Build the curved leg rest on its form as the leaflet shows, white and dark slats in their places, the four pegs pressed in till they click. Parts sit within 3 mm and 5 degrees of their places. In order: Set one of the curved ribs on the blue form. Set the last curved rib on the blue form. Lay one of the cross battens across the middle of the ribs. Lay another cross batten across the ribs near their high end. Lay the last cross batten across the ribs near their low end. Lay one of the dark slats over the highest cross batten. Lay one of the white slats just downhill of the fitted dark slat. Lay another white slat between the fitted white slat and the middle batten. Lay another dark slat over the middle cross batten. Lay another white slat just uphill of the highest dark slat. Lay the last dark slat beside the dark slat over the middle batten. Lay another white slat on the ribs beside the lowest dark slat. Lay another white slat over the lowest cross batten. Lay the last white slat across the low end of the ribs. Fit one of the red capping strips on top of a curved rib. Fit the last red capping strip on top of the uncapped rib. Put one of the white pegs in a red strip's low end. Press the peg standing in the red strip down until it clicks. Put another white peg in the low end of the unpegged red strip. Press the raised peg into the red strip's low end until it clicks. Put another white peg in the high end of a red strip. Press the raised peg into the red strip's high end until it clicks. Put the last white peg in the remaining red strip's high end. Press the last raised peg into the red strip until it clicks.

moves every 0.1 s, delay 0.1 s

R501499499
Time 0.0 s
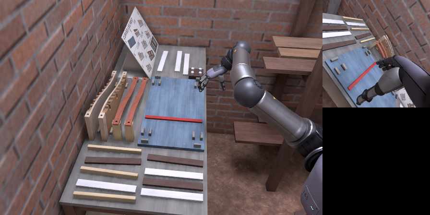C541 R558692500500600500400500492080t513490603i518589604m503590605r489590602e572644432

R500500499
R496503501500502501500e502498501
R488510504501504502500e505494502
R477516507501507504500e508489503
R466521507501509506500e511486504
R455521505502511508500e514482504
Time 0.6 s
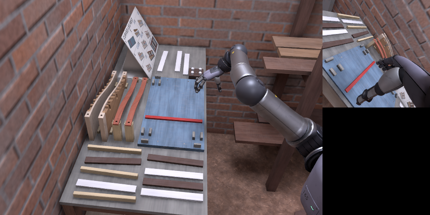C541 R552697502496600500400496499080t513490603i518589604m503590605r489590602e574641433

R445518500502512509500e517480503
R439511494502513511500e519479502
R436502487502514512500e520479502
R438493483502513512500e520481501
R445487480502512511500e519483501
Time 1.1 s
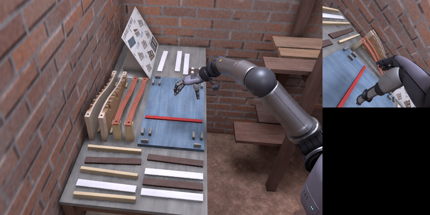C541 R527702500482598504403482517080t513490603i518589604m503590605r489590602e581633434

R457484482501510510500e515487501
R470486485501507508500e511490501
R484490491e506494501
Re503498501
hold
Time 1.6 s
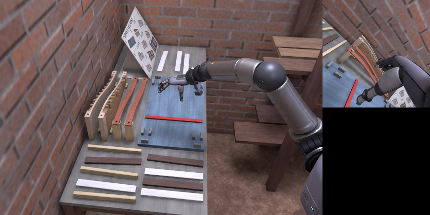C541 R514697495474596507407473526080t513490603i518589604m503590605r489590602e586629434

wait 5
R501498498
hold
hold
hold
hold
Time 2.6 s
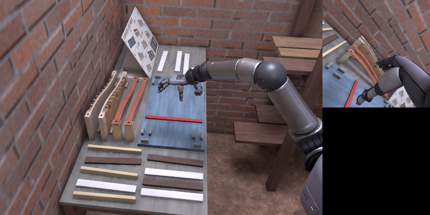C541 R514697495473596507407472526080t513490603i518589604m503590605r489590602e586629433

B502497501
B506490504
B512479508
B518469512
B524459515
B529452518
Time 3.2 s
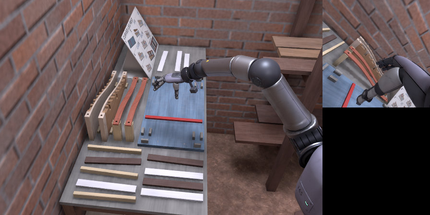C541 R505697500473596507407472523080t513490603i518589604m503590605r489590602e576629443

B533446520
B535443522
B536441523
B536442523
B534444521
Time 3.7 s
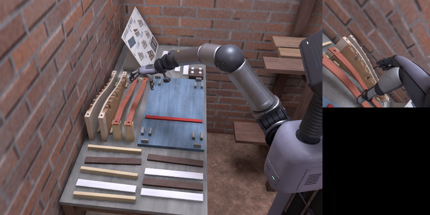C541 R476697516473596505405473516080t513490603i518589604m503590605r489590602e551629464

B531448520
B528454518
B523462515
B517471511
B511482507
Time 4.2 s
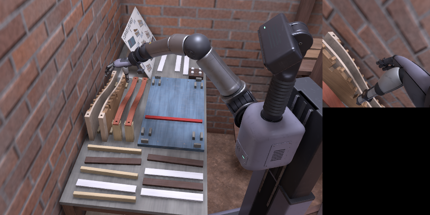C541 R450698527473596503404473510080t513490603i518589604m503590605r489590602e531629479

B505492503
hold
hold
hold
hold
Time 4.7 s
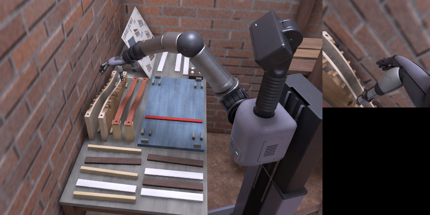C541 R448697528472596503404472509080t513490603i518589604m503590605r489590602e529629480

hold
hold
hold
R503509499t500504501i500496501m500496500r500496500
R504522499t500512501i500488501m500488500r500488500
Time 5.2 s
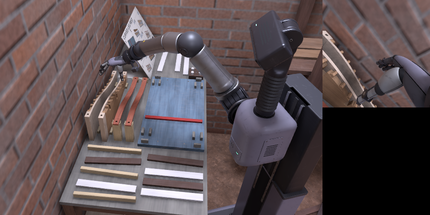C541 R447697528473596503404472509080t513490603i518589604m503590605r489590602e529629480

R505541499500501500500t500511501i500487501m500488500r500488500
R504552498t500512500i500489500m500488500r500489500
R503551498t500511500i500489500m500488500r500488500
R502540499t500512500i500489500m500488500r500488500
R501523499t500502500i500497500m500495500r500494500
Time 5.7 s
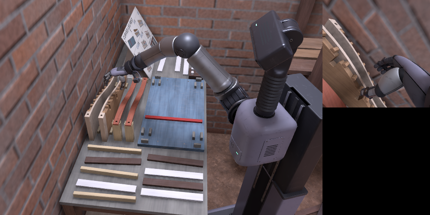C541 R449713528473596503404472510055t513505605i518572606m503573605r490574602e526634485

Rt500510499i500496499m500498499r500495500
Rt500502500i500496500m500497500r500497500
Rt500504500m500495500r500496500
Rt500506499i500496500m500498500
R501499500t501520496i500489498m500495499
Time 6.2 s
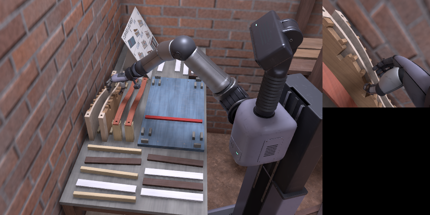C541 R449719528473596503404472510037t513514605i518563606m503564605r490564602e524636486

R500503500t500504500i500497500m500498500
R498510500t500495501i500503500m500499500
R495519500
R492527500
R491529500
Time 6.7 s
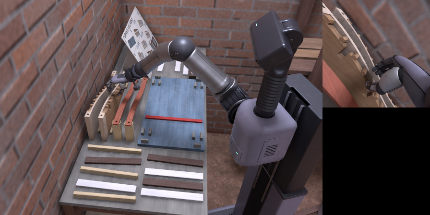C541 R448723528473596503404472510032t513517604i518562605m503562605r490563602e521640487

R493527500
R495519500
R498510500
hold
hold
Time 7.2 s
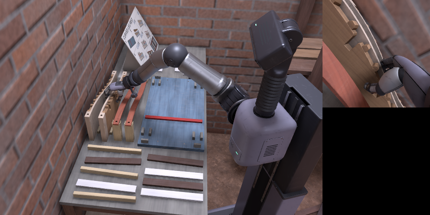C541 R445732529473596503404472510034t513516604i518563605m503562605r490563602e517646489

hold
Rt500505500i500496500m500497500r500495500
Rt500511500i500489500m500490500r500489500
Rt500509499i500496500m500498500r500495500
Rt500502500i500499500m500498500r500497500
Rt500502499i500499500m500499500r500498499
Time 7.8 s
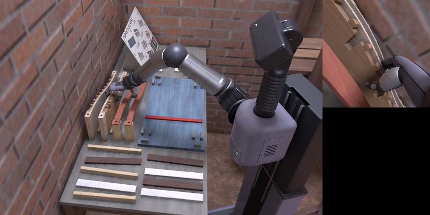C541 R445732529473596503404472510022t513523605i518557605m503557605r489557603e517646489

Rt501515496i500490498m500494499r500497499
Rt503528489i499483495m500491497r500495498
Rt504533485i499482493m500490496r500494498
R501498499
R502494499i500482493
R503489499t504530486
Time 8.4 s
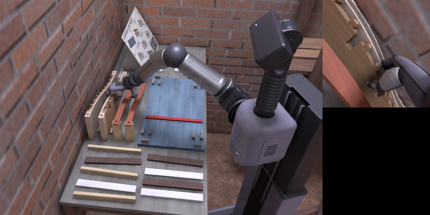C541 R445732528473596503404473510017t512525604i517554605m503555605r489556602e517646489

R504482499500500501500t503528488i500484494
R506476499t503526489i499485495m501493497r501496499
R506472499t503524491i499487496m501493498
R504466499t503523491i499488496m501494498
R503460499t502521492i500489496m500495498r500497499
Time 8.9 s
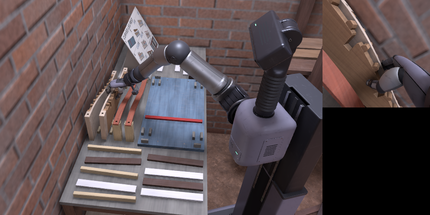C541 R446725529472596503404472510017t513524604i517554605m504554605r490555602e521640488

R502453499t500519493
R503447499i500489497
R503443499m500496499r500499500
R504441500i500489496
R505440499
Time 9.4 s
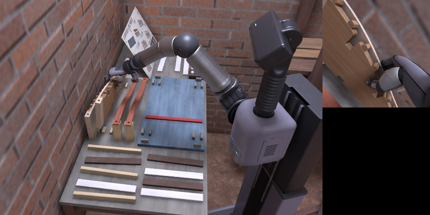C541 R447706529472596503404472510017t514525604i517555605m503554605r489554602e528631484

R506440499
R507440499
R511442499500500499500
R516448498
R526471498500499498500
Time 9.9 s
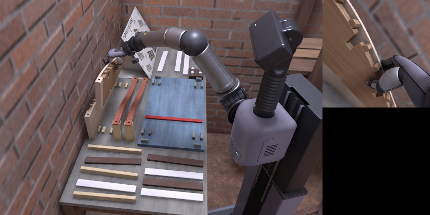C541 R449682529473596503404473510017t513525604i518554605m503555605r489555602e533625475

R534496497500499498500
R540520498500499497500t500520493i499488496m500494497r501497499
R542530498500499497500e512492498
R542535497500499497500e504497494
R542536496500499497500e499500492
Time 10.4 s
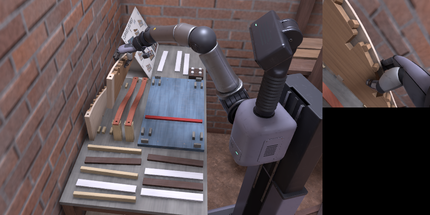C541 R464685528476597502403476509017t513524604i517554605m503554605r490554602e539621473

R541537496500499497500e499501498
R541538497500499497500e496503500
R541539497500499497500e492505502
R539539497500499497500e491506505
R535538497500499497500t500521492m501495498r500498500
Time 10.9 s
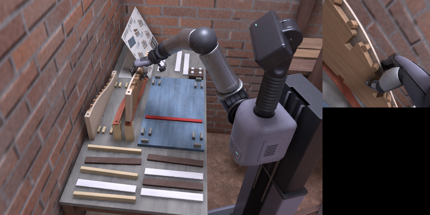C541 R480702527480598502402480507017t513524604i517554605m503554605r490554602e538622472

R530536497
R523533498500499498500
R516528498
R509521498
R505514498500500499500
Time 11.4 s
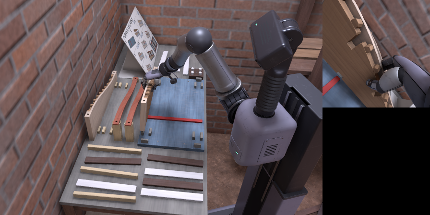C541 R491717527483598501402482506017t513525604i517554605m504554605r490554602e535625478

hold
R502501499
hold
R501498499t500522492i500488496r500497499
hold
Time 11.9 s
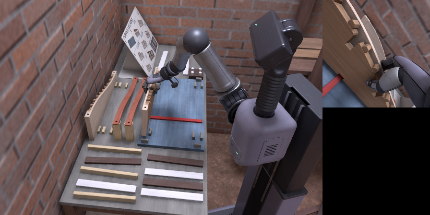C541 R491720527483599501402483506017t513525604i517554605m504554605r490554602e534625480

hold
R501495499
R501494498
R501493498501500500500
R501494498
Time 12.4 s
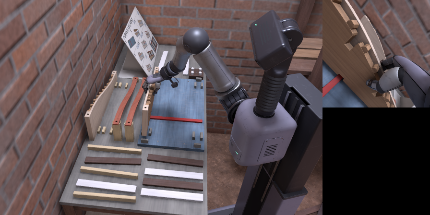C541 R491719526483599501402483506017t512525604i518554605m504554605r490554602e534625479

R500495498502500499500
R500496498502500499500
R500497498502500498500
R501498498502500498500
R501498498503500498500
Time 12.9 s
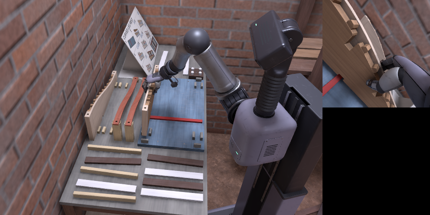C541 R491718526485599504401485506017t512525604i518554605m504554605r490554602e534625477

R501498498
R500498498503500498500
R500499497
R500499497502500498500
R501500498t501521492
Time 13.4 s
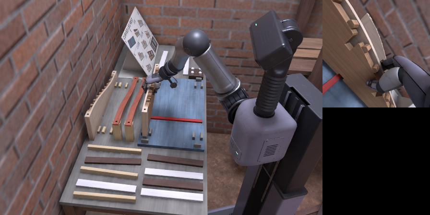C541 R491719526488599507401488505017t512525604i518554605m504554605r490554602e533625474

R501502498502500499500
R501504499
R501506499
R501507499
hold
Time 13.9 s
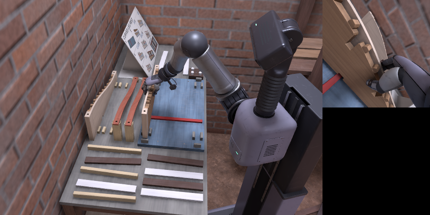C541 R491721526489599509401489505017t513525604i518554605m504554605r490554602e531627475

hold
hold
hold
R501498498
R501499498
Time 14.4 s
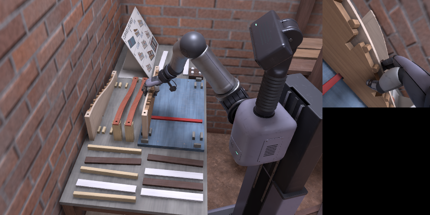C541 R491723526489599509401489505017t513525604i518554605m504554605r490554602e531627475

R501500497499500499500
R501501497
R501502498
R501504499499501500500
R501504500498500500500
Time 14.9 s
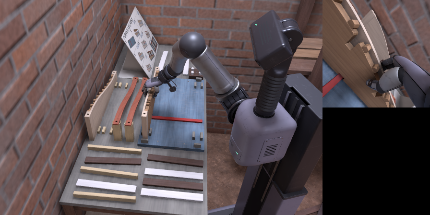C541 R491724525490599508401490505017t513525604i518554605m504554605r490554602e530628476

R501505500498500501500
R501504500498500501500
R501504501
R501503500499500500500
R501502500499500500500
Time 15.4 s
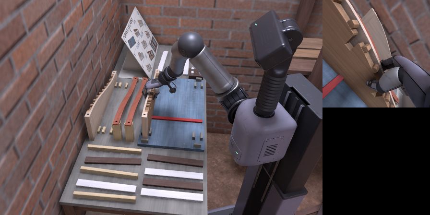C541 R491727526489599505401489506017t513525604i518554605m504554605r490554602e529629479

R501500499t502522492m500496499
hold
hold
R500498499
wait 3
R501498499
hold
hold
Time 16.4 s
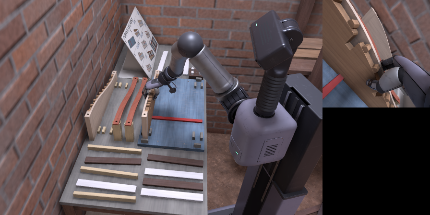C541 R491727526489599504401489506017t513525604i517554605m504554605r490554602e529629479

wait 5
R501499499t502517494i499490497r500497499
R501500499t500507498i500496499m500498499r500499500
R501501499t500499500i500501500m500501500r500501500
Rt500498500i500502500m500502500r500502500
Rt500497500i500503500m500503500r500504500
Rt500496500i500504500m500504500r500504500
Rt500493500i500506500m500506500r500507500
Rt500495500
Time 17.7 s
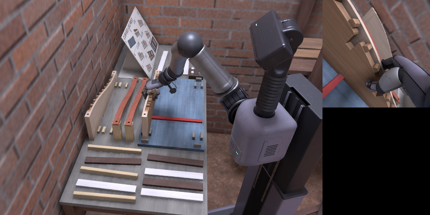C541 R491728526490599504401489506026t513520604i518559605m504559605r490559603e529629480

hold
R500499499
hold
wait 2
R502490498
R502480498
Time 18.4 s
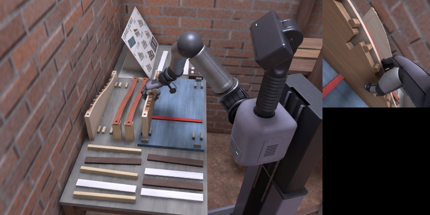C541 R491727526490599504401489506034t513516604i518563605m503562605r490563602e529629479

R502470498
R499466498
R485471499
R467478501500501500500
R446486503499501501500
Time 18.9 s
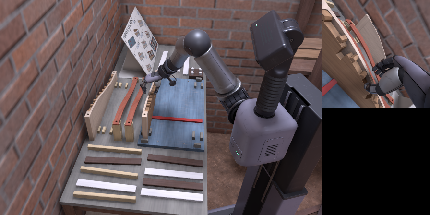C541 R488715526489599504401489506034t513516604i518563605m503562605r490563602e533625474

R431491504
R422494505499501502500
R418496505499502502500
R417498505499502503500
R419500504499502503500
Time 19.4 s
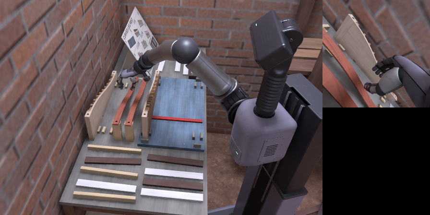C541 R456713528489599502401488508034t513516604i518563605m503562605r490563602e522636475

R427502504499502503500
R439506503
R458510502499501502500
R476514501
R490511500
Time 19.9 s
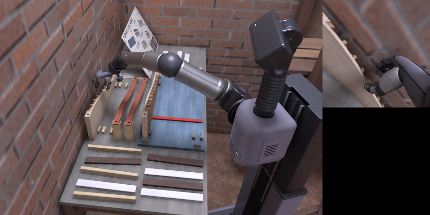C541 R432716530487599501401487510034t513516604i518563605m503562605r490563602e512652480

hold
hold
hold
hold
R501507500
R500515500
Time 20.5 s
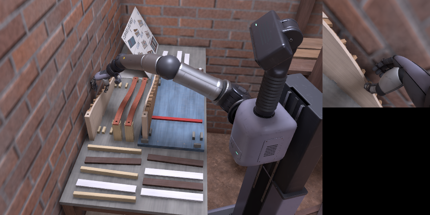C541 R431718530486599501402486510034t513516604i518563605m503562605r490563602e511654481

R498525500
R497530500
R498529500
R498525500
R498516500
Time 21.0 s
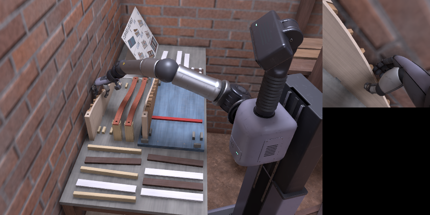C541 R431729530486599501402486511033t513516604i518563605m504561605r490563602e509660483

Rm500502500
R499503499
Rm500504500
Rm500504501
hold
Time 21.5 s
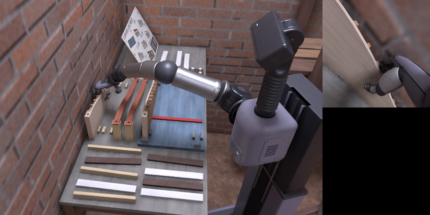C541 R430731530485599501402485511033t513516604i518563605m504561605r490563602e509661484

Rt500508500i500492500m500496500r500491500
Rt500510500i500489500m500495500r500489500
Rt500507500i500495500m500495500r500494500
Rt500503500i500495500m500495500
Rt500499500i500498500m499500500r500498499
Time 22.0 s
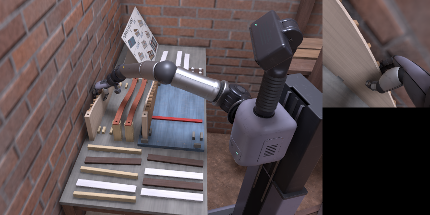C541 R430732530486599501402486511020t513523605i518555606m504556605r489556603e509661484

Rt501512496i500491497m500497498r500496499
Rt503525490i499485494m500494497r500495499
Rt504531486i499483493m501492497r500495498
R501496499i499483493r501495498
R502491499i499482493m500492497r501494498
R503484499t503529487r501495499
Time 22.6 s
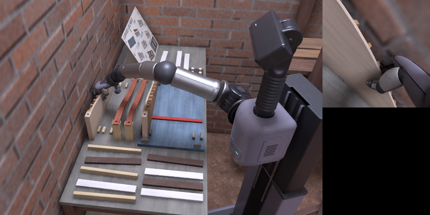C541 R430732530486599501401486510016t513525604i517554605m504554605r489555602e509661484

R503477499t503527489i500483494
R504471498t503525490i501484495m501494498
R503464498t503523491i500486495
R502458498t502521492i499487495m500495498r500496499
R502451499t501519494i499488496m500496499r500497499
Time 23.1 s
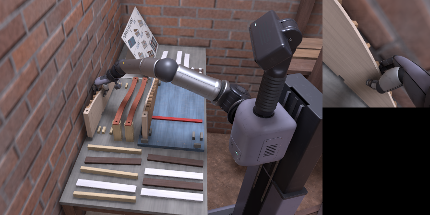C541 R430723530486599501402486510017t514524604i518554605m504554605r490553602e510655481

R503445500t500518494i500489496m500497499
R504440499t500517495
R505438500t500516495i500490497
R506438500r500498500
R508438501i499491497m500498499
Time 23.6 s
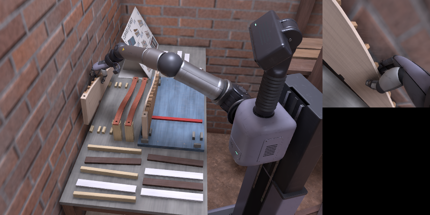C541 R431700530486599501402486510017t513524604i518553605m504554605r490553602e514647479

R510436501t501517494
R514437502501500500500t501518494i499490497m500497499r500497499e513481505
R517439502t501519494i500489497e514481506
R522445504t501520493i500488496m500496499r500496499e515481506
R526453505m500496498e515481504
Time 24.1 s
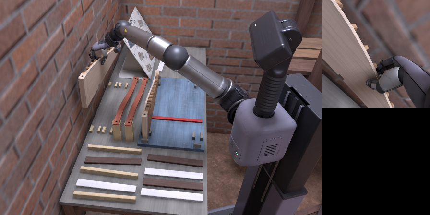C541 R436675532486599502402486510017t513524604i518554606m503554605r489553603e519640480

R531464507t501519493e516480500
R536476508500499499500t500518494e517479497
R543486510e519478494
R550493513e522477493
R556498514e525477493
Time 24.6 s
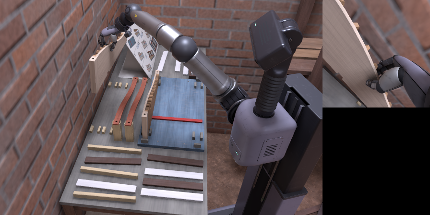C541 R449664535487599502401487510017t513524604i518553605m503554604r489553603e527631478

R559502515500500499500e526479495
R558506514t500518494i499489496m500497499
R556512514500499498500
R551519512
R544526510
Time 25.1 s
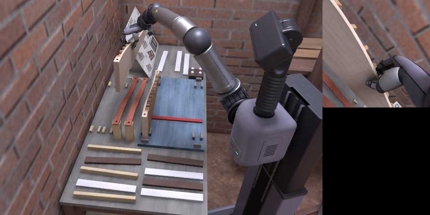C541 R473667542488599501401488509017t513524604i518554605m503554604r489552603e537623477

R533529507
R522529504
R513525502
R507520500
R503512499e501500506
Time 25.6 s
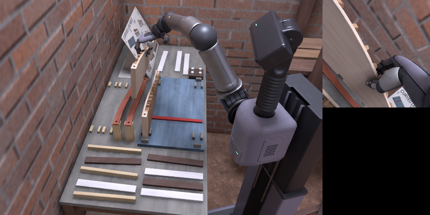C541 R484679545488599501401488509017t513524604i518554605m503554604r489553603e540621478

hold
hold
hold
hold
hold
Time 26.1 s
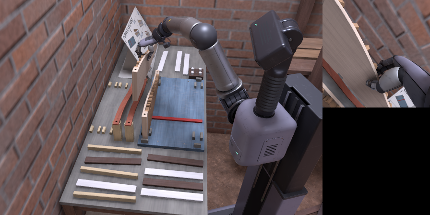C541 R484683545489599501401489509017t513524604i518554605m503554604r489553603e540621479

B500501500
B500508500
B499522500
R502496496 B498538500
B498550500
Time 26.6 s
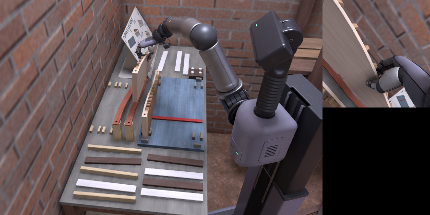C541 R485684541489599501401489509017t513524604i518554605m503554604r489553603e542621471

B498557499
B498560499
B497557499
B498549500
Rt499518494m500498500r501496499 B498537500
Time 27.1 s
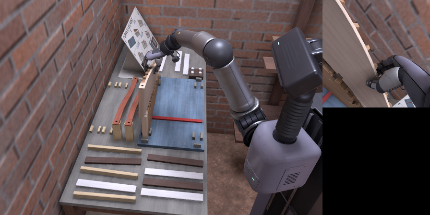C541 R494682512489599501401489509017t513524604i518554605m503554604r489553603e551621444

B499522500
hold
hold
hold
Rt499517494i500490497
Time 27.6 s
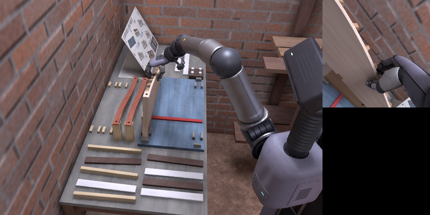C541 R496683505489599501401489509017t512524604i518554605m503554605r490553603e552621439

hold
hold
Rt499516495
Ri499490497
hold
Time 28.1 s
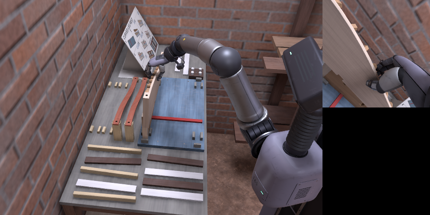C541 R496683505489599501401489509017t512524604i518554605m503554605r490553603e552621439

hold
R505499499
R510502501e497502500
R518506503e496503501
R524509505e497502502
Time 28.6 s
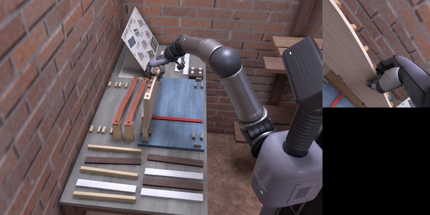C541 R498684505489599501401488509017t512524604i518553605m503554605r490553603e552622439

R532512507t500515495i499491497m501498499e496503505
R538516509500499499500e498502509
R544519511e501502514
R548521512t501517495m500498499e499505516
R550522513t501518494i500489496e500505519
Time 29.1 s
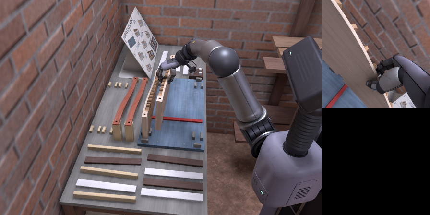C541 R512691509489599501401489508017t512524604i517554605m504554605r490552603e552622443

R550523512500499499500t501519493e497508521
R549523512e497509525
R549524512m500497499r500495498
R548525512t501520493i499488496e500512530
R547526511500500499500e499515532
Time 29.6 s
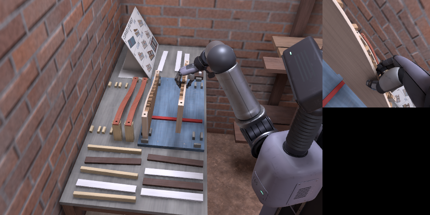C541 R533701515489599501401489507017t512524604i518554605m504554605r489552603e551626453

R543527510t501521493
R538527508500499499500
R528526506t501520493r501496499e501517527
R520523504t501519493e495519522
R511519502t501518494i500488496m500498499
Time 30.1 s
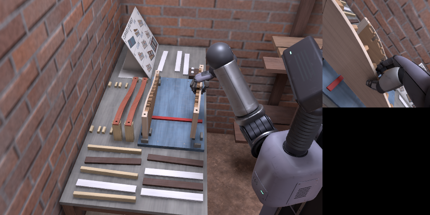C541 R549714519490599500401490507017t512524604i517554605m503554605r489552603e551633465

R505513500i500489496
R502507499
R501501498
hold
hold
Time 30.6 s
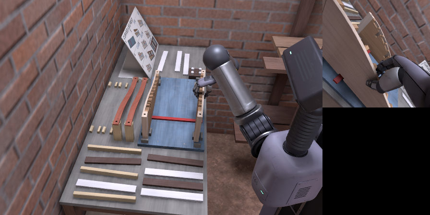C541 R551719520490599501401490506017t513524604i517554605m503554605r490552603e551635468

hold
hold
hold
hold
hold
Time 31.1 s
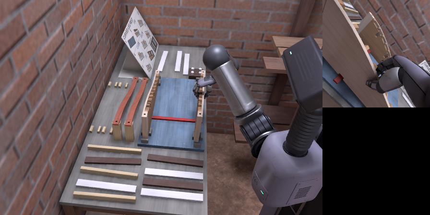C541 R551719520490600501401490506017t513524604i517554605m503554605r490552603e551635468

R499496498
R499495498501500499500t500519493i500488496
R499494498
R500494499501499499500
R499495499
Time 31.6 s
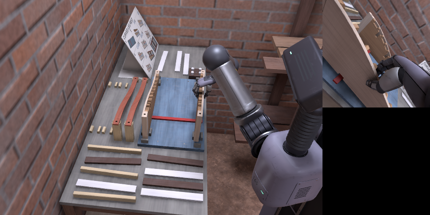C541 R551718520491600501401491506017t513524604i517554605m503554605r490552603e550635467

R499495499502498499500
R499496498502498499500
R499496498502498499500
R499496498502498499500
R498496498502498499500
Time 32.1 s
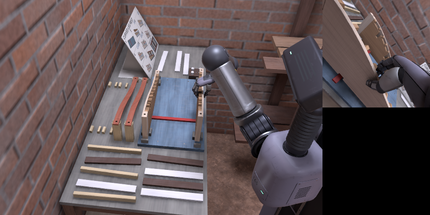C541 R550717520492600503400492504017t513524604i517554605m503554605r490552603e549634466

R498497498502498499500
R499498498502499499500
R500501498501499499500
R500503499501499499500
R500506499
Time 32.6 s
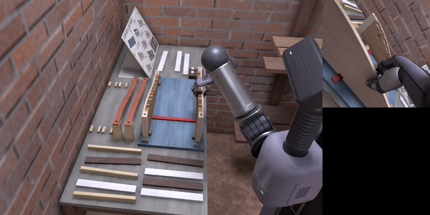C541 R550717520493600505400493501017t513524604i517554605m503554605r490552603e549635465

R500507499
R500505498
hold
hold
hold
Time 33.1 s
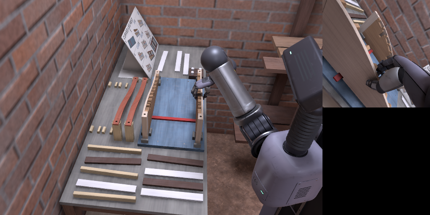C541 R549720520494600505400494501017t513524604i517554605m503554605r490552603e549636466

hold
R500498498501500500500
hold
R500499497
R501500497501501500500
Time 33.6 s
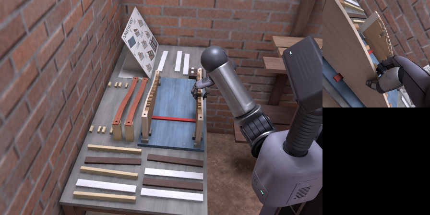C541 R549721519494600506400494501017t513524604i517554605m503554605r490552603e549635466

R501502497
R501503498
R500503499499500500500
R500503500
R500503501498500500500
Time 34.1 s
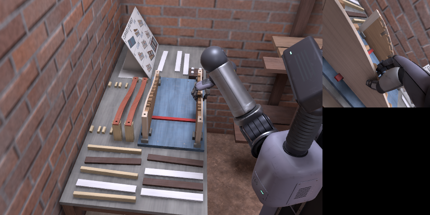C541 R550722519494600506400494502017t513524604i517554605m503554605r490552603e549636467

R501504501r500495498
R501504501498500501500
hold
R500501500
hold
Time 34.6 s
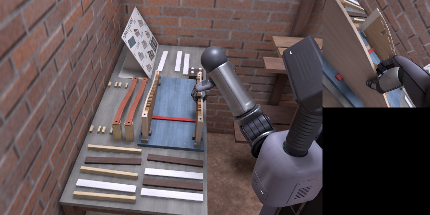C541 R550725520493600503400493502017t513524604i517554605m503554605r489552603e549638469

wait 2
R500500499t500510497i500494498m500499500r501497499
Rt500500501i500499500m500500501r500500501
Rt500499500i500502500m500502500r500502500
Rt500498500i500503500m500503500r500503500
Rt500497499i500504499m500504499r500504499
Rt500494500i500507500m500507500r500508499
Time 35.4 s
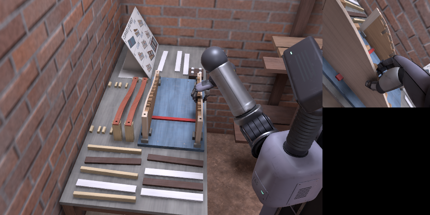C541 R550725520493600504400493502022t513521604i518556605m503556605r489554603e549638470

Rr500509499
hold
Rr500503500
hold
hold
hold
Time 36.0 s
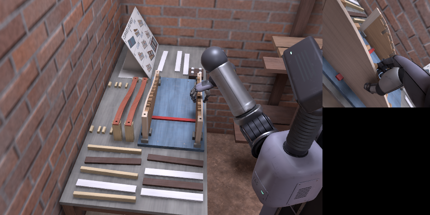C541 R550725520493600503400493502034t512516605i518563605m503562605r489564602e549638470

R501490498t500505500i500496500m500496500r500496500
R501480498i500495500r500495500
R502470498t500502500i500499500m500500501
R501467496t501509498i500496499m500498500
R495470491500497499500t500501500i500499500
R486476484500494499500t500506499i500496499
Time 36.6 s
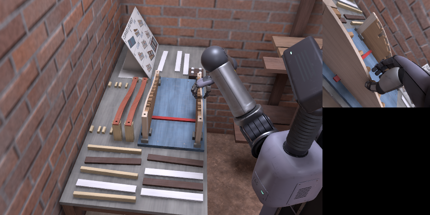C541 R550716519493600504400493502023t513523604i518558605m503559605r489559602e548634464

R473484472500489499500t501510498i500493499m500497499
R462491461500485499500t500498500i500501500m500499500
R453498450501480499500i500503501e486491459
R447503443501478499500i500504501m500501501
R445507439501476499500
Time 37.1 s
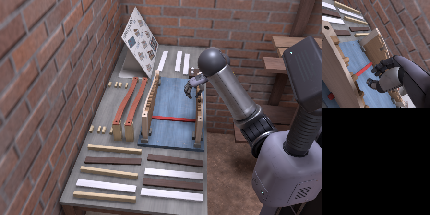C541 R537711506494600503402495482021t513523604i518557605m503557605r489559602e543630449

R445509438500476498500
R446511437500475498500
R446511437500475498500
R447512436500475499500
R448511436500475499500
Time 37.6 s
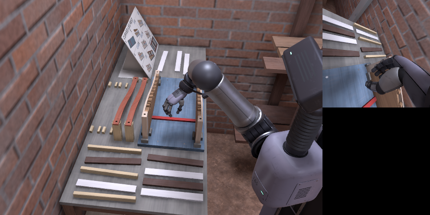C541 R513715480497600503414498449023t513521604i518557605m503558606r489559602e537632430

R449511435500475499500
R450512434500475499500
R451512434500475499500
R451513433499475500500
R452513433499474500500
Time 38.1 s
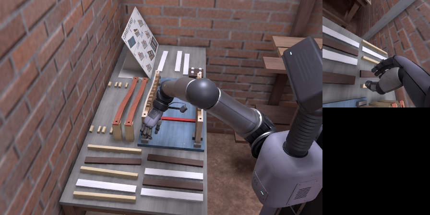C541 R492721453498600502438500421023t513521604i518557605m503558606r489559602e533638416

R453514432499474499500
R455515432499474499500
R456517432499474499500
R458518433499475500500
R461520437499476500500
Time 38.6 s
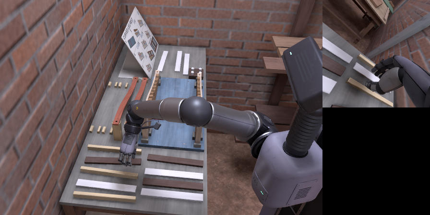C541 R472727425500600500472500404023t513521604i518557605m503558606r489559602e527650409

R468520447500480500500
R476520459499485500500
R486520475499491501500
R493519487499495501500
R498513495
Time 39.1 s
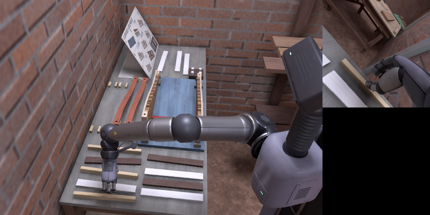C541 R461736406501600500496500400023t513521604i518557605m503558606r489559602e522663409

hold
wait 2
R501499500
hold
R501502500
R502507501501500500500
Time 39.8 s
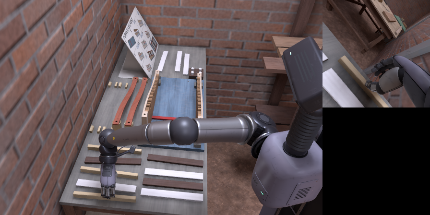C541 R460739405500600499497499400023t513521604i518557605m503558606r489559602e521665409

R502515501
R502522501
R501524501
R501521500
R501514500
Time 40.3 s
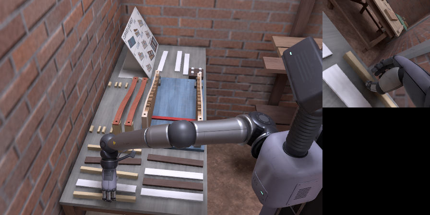C541 R460748406500600500497500400023t513521604i518557605m503558606r489559602e520670410

R501507499
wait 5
R502499500
hold
hold
hold
Rt500503501i500496500m500495500r500496500
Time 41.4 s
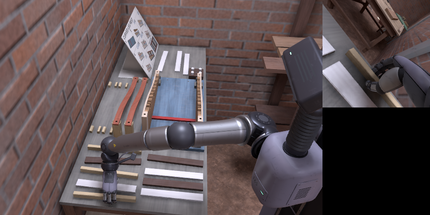C541 R461750406500600500497500400023t513521604i518557605m503558606r489559602e520671410

Rt500504501i500495500m500494500r500495500
Rt500504500i500495500m500494500r500495500
Rt500506500i500495500m500494500r500495500
Rt500506500i500495500m500494500r500495500
Ri500495500m500494500r500495500
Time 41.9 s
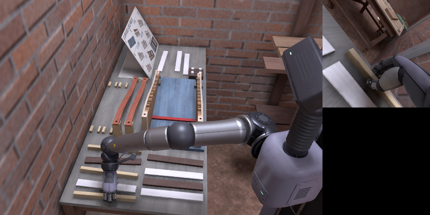C541 R461750406500600500497500400011t513526605i518551606m503550606r489551602e520671410

Rt500503499i500498499m500498499r500493500
Rt501509497i500496498m500497498
Rt501515494i500494497m500496497r501498499
Rt501517494i500493498r501497499
Ri499491498m501495498
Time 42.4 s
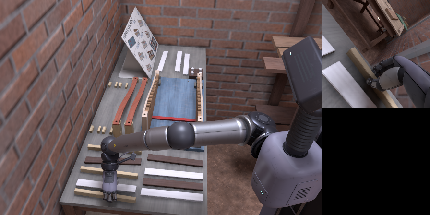C541 R461750406500600500497500400009t514528604i518550605m503549606r490547602e520671410

R501495499i499491497r500498499
R501489500r500497499
R502477502500502501500
R504464506498504501500
R509450517494512501500
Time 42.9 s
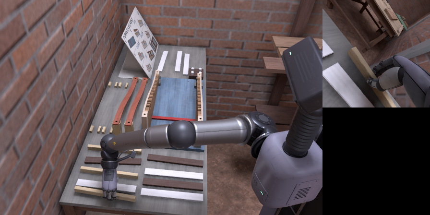C541 R461744407500600500496500400009t514528604i517550605m504548606r489546603e521666410

R514442529490520501500
R518442542486528503500
R522448549485533504500
R524456553485536506500
R525462553487537507500
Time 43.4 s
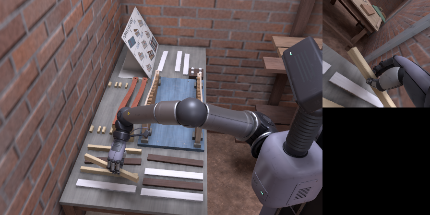C541 R467722423491598483459481411009t514528605i517550605m504548606r489546603e528645415

R525468553489537507500
R525471553491537507500
R525474553493537507500t499515495
R524476552495538507500
R524478551496538507500
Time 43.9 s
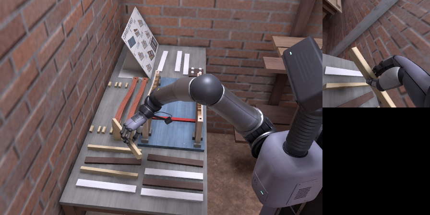C541 R477709445470593481422464448009t514528605i517550605m504548606r489546603e539631421

R524479550497538506500
R524480550499537504500
R523481550500537503500
R522482550500537502500
R522483550500538501500
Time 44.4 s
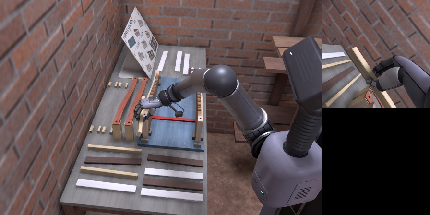C541 R486701468458591499410458497009t514528605i517550605m504548606r489546603e547624420

R521484551500538499500
R521485551500538497500
R520486551499538496500
R520487551498538495500
R519489551497538494500t498515495r501497499
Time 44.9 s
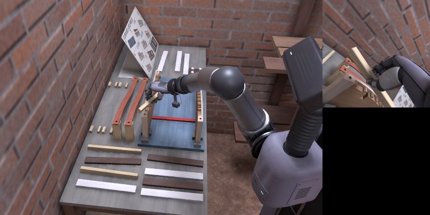C541 R495696490466592518420461546009t514528605i517550605m504548606r489546603e550623416

R519490552495538493500
R519493553494538493500
R519495554492538493500
R519498555491538493500
R519503554488538494500e524497575
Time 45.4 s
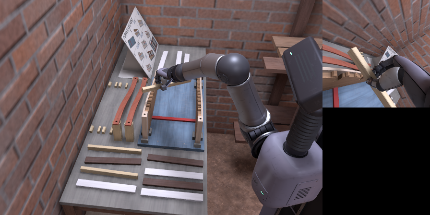C541 R503694511485597522449474582009t513527605i517550605m504548606r490546603e555619427

R520513554486537495500e501512562
R519525550484536496500e480523550
R515539542486530497500e469530541
R511548532489523498500
R508545520493513499500
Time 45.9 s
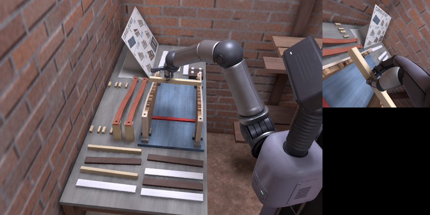C541 R512706533500600503499497600009t513527605i517550605m504548606r490546603e554626456

R504534509497506500500
R502519502
hold
hold
hold
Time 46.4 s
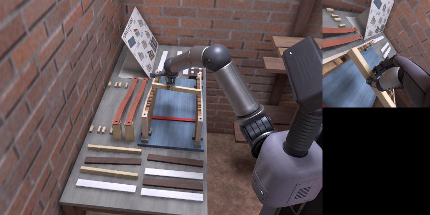C541 R513715535500600500504500600009t513527605i517550605m504548606r490546603e550630459

hold
hold
hold
hold
R499499498
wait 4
R500500500500498501500
R499501501500495501500
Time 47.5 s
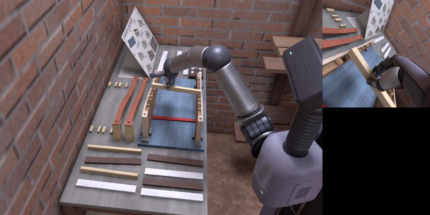C541 R512715535500600500504500600009t513527605i517550605m504548606r490546603e549630459

R499501501501493501500
R499502501501493501500
R499504500501495501500
R500507500500497501500
R503507499
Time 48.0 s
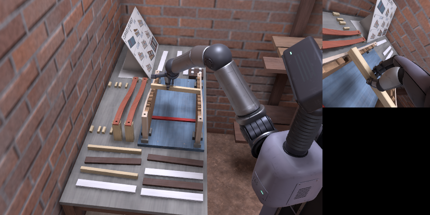C541 R512716536498600501496499600009t513527605i517550605m504548606r490546603e550631461

R505506499
R505505499500500499500
R503506499500500497500
R500510499500500496500t497515495i500492498m500496499r500496498
R497514499
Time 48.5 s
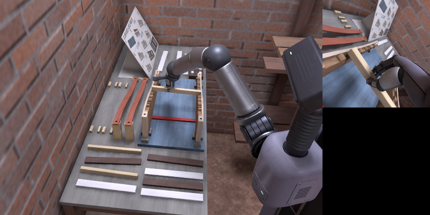C541 R513720536499600501495499600009t513527605i517550605m504548606r490546603e549632461

R497517499500500498500
R498519499
R500519499
R501518499
R501512499
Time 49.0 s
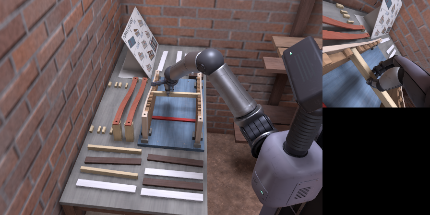C541 R512727536502600501495500600009t513527605i518550606m504548606r489546602e544637462

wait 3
Rt499511497i500494498m500497499r500498499
Rt499504499i500498499m500499499r500499500
Rt500499500i500501500m500501500r500501500
Rt500498500i500502500m500502500r500502500
Rt500497500i500503500m500504500r500504500
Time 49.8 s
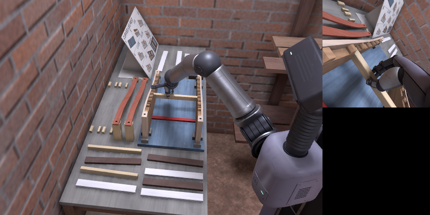C541 R512730536502600501495500600012t513525605i518551606m504549606r489547602e543638462

R500499499t500496500i500504500m500505500r500505500
Rt500494500i500507500m500508500r500510500
Rt500497500i500505500
Rm500504499
Rm500501499
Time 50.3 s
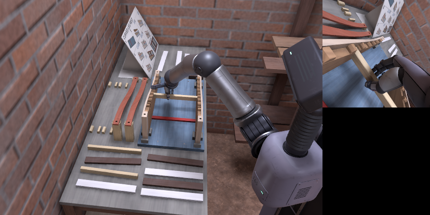C541 R512730536502600501495500600025t513520605i518558606m504557606r489557602e543638462

Rt500501500
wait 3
R500490499
R500480498
R497467495
R493459489
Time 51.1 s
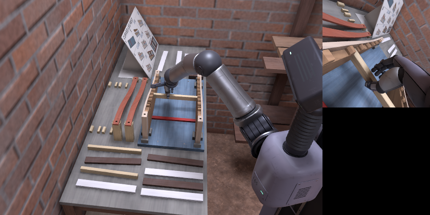C541 R512726535502600501495499600024t513521605i518558606m504558605r489558602e545635461

R482457478500501500500e514480485
R471461466
R460469453500502500500
R453478444500502500500
R449487439499503501500
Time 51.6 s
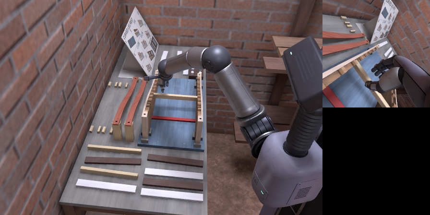C541 R502711524502600501496499600024t513521605i518558606m504558605r489558602e546628451

R448493437
R448497437499502501500
R448501438500502501500e477515471
R448505438500503500500
R448510438
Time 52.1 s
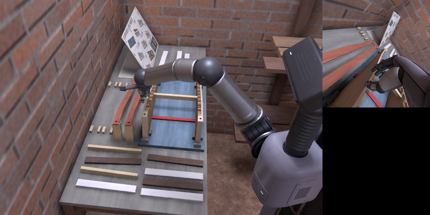C541 R479708498501600500500500600024t513521605i518558606m504558605r489558602e537633437

R449517439499502501500
R451525441499502501500
R457535447
R463545454500502501500
R473553466
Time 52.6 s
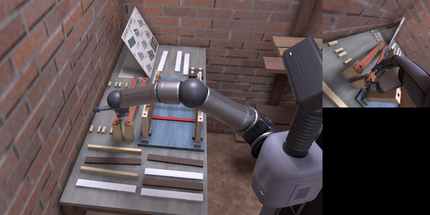C541 R460716476500600500503500600024t513521605i518558606m504558605r489558602e527645429

R482555477
R491547488
R497534494
R500519498
hold
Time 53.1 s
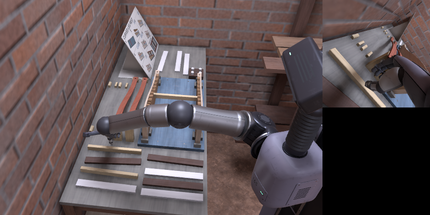C541 R452738466500600500505500600024t513521605i518558606m504558605r489558602e519664425

hold
hold
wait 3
R502498500
hold
hold
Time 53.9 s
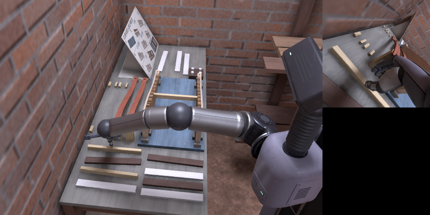C541 R452739466500600500505500600024t513521605i518558606m504558605r489558602e519664425

hold
R501510499
R501520499
R502529499
R501528499499500500500
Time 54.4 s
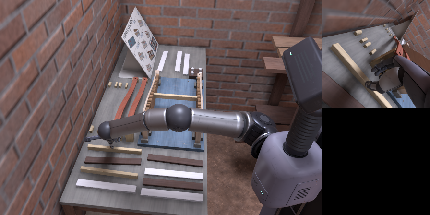C541 R452745466500600500504500600024t513521605i518558606m504558605r489558602e518667425

R502520499
hold
R501502499500500500500
hold
R501499499
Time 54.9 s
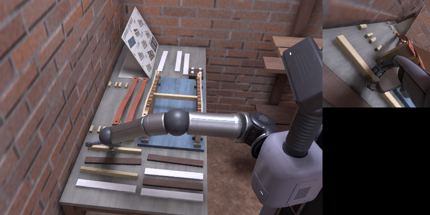C541 R452750466500600499505501600024t513521605i518558606m504558605r489558602e517671426

hold
Rt500507499i500493499m500495500r501495500
hold
Ri500494500m500495500r500494500
Rt500504500i500496500m500495500r500494500
Rt500498500i500501500m500495500r500495500
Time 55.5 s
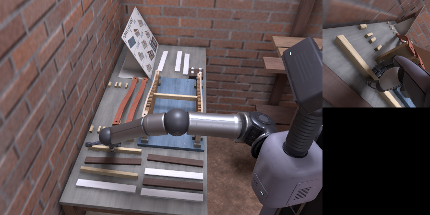C541 R452750466500600499505501600013t513527604i518552605m504553605r490552602e517671426

Rt500498500m500495500r500494500
Rt500503499i499498499m500500499
Rt501510498i499494499
Rt501515496i499491498m500498498r500497499
Rt501515496i500492498r501496498
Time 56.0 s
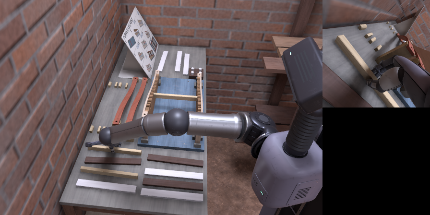C541 R452750466500600499504501600011t513527604i517550605m504550605r489547603e517671426

R501497500i500492497
R501494500i500492497
R501485500t500514495
R501474499r500498499
R502458500e507470501
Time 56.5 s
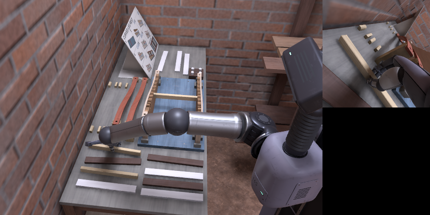C541 R452748466500600499504501600009t514528605i518550605m503549604r490546602e518668426

R504443501e510461502
R508431503
R512425505
R519425509
R527429514
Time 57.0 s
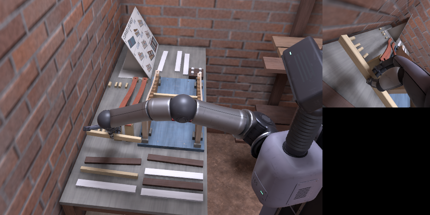C541 R454723467500600499504501600009t514528604i518550605m503549604r490547602e524649426

R539441521
R551458528
R562474533e541455507
R567484536e541460508
R569489537e541465509
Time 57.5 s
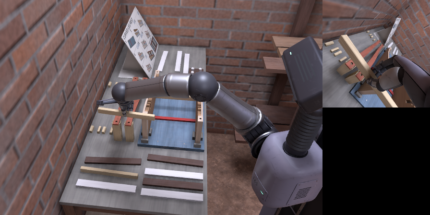C541 R470703476500600499504501600009t514528604i518550605m503549604r490547602e536633427

R569492537e539471509
R569494537e538475510
R569496537e536479511
R566501535e528485506
R561507532t499513496i499491497e519491503
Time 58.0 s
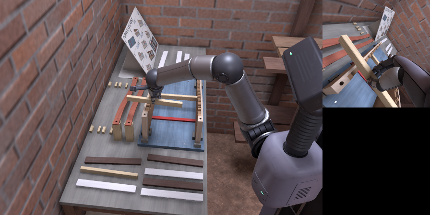C541 R502700494500600499504501600009t514528604i518550605m503549604r490547602e556619431

R547512525
R530516515
R514515507
R505510502
hold
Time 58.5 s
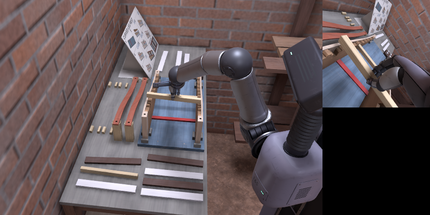C541 R517706502500600499504501600009t513528604i517550605m503549604r489547602e557618432

hold
hold
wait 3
R499499498
Rt498514495m500498500r500499500
hold
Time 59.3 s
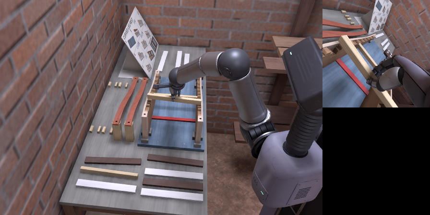C541 R517706502500600499504501600009t513528604i517550605m503549604r489547602e556618432

hold
Rr500496499
hold
R501500499500499499500
R503501498501496497500
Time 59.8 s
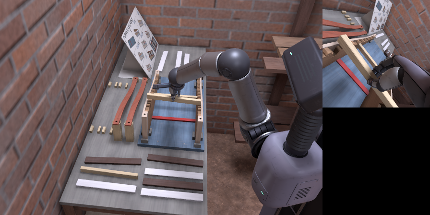C541 R517706502500600499504501600009t512528604i517550605m503549605r489547603e556618432

R504503497502494495500
R504505497
R502507498501497497500
R498507499
R495506500500499500500
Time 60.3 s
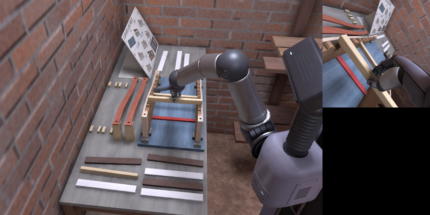C541 R518708502505600501499499600009t512528604i517550605m503549605r489547603e554619431

R495505500500500502500
R498505499500500503500
R502509499501500504500t500513496r501497499
R504513499
R504517499501500502500
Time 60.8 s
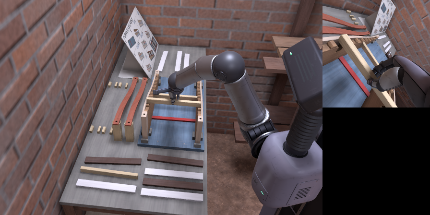C541 R517712502502600501498499600009t512528604i517550605m503549605r489547603e551621431

R502518498500500501500
R501519499
R500517499
R501512499
R501506499
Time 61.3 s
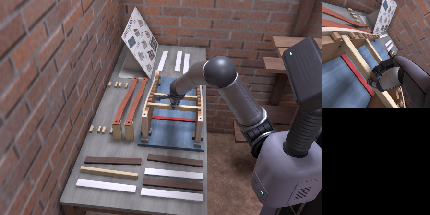C541 R518720502501600501498499600009t512528604i517550605m503549605r489547603e545625430

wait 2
Rt500510497i500493498
Rt500503499i500498499m500499499r500499500
Rt500499500i500501500m500501500r500501500
Rt500498500i500502500m500503500r500502500
Rt500497500i500503500m500504500r500504500
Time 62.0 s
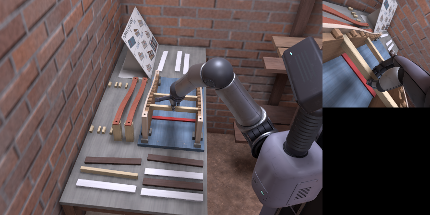C541 R518720502501600501498499600013t512526605i517551605m503550605r489548603e545625430

Rt500496500i500504500m500505500r500505500
Rt500495500i500505500m500506500r501507499
Rt500497500r500507499
Ri501502500r500506499
Ri501501500r500503500
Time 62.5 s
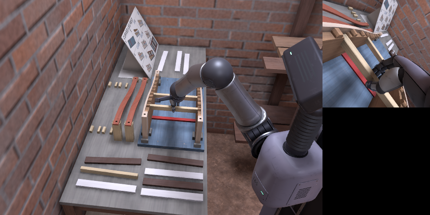C541 R518721502501600501498499600023t512521605i517557605m503557605r489557602e545625430

Rr500501500
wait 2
R500489499
R499479497
R490465487
R480460475500501500500e527484488
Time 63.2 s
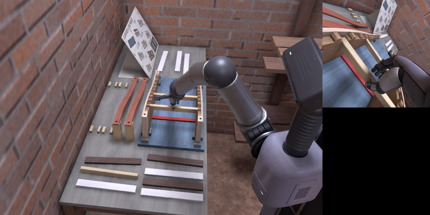C541 R517715501501600501499499600024t512521605i518557605m503558605r489558602e549622430

R464464459500502500500e518490480
R453475447500502500500e505499476
R446487439500502500500
R443496436499502501500
R444501436499503501500
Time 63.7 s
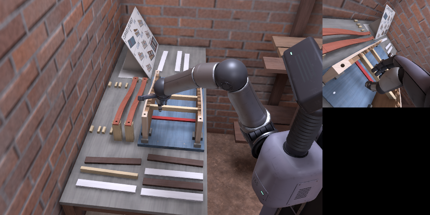C541 R498705481500600502501498600024t512521605i518557605m503558605r489558602e551622419

R444504436499503501500
R444508437499503500500
R444512436499502500500e470529483
R446519438499502501500e468534486
R448526440499502501500
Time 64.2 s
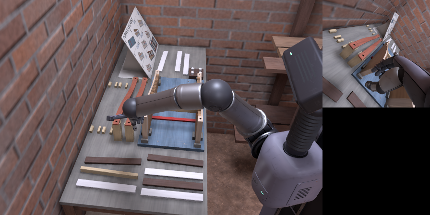C541 R474709454500600501506499600024t512521605i518557605m503558605r489558602e539633410

R452537445499502501500
R457546450
R467556461499501501500
R477560473
R488552486500501501500
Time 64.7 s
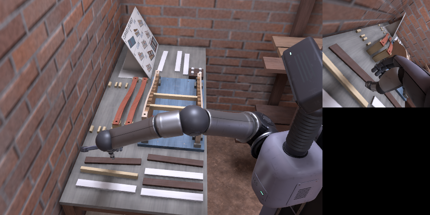C541 R458726436500600500508500600024t512521605i518557605m503558605r489558602e528651407

R495538494
R499521498
hold
hold
hold
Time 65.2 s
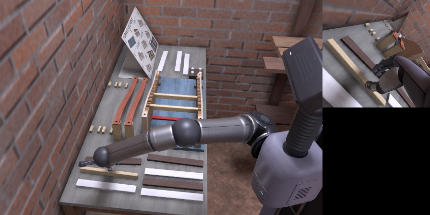C541 R455739434499600500509500600024t512521605i518557605m503558605r489558602e523663406

hold
hold
R502498500
hold
R502498500
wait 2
R501509500
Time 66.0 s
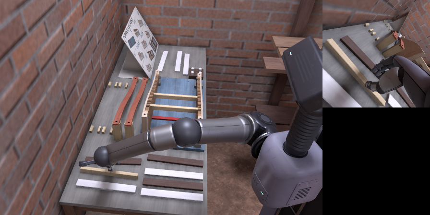C541 R455739434499600500509500600024t512521605i518557605m503558605r489558602e523663406

R501520501
R501529501500500499500
R501529501
R501520500
hold
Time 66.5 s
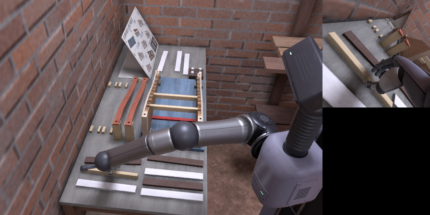C541 R455748434500600500509500600024t512521605i518557605m503558605r489558602e521670407

hold
hold
Rt500505500i500496500m500496500r500495500
R501499500t500506500i500495500r500494500
Ri500495500m500496500r500494500
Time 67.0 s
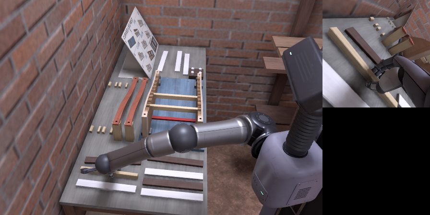C541 R456750434500600500509500600018t512524605i518554605m503555605r489555603e521670407

Rt500505500i500495500m500496500r500494500
Rt500505500i500495500m500496500r500494500
Rt500501500m500495500r500494500
Rt500500499i500500499m500495500r500499499
Rm500495500
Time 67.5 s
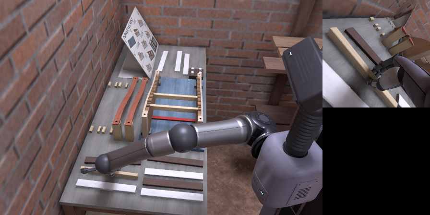C541 R456750434500600500509500600012t512525605i518550606m503549605r489548603e521670407

Rt501506499i500498500m500500499r500498499
Rt501512497i499494499m500500499r500499500
Rt502517495i499491498m500498498
Rt501517495i499490497m501496498r501498499
Rr501497499
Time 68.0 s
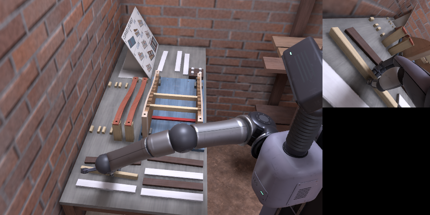C541 R455750434500600500509500600009t513528605i517550606m503549605r489548602e521670407

R501495499t501515495
R501490500
R501477500
R502464502
R505447506
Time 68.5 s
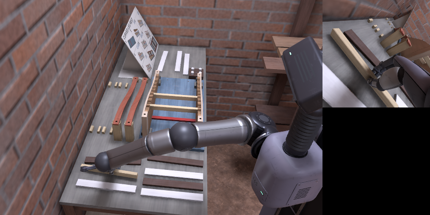C541 R455746434500600500509500600009t513528605i517550606m504549605r490548602e521668407

R509435512
R514429522
R519431531500499500500e522447513
R524438543e524449518
R529447551
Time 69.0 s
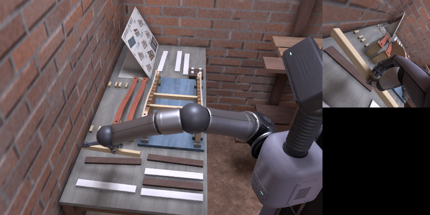C541 R460720443500600500508500600009t513528605i517550606m504549605r490548602e528650408

R533457559
R536467563
R538476566
R539484568500499500500
R540490569
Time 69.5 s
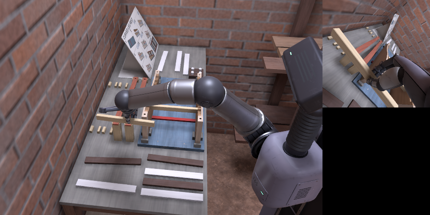C541 R475703471500600500507500600009t513528605i517550606m504549605r490548602e539631420

R540495570
R540500570
R540503570e511492540
R539506569
R539508569500499500500t500514495i500489496m499497499
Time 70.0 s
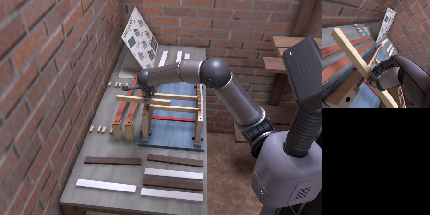C541 R492704501500600499506501600009t513528605i517550606m504549605r490548602e545626436

R539509569
R540510569
R540511569
R539512569
R539514569501499500500
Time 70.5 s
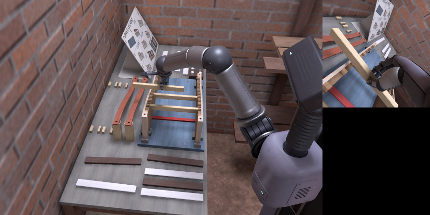C541 R508708530500600499505501600009t513527605i518549606m503549605r490548602e549628455

R539516568
R539518568e513527548
R537521566e510533546
R533526560e506537541
R529530551e504539536
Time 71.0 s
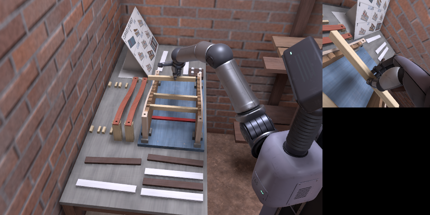C541 R523716556500600499504501600009t513527605i518549606m503549605r490548602e554636472

R520529534e500533525
R511524518e497524515
R504514506
hold
R500501499
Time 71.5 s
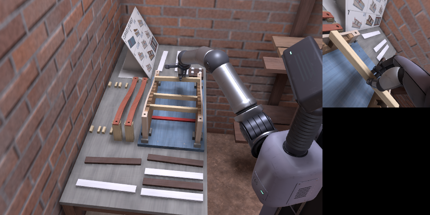C541 R529726568500600499504501600009t513527605i518549606m503549605r490548602e555649482

Rt499515495
hold
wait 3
R499499498
hold
hold
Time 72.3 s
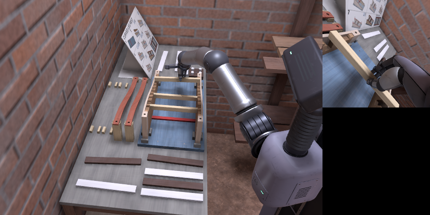C541 R529726568500600500505501600009t512527605i518549606m503549605r490548602e554649482

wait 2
R502497498501498500500
R503496497503497501500
R503499497
R501503497
R498506499
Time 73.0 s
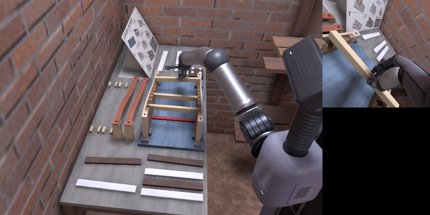C541 R530726568499600502502498600009t512527605i518549606m503549605r490548602e555647481

R495506500
R495505500500500501500
R498505499500500503500
R501509498
R503514498501500504500t500514496m501498500r500497498
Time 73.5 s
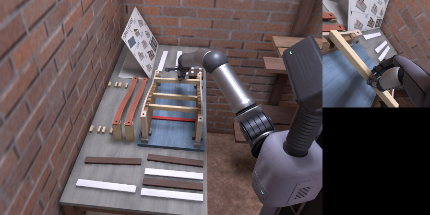C541 R528729568497600502502498600009t512527605i518549606m503549605r490548602e554649482

R503518499
R502519499
R501518499
R500517499r500499500
R500512499
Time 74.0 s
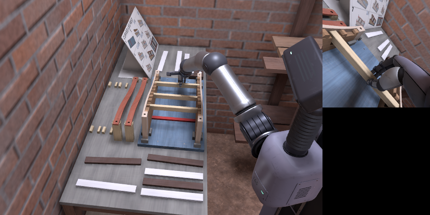C541 R529736568495600503502498600009t512527605i518549606m504549606r489547601e553652483

hold
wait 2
Rt500511497i499492497
Rt500504499i500497499m500499500r500499500
Rt500499500i500501500m500501500r500501500
Rt500498500i500502500m500502500r500503500
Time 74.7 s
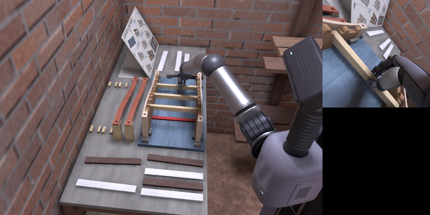C541 R529739568494600503502497600011t512526605i518550606m504549606r489548602e553654484

R500500499t500497500i500503500m500504500r500504500
Rt500496500i500504500m500505500r500505500
Rt500494500i500507500m500507500r500508500
Rt501497500
hold
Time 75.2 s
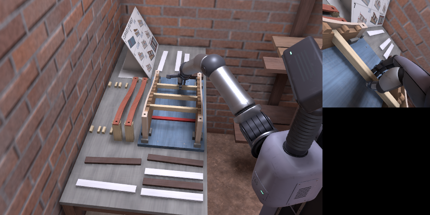C541 R529739568495600503502497600023t512520605i518556606m504556606r489556602e553654484

hold
hold
Rt500501500
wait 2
R501490498t500495500i500505500m500505500r500506500
R500478497
R495462489t500495499
R487451478499499500500
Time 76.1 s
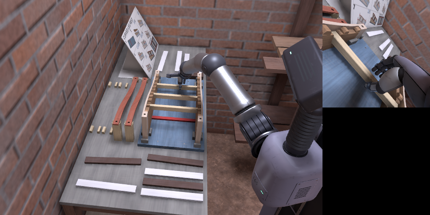C541 R529735567495600503502497600033t512517605i518562606m504562606r489563602e553650482

R476449461
R467454448
R461464438
R458471433
R456477431499499500500
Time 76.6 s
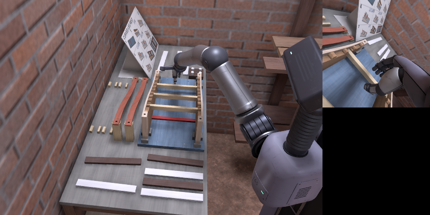C541 R517717549494600502501498600035t512515604i518563606m504563606r489564602e547635463

R455480430e484484446
R455483429
R456484429499499500500
R456486429
R455487429
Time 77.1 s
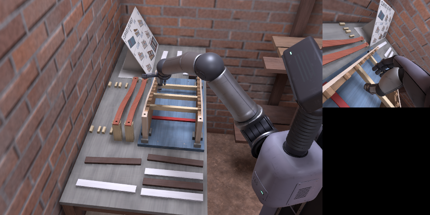C541 R498709520494600502500498600035t512515604i518563606m504563606r489564602e540630440

R455490429499499500500
R455492429
R455496429499499501500
R455500429499499501500
R455506429
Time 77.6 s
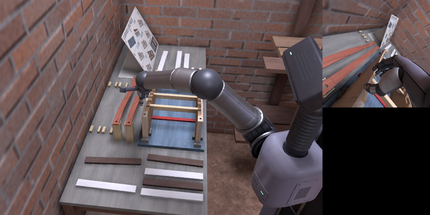C541 R479705491494600501499499600035t512515604i518563606m504563606r489564602e536634421

R456512430
R458522432499499500500
R460531435
R465545443
R471556452500499501500
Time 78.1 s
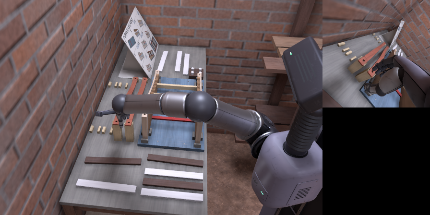C541 R461714463494600500498500600035t512515604i518563606m504563606r489564602e529647409

R480564466
R487565477
R494553488
R499538495
R501520499
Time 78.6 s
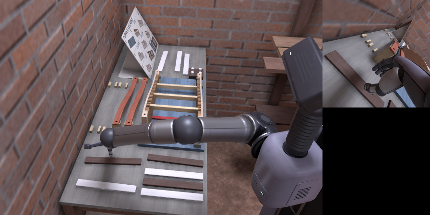C541 R453739451494600500498500600035t512515604i518563606m504563606r489564602e523664406

R502509499
hold
hold
hold
hold
hold
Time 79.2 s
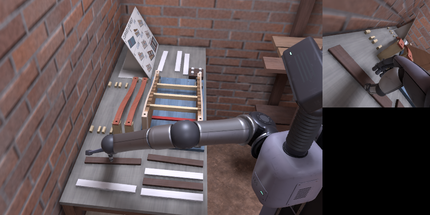C541 R453743451493600500497500600035t512515604i518563606m504563606r489564602e522665406

R501498500
R502498500
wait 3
R500504500
R500509501499500500500
R499518502
R499522501
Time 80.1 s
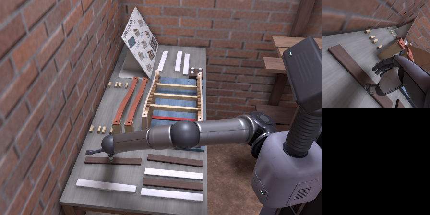C541 R453744451493600500497500600035t512515604i518563606m504563606r489564602e522666407

R499522500
R500516499
R500509499
hold
R501500500
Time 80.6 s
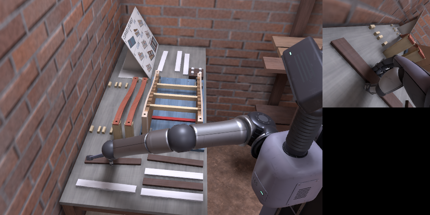C541 R452752451493600499497501600035t512515604i518563606m503563606r489564602e520672408

Rm500501500
hold
Rm500501500
Rt500505501i500494500m500495500r500495500
Rt500505500
Ri500493500r500495500
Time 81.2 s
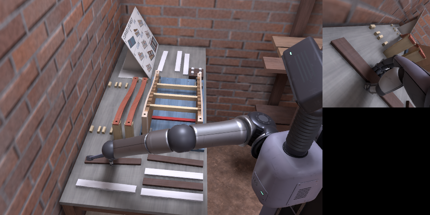C541 R452752451493600499497501600029t512518605i518560606m504560605r489561602e520672408

Rt500501500i500498500m500495500r500495500
Rt500505499i500496499m500499500r500493500
Rt501512498i500493498m500498499
Rt502519495i499490497m500497498r501498499
Rt502520495r501497499
R501497499i499490497m500496499
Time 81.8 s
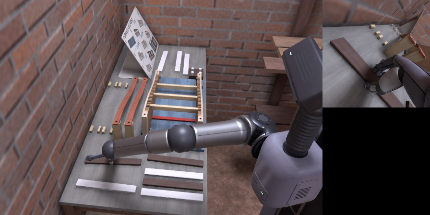C541 R452752451493600499497501600026t513518604i518557606m504557605r489556602e520672408

R501494499i500489497r500497499
R502485500t501518495
R502472500
R504456502
R508441504
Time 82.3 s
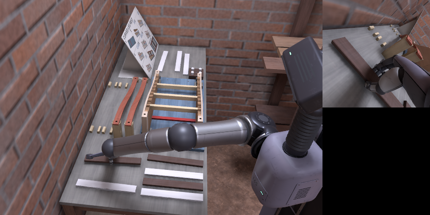C541 R453747451493600499497501600026t513519604i518558606m503557605r489556602e522666408

R514431510499500500500e518448501
R521427516e522444504
R530431523498501500500
R539438530497502500500
R547448536496502500500
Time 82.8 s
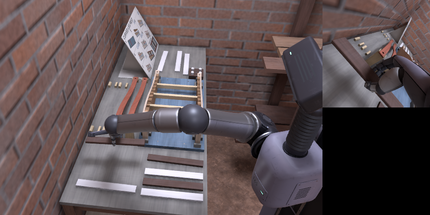C541 R458722456493600498497502600026t513519604i518558606m503557605r489556602e528648408

R553459542496502500500
R558470546496502500500
R561480549495502500500
R562487550495502500500t499518495
R563492550495502500500
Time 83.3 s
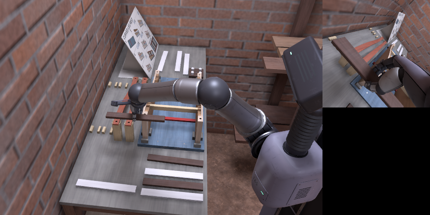C541 R483705476492599491500509600026t513519604i518558606m503557605r489556602e544627418

R563495549495502500500
R563498549495502500500
R560502547496502500500e528484540
R555508544496502500500
R544514534497502499500
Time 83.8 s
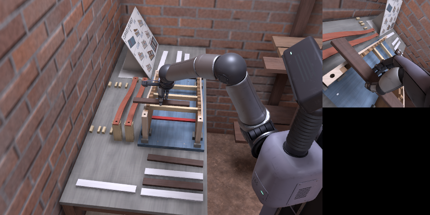C541 R508704497491598484503516599026t512519604i518558606m503557605r489556602e557618433

R528517521
R514515509
R504509502
hold
hold
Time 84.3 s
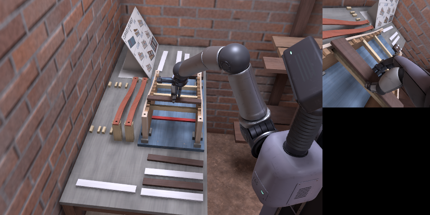C541 R518710504491598482504519598026t512519604i518558606m503557605r489556602e557618439

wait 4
R500499499
hold
hold
R501500498499499498500
R501501497499498497500
R501504497499498496500
R500506497
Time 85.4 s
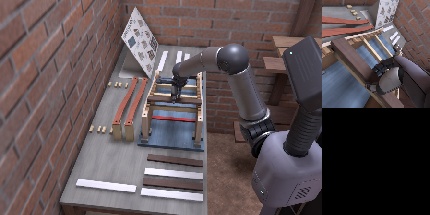C541 R518710504494598481504519598026t512519604i518558606m503557605r489556602e557619439

R498507498500500499500
R495505498
R496504498500500502500
R498504498500500503500
R501507498501501504500
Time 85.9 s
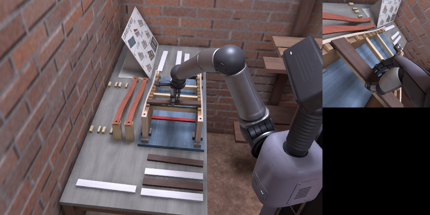C541 R517713503495598481503519598026t512519604i518558606m503557605r489556602e555620440

R503508497501501503500
R503506497
R502502498500500501500
hold
hold
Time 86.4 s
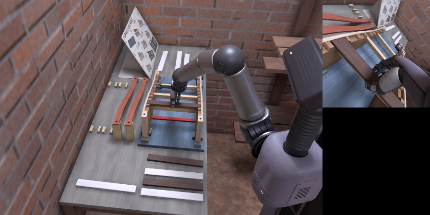C541 R517715503491598482504519598026t512519604i518558606m503557605r489556602e555620440

hold
R500500500t500514497i500492498m500497499r500498499
R500500501t500505500i500497500m500499500r500499500
Rt500499500i500501500m500501500r500501500
Rt500498500i500502500m500503500r500502500
Rt500498500i500504500m500504500r500504500
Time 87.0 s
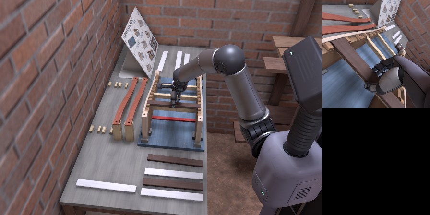C541 R517715503491598481504519598030t512516605i518559606m503559605r489557602e555620441

Rt500497500i500504500m500504500r500504500
hold
Ri500502500m500502500r500503500
R501494500t500501500r500503500
R502486501
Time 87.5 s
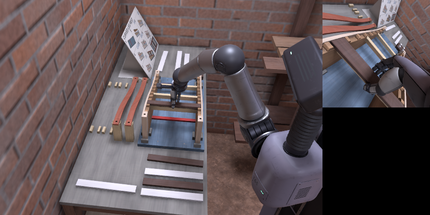C541 R517715503491598481504519598036t512514605i518563606m503563605r489563602e555620441

R498472496
R491459487499500500500
R479457471497500500500e511493472
R467468454496500500500
R458485441496500500500
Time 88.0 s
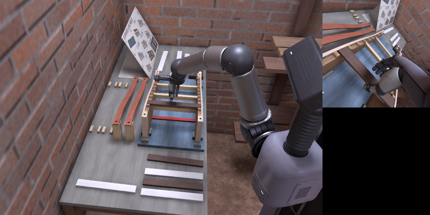C541 R512701496491597479504521598035t512515605i518563606m503563605r489564602e559617432

R453501435496500500500
R452512434
R453519434499501500500
R454523434501501500500e474520467
R454526434502501500500
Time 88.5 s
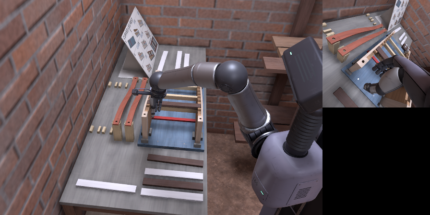C541 R492705469491597477505523597035t512515605i518563606m503563605r489564602e550623417

R455528435503500500500
R455529436505500500500
R456531436507500500500e475536471
R456533436508501499500e474536482
R457535438509501500500e472538490
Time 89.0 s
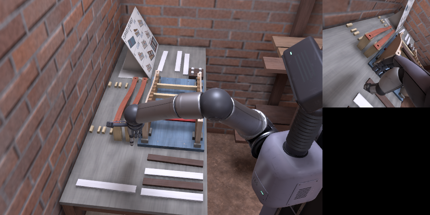C541 R473718442492599485505516599035t512515605i518563606m503563605r489564602e539637404

R458538440510501500500e470545491
R462541445510501500500e470554489
R467545451510501500500e473561489
R476543464508501500500e479558491
R486537478
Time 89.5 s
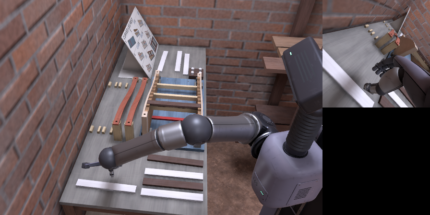C541 R457736421494600499507501600035t512515605i518563606m503563605r489564602e527659400

R495525491
hold
R501504500
hold
hold
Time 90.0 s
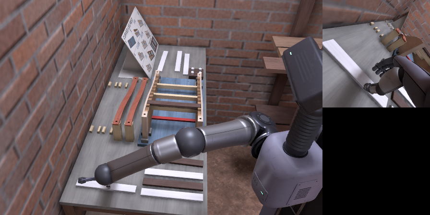C541 R455743419493600501507500600035t512515605i518563606m503563605r489564602e525666399

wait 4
R502498500
hold
hold
hold
R500508500
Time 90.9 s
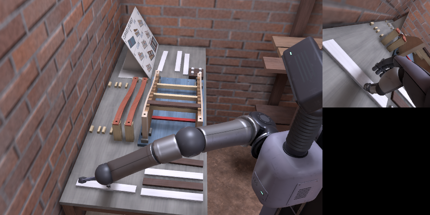C541 R456743419493600501507500600035t512515605i518563606m503563605r489564602e525665399

R499518500500499501500
R498526500
R498526500
R499518500
hold
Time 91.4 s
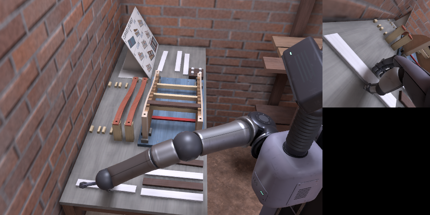C541 R455751419493600501507500600035t512515605i518563606m503563605r489564602e524672400

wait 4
R501500499
hold
Rm500501501
hold
hold
Rt500506500i500494500m500495500r500495500
hold
R501501499t500506500i500493500m500495500r500495500
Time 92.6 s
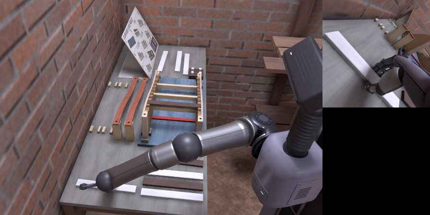C541 R455752419492600501506500600031t512518605i518561606m503562605r489561602e523673400

Rt500501500i500498500m500495500r500495500
Ri500499499m500495500r500495500
Rt500503499i500496499m500499500r500494500
Rt501511498i500493499r501499500
Rt501518496i499490498m500498499r501498500
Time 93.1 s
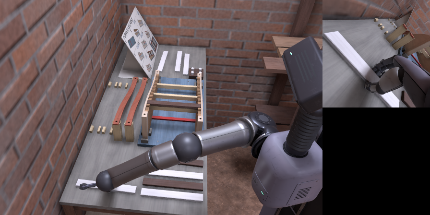C541 R455752419492600501506500600028t512517605i518558606m503558605r489556603e523673400

Rt502522494i499488497m500496499r501497499
hold
R501499500m500496499
R501495500t501519495
R502488502
R504477505499500500500
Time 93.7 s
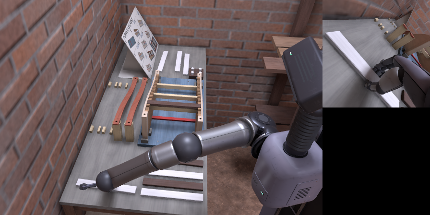C541 R455751419493600501506500600026t513519605i518558606m503558605r490556603e524672400

R509465513
R517456525498500500500
R523451537497500500500
R528450545496500501500
R531451549496500501500
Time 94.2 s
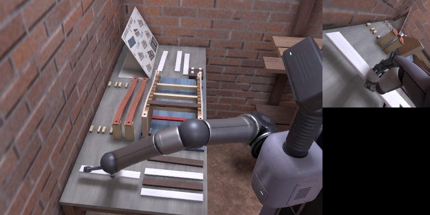C541 R461734430492600497506503600026t513519605i517558606m503558605r490556603e529652401

R532452551496500500500
R533453552496500500500
R533454553496500500500e527455532
R532457551496500500500
R530460547496500500500
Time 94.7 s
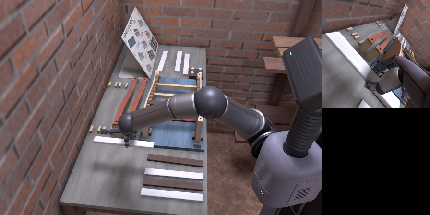C541 R474715452491599491506510599026t513519605i517558606m503558605r490556603e540632412

R525467538497500500500
R518475528498500500500
R511485517
R506492508
hold
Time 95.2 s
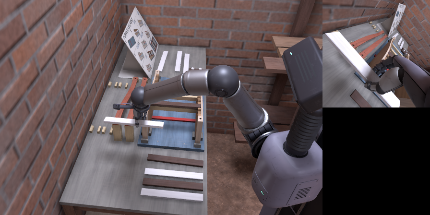C541 R481705463491599487506513599026t513519605i517558606m503558605r490556603e547625419

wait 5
R500499498
hold
hold
hold
Rt500519495i500488497 B499500500
B490498500
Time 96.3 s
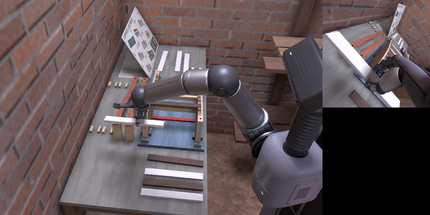C541 R481705463491599488506513599026t513519605i517558606m503558605r490556603e547624420

B476495500
B463492500
B460492500
B467493500
B483497500
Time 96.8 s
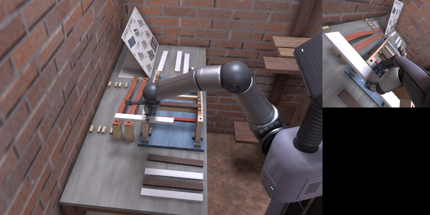C541 R496705470491599487506513599026t513519605i518558606m503558605r490556603e562624427

hold
hold
hold
hold
hold
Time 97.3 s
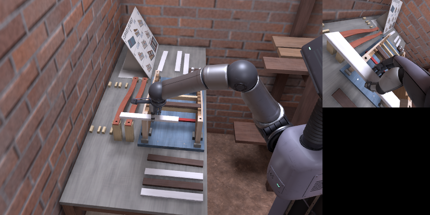C541 R496705470491599488506513599026t513519605i518558606m503558605r490556603e563624427

hold
Rt500519495r500496498
hold
hold
hold
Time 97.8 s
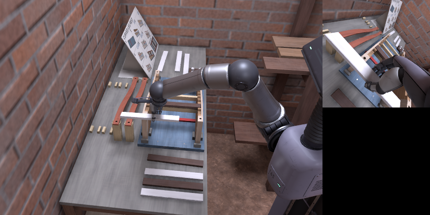C541 R497705471491599488506513599026t513519605i518558606m503558605r489556602e563624427

R505499506r500498499
R510500515499500500500
R519500530498500500500
R527501543496500501500
R535501554495500501500
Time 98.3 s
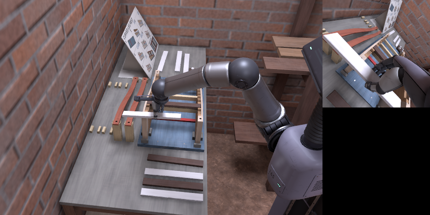C541 R500705477491599486506514599026t512519605i518558606m503558605r489557602e565623432

R539502561495499501500
R541503564495499501500
R541505564495499501500
R538508560496500500500e512502540
R533510552496500500500e504506530
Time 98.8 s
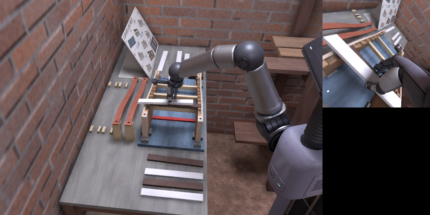C541 R516707502490597478504522597026t512519605i518558606m503558605r489557602e573620452

R523512536e495507517
R514513521e493506511
R507510508500500500500e494504505
hold
hold
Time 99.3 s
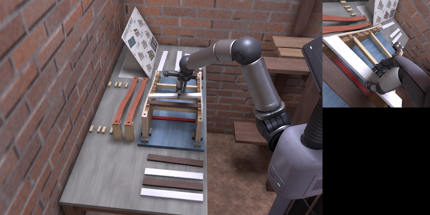C541 R524712515490596475504526597026t512519605i518558606m503558605r489557602e571622457

R500499499
hold
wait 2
R501499499500500503500
R502499498500501505500
R502502497500501505500
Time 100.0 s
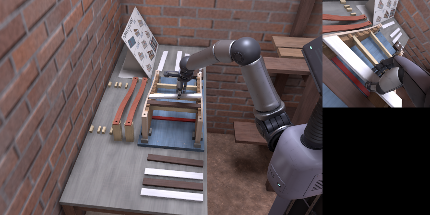C541 R524712515488596475504525597026t512519605i518558606m503558605r489557602e572622457

R501505497
R498506497
R495506498500500501500
R495505498500500502500
R498505497501501503500
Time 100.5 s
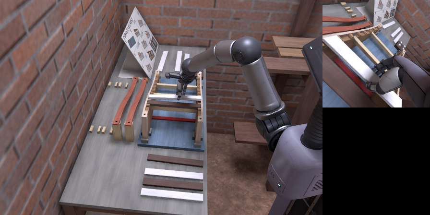C541 R523714514485596475504526597026t512519605i518558606m503558605r489557602e571622457

R501506497501501503500
R503507496501501503500
R503506497
hold
hold
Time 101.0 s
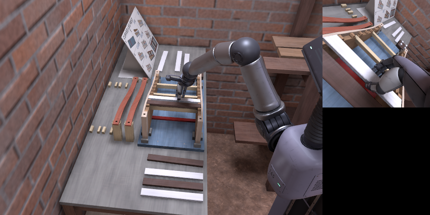C541 R524717513481595476504525597026t512519605i518558606m503558605r489557602e571622457

hold
R501500500t501515497i500491498m500497499r500499500
R501500501t500505499i500497499m500499499
Rt500499500i500501500m500501500r500501500
Rt500498500i500502500m500503500r500502500
Rt500498500i500504500m500504500r500504500
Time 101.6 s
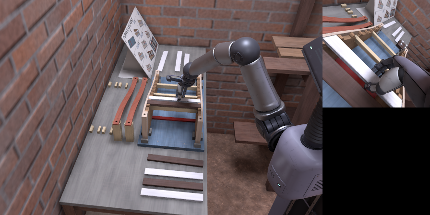C541 R524717514481595476504525597029t512517605i518558606m503558605r489557602e571622457

Rt500497500i500505500m500505500r500505500
Rt500498499i500505499r500504500
Ri499502499r500503500
Rt500501500e503500504
Re508499509
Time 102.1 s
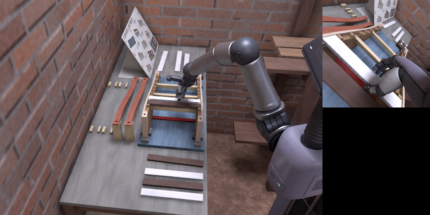C541 R524717514481595476504525597037t512514604i518564605m503564605r489563602e571622457

Re512499514
Re515499516
Re516500517
R501495500e517499515
R502486502e516497507
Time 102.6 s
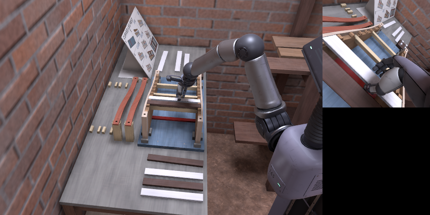C541 R524717514481595476504525597036t512515605i517564605m503564605r489563602e577622463

R497474497e511493494
R486463486501500500500e505491481
R471463469503500499500e493491470
R458473453505500498500e480496462
R453489441506500497500
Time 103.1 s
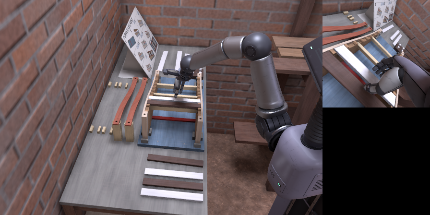C541 R517705507481596479504522597036t512515605i517564605m503564605r489563602e577619455

R454502433506500497500
R462511427506500497500
R473518423506500497500
R485522421506499497500
R497526421506499497500e490513439
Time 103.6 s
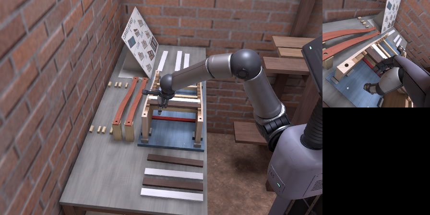C541 R502709477486598488505513599036t512515605i517564605m503564605r489563602e565623431

R509529423506499497500e498514441
R519532426506500497500e505513446
R527535431506500497500e507511458
R532539436505500497500e506509472
R533544444504500497500e498510483
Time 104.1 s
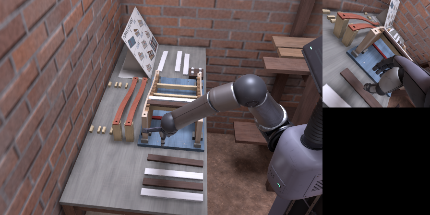C541 R507722450490599496505504600036t512515605i517564605m503564605r489563602e565627412

R530549455503500498500e489515489
R522546469502500499500e482517494
R512539482e480517497
R505526492
R502514498
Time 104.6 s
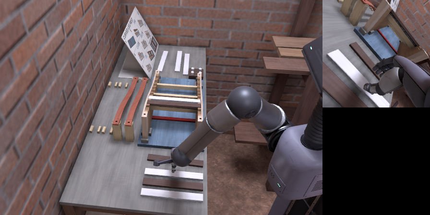C541 R517741434492600500505500600036t512515605i517564605m503564605r489563602e560634407

R501505500500500500500
R501500500
hold
hold
R500508500
R500518500
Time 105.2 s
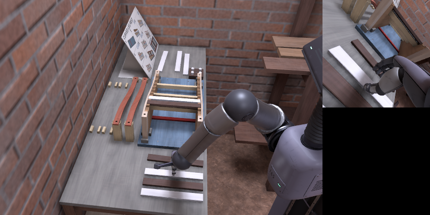C541 R517743434492600500505500600036t512515605i517564605m503564605r489563602e559636406

R499526500
R499526500
R500518500
R501508501500500500500
R501502500
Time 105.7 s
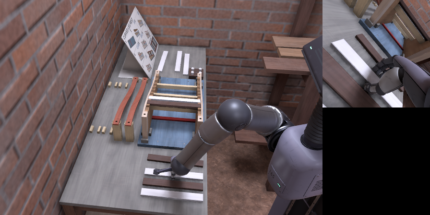C541 R517752435493600500505500600036t512515605i517564605m503564605r489563602e554643403

hold
hold
Rt500505500i500497501m500496501r500496500
Rt500506500i500496501
Ri500496500m500495500r500496500
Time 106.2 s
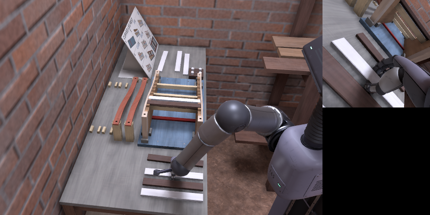C541 R517752435493600501505500600031t512518605i517562606m503562605r489561602e554643403

Rt500506500i500494500m500494500r500496500
Rt500501500i500498500m500494500r500496500
Rt501505499i500497500m500499500r500495500
Rt501512497i500495498m500499499r501500500
Rt501519494i500491497m500497498r501499500
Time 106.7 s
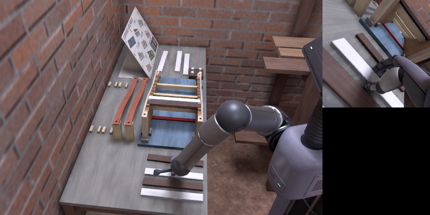C541 R517752435493600501505500600027t513519605i517559606m503559605r489557602e554643403

R501499500t501520494i500490497m500496498r501498499
R501496500m500495499
R501489500t501517495i500489498r500497499
R501476500e510481511
R500462502
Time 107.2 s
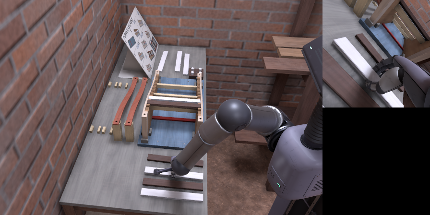C541 R517750435493600500505500600026t513521604i518560605m503559605r490558602e555642403

R499445508501500500500
R498433515502500500500
R497428527504500500500e535460531
R496431539505500500500
R495440552505500500500
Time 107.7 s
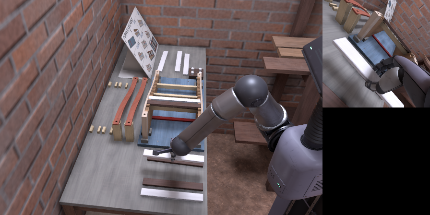C541 R516723443492600504505497600026t513521604i518560606m503559605r490558602e568624415

R494451563505501500500
R495463571e508487536
R496474577t499517495e502491541
R498484581498500500500
R501492583495500500500
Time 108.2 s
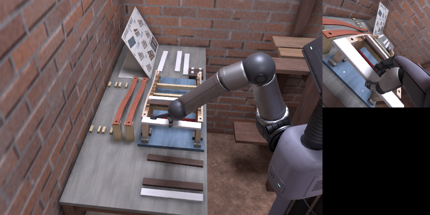C541 R514708472493600507505494600026t513521604i518559606m503559605r490558602e573618431

R504498584492500501500e499502554
R507501584489500501500e498506552
R509503585486500502500e499510555
R511505584483500502500e501515560
R513510580481500502500e503521565
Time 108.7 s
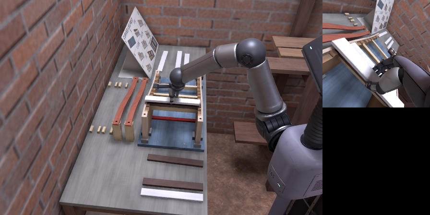C541 R516708507492599489505512599026t512521604i518559606m503559605r490558602e573621455

R514516571481499502500e504526562
R512520549486499502500e499524545
R507520527492499501500e494518525
R503513509e493510509
Re495505503
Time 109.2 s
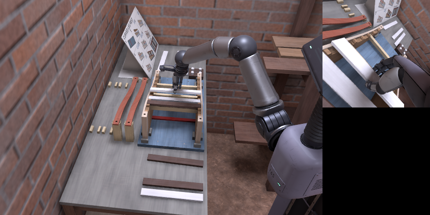C541 R520715527490595470504531595026t512521604i518559606m503559605r490558602e572629472

hold
hold
R501500498501499499500
R502501496502498498500e493499493
R502503494e491500491
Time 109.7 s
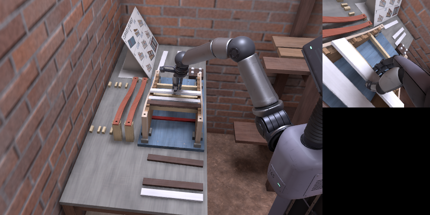C541 R520716527491595471504530595026t512521604i518559606m503559605r490558602e572629472

R501506495e490501492
R497506496
R495505498
R495504498500501501500
R498504498500501502500
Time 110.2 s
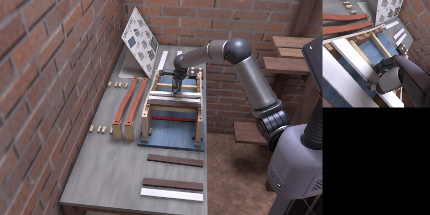C541 R519719525492596471503529596026t512521604i518559606m503559605r490558602e568630470

R501506496500501503500
R503507496500501503500
R503506496
hold
hold
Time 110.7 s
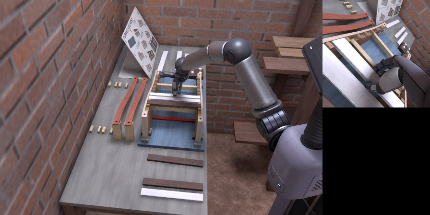C541 R520721524489595472504529596026t512521604i518559606m503559605r490558602e568630470

Rt501517495i499489497m501495498
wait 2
R501500500t501509498i500495499m500498499r500499500
R501500501t500501500i501500500m499500500r500501500
Rt500499500i500502500m499502500r500502500
Rt500498500i500503500m500503500r500503500
Rt500497500i500504500m500504500r500504500
hold
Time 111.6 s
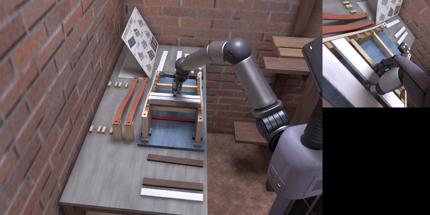C541 R520721525489595471504529596032t513517605i518561605m503561605r489560602e568630470

Ri500502500r500502500
hold
Re503500503
Rt499500499e508500508
Re513501513
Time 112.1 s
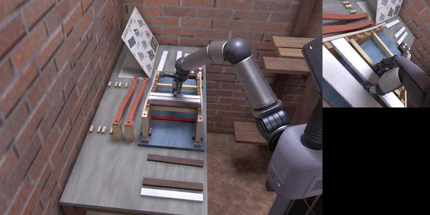C541 R520721525489595472504529596035t513515604i518564605m503563605r489563602e569630471

Re516502516
R501495500e518501515
R502486502e518498511
R502472495501500500500t500500501e517489498
R503458481503500500500e514478477
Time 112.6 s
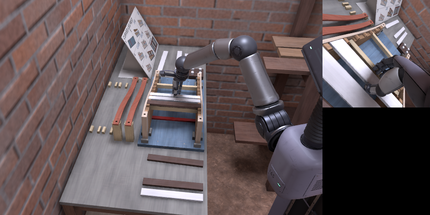C541 R520718525489595472504529596036t512515604i518564605m503563605r489563602e576629475

R503456460505500500500t501500501r500501500e510469455
R504465438507501499500t501500500e505467437
R504481422508502499500i500499500e500472427
R505495415509502498500e496480421
R505506414509501498500e495489419
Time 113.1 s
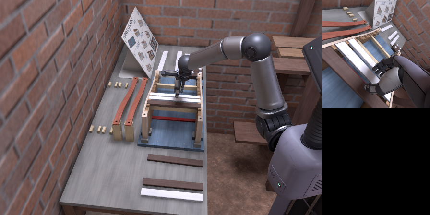C541 R522705501489598482505519598035t513515604i518563605m503563605r489564602e578617450

R505513414509501498500e494498420
R506521416509501498500e493507422
R506529419509502498500e492515425
R506540425508502498500e488522433
R504551432507502499500e481526448
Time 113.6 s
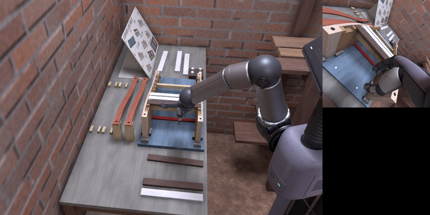C541 R524714468491600496508505600035t513515604i518563605m503563605r489564602e575620417

R503556446505501499500e474527466
R502544466e478520483
R502525484
R501508495
hold
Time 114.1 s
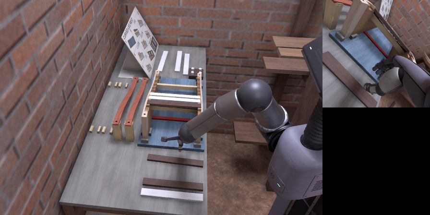C541 R524730454492600501509500600035t513515604i518563605m503563605r489564602e568628408

hold
hold
R500495501
R498494502e501495509
R491510499e485504512
R484531494500500499500e468518509
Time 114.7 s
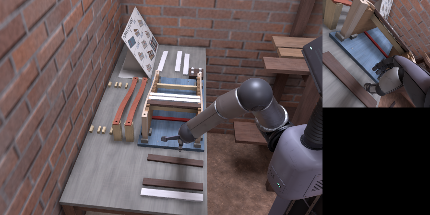C541 R524729454492600500509501600035t513515604i518563605m503563605r489564602e567627410

R485541493e464527501
R490537494e472526495
R497522497
hold
hold
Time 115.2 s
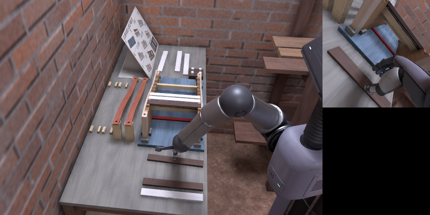C541 R519742452494600500509500600035t513515604i518563605m503563605r489564602e556636410

hold
R500509500
R499518500
R499525500501500501500
R499525500
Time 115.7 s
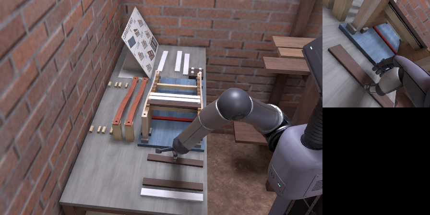C541 R519746453493600500509500600035t513515604i518563605m503563605r489564602e554640408

R500518499
hold
hold
hold
Rt500504500i500495500m500497501r500496500
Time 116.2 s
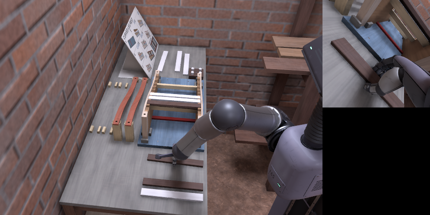C541 R519752453492600501509500600035t513515604i518563605m503563605r489564602e551644406

Rt500505500m500496501r500495500
Ri500494500m500496500r500495500
Rt500499500i500499500m500495500r500495500
Rt500499500m500495500r500495500
Rm500495500r500495500
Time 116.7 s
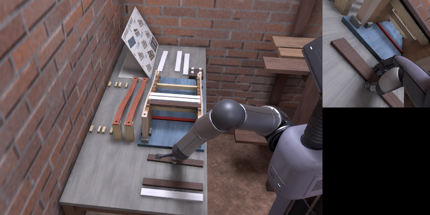C541 R519752453492600501509500600030t513517605i518559606m503559605r489557602e551644406

Rm500495500r500501500
Rm500497500
Rt500508499i500495499m500499500r500499500
Rt501515497i500492498m500497499
R500500500t501520495i500490497m500496498r500497499
R500496500m500495498r500497499
R501490500i499490498m500494498
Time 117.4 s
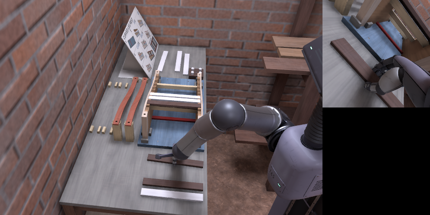C541 R519752453493600501509500600026t513518604i518557605m503557605r489556602e551644406

R501477500500501500500
R502463501m501494498e519469514
R501445504501500500500e530457521
R501431508
R502424516503500500500
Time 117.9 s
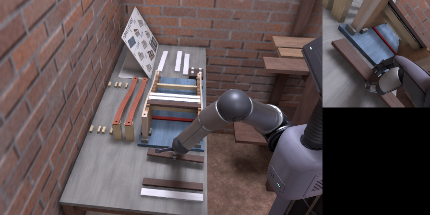C541 R519739453492600501509499600026t513518604i517557606m503557605r489556602e561631412

R502423525504500499500
R503431538505500499500e538470527
R502441551505500499500e529477530
R502459564504500500500e515486534
R502475574e502493537
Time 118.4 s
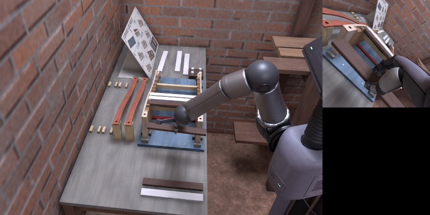C541 R520710468493600507509494599026t513518604i517557606m504557605r489556602e576618424

R503491579499499501500
R503501582496499501500e487503548
R503506583492499501500e487506557
R503509584489499501500e489511563
R503511584485499502500e494517572
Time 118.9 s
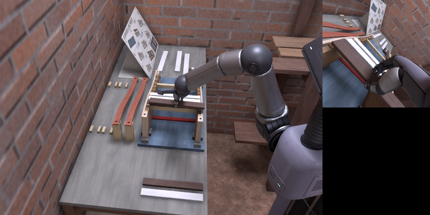C541 R520707501492600501508500600026t513518604i517557606m504557605r489556602e572619446

R503514584482498502500e499525577
R503518579480498503500e502534578
R503523570481498503500e501540572
R502525548485499502500t499517496i500489497e496536550
R501522526491499502500e492526528
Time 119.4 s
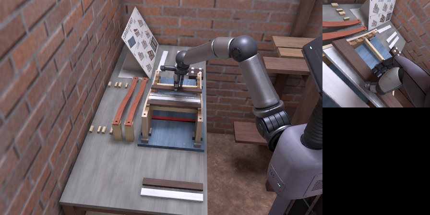C541 R522714533490596474505527596026t513518604i517557606m504557605r489555602e572632476

R501514509
R500506501
hold
hold
hold
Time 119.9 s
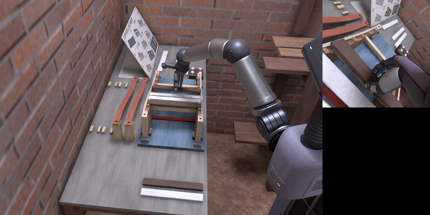C541 R522719538489594469504532595026t512518604i517557606m504556605r489556602e571635478

hold
R500499499501499498500
R500499499501497496500
R499502498e490504497
R499506497e490504496
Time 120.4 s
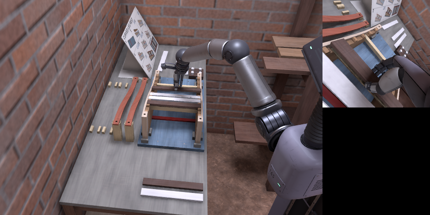C541 R522719538493595469503531595026t512518604i517557606m504556605r489556602e569636478

R497506497
R495505497
R495504498500500501500
R498504498500501503500
R501506497
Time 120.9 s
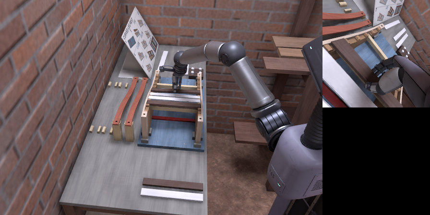C541 R520722537492595469503531595026t512518604i517557605m504556605r489556602e567637477

R503507496501501503500
R503505496501501502500
Rt501518495i500490497
hold
hold
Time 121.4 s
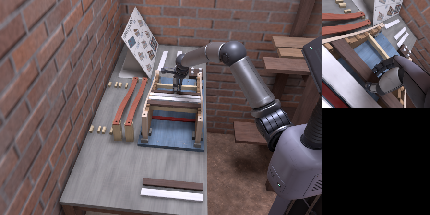C541 R521724536489595470503530595026t512518604i517557605m504556605r489555602e567636477

R501500500t501514497i500493498m500496499r501498500
Rt500505500i500498500m500499500r500499500
R501500501t500499500i500501500m500501500r500501500
Rt500498500i500502500m500502500r500502500
Rt500498500i500504500m500504500r500504500
Rt500497500i500504500m500505500r500505500
hold
Ri500502500
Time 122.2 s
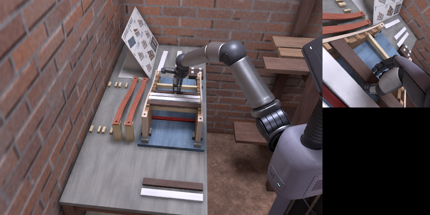C541 R521724537489595470503530595035t513513605i517561606m504561605r489560602e567637477

R501495500i500502500m500501500r500501500
R501486502t500502500m500501500r500503500
R502471499500497501500m500501500
R502455492501493502500t500503500e510479483
R501447478503485504500e514469470
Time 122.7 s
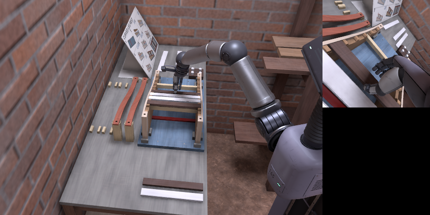C541 R521719537489595470501531595037t513514605i517563606m504563605r489564602e570633475

R501449462505476506500e520464461
R500461449507468508500e529464463
R501475444507463508500e532470467
R501488442507461508500e525477468
R500496442506460508500e516483468
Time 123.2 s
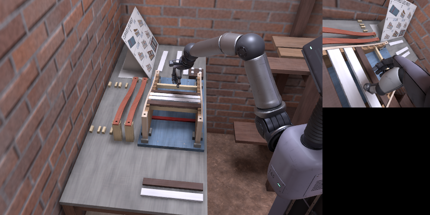C541 R521703522491596473467522592035t513515605i517563606m504563605r489564602e578621462

R500502442507460507500e509487469
R499506442507460507500e506491473
R499510441506460507500e504494478
R498512441506460507500e502497483
R498514441505459506500e500498488
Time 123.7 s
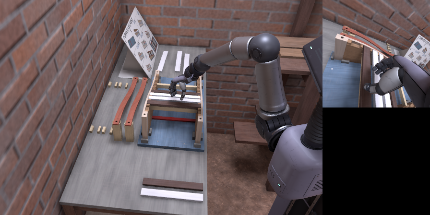C541 R521704496495598479417508556035t513515605i517563606m504563605r489564602e583615448

R498515442506459506500e499499494
R497517442505459505500e494501495
R497518442505460505500e487503491
R497519441504460504500e477506483
R497519441504459504500e469509474
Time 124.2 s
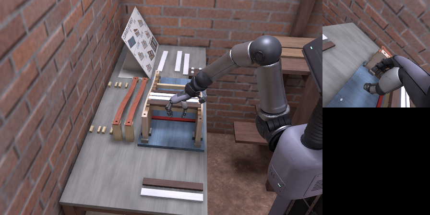C541 R520711472498599485400498500035t513515605i517563606m504563605r489564602e580616444

R497520441504459503500e464513467
R496521441504459503500e465516468
R496522441503459502500e472515477
R496522441502459502500e477514485
R496522442502459501500e479514489
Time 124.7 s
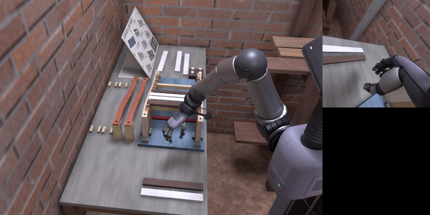C541 R519720447502600491417496444035t513515605i517563606m504563605r489564602e567621432

R496523442502460501500e478515486
R496524441502460501500e478517489
R495526441502460500500e476520488
R495527444502461500500e475523485
R495529448501463499500e474527480
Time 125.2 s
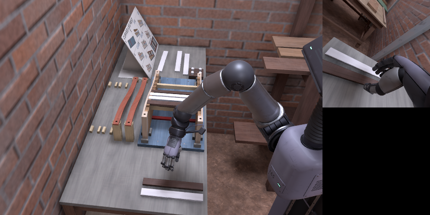C541 R516731423505600496463498407035t513515605i517563606m504563605r489564602e557629427

R496529458501471499500
R498527473500482500500
R500521487500491500500
R501512496
hold
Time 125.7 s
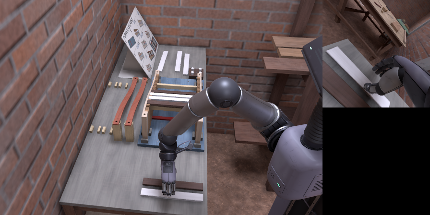C541 R515742410507600499495500400035t513515605i517563606m504563605r489564602e549638422

hold
hold
R502508500
R502517500500501500500
R503525500
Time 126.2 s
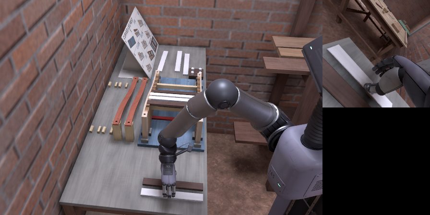C541 R515745410507600499496499400035t513515605i517563606m504563605r489564602e548639423

R503525500e488516502
R503518500
hold
R501502499
hold
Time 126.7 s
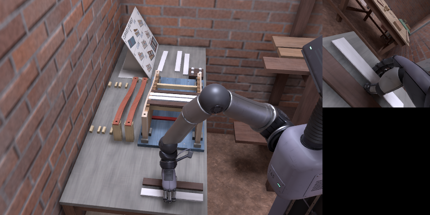C541 R516752410507600499495499400035t513515605i517563606m504563605r489564602e544644424

hold
Rt500506500i500494500m500495500r500495500
hold
Ri500494500m500495500r500495500
Rt500500499i500499500m500495500r500495500
Rt500507498i500496499m500499499r500494500
Rt501515497i500492498m500498499
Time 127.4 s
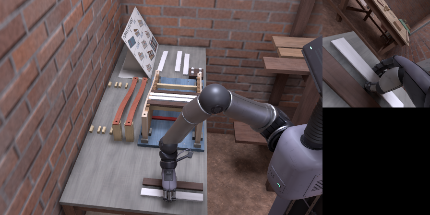C541 R516752410507600499495500400029t513517605i517559606m504558606r489557602e544644424

Rt502521495i500490497m500497498r500497499
Rr501497499
R501497499t501519495i500490497m500496499r501496499
R500494500r501497499
R500486503t500518495r500497499
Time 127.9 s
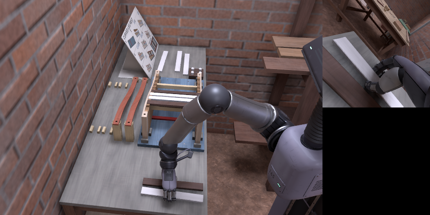C541 R516751410507600499495500400026t514519605i518558605m504558605r490556602e545643424

R500476509
R501466521
R502458536499501500500e517475513
R503454550e518476519
R503453559498500500500e517478523
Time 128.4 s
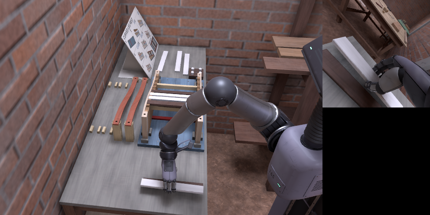C541 R516740418507600499494499400026t513519605i518558605m504558605r489556602e551635427

R504455564e515482527
R504456566498500500500e513486529
R503457567e511489530
R503458567499500500500e509493532
R503459568499500500500e508496534
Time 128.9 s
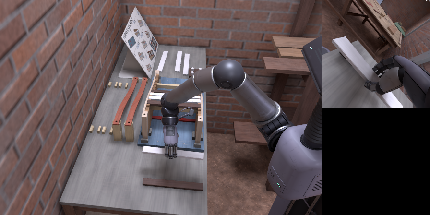C541 R517721445506600496494496400026t513519605i518558605m504558605r489556602e556629440

R504461568498500500500e506500536
R504463570e504504538
R503466571499500500500e502509541
R503474569499500500500e500515543
R503487565e497521544
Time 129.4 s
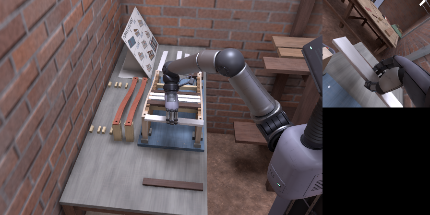C541 R518705475506600493494493400026t513519605i518558605m504558605r489556602e558630456

R503500552499500499500
R502512532t499518495
R501514513
R501510502
hold
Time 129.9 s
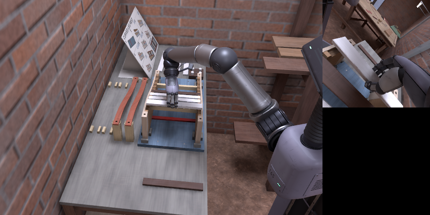C541 R519707492506599491494492401026t513520605i518558605m504558605r489557602e557637466

hold
hold
R500501499500498500500
R499503498499497499500
R499506498499497498500
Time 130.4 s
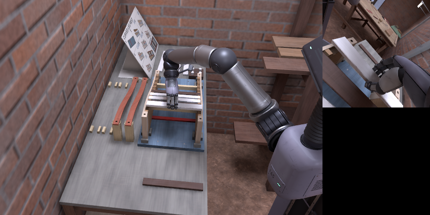C541 R519708491507599491496492400026t513520605i518558605m504558605r489557602e557638467

R499508498
R497507498
R496505498500500501500
R496504499500500502500
R499505499500500503500
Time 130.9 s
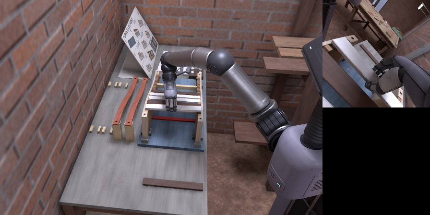C541 R517711491508599491497491400026t513520605i518558605m504558605r489557602e555640468

R501507499501500503500
R503508498501500503500
R503506498
hold
R502500499
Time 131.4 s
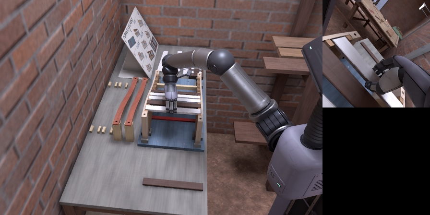C541 R518713491504600491497492400026t513519605i518558605m504558605r489557602e556639468

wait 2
R501500498t500514497i499492499m500497499
Rt500505499i500497500m500499500r500499500
Rt500499500i500501500m500501500r500501500
R500500498t500498500i500502500m500502500r500503500
Rt500497500i500504500m500504500r500504500
Rm500504500r500504500
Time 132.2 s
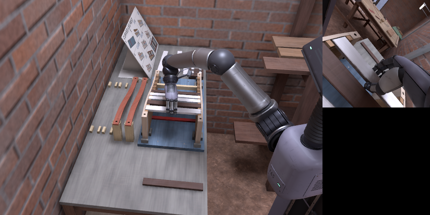C541 R518714490504600492497492400030t513517605i518560606m503559605r489558602e556639468

Rt500498500
Rr500504500
R501495499m500501500
R501487500r500502500e501497497
R500480495e502492492
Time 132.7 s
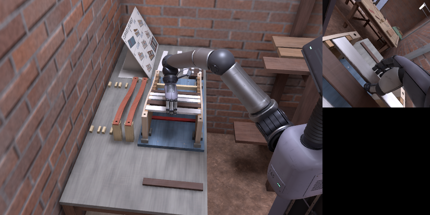C541 R518712490504600491498492400035t513515605i518563606m503563605r489564602e556639467

R500477485i500501500e504486485
R500483468501500500500e504481476
R500496450t500501500e504479466
R499509437502501499500e502481460
R499519430502501499500e500485458
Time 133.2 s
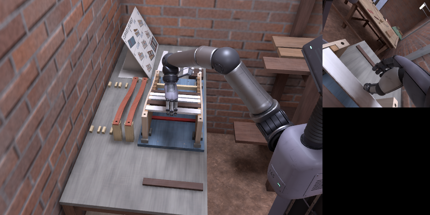C541 R517708477504600493497493400036t513515605i518564606m503563605r489564602e557631456

R499523428502501499500e499489458
R500525428502500499500e499493459
R500527428502500499500e498496460
R500529429503501499500e497500462
R500533431e495504465
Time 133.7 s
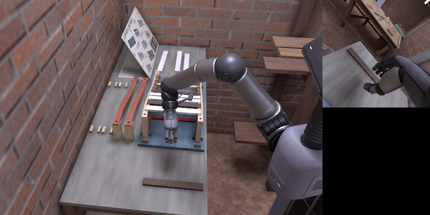C541 R517718450506600496496496400035t513516605i518564606m503563605r489564602e557628442

R500536433502501500500e492508468
R500541441e487514474
R500544452501500500500
R500542467501500500500
R500534481
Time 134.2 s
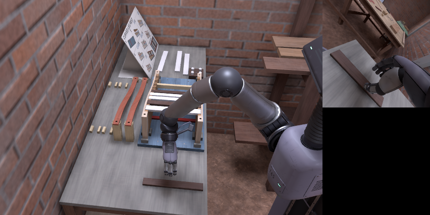C541 R516736424507600499496499400035t513516605i518564606m503563605r489564602e551634428

R501523492
hold
hold
hold
hold
R501509500
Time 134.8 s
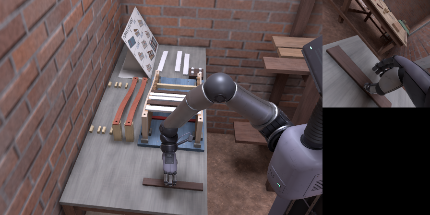C541 R516742422507600499495500400035t513516605i518564606m503563605r489564602e548637429

R502519500
R503526500e486518503
R503526500
R502518500500501500500
hold
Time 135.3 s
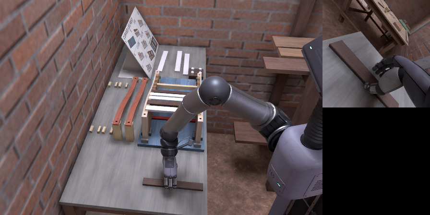C541 R517750422507600499495500400035t513516605i518564606m503563605r489564602e544643431

hold
R501500499
hold
hold
Rt500506500i500494500m500495501r500494500
hold
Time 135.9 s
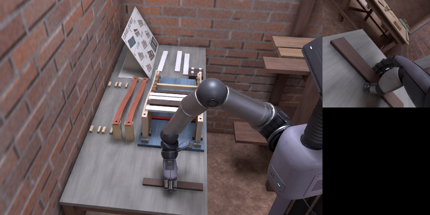C541 R517752422507600499495499400033t513516605i518562606m503563605r489563602e543644431

Ri500494500m500495500r500494500
Rt500500499i500498500m500494500r500494500
Rm500494499r500496500
Rt500506499i500496499m500499500r500499499
Rt501515497i500492498m500499499r501498499
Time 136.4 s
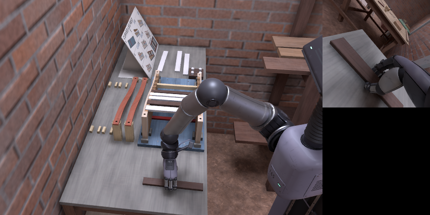C541 R517752422507600499495499400028t513517605i518558606m503557605r489556602e543644431

Rt501521495i500490497m500498499
R500498499t501521495i499489497m500497499
R500494499m500496499
R500484500t501519495
R500470500
R500454504500503500500e524471493
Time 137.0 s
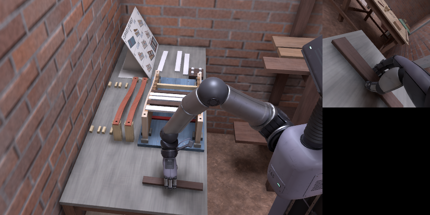C541 R517749423507600499495500400026t513520605i517558606m503558605r490557602e544643431

R500439510500508500500e534463493
R499430521500515500500e540460497
R498428532500523501500e543461502
R498435543499531501500e540467507
R497446550499536500500e534475509
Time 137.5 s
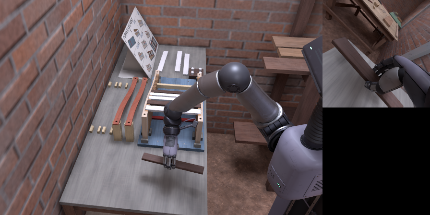C541 R516721432505600497471499404026t513520605i517558606m503558605r490557602e561625430

R497458554498539500500e526483510
R497468556498541500500e519488510
R498476557498541500500e512492510
R499482557498541499500e507495509
R499487557498541498500e503498509
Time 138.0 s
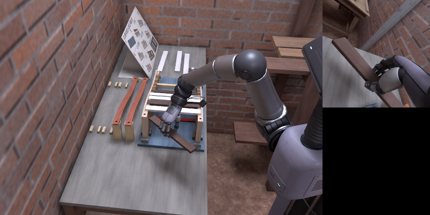C541 R515707456502600492423496436026t513520605i517558606m503558605r490557602e569620434

R500491557497541498500e499501508
R500494557497541498500
R501497557497541497500
R502499556497541497500
R503500556497541496500e486508508
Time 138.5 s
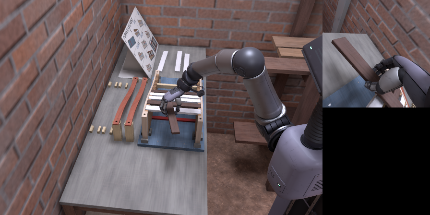C541 R514705480499599486400498492026t513520605i517558606m503558605r490557602e568621438

R503502556497540496500e482511508
R504502556496540495500e479514508
R504503556496540495500e477517509
R505504556496541495500e475520510
R506505556496541494500t500518495i500488497r500497499e472524512
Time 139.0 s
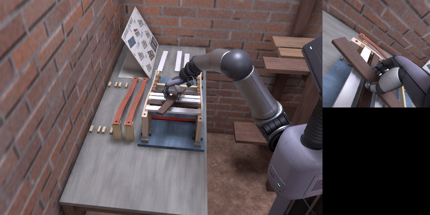C541 R516706504496598480413507548026t513520605i517558606m503558605r490557602e559626442

R506506556495540494500e470528514
R507507556495540493500e469533517
R508508556495540493500e470538521
R509510556495540492500e472543526
R509512556494540492500e476547532
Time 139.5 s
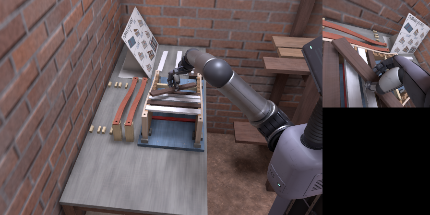C541 R519710528493597475455519587026t513519605i517558606m503558605r490557602e547640450

R510517554494539492500e481550538
R510523550494536492500
R509526539496529494500
R506525524498519496500
R503519510
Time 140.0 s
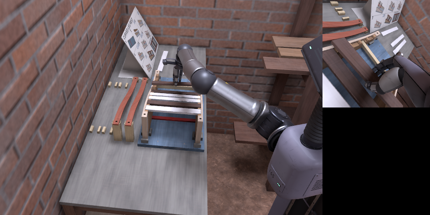C541 R522719547491595471502529596026t513519605i517558606m503558605r490557602e542659464

hold
R501504499500501500500
hold
hold
hold
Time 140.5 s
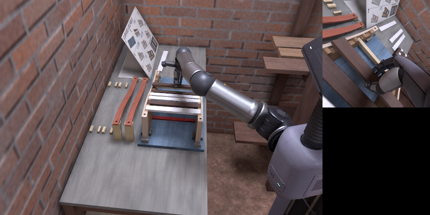C541 R522722548491595471505529595026t513519605i517558606m503558605r490557602e542661465

R500500500501499503500
R499501500501499505500
R500504499501499505500
R501507498
R503507497
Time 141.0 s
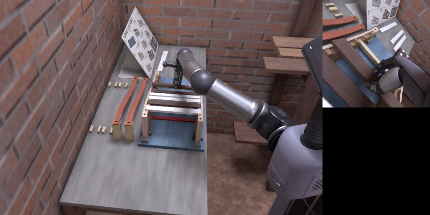C541 R522724548486595472503529596026t513519605i517558606m503558605r490557602e542660466

R505505497500500500500
R505504497500500499500
R503504497500499498500
R500506497500499497500
R498507497499499497500
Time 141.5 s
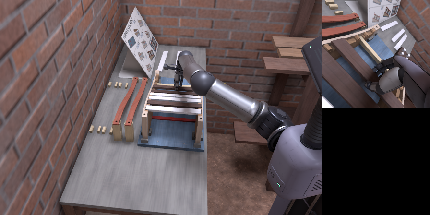C541 R523726547488595472502529596026t513519605i517558606m503558605r490557602e542660465

R498505497
R499503498500500499500
hold
hold
Rt499518495i500489497r499498499
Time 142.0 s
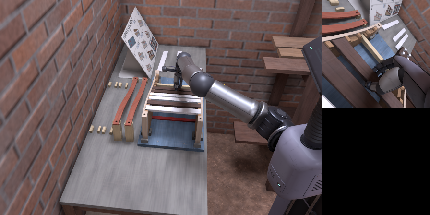C541 R522728547490595472503529596026t512519605i517558606m503558605r489557602e541662465

hold
Rt499509498i500494499m500498499r500499500
R500500500t501500500i499500500m500499500r501500500
R500500501t500499500i500502500m500502500r501501500
Rt500498500i500503500m500503500r500503500
Rt500497500i500504500m500505500r500504500
Rt500497500i500504500r500504500
hold
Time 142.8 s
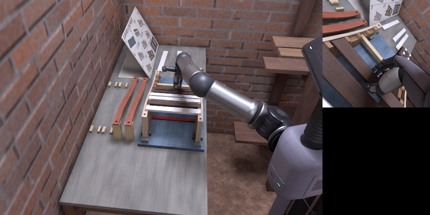C541 R522728547490595471503529596035t513515605i517563606m503562605r489561602e541662466

hold
R501491501t501500500r500502500
R503485503500498500500
R510479505502492502500t500501500e506488503
R519480505504484503500
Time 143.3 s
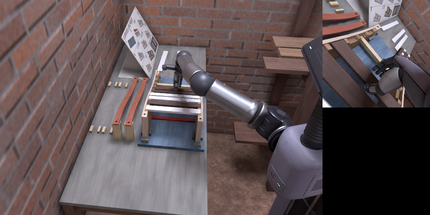C541 R523725548490595471501529596037t513514605i517564606m503563605r489563602e542661466

R527483506506475505500
R532489506507469506500
R536494507508466507500
R536497507508466506500e537471526
R533498506507468505500e535479526
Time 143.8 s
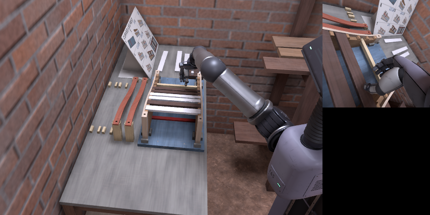C541 R536720551493597478459518589036t513515605i517564606m503563605r489564602e554646472

R529499505506472504500e530487523
R522499503504478503500
R515499502503485502500
R508499501502492501500
hold
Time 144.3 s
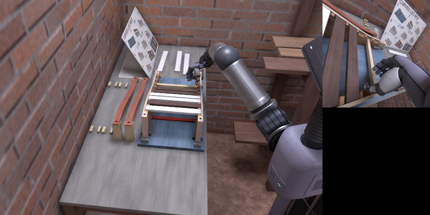C541 R545720553495598482433510574036t513515605i517564606m503563605r489564602e563642479

hold
hold
hold
B501495500
B502486500
B503475500
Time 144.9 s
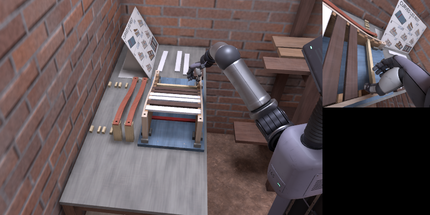C541 R545720554495598482433510573036t513515605i517564606m503563605r489564602e563642480

B504465500
B505456499
B506448499
B507441499
B507436500
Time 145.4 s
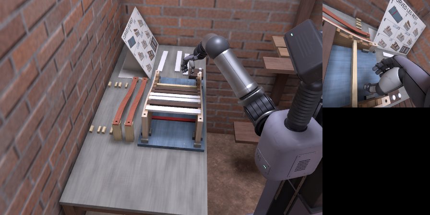C541 R536720578495598482433510574036t513515605i517564606m503563605r489564602e554642504

B508432499
B508429499
B509428499
B508429500
B508431499
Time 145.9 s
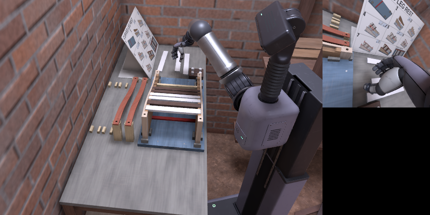C541 R524720612495598482433510574036t513515605i517564606m503563605r489564602e542642538

B507435499
B507441499
B506448500
B505455500
B504464500
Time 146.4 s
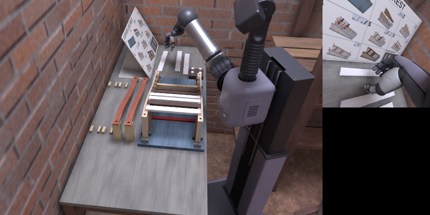C541 R514720638495598482433510574036t513515605i517564606m503563605r489564602e533642561

B503474499
B502484499
hold
hold
hold
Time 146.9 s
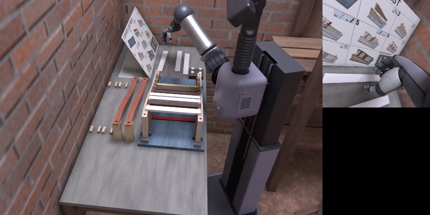C541 R511720647495598482433510574036t513515605i517564606m503563605r489564602e529642573

hold
hold
hold
hold
hold
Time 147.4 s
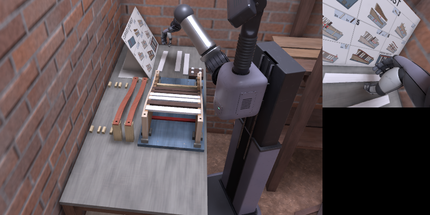C541 R512720647495598482433510574036t513515605i517564606m503563605r489564602e529642573

R504503500501496501500
R509509502502490501500
R518519504503481502500
R525527506505473502500e520519529
R531533508506466503500e521530534
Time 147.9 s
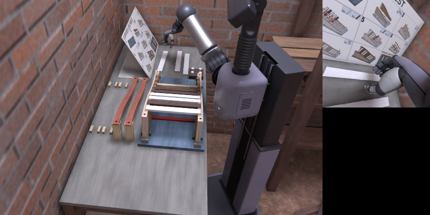C541 R516725648496599484421507561036t513515605i517564606m503563605r489564602e534644579

R534537508507463503500e518540535
R534537508507463503500e518545533
R532534507506465502500e519545529
R525526506505473501500
R517518503503481500500
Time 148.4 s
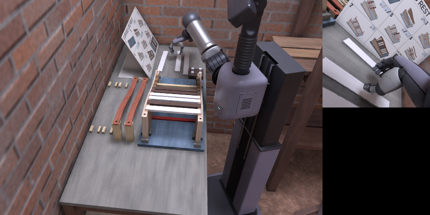C541 R530740652499600492401500515036t513515605i517564606m503563605r489564602e542661592

R509509501502490500500
R503503499501495500500
R501500499
hold
hold
R499504498
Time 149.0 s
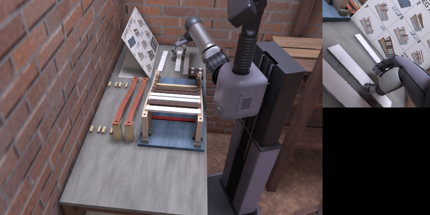C541 R532743653499600493400500506036t513515605i517564606m503563605r489564602e544665593

R499509497
R498517496
R499522496
R499521496
R500516497
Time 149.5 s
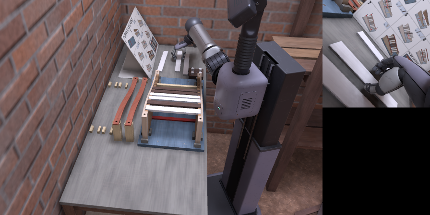C541 R532749652499600493400500506036t513515605i517564606m503563605r489564602e545667594

R500509498
R500504498
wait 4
R499499499
hold
hold
Rt500506500i500494500m500495500r500495500
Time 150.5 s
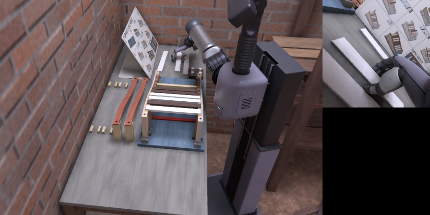C541 R531752652499600493400500506036t513515605i517564606m503563605r489564602e545669595

hold
Ri500494500m500495500r500495500
Rt500500499i500498500r500495500
Rt500507499i500495499r500494500
Rt501514497i500492498m500498499r500496500
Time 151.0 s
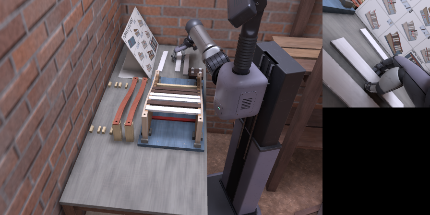C541 R531752652499600493400500506028t513517605i517559606m503558605r489557602e545669595

Rt501520495i500490497m500497499
Rr500497499
R499498499t501519495i500489497m500496499
R499494499
R498486496499503500500
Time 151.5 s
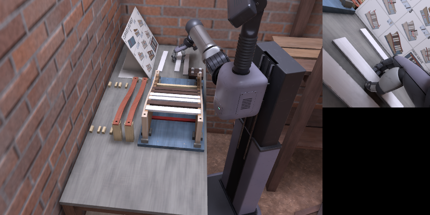C541 R531752652499600493400500506026t513519605i517558605m503558605r489556602e545668595

R495477489499508500500r501497499
R488470478498516500500
R480465466497525499500
R475463455496532498500
R472464449495537498500
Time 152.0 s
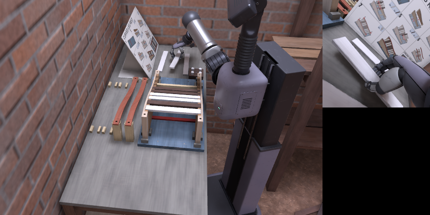C541 R527742645498600491403500526026t513519605i517558605m503558605r490556602e540657589

R473467448494537498500
R475470451494535497500e473461440
R480476459494528497500e477473446
R485482470496521498500
R491489481497513499500
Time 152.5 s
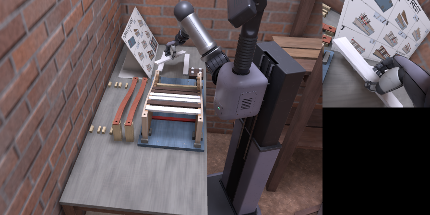C541 R516728624496599485429508570026t513519605i517558605m503558605r490556602e527634562

hold
hold
hold
hold
B498504500
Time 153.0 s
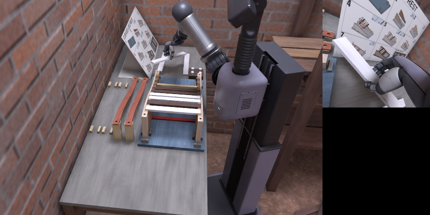C541 R515727622495599484433509574026t513519605i517558605m503558605r490556602e526633558

R500499499 B494513500
Rt499519495 B488527500
B482541500
B477551500
B475555500
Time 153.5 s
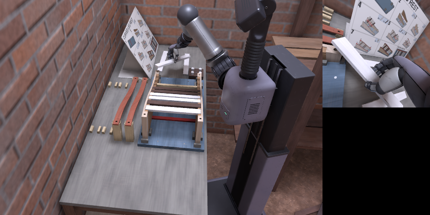C541 R524727608495599484433509574026t513519605i517558605m503558605r490557602e536633545

B475554500
B478548500
B483538500
B489525500
hold
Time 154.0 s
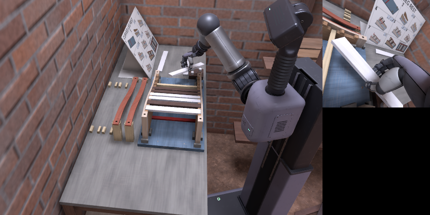C541 R540727589495599484433509574026t513519605i517558605m503558605r490557602e551633526

hold
hold
hold
hold
hold
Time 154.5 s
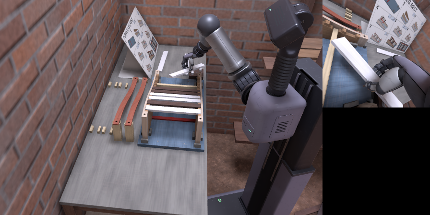C541 R540727589495599483433509574026t513519605i517558605m503558605r490557602e551633526

hold
hold
R498498495498503498500
R495497490496506497500
R490495481492513494500
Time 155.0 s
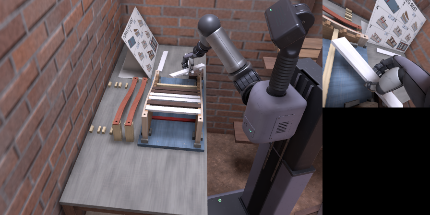C541 R540727588496598482435511575026t513519605i517558605m503558605r490557602e550633524

R485495474489519492500
R481493466488525491500
R478492459488530492500t501518495m501495498
R476490454492534494500e471518432
R476491452496535495500e475524425
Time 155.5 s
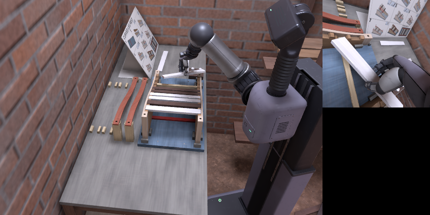C541 R532724574497595468467530590026t513519605i518558605m504558605r490557602e540636505

R478495455502532496500e481529425
R481500461505528497500e487532432
R487506472505520498500e492528451
R492510482504512499500e495521471
R497509492502506499500e497511488
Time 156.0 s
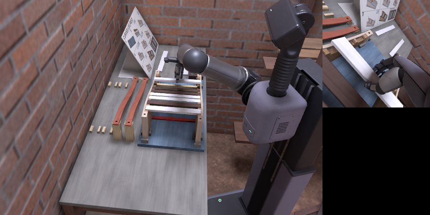C541 R524724559491596474503526597026t513519605i518558605m504558605r490557602e534648479

hold
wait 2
R501499498
hold
R501500499499499499500
R503501500498497497500
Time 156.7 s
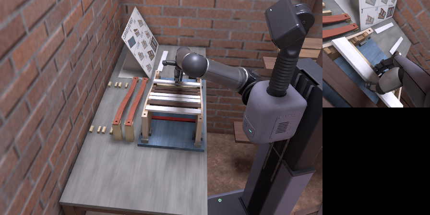C541 R524726559491596475505525597026t513519605i518558605m504558605r490557602e534649478

R503503500498496496500
R503506499
R500507497
R496506497
R495504498
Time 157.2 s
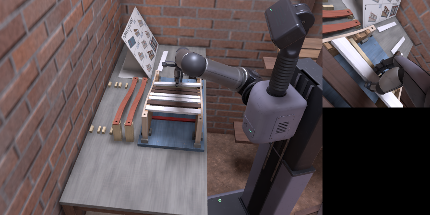C541 R524728558495596473503527596026t513519605i518558605m504558605r490557602e533649479

R497504498500500502500
R500505498500501503500
R502507497500501503500
R503507497501501503500
hold
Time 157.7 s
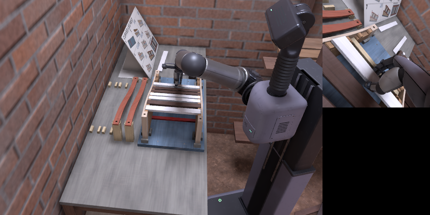C541 R523731558492596473503527596026t513519605i518558605m504558605r490557602e533650480

Ri500490498m500496499r500496498
R501500499500500500500
R501500499
Rr500497499
Rt500514497i499492498m500497499r500498499
R501500500t500505499i500497499m500499499r500499500
R500500501t500499500i500501500m500501500r500501500
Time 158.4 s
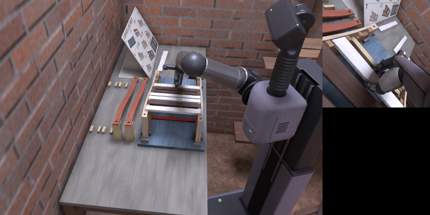C541 R524731557491596474503526596027t513519605i517558606m504558605r489557602e533649480

Rt500498500i500502500m500502500r500502500
Rt500497500i500504500m500504500r500504500
Rt500497500i500504500m500504500r500504500
Rt500497500
R501499499t500499500i500503500r500503500
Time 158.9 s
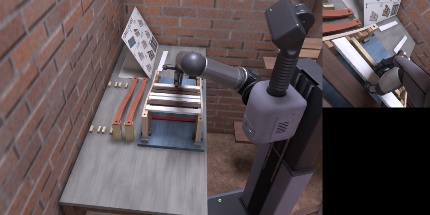C541 R524732558491596474503526596035t513515605i518563606m504562605r489561602e533649480

Rt500499500
Ri500501500r500501500
Rt500499500
R501499499
Rt500498500
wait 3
R502491501
R503483505500498501500
R506478517502490502500t499500500e506484515
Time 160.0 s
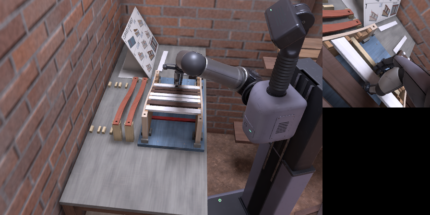C541 R524729558491596474502526596038t513513605i518564606m504563605r489563602e534648481

R509479530504481504500t500501500r500501500e509476534
R512487543506472506500t500502500i500499500m500501500e512470555
R514495551507466507500t500502500e516471571
R515503554508463506500
R516507555508462506500
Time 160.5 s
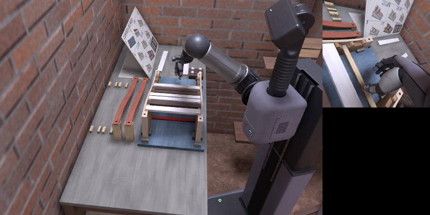C541 R528725576493597478464519591036t513515605i518564606m504563605r489564602e539638503

R516509555508462506500
R516510555508461505500
R515511555508461505500
R515512555508461504500e524530568
R515512554507461504500e526538564
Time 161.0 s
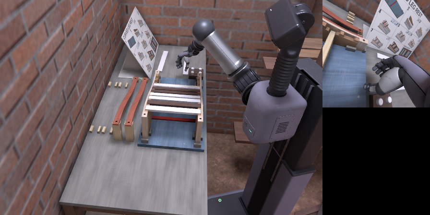C541 R535729599496599485420506559036t513515605i518564606m504564605r489564602e549642534

R515512554507462503500
R514512550506464502500
R513510544505468502500
R510508533504475501500
R507504523503483501500
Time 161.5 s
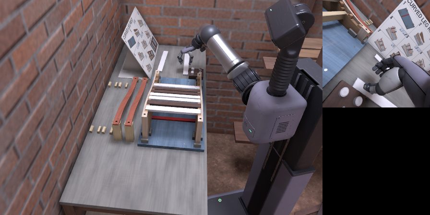C541 R540735620499600491401500513036t513515605i518564606m504564605r489564602e562661556

R503502512
R501500504501496500500
R500499500
hold
hold
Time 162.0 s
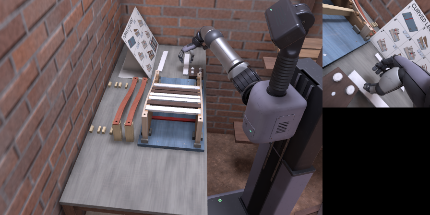C541 R541735624500600493400500505036t513515605i518564606m504564605r489564602e565666559

B500499500
B497491500
B492477500
B487465501
B486464501
B490474500
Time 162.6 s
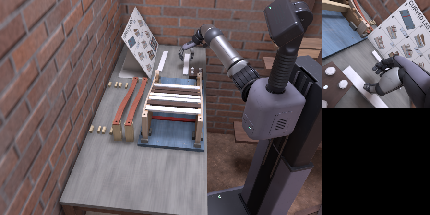C541 R542735634500600493400500505036t513515605i518564606m504564605r489564602e566667572

hold
hold
hold
hold
hold
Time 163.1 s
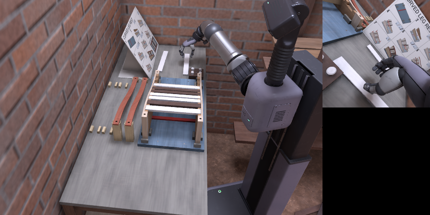C541 R543734638500600493400500505036t513515605i518564606m504564605r489564602e566666574

hold
hold
hold
hold
hold
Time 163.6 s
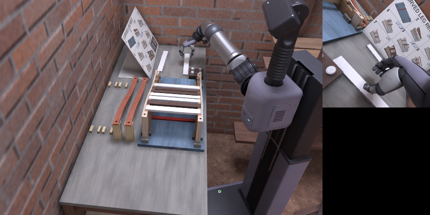C541 R543735639500600493400500505036t513515605i518564606m504564605r489564602e566666574

R500507500
R501514500
R501520500
R501519500
R501513500
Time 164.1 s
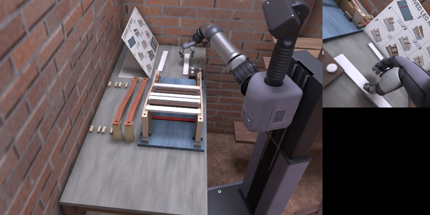C541 R543740639500600493400500505036t513515605i518564606m504564605r489564602e568669576

hold
R500501499
hold
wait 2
R500509498501501500500
R500518497
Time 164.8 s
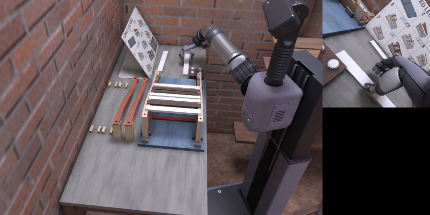C541 R543743639500600493400500505036t513515605i518564606m504564605r489564602e568671576

R499525496
R499525496
R499517497
hold
hold
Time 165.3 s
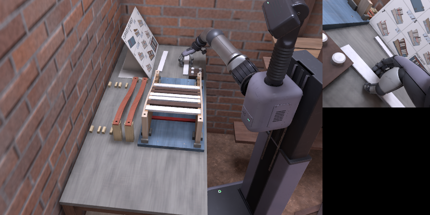C541 R543752638500600493400500505036t513515605i518564606m504564605r489564602e570674577

hold
Rt500505500i500495500m500496501r500496500
Ri500494500
Rt500505500i500494500m500495500r500496500
Rt499500500i500498500m500494500r500496500
Rm500494500r500496500
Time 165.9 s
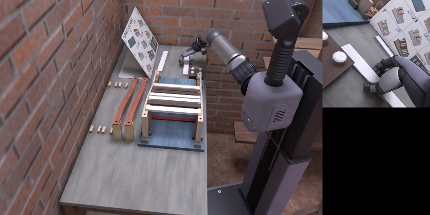C541 R543752638500600494400500505029t513518605i518560606m504560606r489560602e570674577

Rt500504499i500496499m500499499r500494500
Rt501513497i500493498m500499499
Rt502519495i500490497m500498498r500499500
Rt501520495i499490498m500497499r501498499
R500495499t501519495
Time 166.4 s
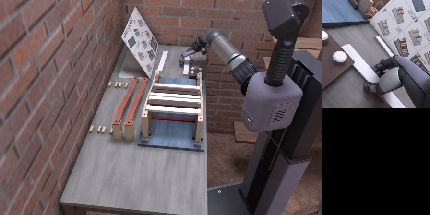C541 R543752638500600493400500505026t513519604i518558605m503558605r489557602e570674577

R499490497500501500500i499489497
R495482489499507498500m500496499
R491476477498515495500
R485471462497525492500
R482470449495532491500
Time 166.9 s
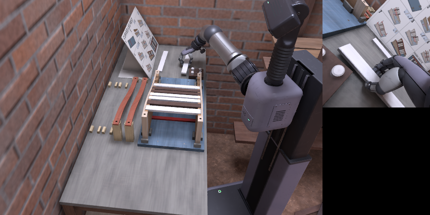C541 R540745633503600491402504520026t513519604i517558605m503558605r490557602e562663571

R480470441494538491500
R480472437493540492500e459453432
R480474436493541493500
R480475436493541495500
R480476436494541496500
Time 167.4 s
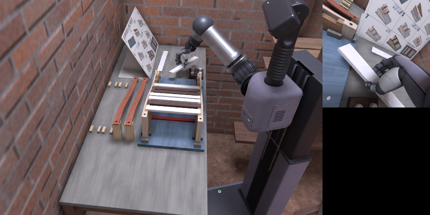C541 R532734607505598480429518568026t513519604i517558605m503558605r490557602e546642543

R481477436496542497500e476489412
R481479436498542498500e478501405
R480481436500541498500e482514400
R481487439502539498500e488527402
R483494444503535498500e493538411
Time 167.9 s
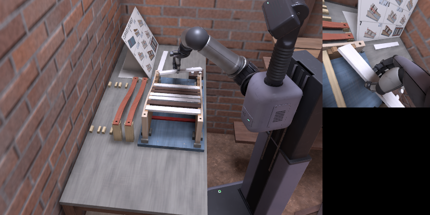C541 R524726583495597477475521594026t513519604i517558605m503558605r490557602e538640512

R488504458503526498500e497536436
R492511474502517499500
R497511488501508499500
R499507496
hold
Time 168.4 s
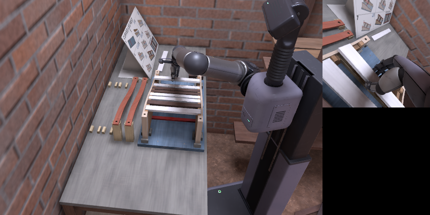C541 R519728570492598483505518598026t513519604i517558605m503558605r490557602e536653486

hold
hold
R503499499500498498500
R504501500499497497500
R504504499499497497500
R502507498
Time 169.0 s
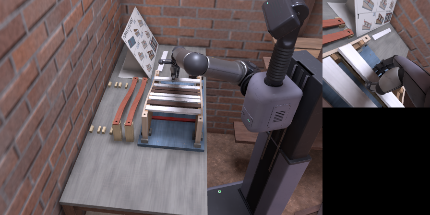C541 R520729570494598482504518598026t513519604i517558605m503558605r490557602e536653487

R499507498
R496505499
R496504499501500501500
R498504499501501502500
R502506497501501503500
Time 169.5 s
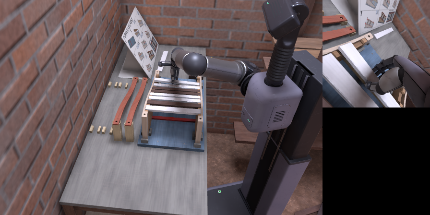C541 R519731570495598481503519598026t513519604i517558605m503558605r490555602e535654487

R504508497500501503500
R503508497
hold
R502504498
R502504498500500500500t499517495r499498499
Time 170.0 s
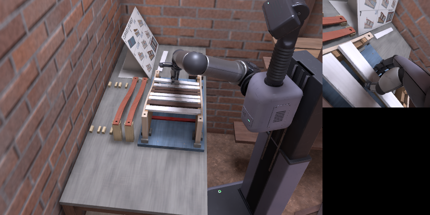C541 R520733569491598483503518598026t514519604i517558605m503558605r490556602e535653488

hold
hold
hold
R501497499
R501492500
R501487501
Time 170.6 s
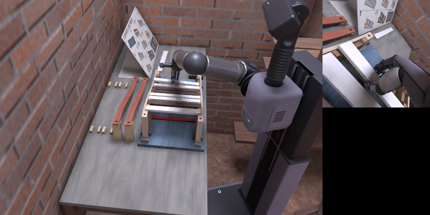C541 R520733569491598482503518598026t513519604i517558605m503558605r489557601e536653488

R501484502
R501488501
R501493500
hold
hold
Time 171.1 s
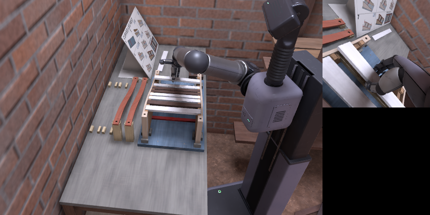C541 R520729570491598482503518598026t513519604i517558605m503558605r489557601e537651487

hold
R500500499499501500500
R500502500
R500506499499501500500
R501508498e497505501
R503507497e498505500
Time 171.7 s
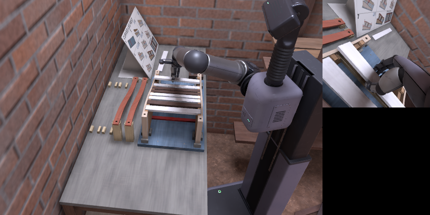C541 R520730570491598481504519598026t513519604i517558605m503558605r489557601e536652488

R505506497
R505505498500500499500
R503505498500500498500
R500507498499500497500
R499508497499500497500t498517496i501490498r501498500
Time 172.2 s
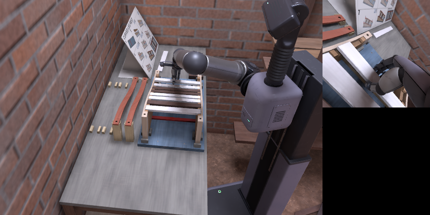C541 R521732570492598481504519598026t513519604i517558605m503558605r489557601e535653488

R499506498
hold
hold
R500500499
hold
hold
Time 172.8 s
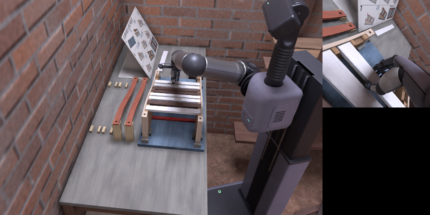C541 R520735569495598480505520598026t513519604i518557606m503558605r489557602e534655488

R500500500t500509498i500495499m500498499r500499500
R500500501t500499500i500499500m500499500r500499500
Rt500498500i500501500m500502500r500502500
Rt500498500i500503500m500503500r500503500
Rt500497500i500505500m500505500r500505500
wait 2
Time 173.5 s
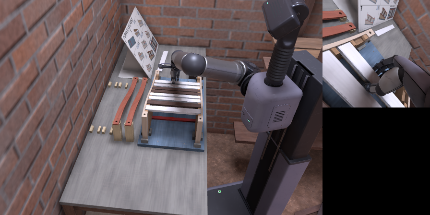C541 R520735570495598480505520598035t513514604i518562606m503562605r489561602e534655489

hold
hold
R501491501t500499500
R502483504501498500500
R504479513502492501500i500501500r500501500
R506481524503484502500t500501500m500501500e504474528
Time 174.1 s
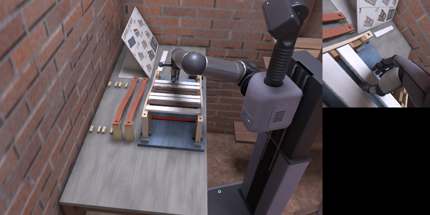C541 R520731571495598481502519598037t513513604i518563606m503563605r489562602e535653489

R508488538503474504500t500502500r500502500e506464553
R511497548504468505500i499500500e509463572
R513505554505464505500e510472583
R514510556506462505500e509488583
R514512556506461505500
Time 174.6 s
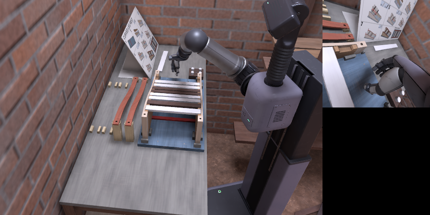C541 R525730590497599484459514590036t513515605i517563606m503564605r489564602e538640517

R513514555506461505500
R513515556505461504500
R513515556505461504500
R514515556505461503500
R514515554505462503500
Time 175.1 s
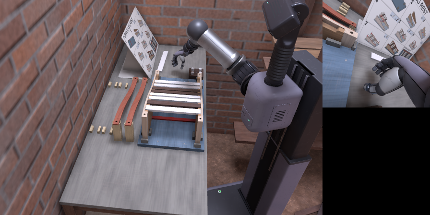C541 R530736614498599489416505554036t513515605i517563606m503564605r489564602e545649549

R513515550504465503500
R512513544503469502500
R509510534503476502500
R506506523502483501500
R503502512502491501500
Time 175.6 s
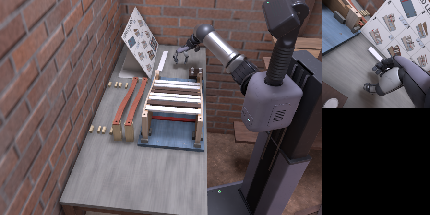C541 R534742632499600493401501515036t513515605i517563606m503564605r489564602e557665569

hold
hold
R500499499
R500499499500500500500
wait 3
B503497500
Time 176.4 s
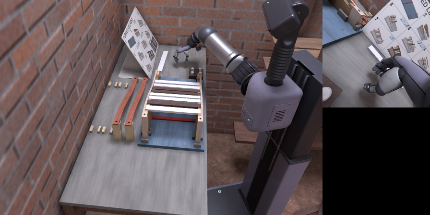C541 R534742634499600493401500511036t513515605i517563606m503564605r489564602e559666570

B511489500
B522477500
B532466500
R496503501 B538460500
B539459500
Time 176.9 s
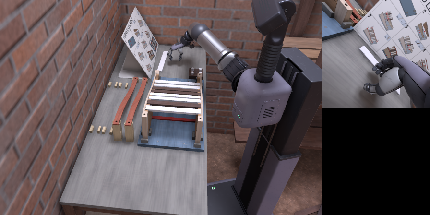C541 R520742643499600493401500511036t513515605i517563606m503564605r489564602e545667580

B534464500
B526472500
B515484500
hold
hold
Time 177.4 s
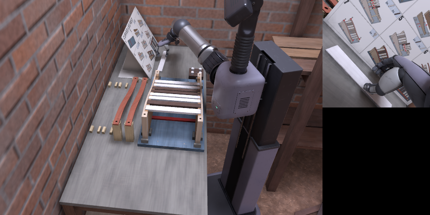C541 R505743653500600493401500511036t513515605i517563606m503564605r489564602e530666589

hold
hold
hold
R499500500
hold
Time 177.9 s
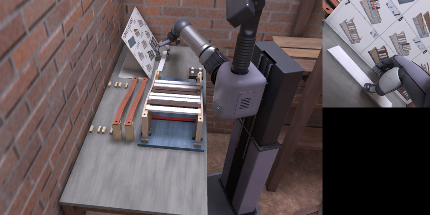C541 R506742652499600493401500511036t513515605i517563606m503564605r489564602e531667589

hold
R501508498
R501518498
R501526497
R500525497500501501500
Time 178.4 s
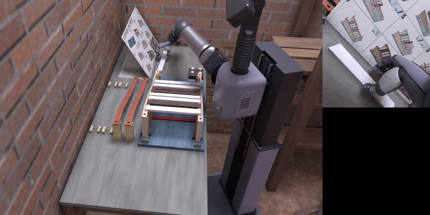C541 R506747652499600493401500511036t513515605i517563606m503564605r489564602e532669590

R501517497
R501508498
R500502498500500500500
hold
hold
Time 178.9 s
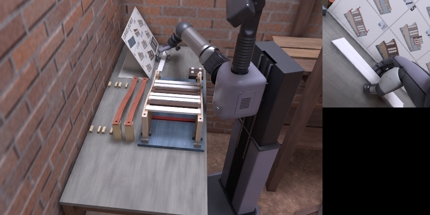C541 R506752651499600493401500512036t513515605i517563606m503564605r489564602e533671591

hold
Rt500505500i500494500m500495500r500495500
hold
Rt500505500i500493500m500495500
Rt500499500i500498500m500495500r500495500
Ri500499499m500495500
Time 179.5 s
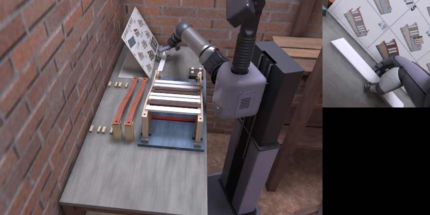C541 R506752651499600493401500512029t513518605i517559606m503559605r489559602e533671591

Rt500506499i500495499m500500499r500493500
Rt501514497i500492498m500500499r500495500
Rt501520495i500489497m500499499r500498500
R501497499t501520495m500496499r501497499
R500494499
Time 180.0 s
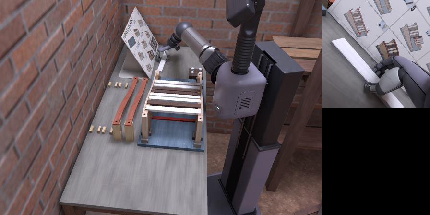C541 R506752651499600493401500512026t513518604i518557605m503557605r489556603e533671591

R500488499500503500500
R499481497500508500500r500497499
R499472496500516499500
R497462494500524499500
R497454493500531499500
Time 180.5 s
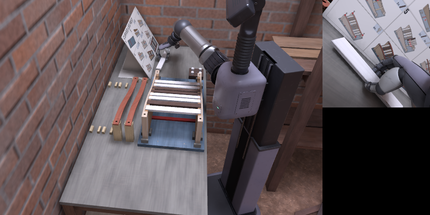C541 R506745651498600493403500523026t513518604i518557605m503557605r489555602e528663586

R497449492499535499500e474462461
R498449492499536499500e475468459
R498453493499533499500e477476460
R498461494499528500500
R498471495499520500500
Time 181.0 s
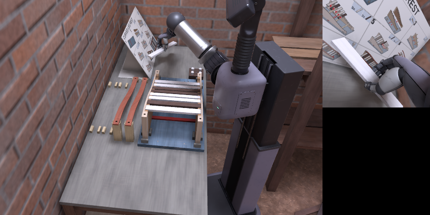C541 R505725648496600493425502566026t513518604i518557605m503557605r489555602e518649570

R499482497499512500500
R500491498500506499500
hold
hold
hold
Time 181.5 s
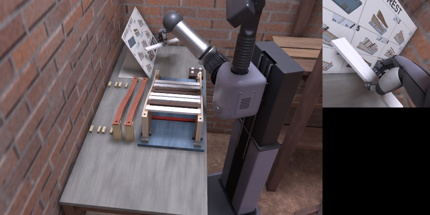C541 R505719647496600493436502577026t513518604i518557605m503557605r489555602e516648565

hold
B499507500
B498518500
R501497497 B496531500
B495543500
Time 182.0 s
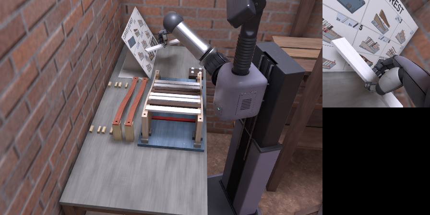C541 R507720642496600493436503577026t513518604i518557605m503557605r489555602e518648559

B494553500
B493560500
B493565500
B492567499
B492566499
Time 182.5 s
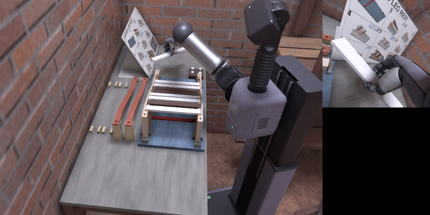C541 R518719612496600493436502577026t513518604i518557605m503557605r489555602e529648530

B493562500
B494556500
B495547500
Rt500518495m501497499r500496499 B496537500
B497524500
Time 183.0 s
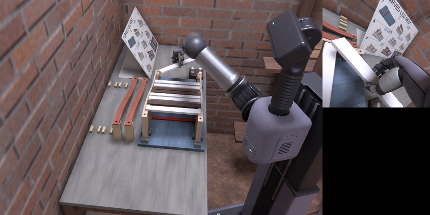C541 R527719586496600493436502577026t513518604i518557605m503557605r489555602e539648505

B498511500
hold
hold
hold
hold
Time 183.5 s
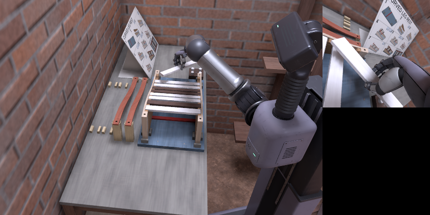C541 R528720585496600493436503577026t513518604i518557605m504557605r489555602e540648503

hold
hold
hold
R500501498500504500500
R499503497500510500500
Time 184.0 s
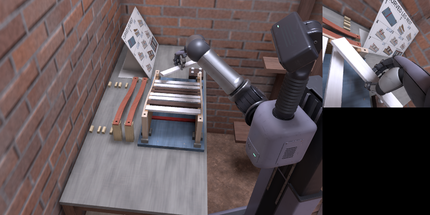C541 R528719584496600493436503577026t513518604i518557605m504557605r489555602e540648502

R498506494499519500500
R498510493499527499500
R497513492498533499500
R497515491498537499500e476522476
R497515491498537499500e475528476
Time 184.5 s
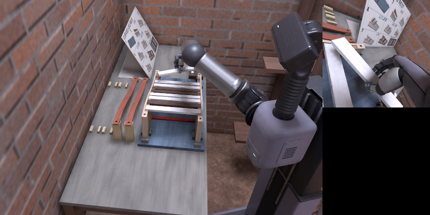C541 R527724582494600493469505595026t513518604i518557605m504557605r489555602e533651495

R498514492498534499500e477532478
R498512494498526500500e484527485
R499511496499517500500e490520492
R500507497499509500500t499517496r501495498
hold
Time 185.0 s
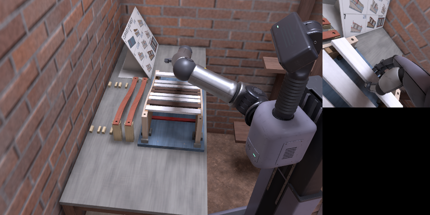C541 R526729580492599493505507600026t513518604i518557605m504557605r489555602e526661488

hold
hold
Rt500518495r500497499
hold
R501499501500499499500
R502500503499498497500
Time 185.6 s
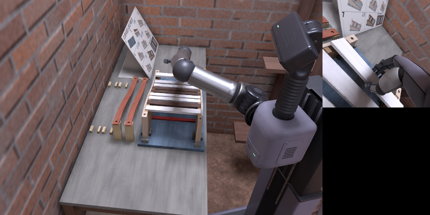C541 R526730580492599493505508600026t513518604i518557605m504557605r489555602e526662488

R502503503499498496500
R501506502
R499507500
R496506500
R496504499500500501500
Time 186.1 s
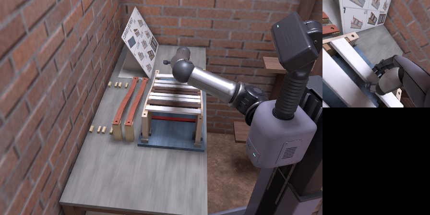C541 R526732581496600492504509600026t513518604i518557605m504557605r489555602e526664490

R497504499500500502500
R500505498501500503500
R502508498501500504500
R502507498
R502505498
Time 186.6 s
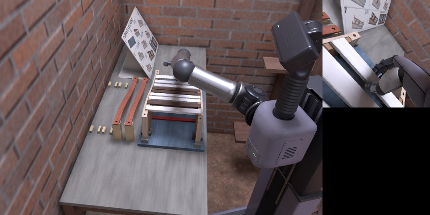C541 R526735580492599492504508600026t513518604i518557605m504557605r489555602e527663491

hold
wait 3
R501500500t500509499i500495499m500499500r501498499
R501499501t500501500i500499500m500499500r500499500
Rt500499500i500502500m500502500r500502500
Rt500498500i500503500m500503500r500503500
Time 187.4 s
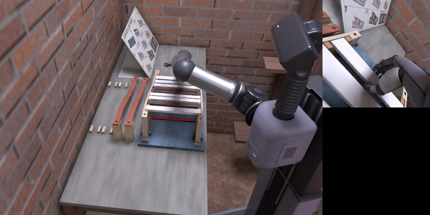C541 R526735581492599492504508600028t513516605i518557605m504557605r490555602e527663491

Rt500497500i500504500m500505500r500505500
hold
Rm500502500
Rt500500499i500502500m500501500r500503500
R501496500t500501500m500501500r500503500
R501490500t500502500
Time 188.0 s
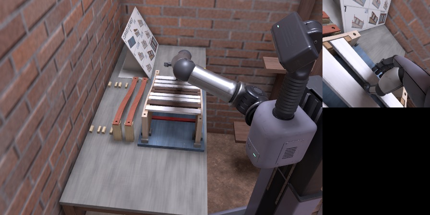C541 R526735581492599492504508600036t513513604i518562605m504562605r489562602e527663491

R501484500m500501500
R501481500
R501484499
R501490499
hold
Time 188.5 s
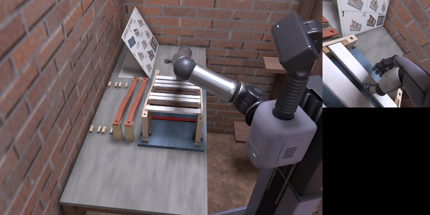C541 R526730581492599492504508600035t513515605i518563605m504563605r489563602e527661490

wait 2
Rt499499500i500502500m500501500
Rt499494501i500508501m500505501r500496498
Rt499485501i501514501m500513502r501484490
Rt500479499i502521499m501521501r502471471
Rt500481498i502519498m501521499r502476463
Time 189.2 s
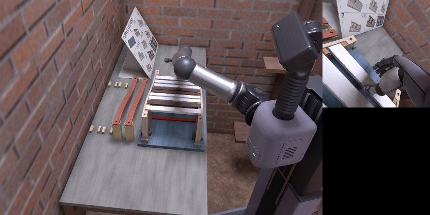C541 R526729581492599492504508600054t512505606i519574607m504572607r490552596e527661490

Rr501488466
Rt500494499m501507499r501498484
Rr500499494
Rr500500497
R498496498500498500500t500508501i500489501m500491500
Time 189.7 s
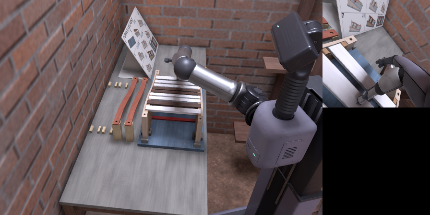C541 R526729581492599492504508600080t512490603i520589604m505590605r492533558e527661490

R494492495499495501500t500513501i500486501m500488500
R486488488499488501500i500487500m500489500e502489494
R478486481498480502500i500489500m500489500e504483492
R468485474498473502500t500504499i500488500m500488500
R461485469497467503500t500504498i500489500m500488499
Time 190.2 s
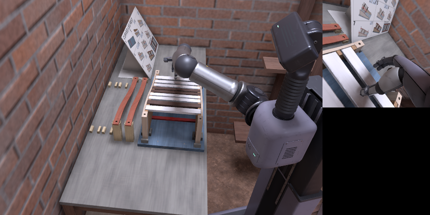C541 R520725576492599489484510598054t512504605i520569605m505572606r492534556e528655488

R457486465497464504500t500509500i500495500m500490500
R456487464497462505500t500511500i500497500m500495500e511478498
R456488464496462506500t500503500i500498500m500499500r500500499e510483501
R455489464496462506500t501513498i499491499m500493498r500500498e508489505
R455491464496463507500t500504500i500499500m500499500r500500499e508492508
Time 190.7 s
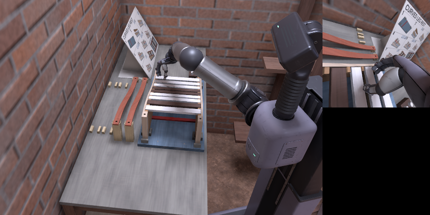C541 R501720561494598480435511575035t513514604i520561605m505562605r492534555e532647486

R455493464496463508500t501511498i499495499m500494499r500500499e507496512
R456496464495463509500t500498501i500504501m500502501r500500501e505501515
R456500464495463509500i500503500
R458508466495465509500
R463519470496470508500
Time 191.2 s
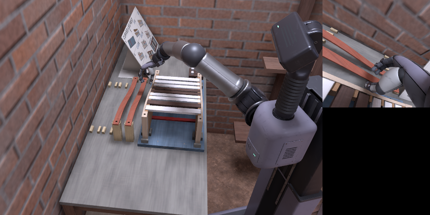C541 R482719546496596472405505530032t513517605i520562605m505561605r492534555e534647492

R473526478497478507500t500499500
R485527487498487504500
R494520494
hold
R501503499500500501500
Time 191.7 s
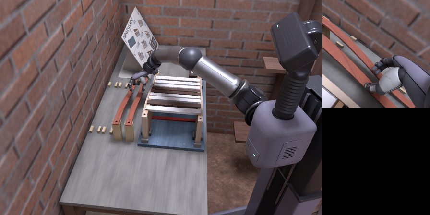C541 R474729541497595468401500510033t513516605i520562605m505562605r492534556e533655498

hold
hold
hold
R501508499
R501517499e496512502
R501524499
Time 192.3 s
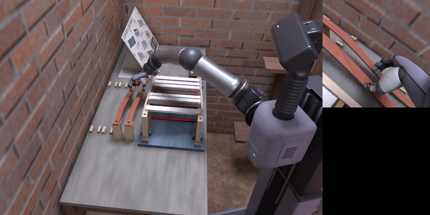C541 R475729541496595468401500510033t513516605i520562605m505562605r492534556e533655498

R500524499
R500516499
hold
hold
hold
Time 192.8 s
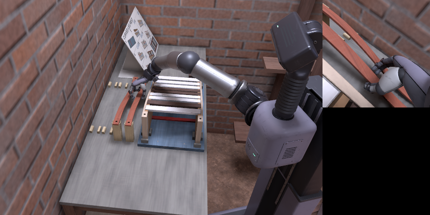C541 R474738541496595468401500510033t513516605i520562605m505562605r492534556e532660500

Rt500505500i500497500m500496500
Rt500506500i500496500m500495500
Rt500506500i500496500m500495500
Rt500506500i500496500m500495500
Rt500500499i500496501m500499500
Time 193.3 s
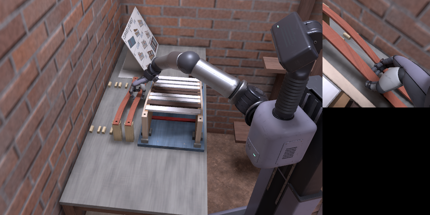C541 R475738541496595468401500510024t513521605i520558605m505557606r492534556e532660500

Ri500498500
Rt500506499i500499500m500497499
Rt501512498i500498499m500495499r500500498
R501498499m500495498
R501492499i500496499m500494498r500500497
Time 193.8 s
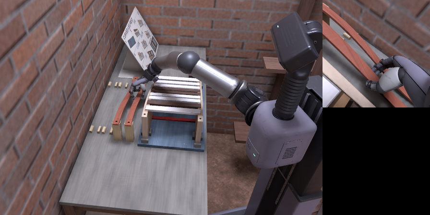C541 R475738541496595468401500510022t513523605i520557606m505557606r492534554e532660500

R501484499
R503475499i499496499r500500498
R507468498r500500498
R516458498
R525450497500500499500r500500498e511465484
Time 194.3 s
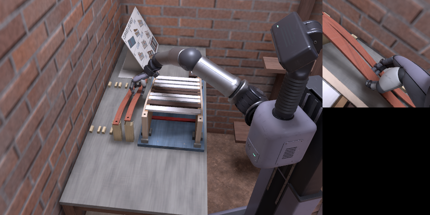C541 R476728540496595468401500510022t513522605i520557605m506557606r492534551e534653497

R533443496e515461481
R537445495r500501498e516463481
R535469496500500500500
R530497497
R520518498r500501498
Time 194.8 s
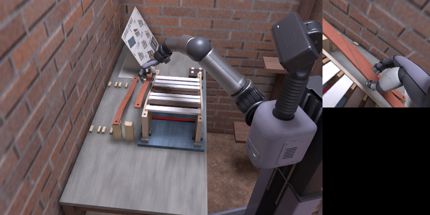C541 R490712539496595468401500511022t513522605i519557605m506557606r492535549e539639491

R510524499
R503517499
hold
R501502498
hold
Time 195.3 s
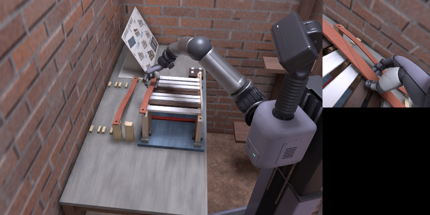C541 R492718539497595468401500511022t513522605i519557605m506557606r491535547e539641493

R501499499
hold
hold
R500500499
hold
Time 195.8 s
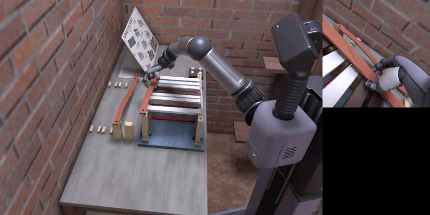C541 R492718539497595468401500511022t513522605i519557605m506557606r491535547e539641493

R500502499
R501503500500499501500
R501504500
R501504500500498501500
R501505499
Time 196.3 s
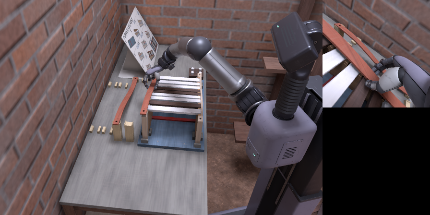C541 R492720539496595468400499510022t513522605i519557605m506557606r491535547e539641494

R501505499
R501504499
hold
hold
Rt500507498i500497499m499496498r500501500
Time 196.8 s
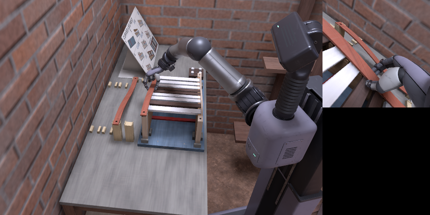C541 R492722539496595468400499509022t513523605i519557605m506557606r491535547e539642495

Rt500502500i500499500m500498500r500501500
Rt500499500i500501500m500501500r500499500
Rt500498500i500502500m500502500r500499500
Rt500496500i500503500m500503500
Rt500495500i500504500m500504500
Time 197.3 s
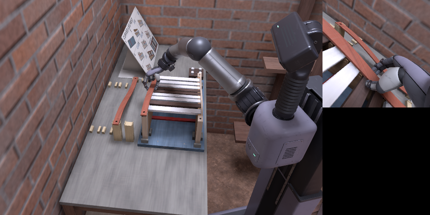C541 R492722539497595468400499509025t513522604i520560605m505559606r491535547e539642495

Rt499493500r500499504
Rt499493500i500501500m500502499
Rt499494500r500499505
Rr500500505
Rr500500504
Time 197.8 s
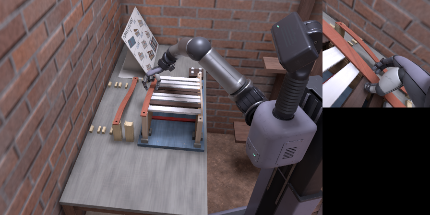C541 R492722539497595468400499509034t513515604i520562606m505562605r492534553e539642495

hold
hold
R500492499r500500501
R499486499t499499500e499497494
R490483500t500501500
R478486501t500502500
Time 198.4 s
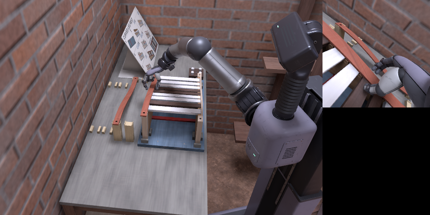C541 R492719539496595468400499509036t512514604i520562606m505562605r492534555e539641494

R461493502500501500500
R448500504t500502500
R440508504
R439514504501501500500e481548514
R449521503
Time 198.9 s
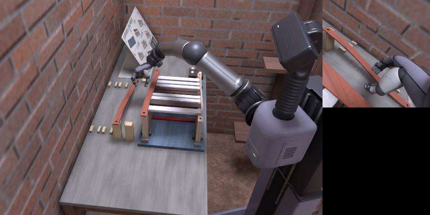C541 R474718541497595468400500509033t512516604i520562606m505562605r492534556e533653497

R463526502
R479526501500501500500
R491522500
R498513500
hold
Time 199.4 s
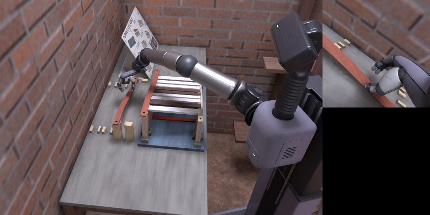C541 R461728542498595468401501510033t512516604i520562606m505563605r492534556e530665501

R501501499
hold
hold
hold
R501507499
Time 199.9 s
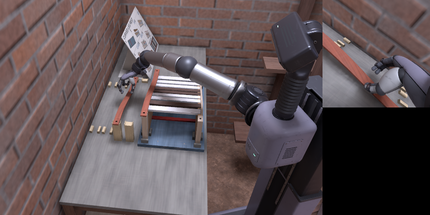C541 R461730542497595468401500510033t512516604i520562606m505563605r492534556e530666501

R500515499500500501500
R500522499
R500522499
R501516500
hold
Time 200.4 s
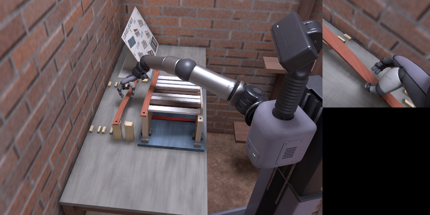C541 R461737542496595468401500510033t512516604i520562606m505563605r492534556e530671502

hold
hold
Rt500504500i500495500m500496500
Ri500494500
Rt500504500i500494500m500495500
Rt500504500i500494500m500495500
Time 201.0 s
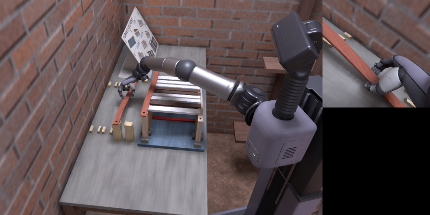C541 R461738542496595468401500510026t513519604i520558606m505559605r492534556e530671503

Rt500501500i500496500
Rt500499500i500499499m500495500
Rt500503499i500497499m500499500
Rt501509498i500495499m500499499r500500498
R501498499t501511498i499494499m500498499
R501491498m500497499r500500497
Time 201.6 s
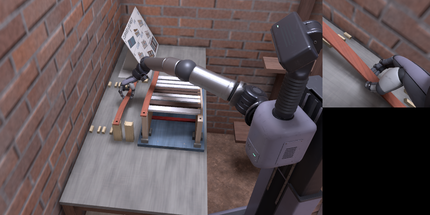C541 R461738542496595468401500511023t513520604i520555606m505556605r492534555e530671503

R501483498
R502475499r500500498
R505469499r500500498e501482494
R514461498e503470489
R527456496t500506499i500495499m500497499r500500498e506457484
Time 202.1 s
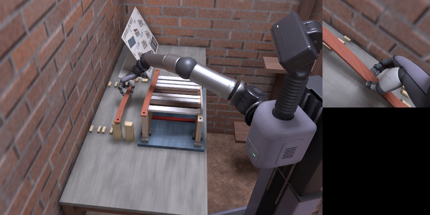C541 R461730542496595468401500510013t513527603i519551605m506554605r492534551e531664500

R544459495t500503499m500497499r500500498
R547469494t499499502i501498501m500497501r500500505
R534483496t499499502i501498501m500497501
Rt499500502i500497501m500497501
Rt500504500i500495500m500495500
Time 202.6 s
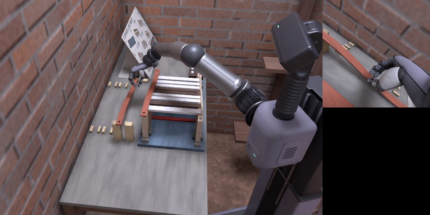C541 R476717540496595468401499511007t513529604i520547605m506549605r492534555e535648495

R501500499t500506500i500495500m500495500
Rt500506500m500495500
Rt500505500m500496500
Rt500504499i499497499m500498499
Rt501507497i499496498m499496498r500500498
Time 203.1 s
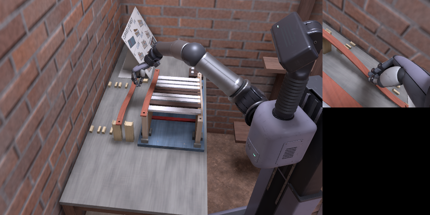C541 R476717540496595468401500510000t513534605i520543606m506543605r492534556e535648495

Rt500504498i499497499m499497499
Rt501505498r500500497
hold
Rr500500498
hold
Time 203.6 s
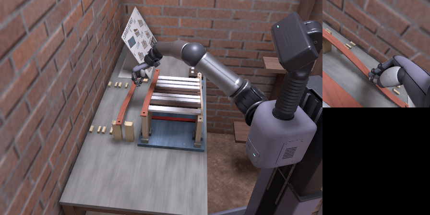C541 R476717540496595468401500510000t512535604i520542605m505542605r492534552e535648495

R499500499t501504499
R492503499t500499500i501505501m501504500
R483508499500499500500t500489501i501513501m501513501r500500502
R469516499499498500500t500482500i500517500m501520501r500500504
R461524499499497500500i500515500m500516500
R468527499i499510499
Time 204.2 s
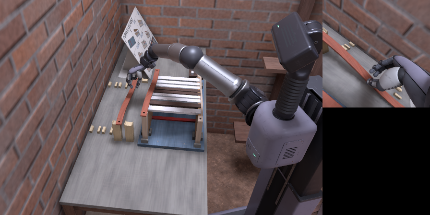C541 R467722540498594467400500508024t512521605i520557606m506559606r492534555e532656498

R481526499
R493516499t500498500
R499507498
Ri500501500
R501500499
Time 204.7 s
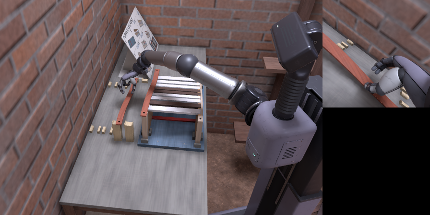C541 R462729540497594467400500508033t512517604i520562605m505562605r492534555e531664501

hold
hold
R501507499
R501516500499500501500
R501522500
R500523500
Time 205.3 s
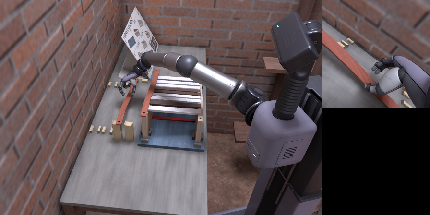C541 R462733540497594466400499508033t512516604i520562605m505562605r492534555e531667502

R500515499e498513501
R501508499
hold
hold
hold
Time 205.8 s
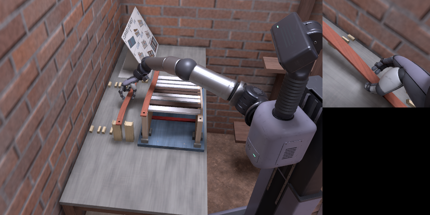C541 R462737540497594466400499508033t512516604i520562605m505562605r492534555e530670502

Rt500504500i500496500m500496500
Rt500505500i500495500m500495500
Rt500505500m500495500
Rt500504500i500495500m500495500
Rt500499500i500495500m500495500
Rt500501500i500499500m500499500
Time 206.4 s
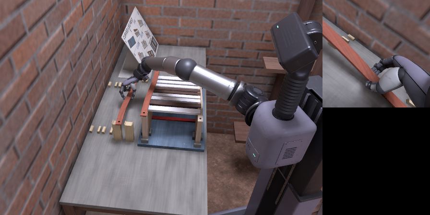C541 R462737540497594466400499508023t512520605i520556606m505556606r492534555e530670502

Rt501506499i500499500m500498499r500500499
Rt501512497i500499499m500498498r500500497
R501497499t501510498i499498499
R501491499t501510498i499495499m500495498
R501483499r500500498
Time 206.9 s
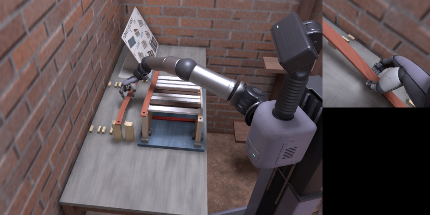C541 R462737540497594466400499508022t513522604i520557605m506557605r492534553e530669502

R501475499r500500498
R504468499r500500498
R514461498
R526455496r500500498e508457486
R543457495e513449482
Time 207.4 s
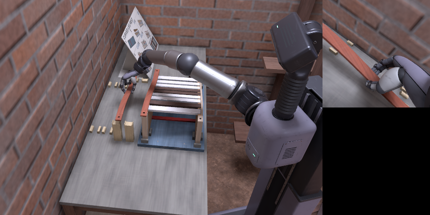C541 R466724540496594466400499508022t513522604i520556606m506556605r492534550e532658499

R556463494e517448480
R565473494500501500500t500509498m499495499r500501498
R570480494
R571487494500501499500
R572491493e523470490
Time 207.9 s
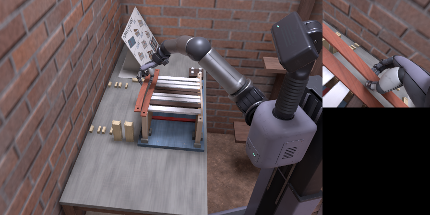C541 R488713538495594467400498509022t512522604i520556606m505556606r492535548e539641493

R572494493r500501499e521475491
R572496493501500499500e521479493
R572497493e522481497
R572499493e521484500
R572501493500500499500e520487504
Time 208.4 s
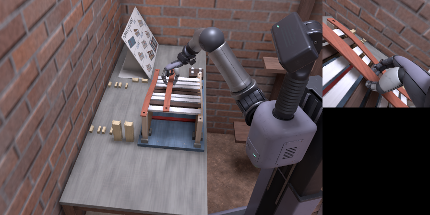C541 R521711535495595468400499510022t512522604i520556606m505556606r492536547e551628490

R572504493e517491507
R569508493e506500510
R563512493500500499500e502505514
R546517495e499508517
R528519497
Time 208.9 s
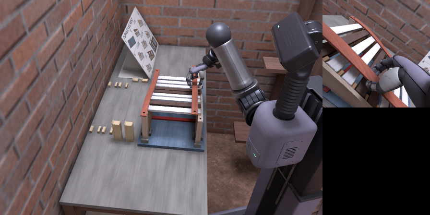C541 R548714533495595468401499511022t512522604i520556606m505556606r492536547e555627494

R513514499500500499500
R505507499
hold
hold
hold
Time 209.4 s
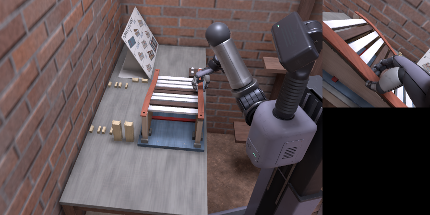C541 R551718532496595468401500511022t512522604i520556606m505556606r492536547e555628497

hold
hold
R500500499
R500501499
R500503499500500501500
R500504500
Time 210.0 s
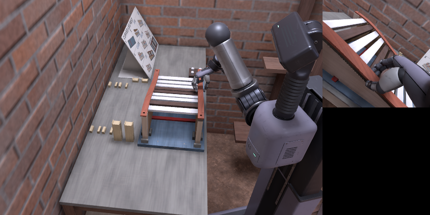C541 R551719533496595468401500511022t512522604i520556606m505556606r492536547e555629497

R500505500499500502500
R500505500
R500506499
R500506499
hold
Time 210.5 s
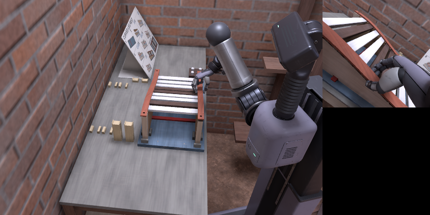C541 R551721533494594467401498511022t512522604i520556606m505556606r492536547e556630500

hold
hold
Rt500504499i500498499m500498499
Rt500501500i500501500m500499500
Rt500499500i500502500m500502500
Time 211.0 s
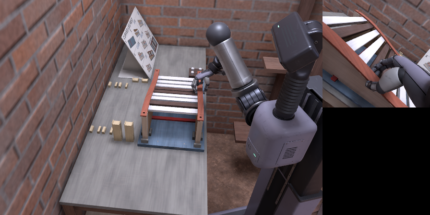C541 R551722533494594467401498511022t512521604i520556605m505556605r492536547e556630500

Rt500498500i500503500m500503500
Rt500497500i500504500m500505500
Rt500496500i500506500m500506500r500499502
Rm500505500r500498505
Rt501499500i500504500m500504501r500498505
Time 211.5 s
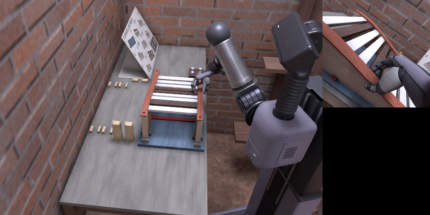C541 R551722533494594467401498511033t512517605i520562605m505562605r492535549e556630500

Rr500499505
Rr500500504
Ri500499500r500500503
Ri500498500r500500502
hold
hold
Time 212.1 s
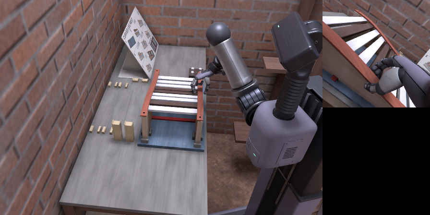C541 R551722533494594467401498511033t513517605i520563605m505562605r492534555e556630500

R499494499t500503500i500499500m500499500
R498488501501500500500t501511498i500495499m500495499r500500499
R491484509504500500500t501520495i499491498m500490497r500500497
R483485519508500499500t502522493i499488497m500488496
R476493528511500498500t499493501i500501501m500501501r500500501e490504495
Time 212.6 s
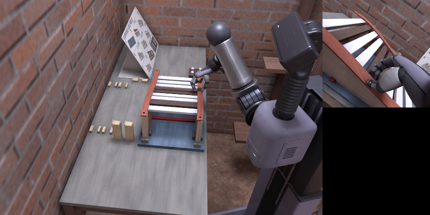C541 R549718536495595470401498511007t514534601i519554604m505554603r492534553e556628498

R474500531512501498500i501505502r500500503e488508500
R477505526510501498500
R484504519507501499500
R491502510504500500500m500501500
hold
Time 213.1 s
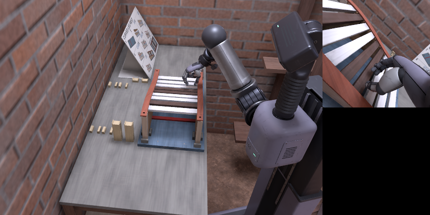C541 R541719546497598482401499511026t512520604i520559606m505559605r492534556e552631498

hold
hold
hold
B496494500
B489485500
B481473500
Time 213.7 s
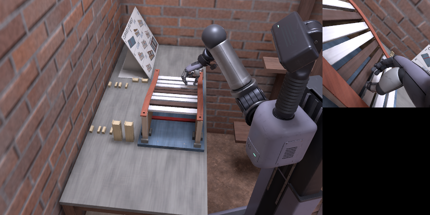C541 R540718547497599484401499511027t512519604i520559606m505559605r492534556e553631501

B475463500
B469454500
B465449500
B463446499
B463445499
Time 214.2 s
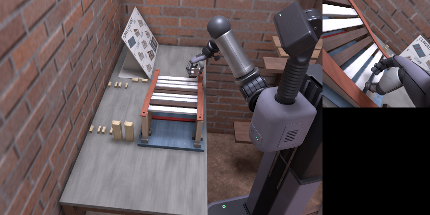C541 R550719573497599483401499511027t512519604i520559606m505559605r492534556e563631527

B464447500
B467452500
B472459500
B478468500
B485479500
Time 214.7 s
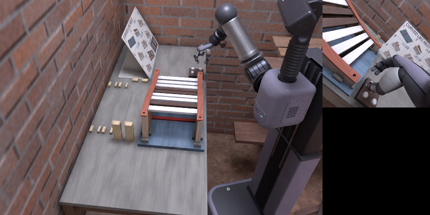C541 R561719601497598483401498511027t512519604i520559606m505559605r492534556e573631553

hold
hold
hold
hold
hold
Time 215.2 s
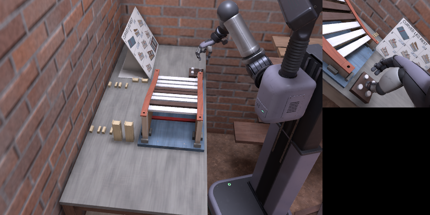C541 R562718604497599483401499511027t512519604i520559606m505559605r492534556e574631556

hold
hold
hold
hold
hold
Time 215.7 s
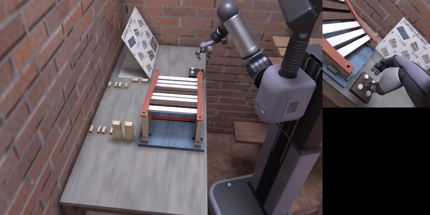C541 R563719605497599483401499511027t512519604i520559606m505559605r492534556e574631556

R497504503501500500500
R493510508503500499500
R486521517506500499500
R480529524509500498500
R477535528510500498500
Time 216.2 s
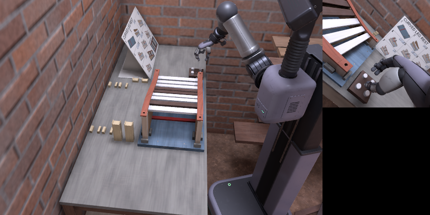C541 R560723608498599487401499511027t512519604i520559606m505559605r492534556e573634560

R478535528511500498500
R482528523509500499500
R487520517507500500500
R492510509504500500500
hold
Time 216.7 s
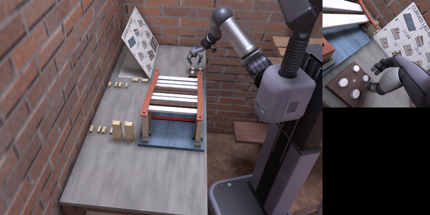C541 R552736619500600499401500510027t512519604i520559606m505559605r492534556e572642566

hold
hold
R499508498e497506502
R498516497
R499523497
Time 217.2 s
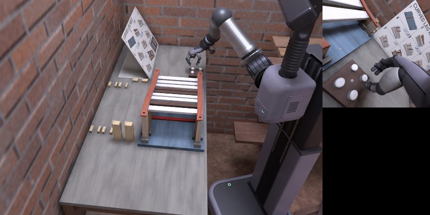C541 R551739619500600500401500511027t512519604i520559606m505559605r492534556e571643567

R499522498
R500515498
hold
hold
hold
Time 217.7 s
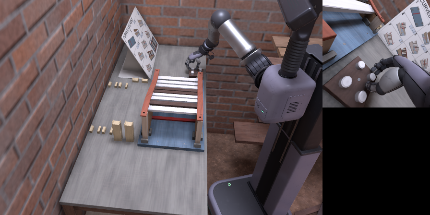C541 R551745619500600500401500511027t512519604i520559606m505559605r492534556e571646570

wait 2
Rt500504500i500494500m500495500
hold
Ri500494499m500495500
Rt500503500i500494499m500495500
Rt500503500i500495500m500495500
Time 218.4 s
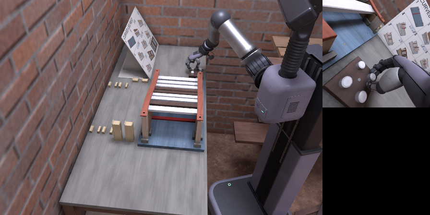C541 R551745619500600500401500511017t512523604i520552605m505554605r492534556e571646570

Rt500503500m500495500
Rt500499500i500501500m500499500
Rt500503499i499499499m500498499r500500499
Rt501508498i499497499m500497498r500500497
Rt501511497i499495498m500495497
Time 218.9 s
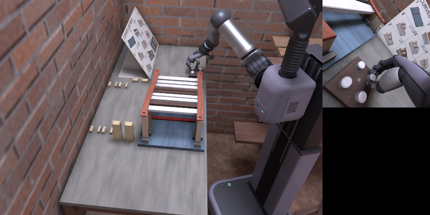C541 R551745619500600500401500511013t513524604i520550605m505551605r492534555e571646570

R501496499
R500488499i499495498m500494498r500500498
R500480499r500500498
R500473499r500500498
R497471497500499500500r500500498
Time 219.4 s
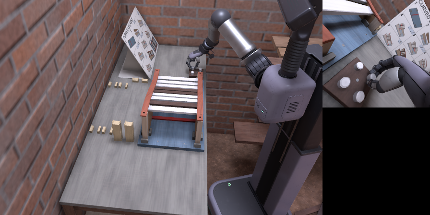C541 R551741619500600500401500511011t513526604i519549605m506550605r492534551e571644567

R490471494500496500500
R475472488500490500500r500500498
R457473480500482500500e487495480
R442475472500475499500e483500480
R432477468500471499500r500501499e481505482
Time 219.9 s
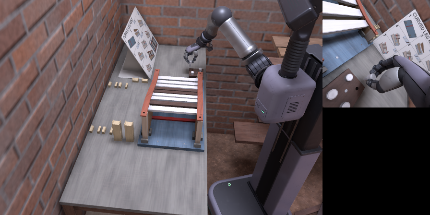C541 R542729615500600500400500497011t513526604i519549605m506550605r492534549e568640559

R428479466500469500500e481510486
R426481466500468500500e481516490
R429484466500469500500e480523495
R432488467500471500500r500501499e481528500
R445494473499476501500e483530503
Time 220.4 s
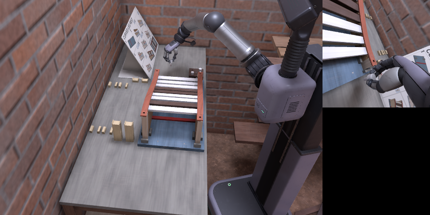C541 R514722603501600501409501458011t513526604i519549605m506550605r492535548e561644555

R462502481499483501500e488527506
R480507490500491501500
R492506495500496501500
hold
hold
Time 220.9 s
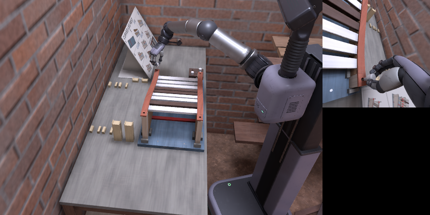C541 R498722595501600500422501437011t513526604i519549605m506550605r492536547e556654556

hold
R501500499501500502500
R502501498502500503500
R502502498503500504500
R502502498503500503500
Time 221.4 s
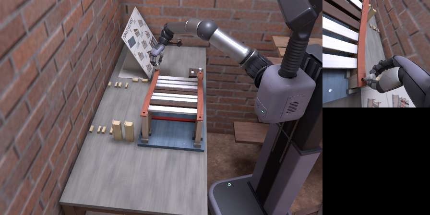C541 R498723595498600502422499437011t513526604i519549605m506550605r492536547e556652556

hold
R501502499501500501500
R501503499
R502505499t500510497i500496499
R502506499
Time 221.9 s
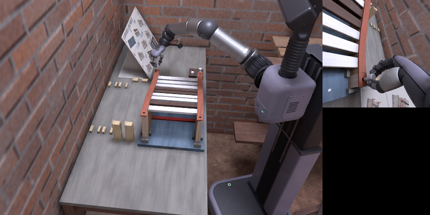C541 R498724595496600503422499437011t513526604i520549605m506550605r492536547e556652555

R502506499
R501505499
R501505499
R501506499
R501507499
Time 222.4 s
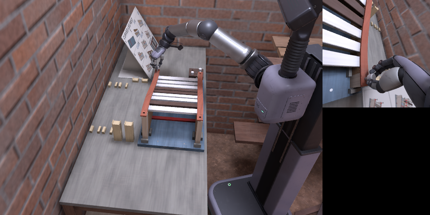C541 R499727595496600503422499437011t513526604i520549605m506550605r492536547e556653556

hold
hold
hold
hold
R501501499500499500500t500507498i499498499m499495498
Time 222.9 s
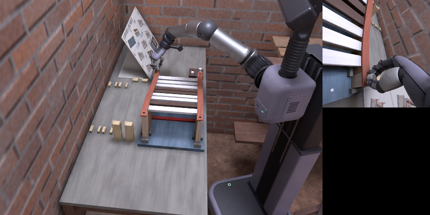C541 R499728595496600503422499437011t513526604i520549605m506550605r492536547e556653556

R501501500500497500500t500502500i500499500m500498500
R501500500t500499500i500501500m500501500
R500498500500498499500t500498500i500502500m501502500
R500495499498499498500t500497500i500503500m500503500
R500490499497499496500t500496500i500504500m500504500
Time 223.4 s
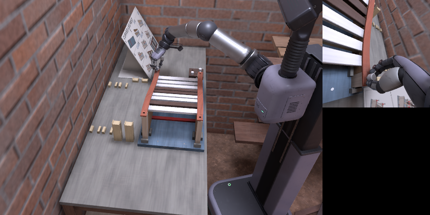C541 R498728595497600503424499435016t513524604i520551605m506553606r492536547e556654557

R499488498t500495500i500507500m500507500r500499504
R498488497t500498500
R495492495499500499500t500499500i500505500r500499505
R491495492r500499504
R490499492r500499504
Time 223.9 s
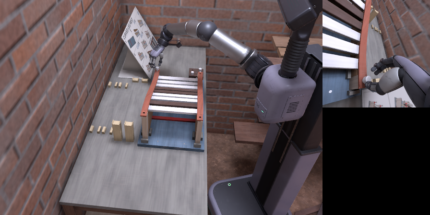C541 R497724594500600500424500435026t513520604i520559605m506559606r492534553e556655557

R491501493
R495503495
R498505497
R500508498
R501511499t500500501
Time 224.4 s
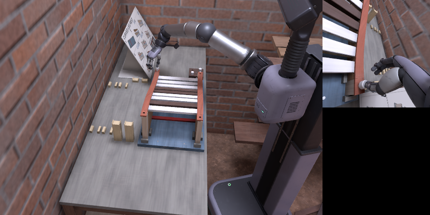C541 R494725592500600500424500435027t513520604i520559605m506559606r492534555e555656556

R501513500t500500501
R500515500
hold
hold
hold
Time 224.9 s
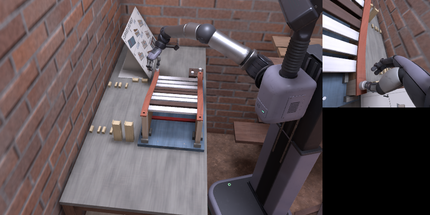C541 R494727592500600501424500435028t512519604i520559605m506559606r492534555e554658557

R501497500500500500500e499498497
R504487501
R519483505t502500500
R538484510500501501500t501500500
R558493516e517471504
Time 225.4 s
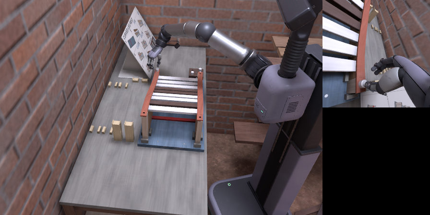C541 R499723593500600501424501435027t513520605i520559605m506559606r492534555e556652555

R567502520e519476508
R571509522499501500500e519482512
R572512522e520487516
R572514522500502499500e519491518
R571515521e519496520
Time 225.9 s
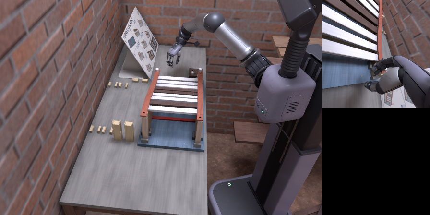C541 R528727602499600500423500436027t513520605i520559605m506559606r492534555e564644560

R565517519500501499500e517501521
R557519516e514506522
R539520511
R522519506
R508513502
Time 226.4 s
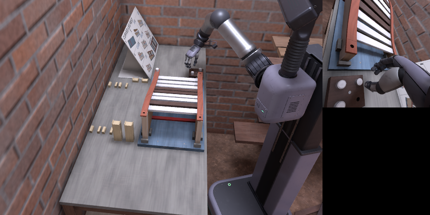C541 R549735609500600500422500437027t513520605i520559605m506559606r492534555e570645568

hold
hold
hold
R500507499500501500500
R500516499
R500522499
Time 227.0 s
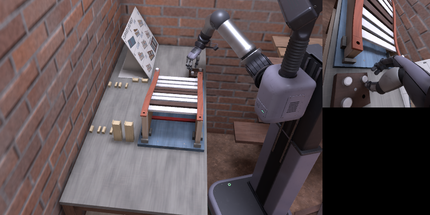C541 R550737609500600500422500437027t513520605i520559605m506559606r492534555e570647570

R500522499
R500515499
hold
hold
hold
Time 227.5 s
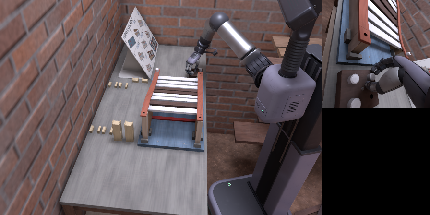C541 R550745609500600500422500437027t513520605i520559605m506559606r492534555e571651572

Rt500505500i500497501m500495500
Ri500496501m500494500
Rt499505500i500495500m500494500
Rt499505500i499493500m500494500
Rt500505500i500493500m500494500
Rt500503500i500494500m500496500
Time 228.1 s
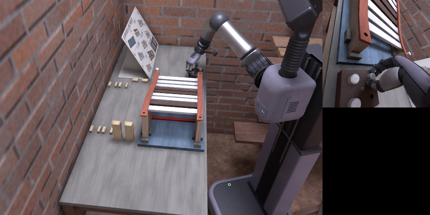C541 R550745609500600500422500438016t513525605i520554606m506553606r492534555e571651572

hold
Rt501507498i499497499m499496498
Rt501512496i499496498m499495497r500500498
Rt501514495i498494497m499493496
Rm500494497r500500497
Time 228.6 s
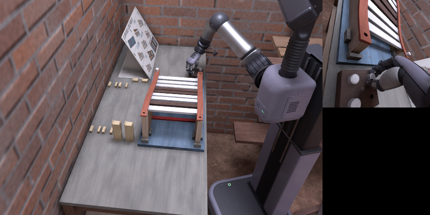C541 R550745609500600500422500438011t513527605i520550606m505550606r492534554e571651572

R500492499t501510497i499494498m500495498
R500485499t500509498i499495499m500496499r500500498
R500477499r500500498
R501473498r500500498e498488489
R502469497m500495498r500500498e498486486
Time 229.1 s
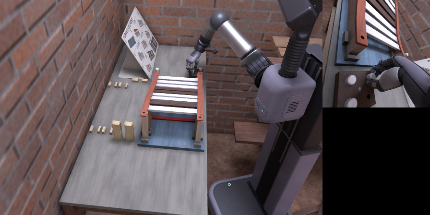C541 R550740609500600500422500438011t512527605i520550606m505551606r492534551e571647570

R503466493
R508461480
R514458466t501509497r500501499
R520462453e503462456
R522472448t501511497i499494498r500501499e504467456
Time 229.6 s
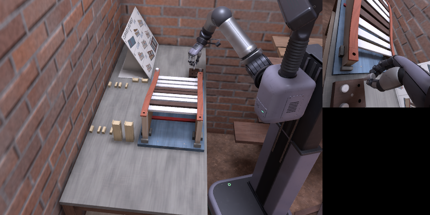C541 R553725602500600500422500438011t512527605i520550606m505551606r492534549e571635558

R518489458t501512496m500494497r500501499e502480470
R511503473t501513496e501492486
R505508488r500501499
Rt501512496
hold
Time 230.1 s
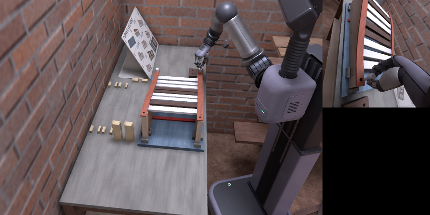C541 R558722589500600500422500438011t512527604i520550606m506550605r492536547e572630550

hold
hold
hold
R501501500500500501500
R501503500499500502500
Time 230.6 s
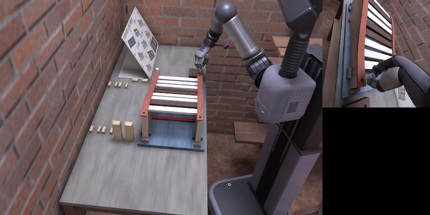C541 R558722589500600500422500437011t512527604i520550606m506550605r492536547e572630550

R501504500498500503500
R501504500
R501503500
R500502499
R500503499
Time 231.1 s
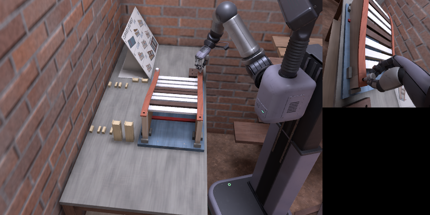C541 R558724589497600498422497437011t512527604i520550606m506550605r492536547e573631553

R500505499
R500505499
R500504499
R499501499
R498500499
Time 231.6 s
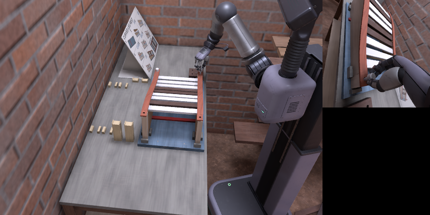C541 R558726589497600498422497438011t512527604i520550606m506550605r492536547e572632554

R497499499
hold
hold
R500500499i499493498
hold
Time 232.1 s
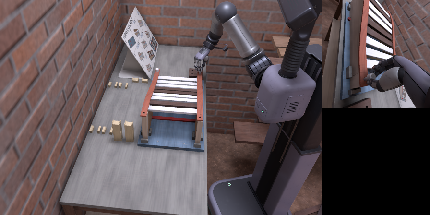C541 R557726589497600498422497437011t512527604i520550606m506550605r492536547e572632554

R500501499
R500503499
R500505499t501509498i499495498m500496499
R500507499
R500507499
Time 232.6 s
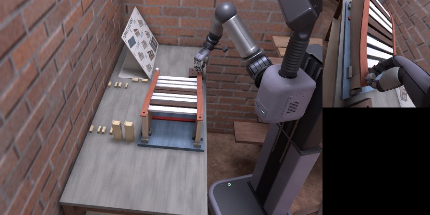C541 R557727589497600498422497438011t512526605i521550606m506551606r492536547e572632555

R501506499t501511497m499495498
R500504499t502512497i498494498
Rt502513496m499494497
hold
hold
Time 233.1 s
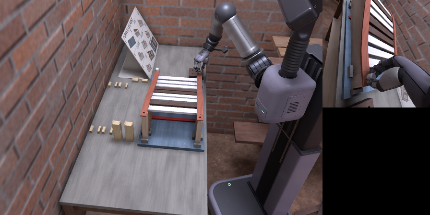C541 R557728589497600498422497437010t512527605i520550606m505550605r492536547e572633556

R500501499500499501500t501506498i499497499m500497499
R500501499500497501500t500499500i501500500m500500501
R500500499t500498500i500501500m500502500
R500499500500497500500t500497500i500503500m500503500
R500494499501499498500t500497500i500504500m500504500
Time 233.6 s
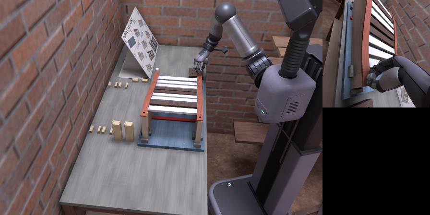C541 R557729589497600498424496436014t512525605i520551606m505552606r492536547e572633556

R500490499502499497500t500494500i500508500m500507500r500499502
R499487497502500497500t500496500r500499504e495496487
R498488496r500499504e496497489
R494492494i500501500r500499505e496498490
R491496492r500499504
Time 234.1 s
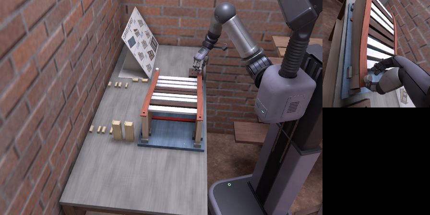C541 R557724588500600500424500435027t512520605i520559606m505559606r492535552e571631552

R490499491r500499503
R491501492r500500502
R494504494r500500501
R497506497
R500508498
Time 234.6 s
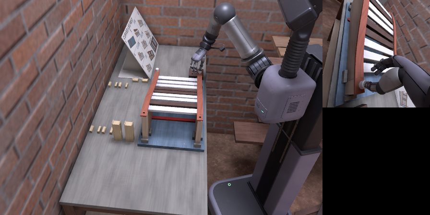C541 R553725586500600500424500435027t512519605i520559606m505559606r492534555e570631550

R500511499
R500513500
R499514500
Rt501501500
R500508499
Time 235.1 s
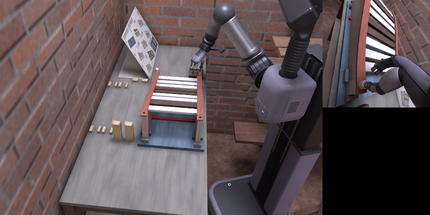C541 R553727586500600501424501435027t512519604i520559606m505559606r492534555e570632551

hold
Rt501501501
hold
Rt501502501
R500501500
R501488501499500501500e502496495
R505484514
R513487535500502501500t500500499
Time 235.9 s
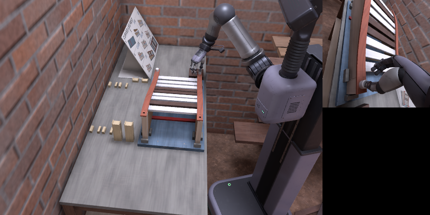C541 R553726586500600500424500435026t513521605i520559606m505559606r492534555e570632550

R520504551
R522524559499503500500t499499500e508532554
R517535549e506536550
R510535530e504530535
R505526512e502519520
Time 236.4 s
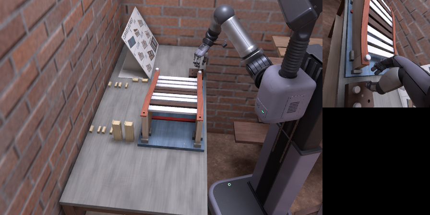C541 R560730605500600499422499437026t513520605i520559606m505559606r492534555e573640565

hold
hold
hold
R500500499
hold
hold
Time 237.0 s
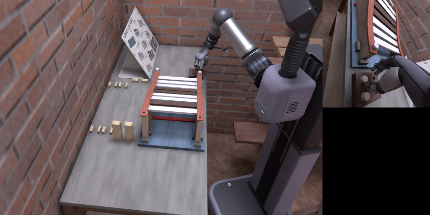C541 R561737608500600500422500437027t512520605i520559606m505559606r492534555e573644570

hold
R499507499
R499515499501500500500
R499522499
R499522499
R499515499
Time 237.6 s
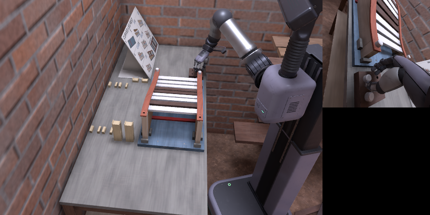C541 R561743608500600500422500437027t512520605i520559606m505559606r492534555e574647573

hold
hold
hold
Rt500506500i500494500m501495500
Ri500493500m501494500
Rt500506500i500493500m500494500
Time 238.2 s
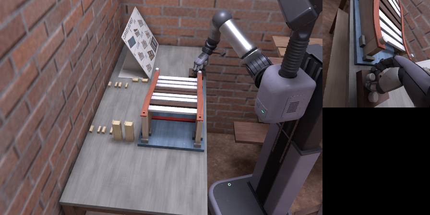C541 R561745608500600500422500437021t512522605i520556606m505557606r492534555e574648573

Rt500506500i500493500m500494500
Rt500502500i500493500m500494500
Rt500500499i499498499m500494499
Rt501506498i499496498m500498498
Rt501512497i499496498m500498498r500500499
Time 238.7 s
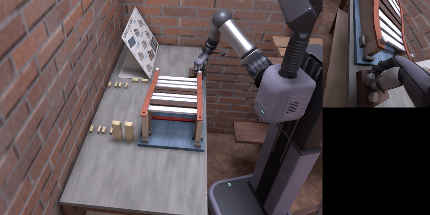C541 R561744608500600500422500437013t512524605i520549606m506549606r492534555e574648573

Rt502516496i499495498m500497498r500500497
Rt501514496
R501498499i498493498m499495498
R500492499r500500498
R500484499r500500498
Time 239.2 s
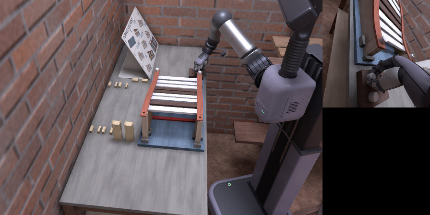C541 R561744608500600500422500437011t512527605i520550606m505551605r492534552e574648573

R500477499r500500498
R500472498r500500498
R499468496t502513496r500500498e497485485
R496464492500499500500i499492497m500494497r500501498e496483480
R488459479500496500500e493477470
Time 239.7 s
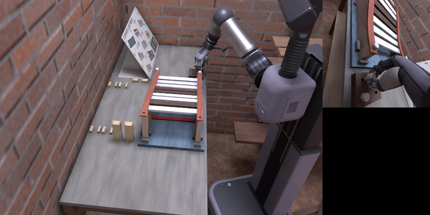C541 R561734607500600500422500437011t512527605i520550606m505551605r492534549e573642567

R479456464500494500500e493472459
R470459448500491500500m500495498r500501499e491470449
R465465438500489500500e492473444
R461473432500488500500e493478443
R460478431499488500500e495483443
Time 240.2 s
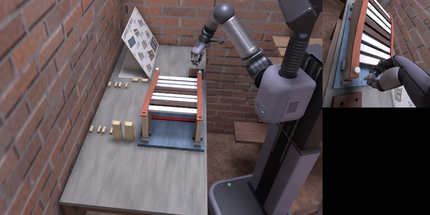C541 R550718590500600501430500429010t512527605i521550606m505550605r492536547e570630547

R460481430499488500500e497488445
R460482429499487500500e499491446
R460483429500487500500e501494448
R460483429500487500500e502497451
R460483429499488500500e503500454
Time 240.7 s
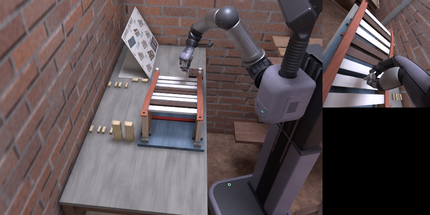C541 R533710561500600501444501417010t512527605i521550606m505550605r492536547e569626523

R460482429499488500500e503503458
R459482430499488501500e503505462
R460483430500487501500e502507466
R460484429499487501500e501507474
R460485429500488500500e500506483
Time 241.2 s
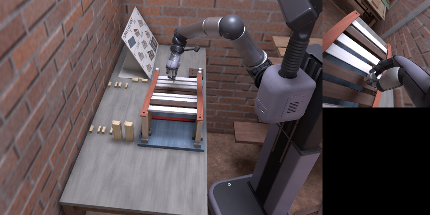C541 R515703532500600501460501409010t512527605i521550606m505550605r492536547e570628507

R460485429499488500500e498504494
R459485429500488501500e493507496
R459486429499488501500e486515494
R459488430499488501500e480523491
R462493433499488501500
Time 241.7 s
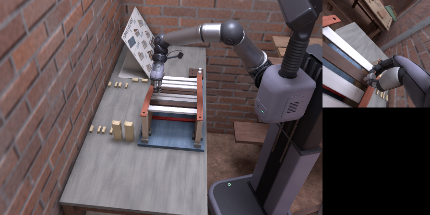C541 R498697502500600501477501403010t512527605i521550606m505550605r492536547e566633503

R465498440499489501500
R475505456500492501500
R484510473
R493510489
hold
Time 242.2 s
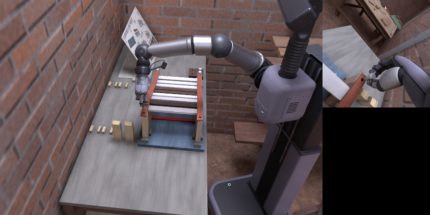C541 R486699482500600501489501401010t512527605i521550606m505550605r492536547e558644501

hold
hold
hold
hold
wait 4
R502503500499500500500
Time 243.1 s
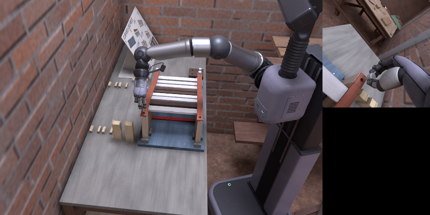C541 R485699481499600501489501401010t512527605i521550606m505550605r492536547e558644501

R502506501498500500500
R502507501
R501505500
R501504500
R501504499
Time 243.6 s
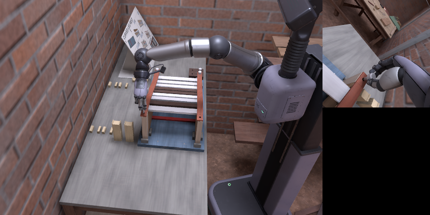C541 R486702482500600499489499401010t512527605i521550606m505550605r492536547e558644502

R501504500
R501503499
R502502499
R503500499
R504499499
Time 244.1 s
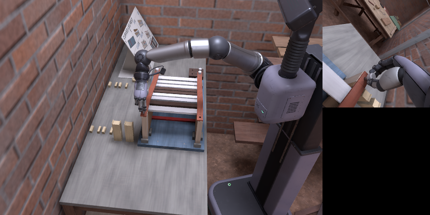C541 R486704482500600499489499401010t512527605i521550606m505550605r492536547e557644502

R504499499
hold
Rt503513496r500501499
hold
R501500500
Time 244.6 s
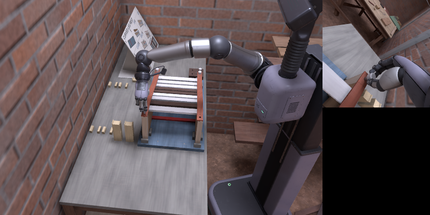C541 R487704482499600499489499401010t513527605i521550606m505550605r492536547e558644501

R501502500
R501505500
R501507499
R501508499
hold
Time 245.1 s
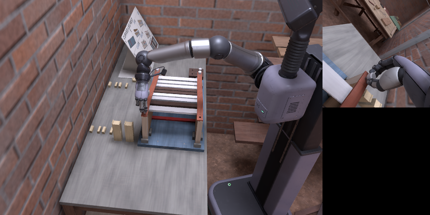C541 R487705482499600499489499401010t513527605i521550606m505550605r492537546e558644501

R500505500
hold
hold
hold
R500499499
hold
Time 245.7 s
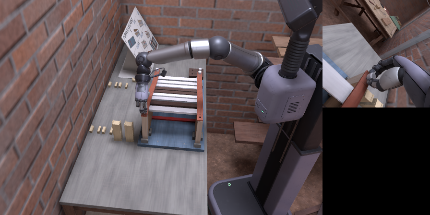C541 R487706482499600499489499401010t513527605i521550606m505550605r492537546e557644502

hold
R501500499
Rt501508498i499495499m500497499
R501501499500498500500t500501500i500499500m500499500
R501502500500496501500t500499500i500501500m500501500
R501501500t500498500i500503500m500503500
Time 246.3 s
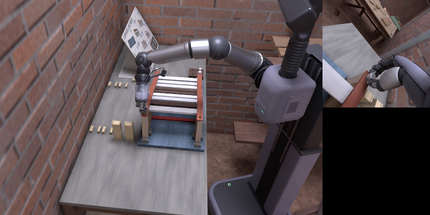C541 R486706482499600499491499400013t513526605i521551606m505551605r492537546e557645502

R501498500500498500500t500497500i500504500m500504500
R501492499501499499500t500494500i500507500m500507500r500499501
R501488499i499507500m500506500r500498505
R501487497r500498506
R501489495i499502500r500498506
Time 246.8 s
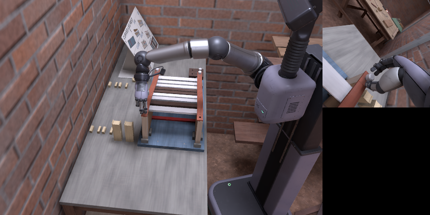C541 R486704482500600500493500400026t512520605i520559606m505558605r492535551e557645502

R501492490r500499504
R500496487r500500503
R500499486r500500502
R500503489
R501505494
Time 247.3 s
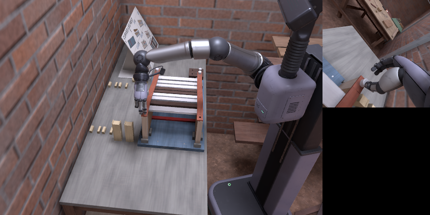C541 R486702477500600500493500400028t512519605i520560606m505559605r492534555e557645501

R501507497
R501510499t500502499
R500513499
R500515499t500503499
R500516499t500504500
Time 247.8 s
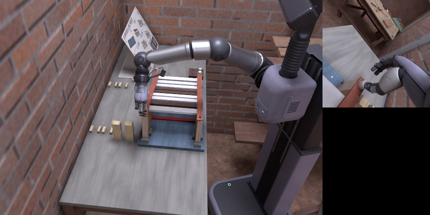C541 R486703477499600500493500400029t512517604i520560606m505559605r492534555e557645501

hold
Rt501504500
Rt501504500
R499510498
Rt502504500
R499509498t502505500
R500500499
R501488501500500500500
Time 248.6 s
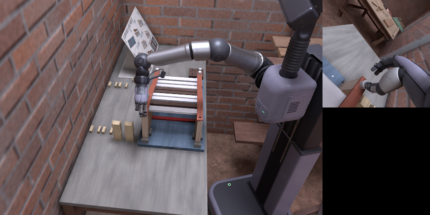C541 R486705477499600501493501400028t512518604i520560606m505559605r492534555e557646500

R500483517499508500500t502505500e509486502
R500481538499517501500t501501500
R501489559499527501500t500498500
R503498572499533501500t499497500
R506506577500536500500e513479513
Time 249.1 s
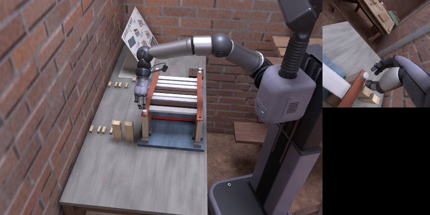C541 R486700487499600500478500403025t513522604i520560606m505559605r492534555e560640502

R509510578500536500500e512483512
R514512576500536500500e510486511
R517513575500536500500e509486513
R522514575500536500500e508487514
R525515574501535499500e506489515
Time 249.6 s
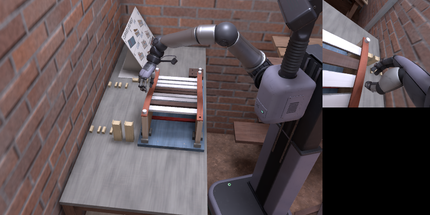C541 R490704519499600499432499427027t513520604i520560606m505559605r492534555e565632508

R529515572501535499500e506491515
R532516570501534500500e505493516
R536516569500534500500e504494517
R539516568500533500500e502495519
R541515566500533500500e501496520
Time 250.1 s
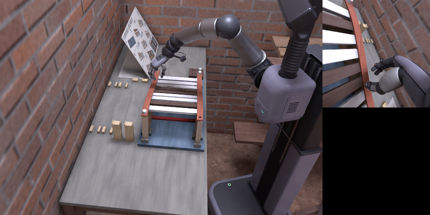C541 R503712553499600500403499474027t513520604i520560606m505559605r492534555e568628517

R543515564500532500500
R546516562501531499500
R548516561501531499500
R550516559501530499500e498502526
R551516558500530500500e496505528
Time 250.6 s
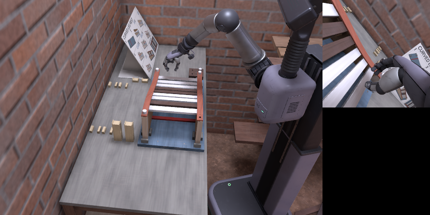C541 R522719580499600500402499520027t513520604i520560606m505559605r492534555e568627528

R553517556500529500500
R554518555500528500500
R556519554501527499500
R557520552501527499500
R554521547501525499500
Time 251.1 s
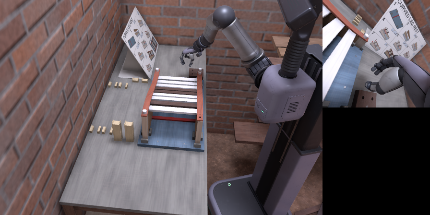C541 R542725602499600499416500555027t513520604i520560606m505559605r492534555e567630539

R549522541500522500500
R536522530500516500500
R522521518501510500500
R510515507
R503508501
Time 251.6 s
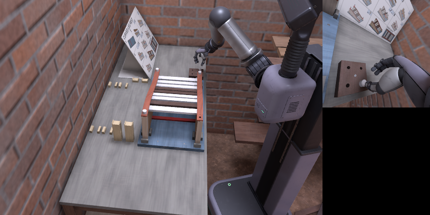C541 R561736618500600499436500577027t513520604i520560606m505559605r492534555e565638554

hold
hold
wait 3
R499499498
hold
hold
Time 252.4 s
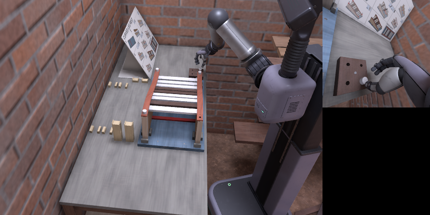C541 R561737618500600500437500577027t513520604i520560606m505559605r492534555e565639554

hold
R502507499
R503515498499500500500
R504521498
R502520498
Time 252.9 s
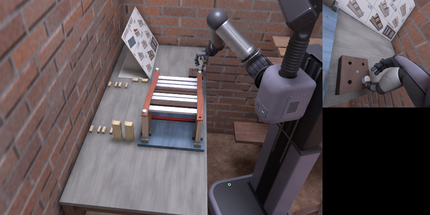C541 R562741618500600499437500577027t513520604i520560606m505559605r492534555e564641556

R501514499
hold
hold
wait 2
Rt500505500i500493499m500495500
hold
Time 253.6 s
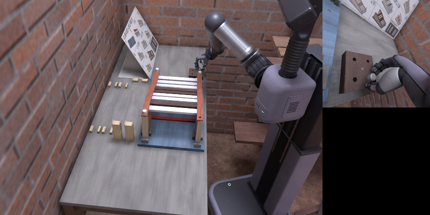C541 R562745618500600499437500577027t513520604i520559606m505559605r492534555e563644558

Ri500493500m500495500
Rt500504500i500495500m500495500
Rt500503500i500495500m500495500
Rt500504500i500494500m500495500
Rt500502499i500499499m500499499
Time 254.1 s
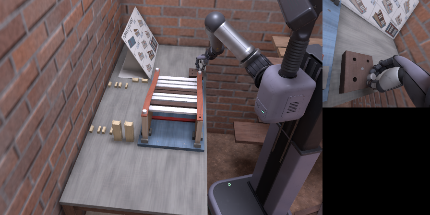C541 R562745618500600499437500577013t513525605i520550606m505551606r492534555e563644557

Rt500507498i499498499m500498498r500500499
Rt501511496i499496498m500496497r500500497
Rt501512497m500495498
R501495499i499494498
R500488499m500494498r500500498
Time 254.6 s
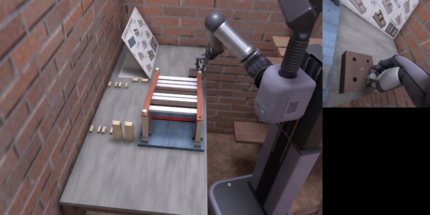C541 R562745618500600499437500577011t513527604i520550605m505551605r492534553e563644557

R500480499r500500498
R500474499r500500498
R497472497
R492471494500501500500r500500498e509479482
R480472486500503500500e507478473
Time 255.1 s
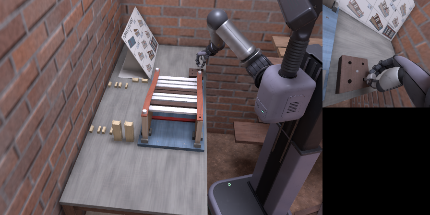C541 R561736617500600499437500577011t513527604i520550605m506551605r492534550e565637552

R465473475500505499500e504478462
R450475464500506499500r500501498e503479454
R442477456500507500500e507479454
R440479451500508500500e518477465
R441480448500509500500e533473488
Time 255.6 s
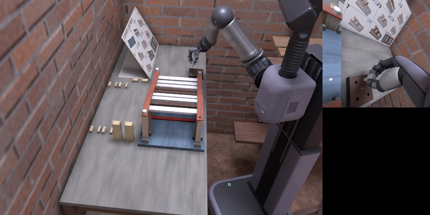C541 R544726605500600499443501582011t513526604i520549605m506551605r492535548e568628535

R443479445501509500500r500501499e539474507
R446478443501510501500e532481511
R451478439500510501500e517490502
R455479435499511500500e504497489
R460480431499511500500e497499480
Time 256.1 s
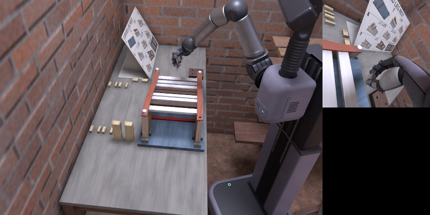C541 R521718582500600500455500589011t513526604i520549605m506551605r492536547e579621535

R466480427499511500500e494501473
R474480425500511500500
R482480423500512500500
R491481422500512500500
R499481421499512500500e504501462
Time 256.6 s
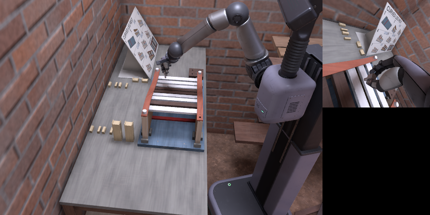C541 R508709552500600500471500596011t513526604i520549605m506551605r492536547e577621522

R509482421499512500500e508500464
R517483421499512499500e509499477
R524483423500512500500e509498489
R530484426500511500500e506497500
R536485429500510500500e502498505
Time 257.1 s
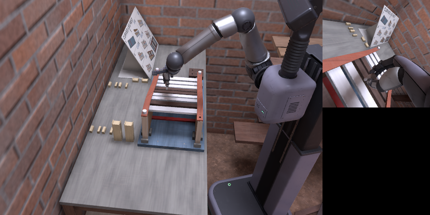C541 R512703522500600500487500599011t513526604i520549605m506551605r492536547e580621512

R541487431499510500500e497500509
R545489433499510500500e492503509
R548490436499510500500e486506507
R549493440499509499500e486507500
R548497445499508499500e487509494
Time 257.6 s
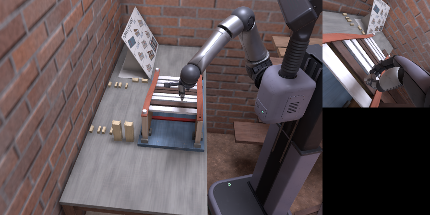C541 R531697490499600500502500600011t513526604i520549605m506551605r492536547e578621514

R541503456499507499500e491508488
R529509470
R516511484
R507508494500501500500t502511496i499495498m499495498
hold
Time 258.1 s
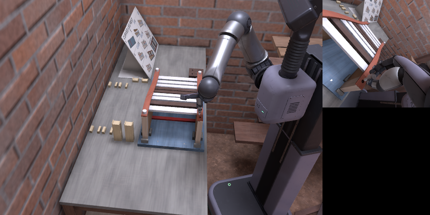C541 R544699476500600500510500600011t513526604i520549605m506551605r492536547e576623510

hold
Rt501509498i499496499
Rt500507498m500496499
Ri499496499
hold
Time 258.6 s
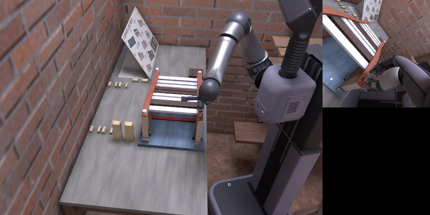C541 R544700475500600500510500599011t514527604i520550605m505551605r492536547e576624510

R500500500
hold
hold
R501501500501500499500
R501501500503500499500
R501502501505500498500
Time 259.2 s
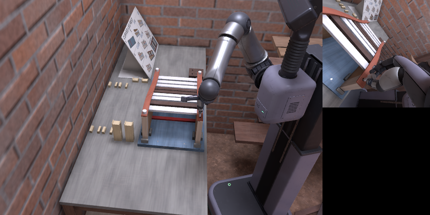C541 R544700476501600501510499599011t514527604i520550605m505551606r492536547e575624509

R501503501506500497500
R501503501506500497500
R501503500504500498500
R501502500
R501502500501500499500t499507498r500500501
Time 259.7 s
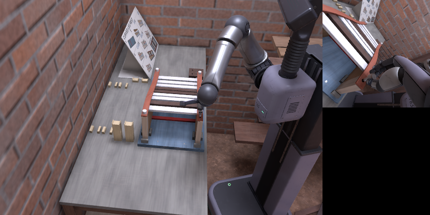C541 R545701476504600508510492599011t514527604i520550605m505551606r492536547e574626506

R501503500
R501505500
R501505499
R501504499
R502502499
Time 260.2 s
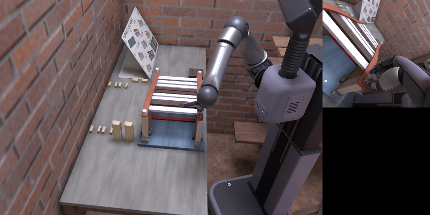C541 R545703476505600508510491599011t513527604i520550605m505551606r492536547e573626506

R503501500
hold
hold
hold
R501501499
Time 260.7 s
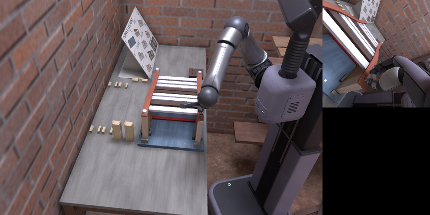C541 R545704476505600508510491599011t513527604i520550605m505551606r492536547e573626506

R501503499
R501505500
R500507500
R500508500
Rt500509498m500495498
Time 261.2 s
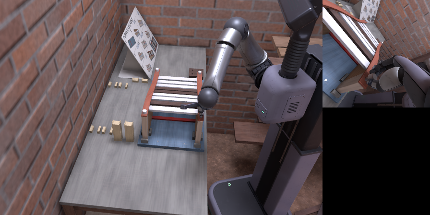C541 R545705476504600508510492599011t513527604i520549605m505552606r492536547e573627505

Rt500510497m500494497r500501499
hold
R501501500
Rm500494497
hold
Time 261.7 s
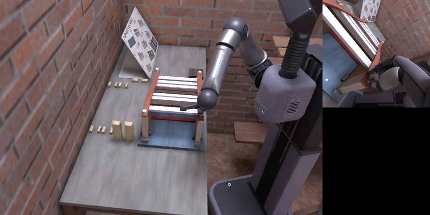C541 R545707476504600508510492599010t512528604i520549605m505551605r492537547e572627505

hold
R501499500500499500500t500507498m500496498
R501499500500498500500t500502500i500499500m500499500
R501498500500497500500t500499500i500501500m500501500
R501497500t500498500i500502500m500502500
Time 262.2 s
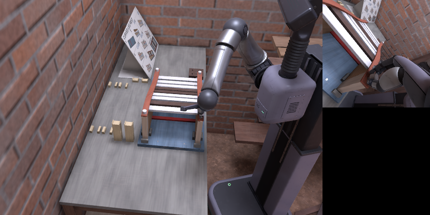C541 R545706476504600508508492599012t513526604i520549605m505552606r492537547e572627505

R501491500496498503500t500497500i500504500m500503500
R501485501492499505500t500497500i500505500m500504500e505490520
R501483503t500495500i500508500m500505500r500499504e503491524
R502486505495500502500t500496500r500497505e499495521
R502491508r500498506e499497516
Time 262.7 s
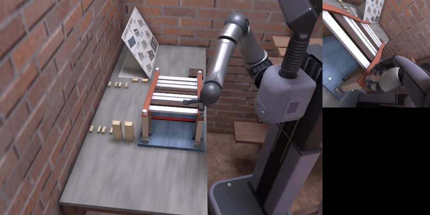C541 R546702477500600501507499600024t512521604i520557605m505558605r492535550e574624511

R502495510r500499505e500497514
R503499511
R503502511r500500502
R502505507
R501506503r500500501
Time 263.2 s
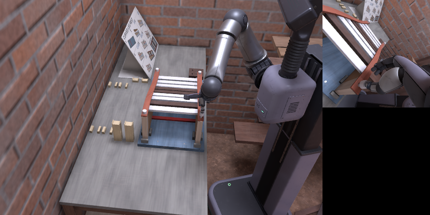C541 R546701481500600500507500600026t512520604i520559605m505559606r492534555e574623516

R500509500
R500512500
R500513500
R501513500
R501511500t498500501
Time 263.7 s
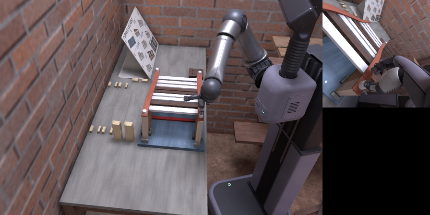C541 R546704481500600499507501600027t514519604i520559605m505559606r492534555e573624516

hold
Rt497500501
hold
Rt496500500
hold
R501501500501500500500t495491500i500508500m500508500
R501490500t495480499i500517500m500517500
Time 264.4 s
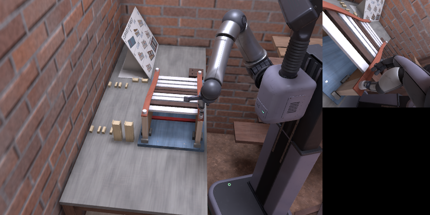C541 R546705481499600499507501600027t515519605i520559605m505559606r492534555e573624516

R503476501500500500500t495475499i500518500m500518500
R506461502t499482499
R512453506t502496500
R517449510t503503500
R521450513
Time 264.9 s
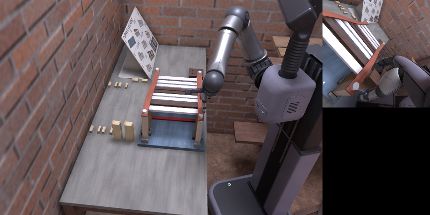C541 R548692482499600499507501600068t511497604i520578605m506578606r492534555e579620522

R522452513e517492528
R520459512e512495524
R514469509
R509480506
hold
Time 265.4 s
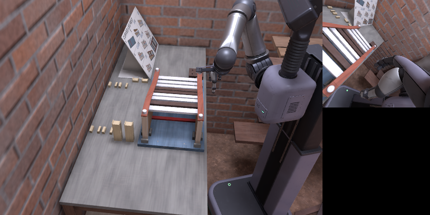C541 R556675488499600499507501600065t513500604i520578605m506578606r492534555e585617531

hold
hold
hold
hold
hold
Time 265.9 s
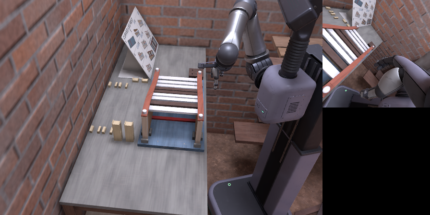C541 R557673488499600499507501600065t513500604i520578605m506578606r492534555e585617531

hold
hold
hold
hold
hold
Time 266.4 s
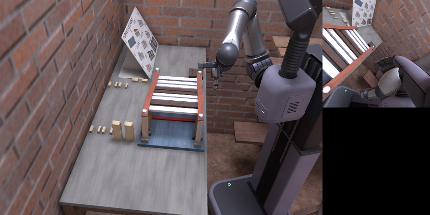C541 R557673488499600499507501600065t513500604i520578605m506578606r492534555e585617531

done
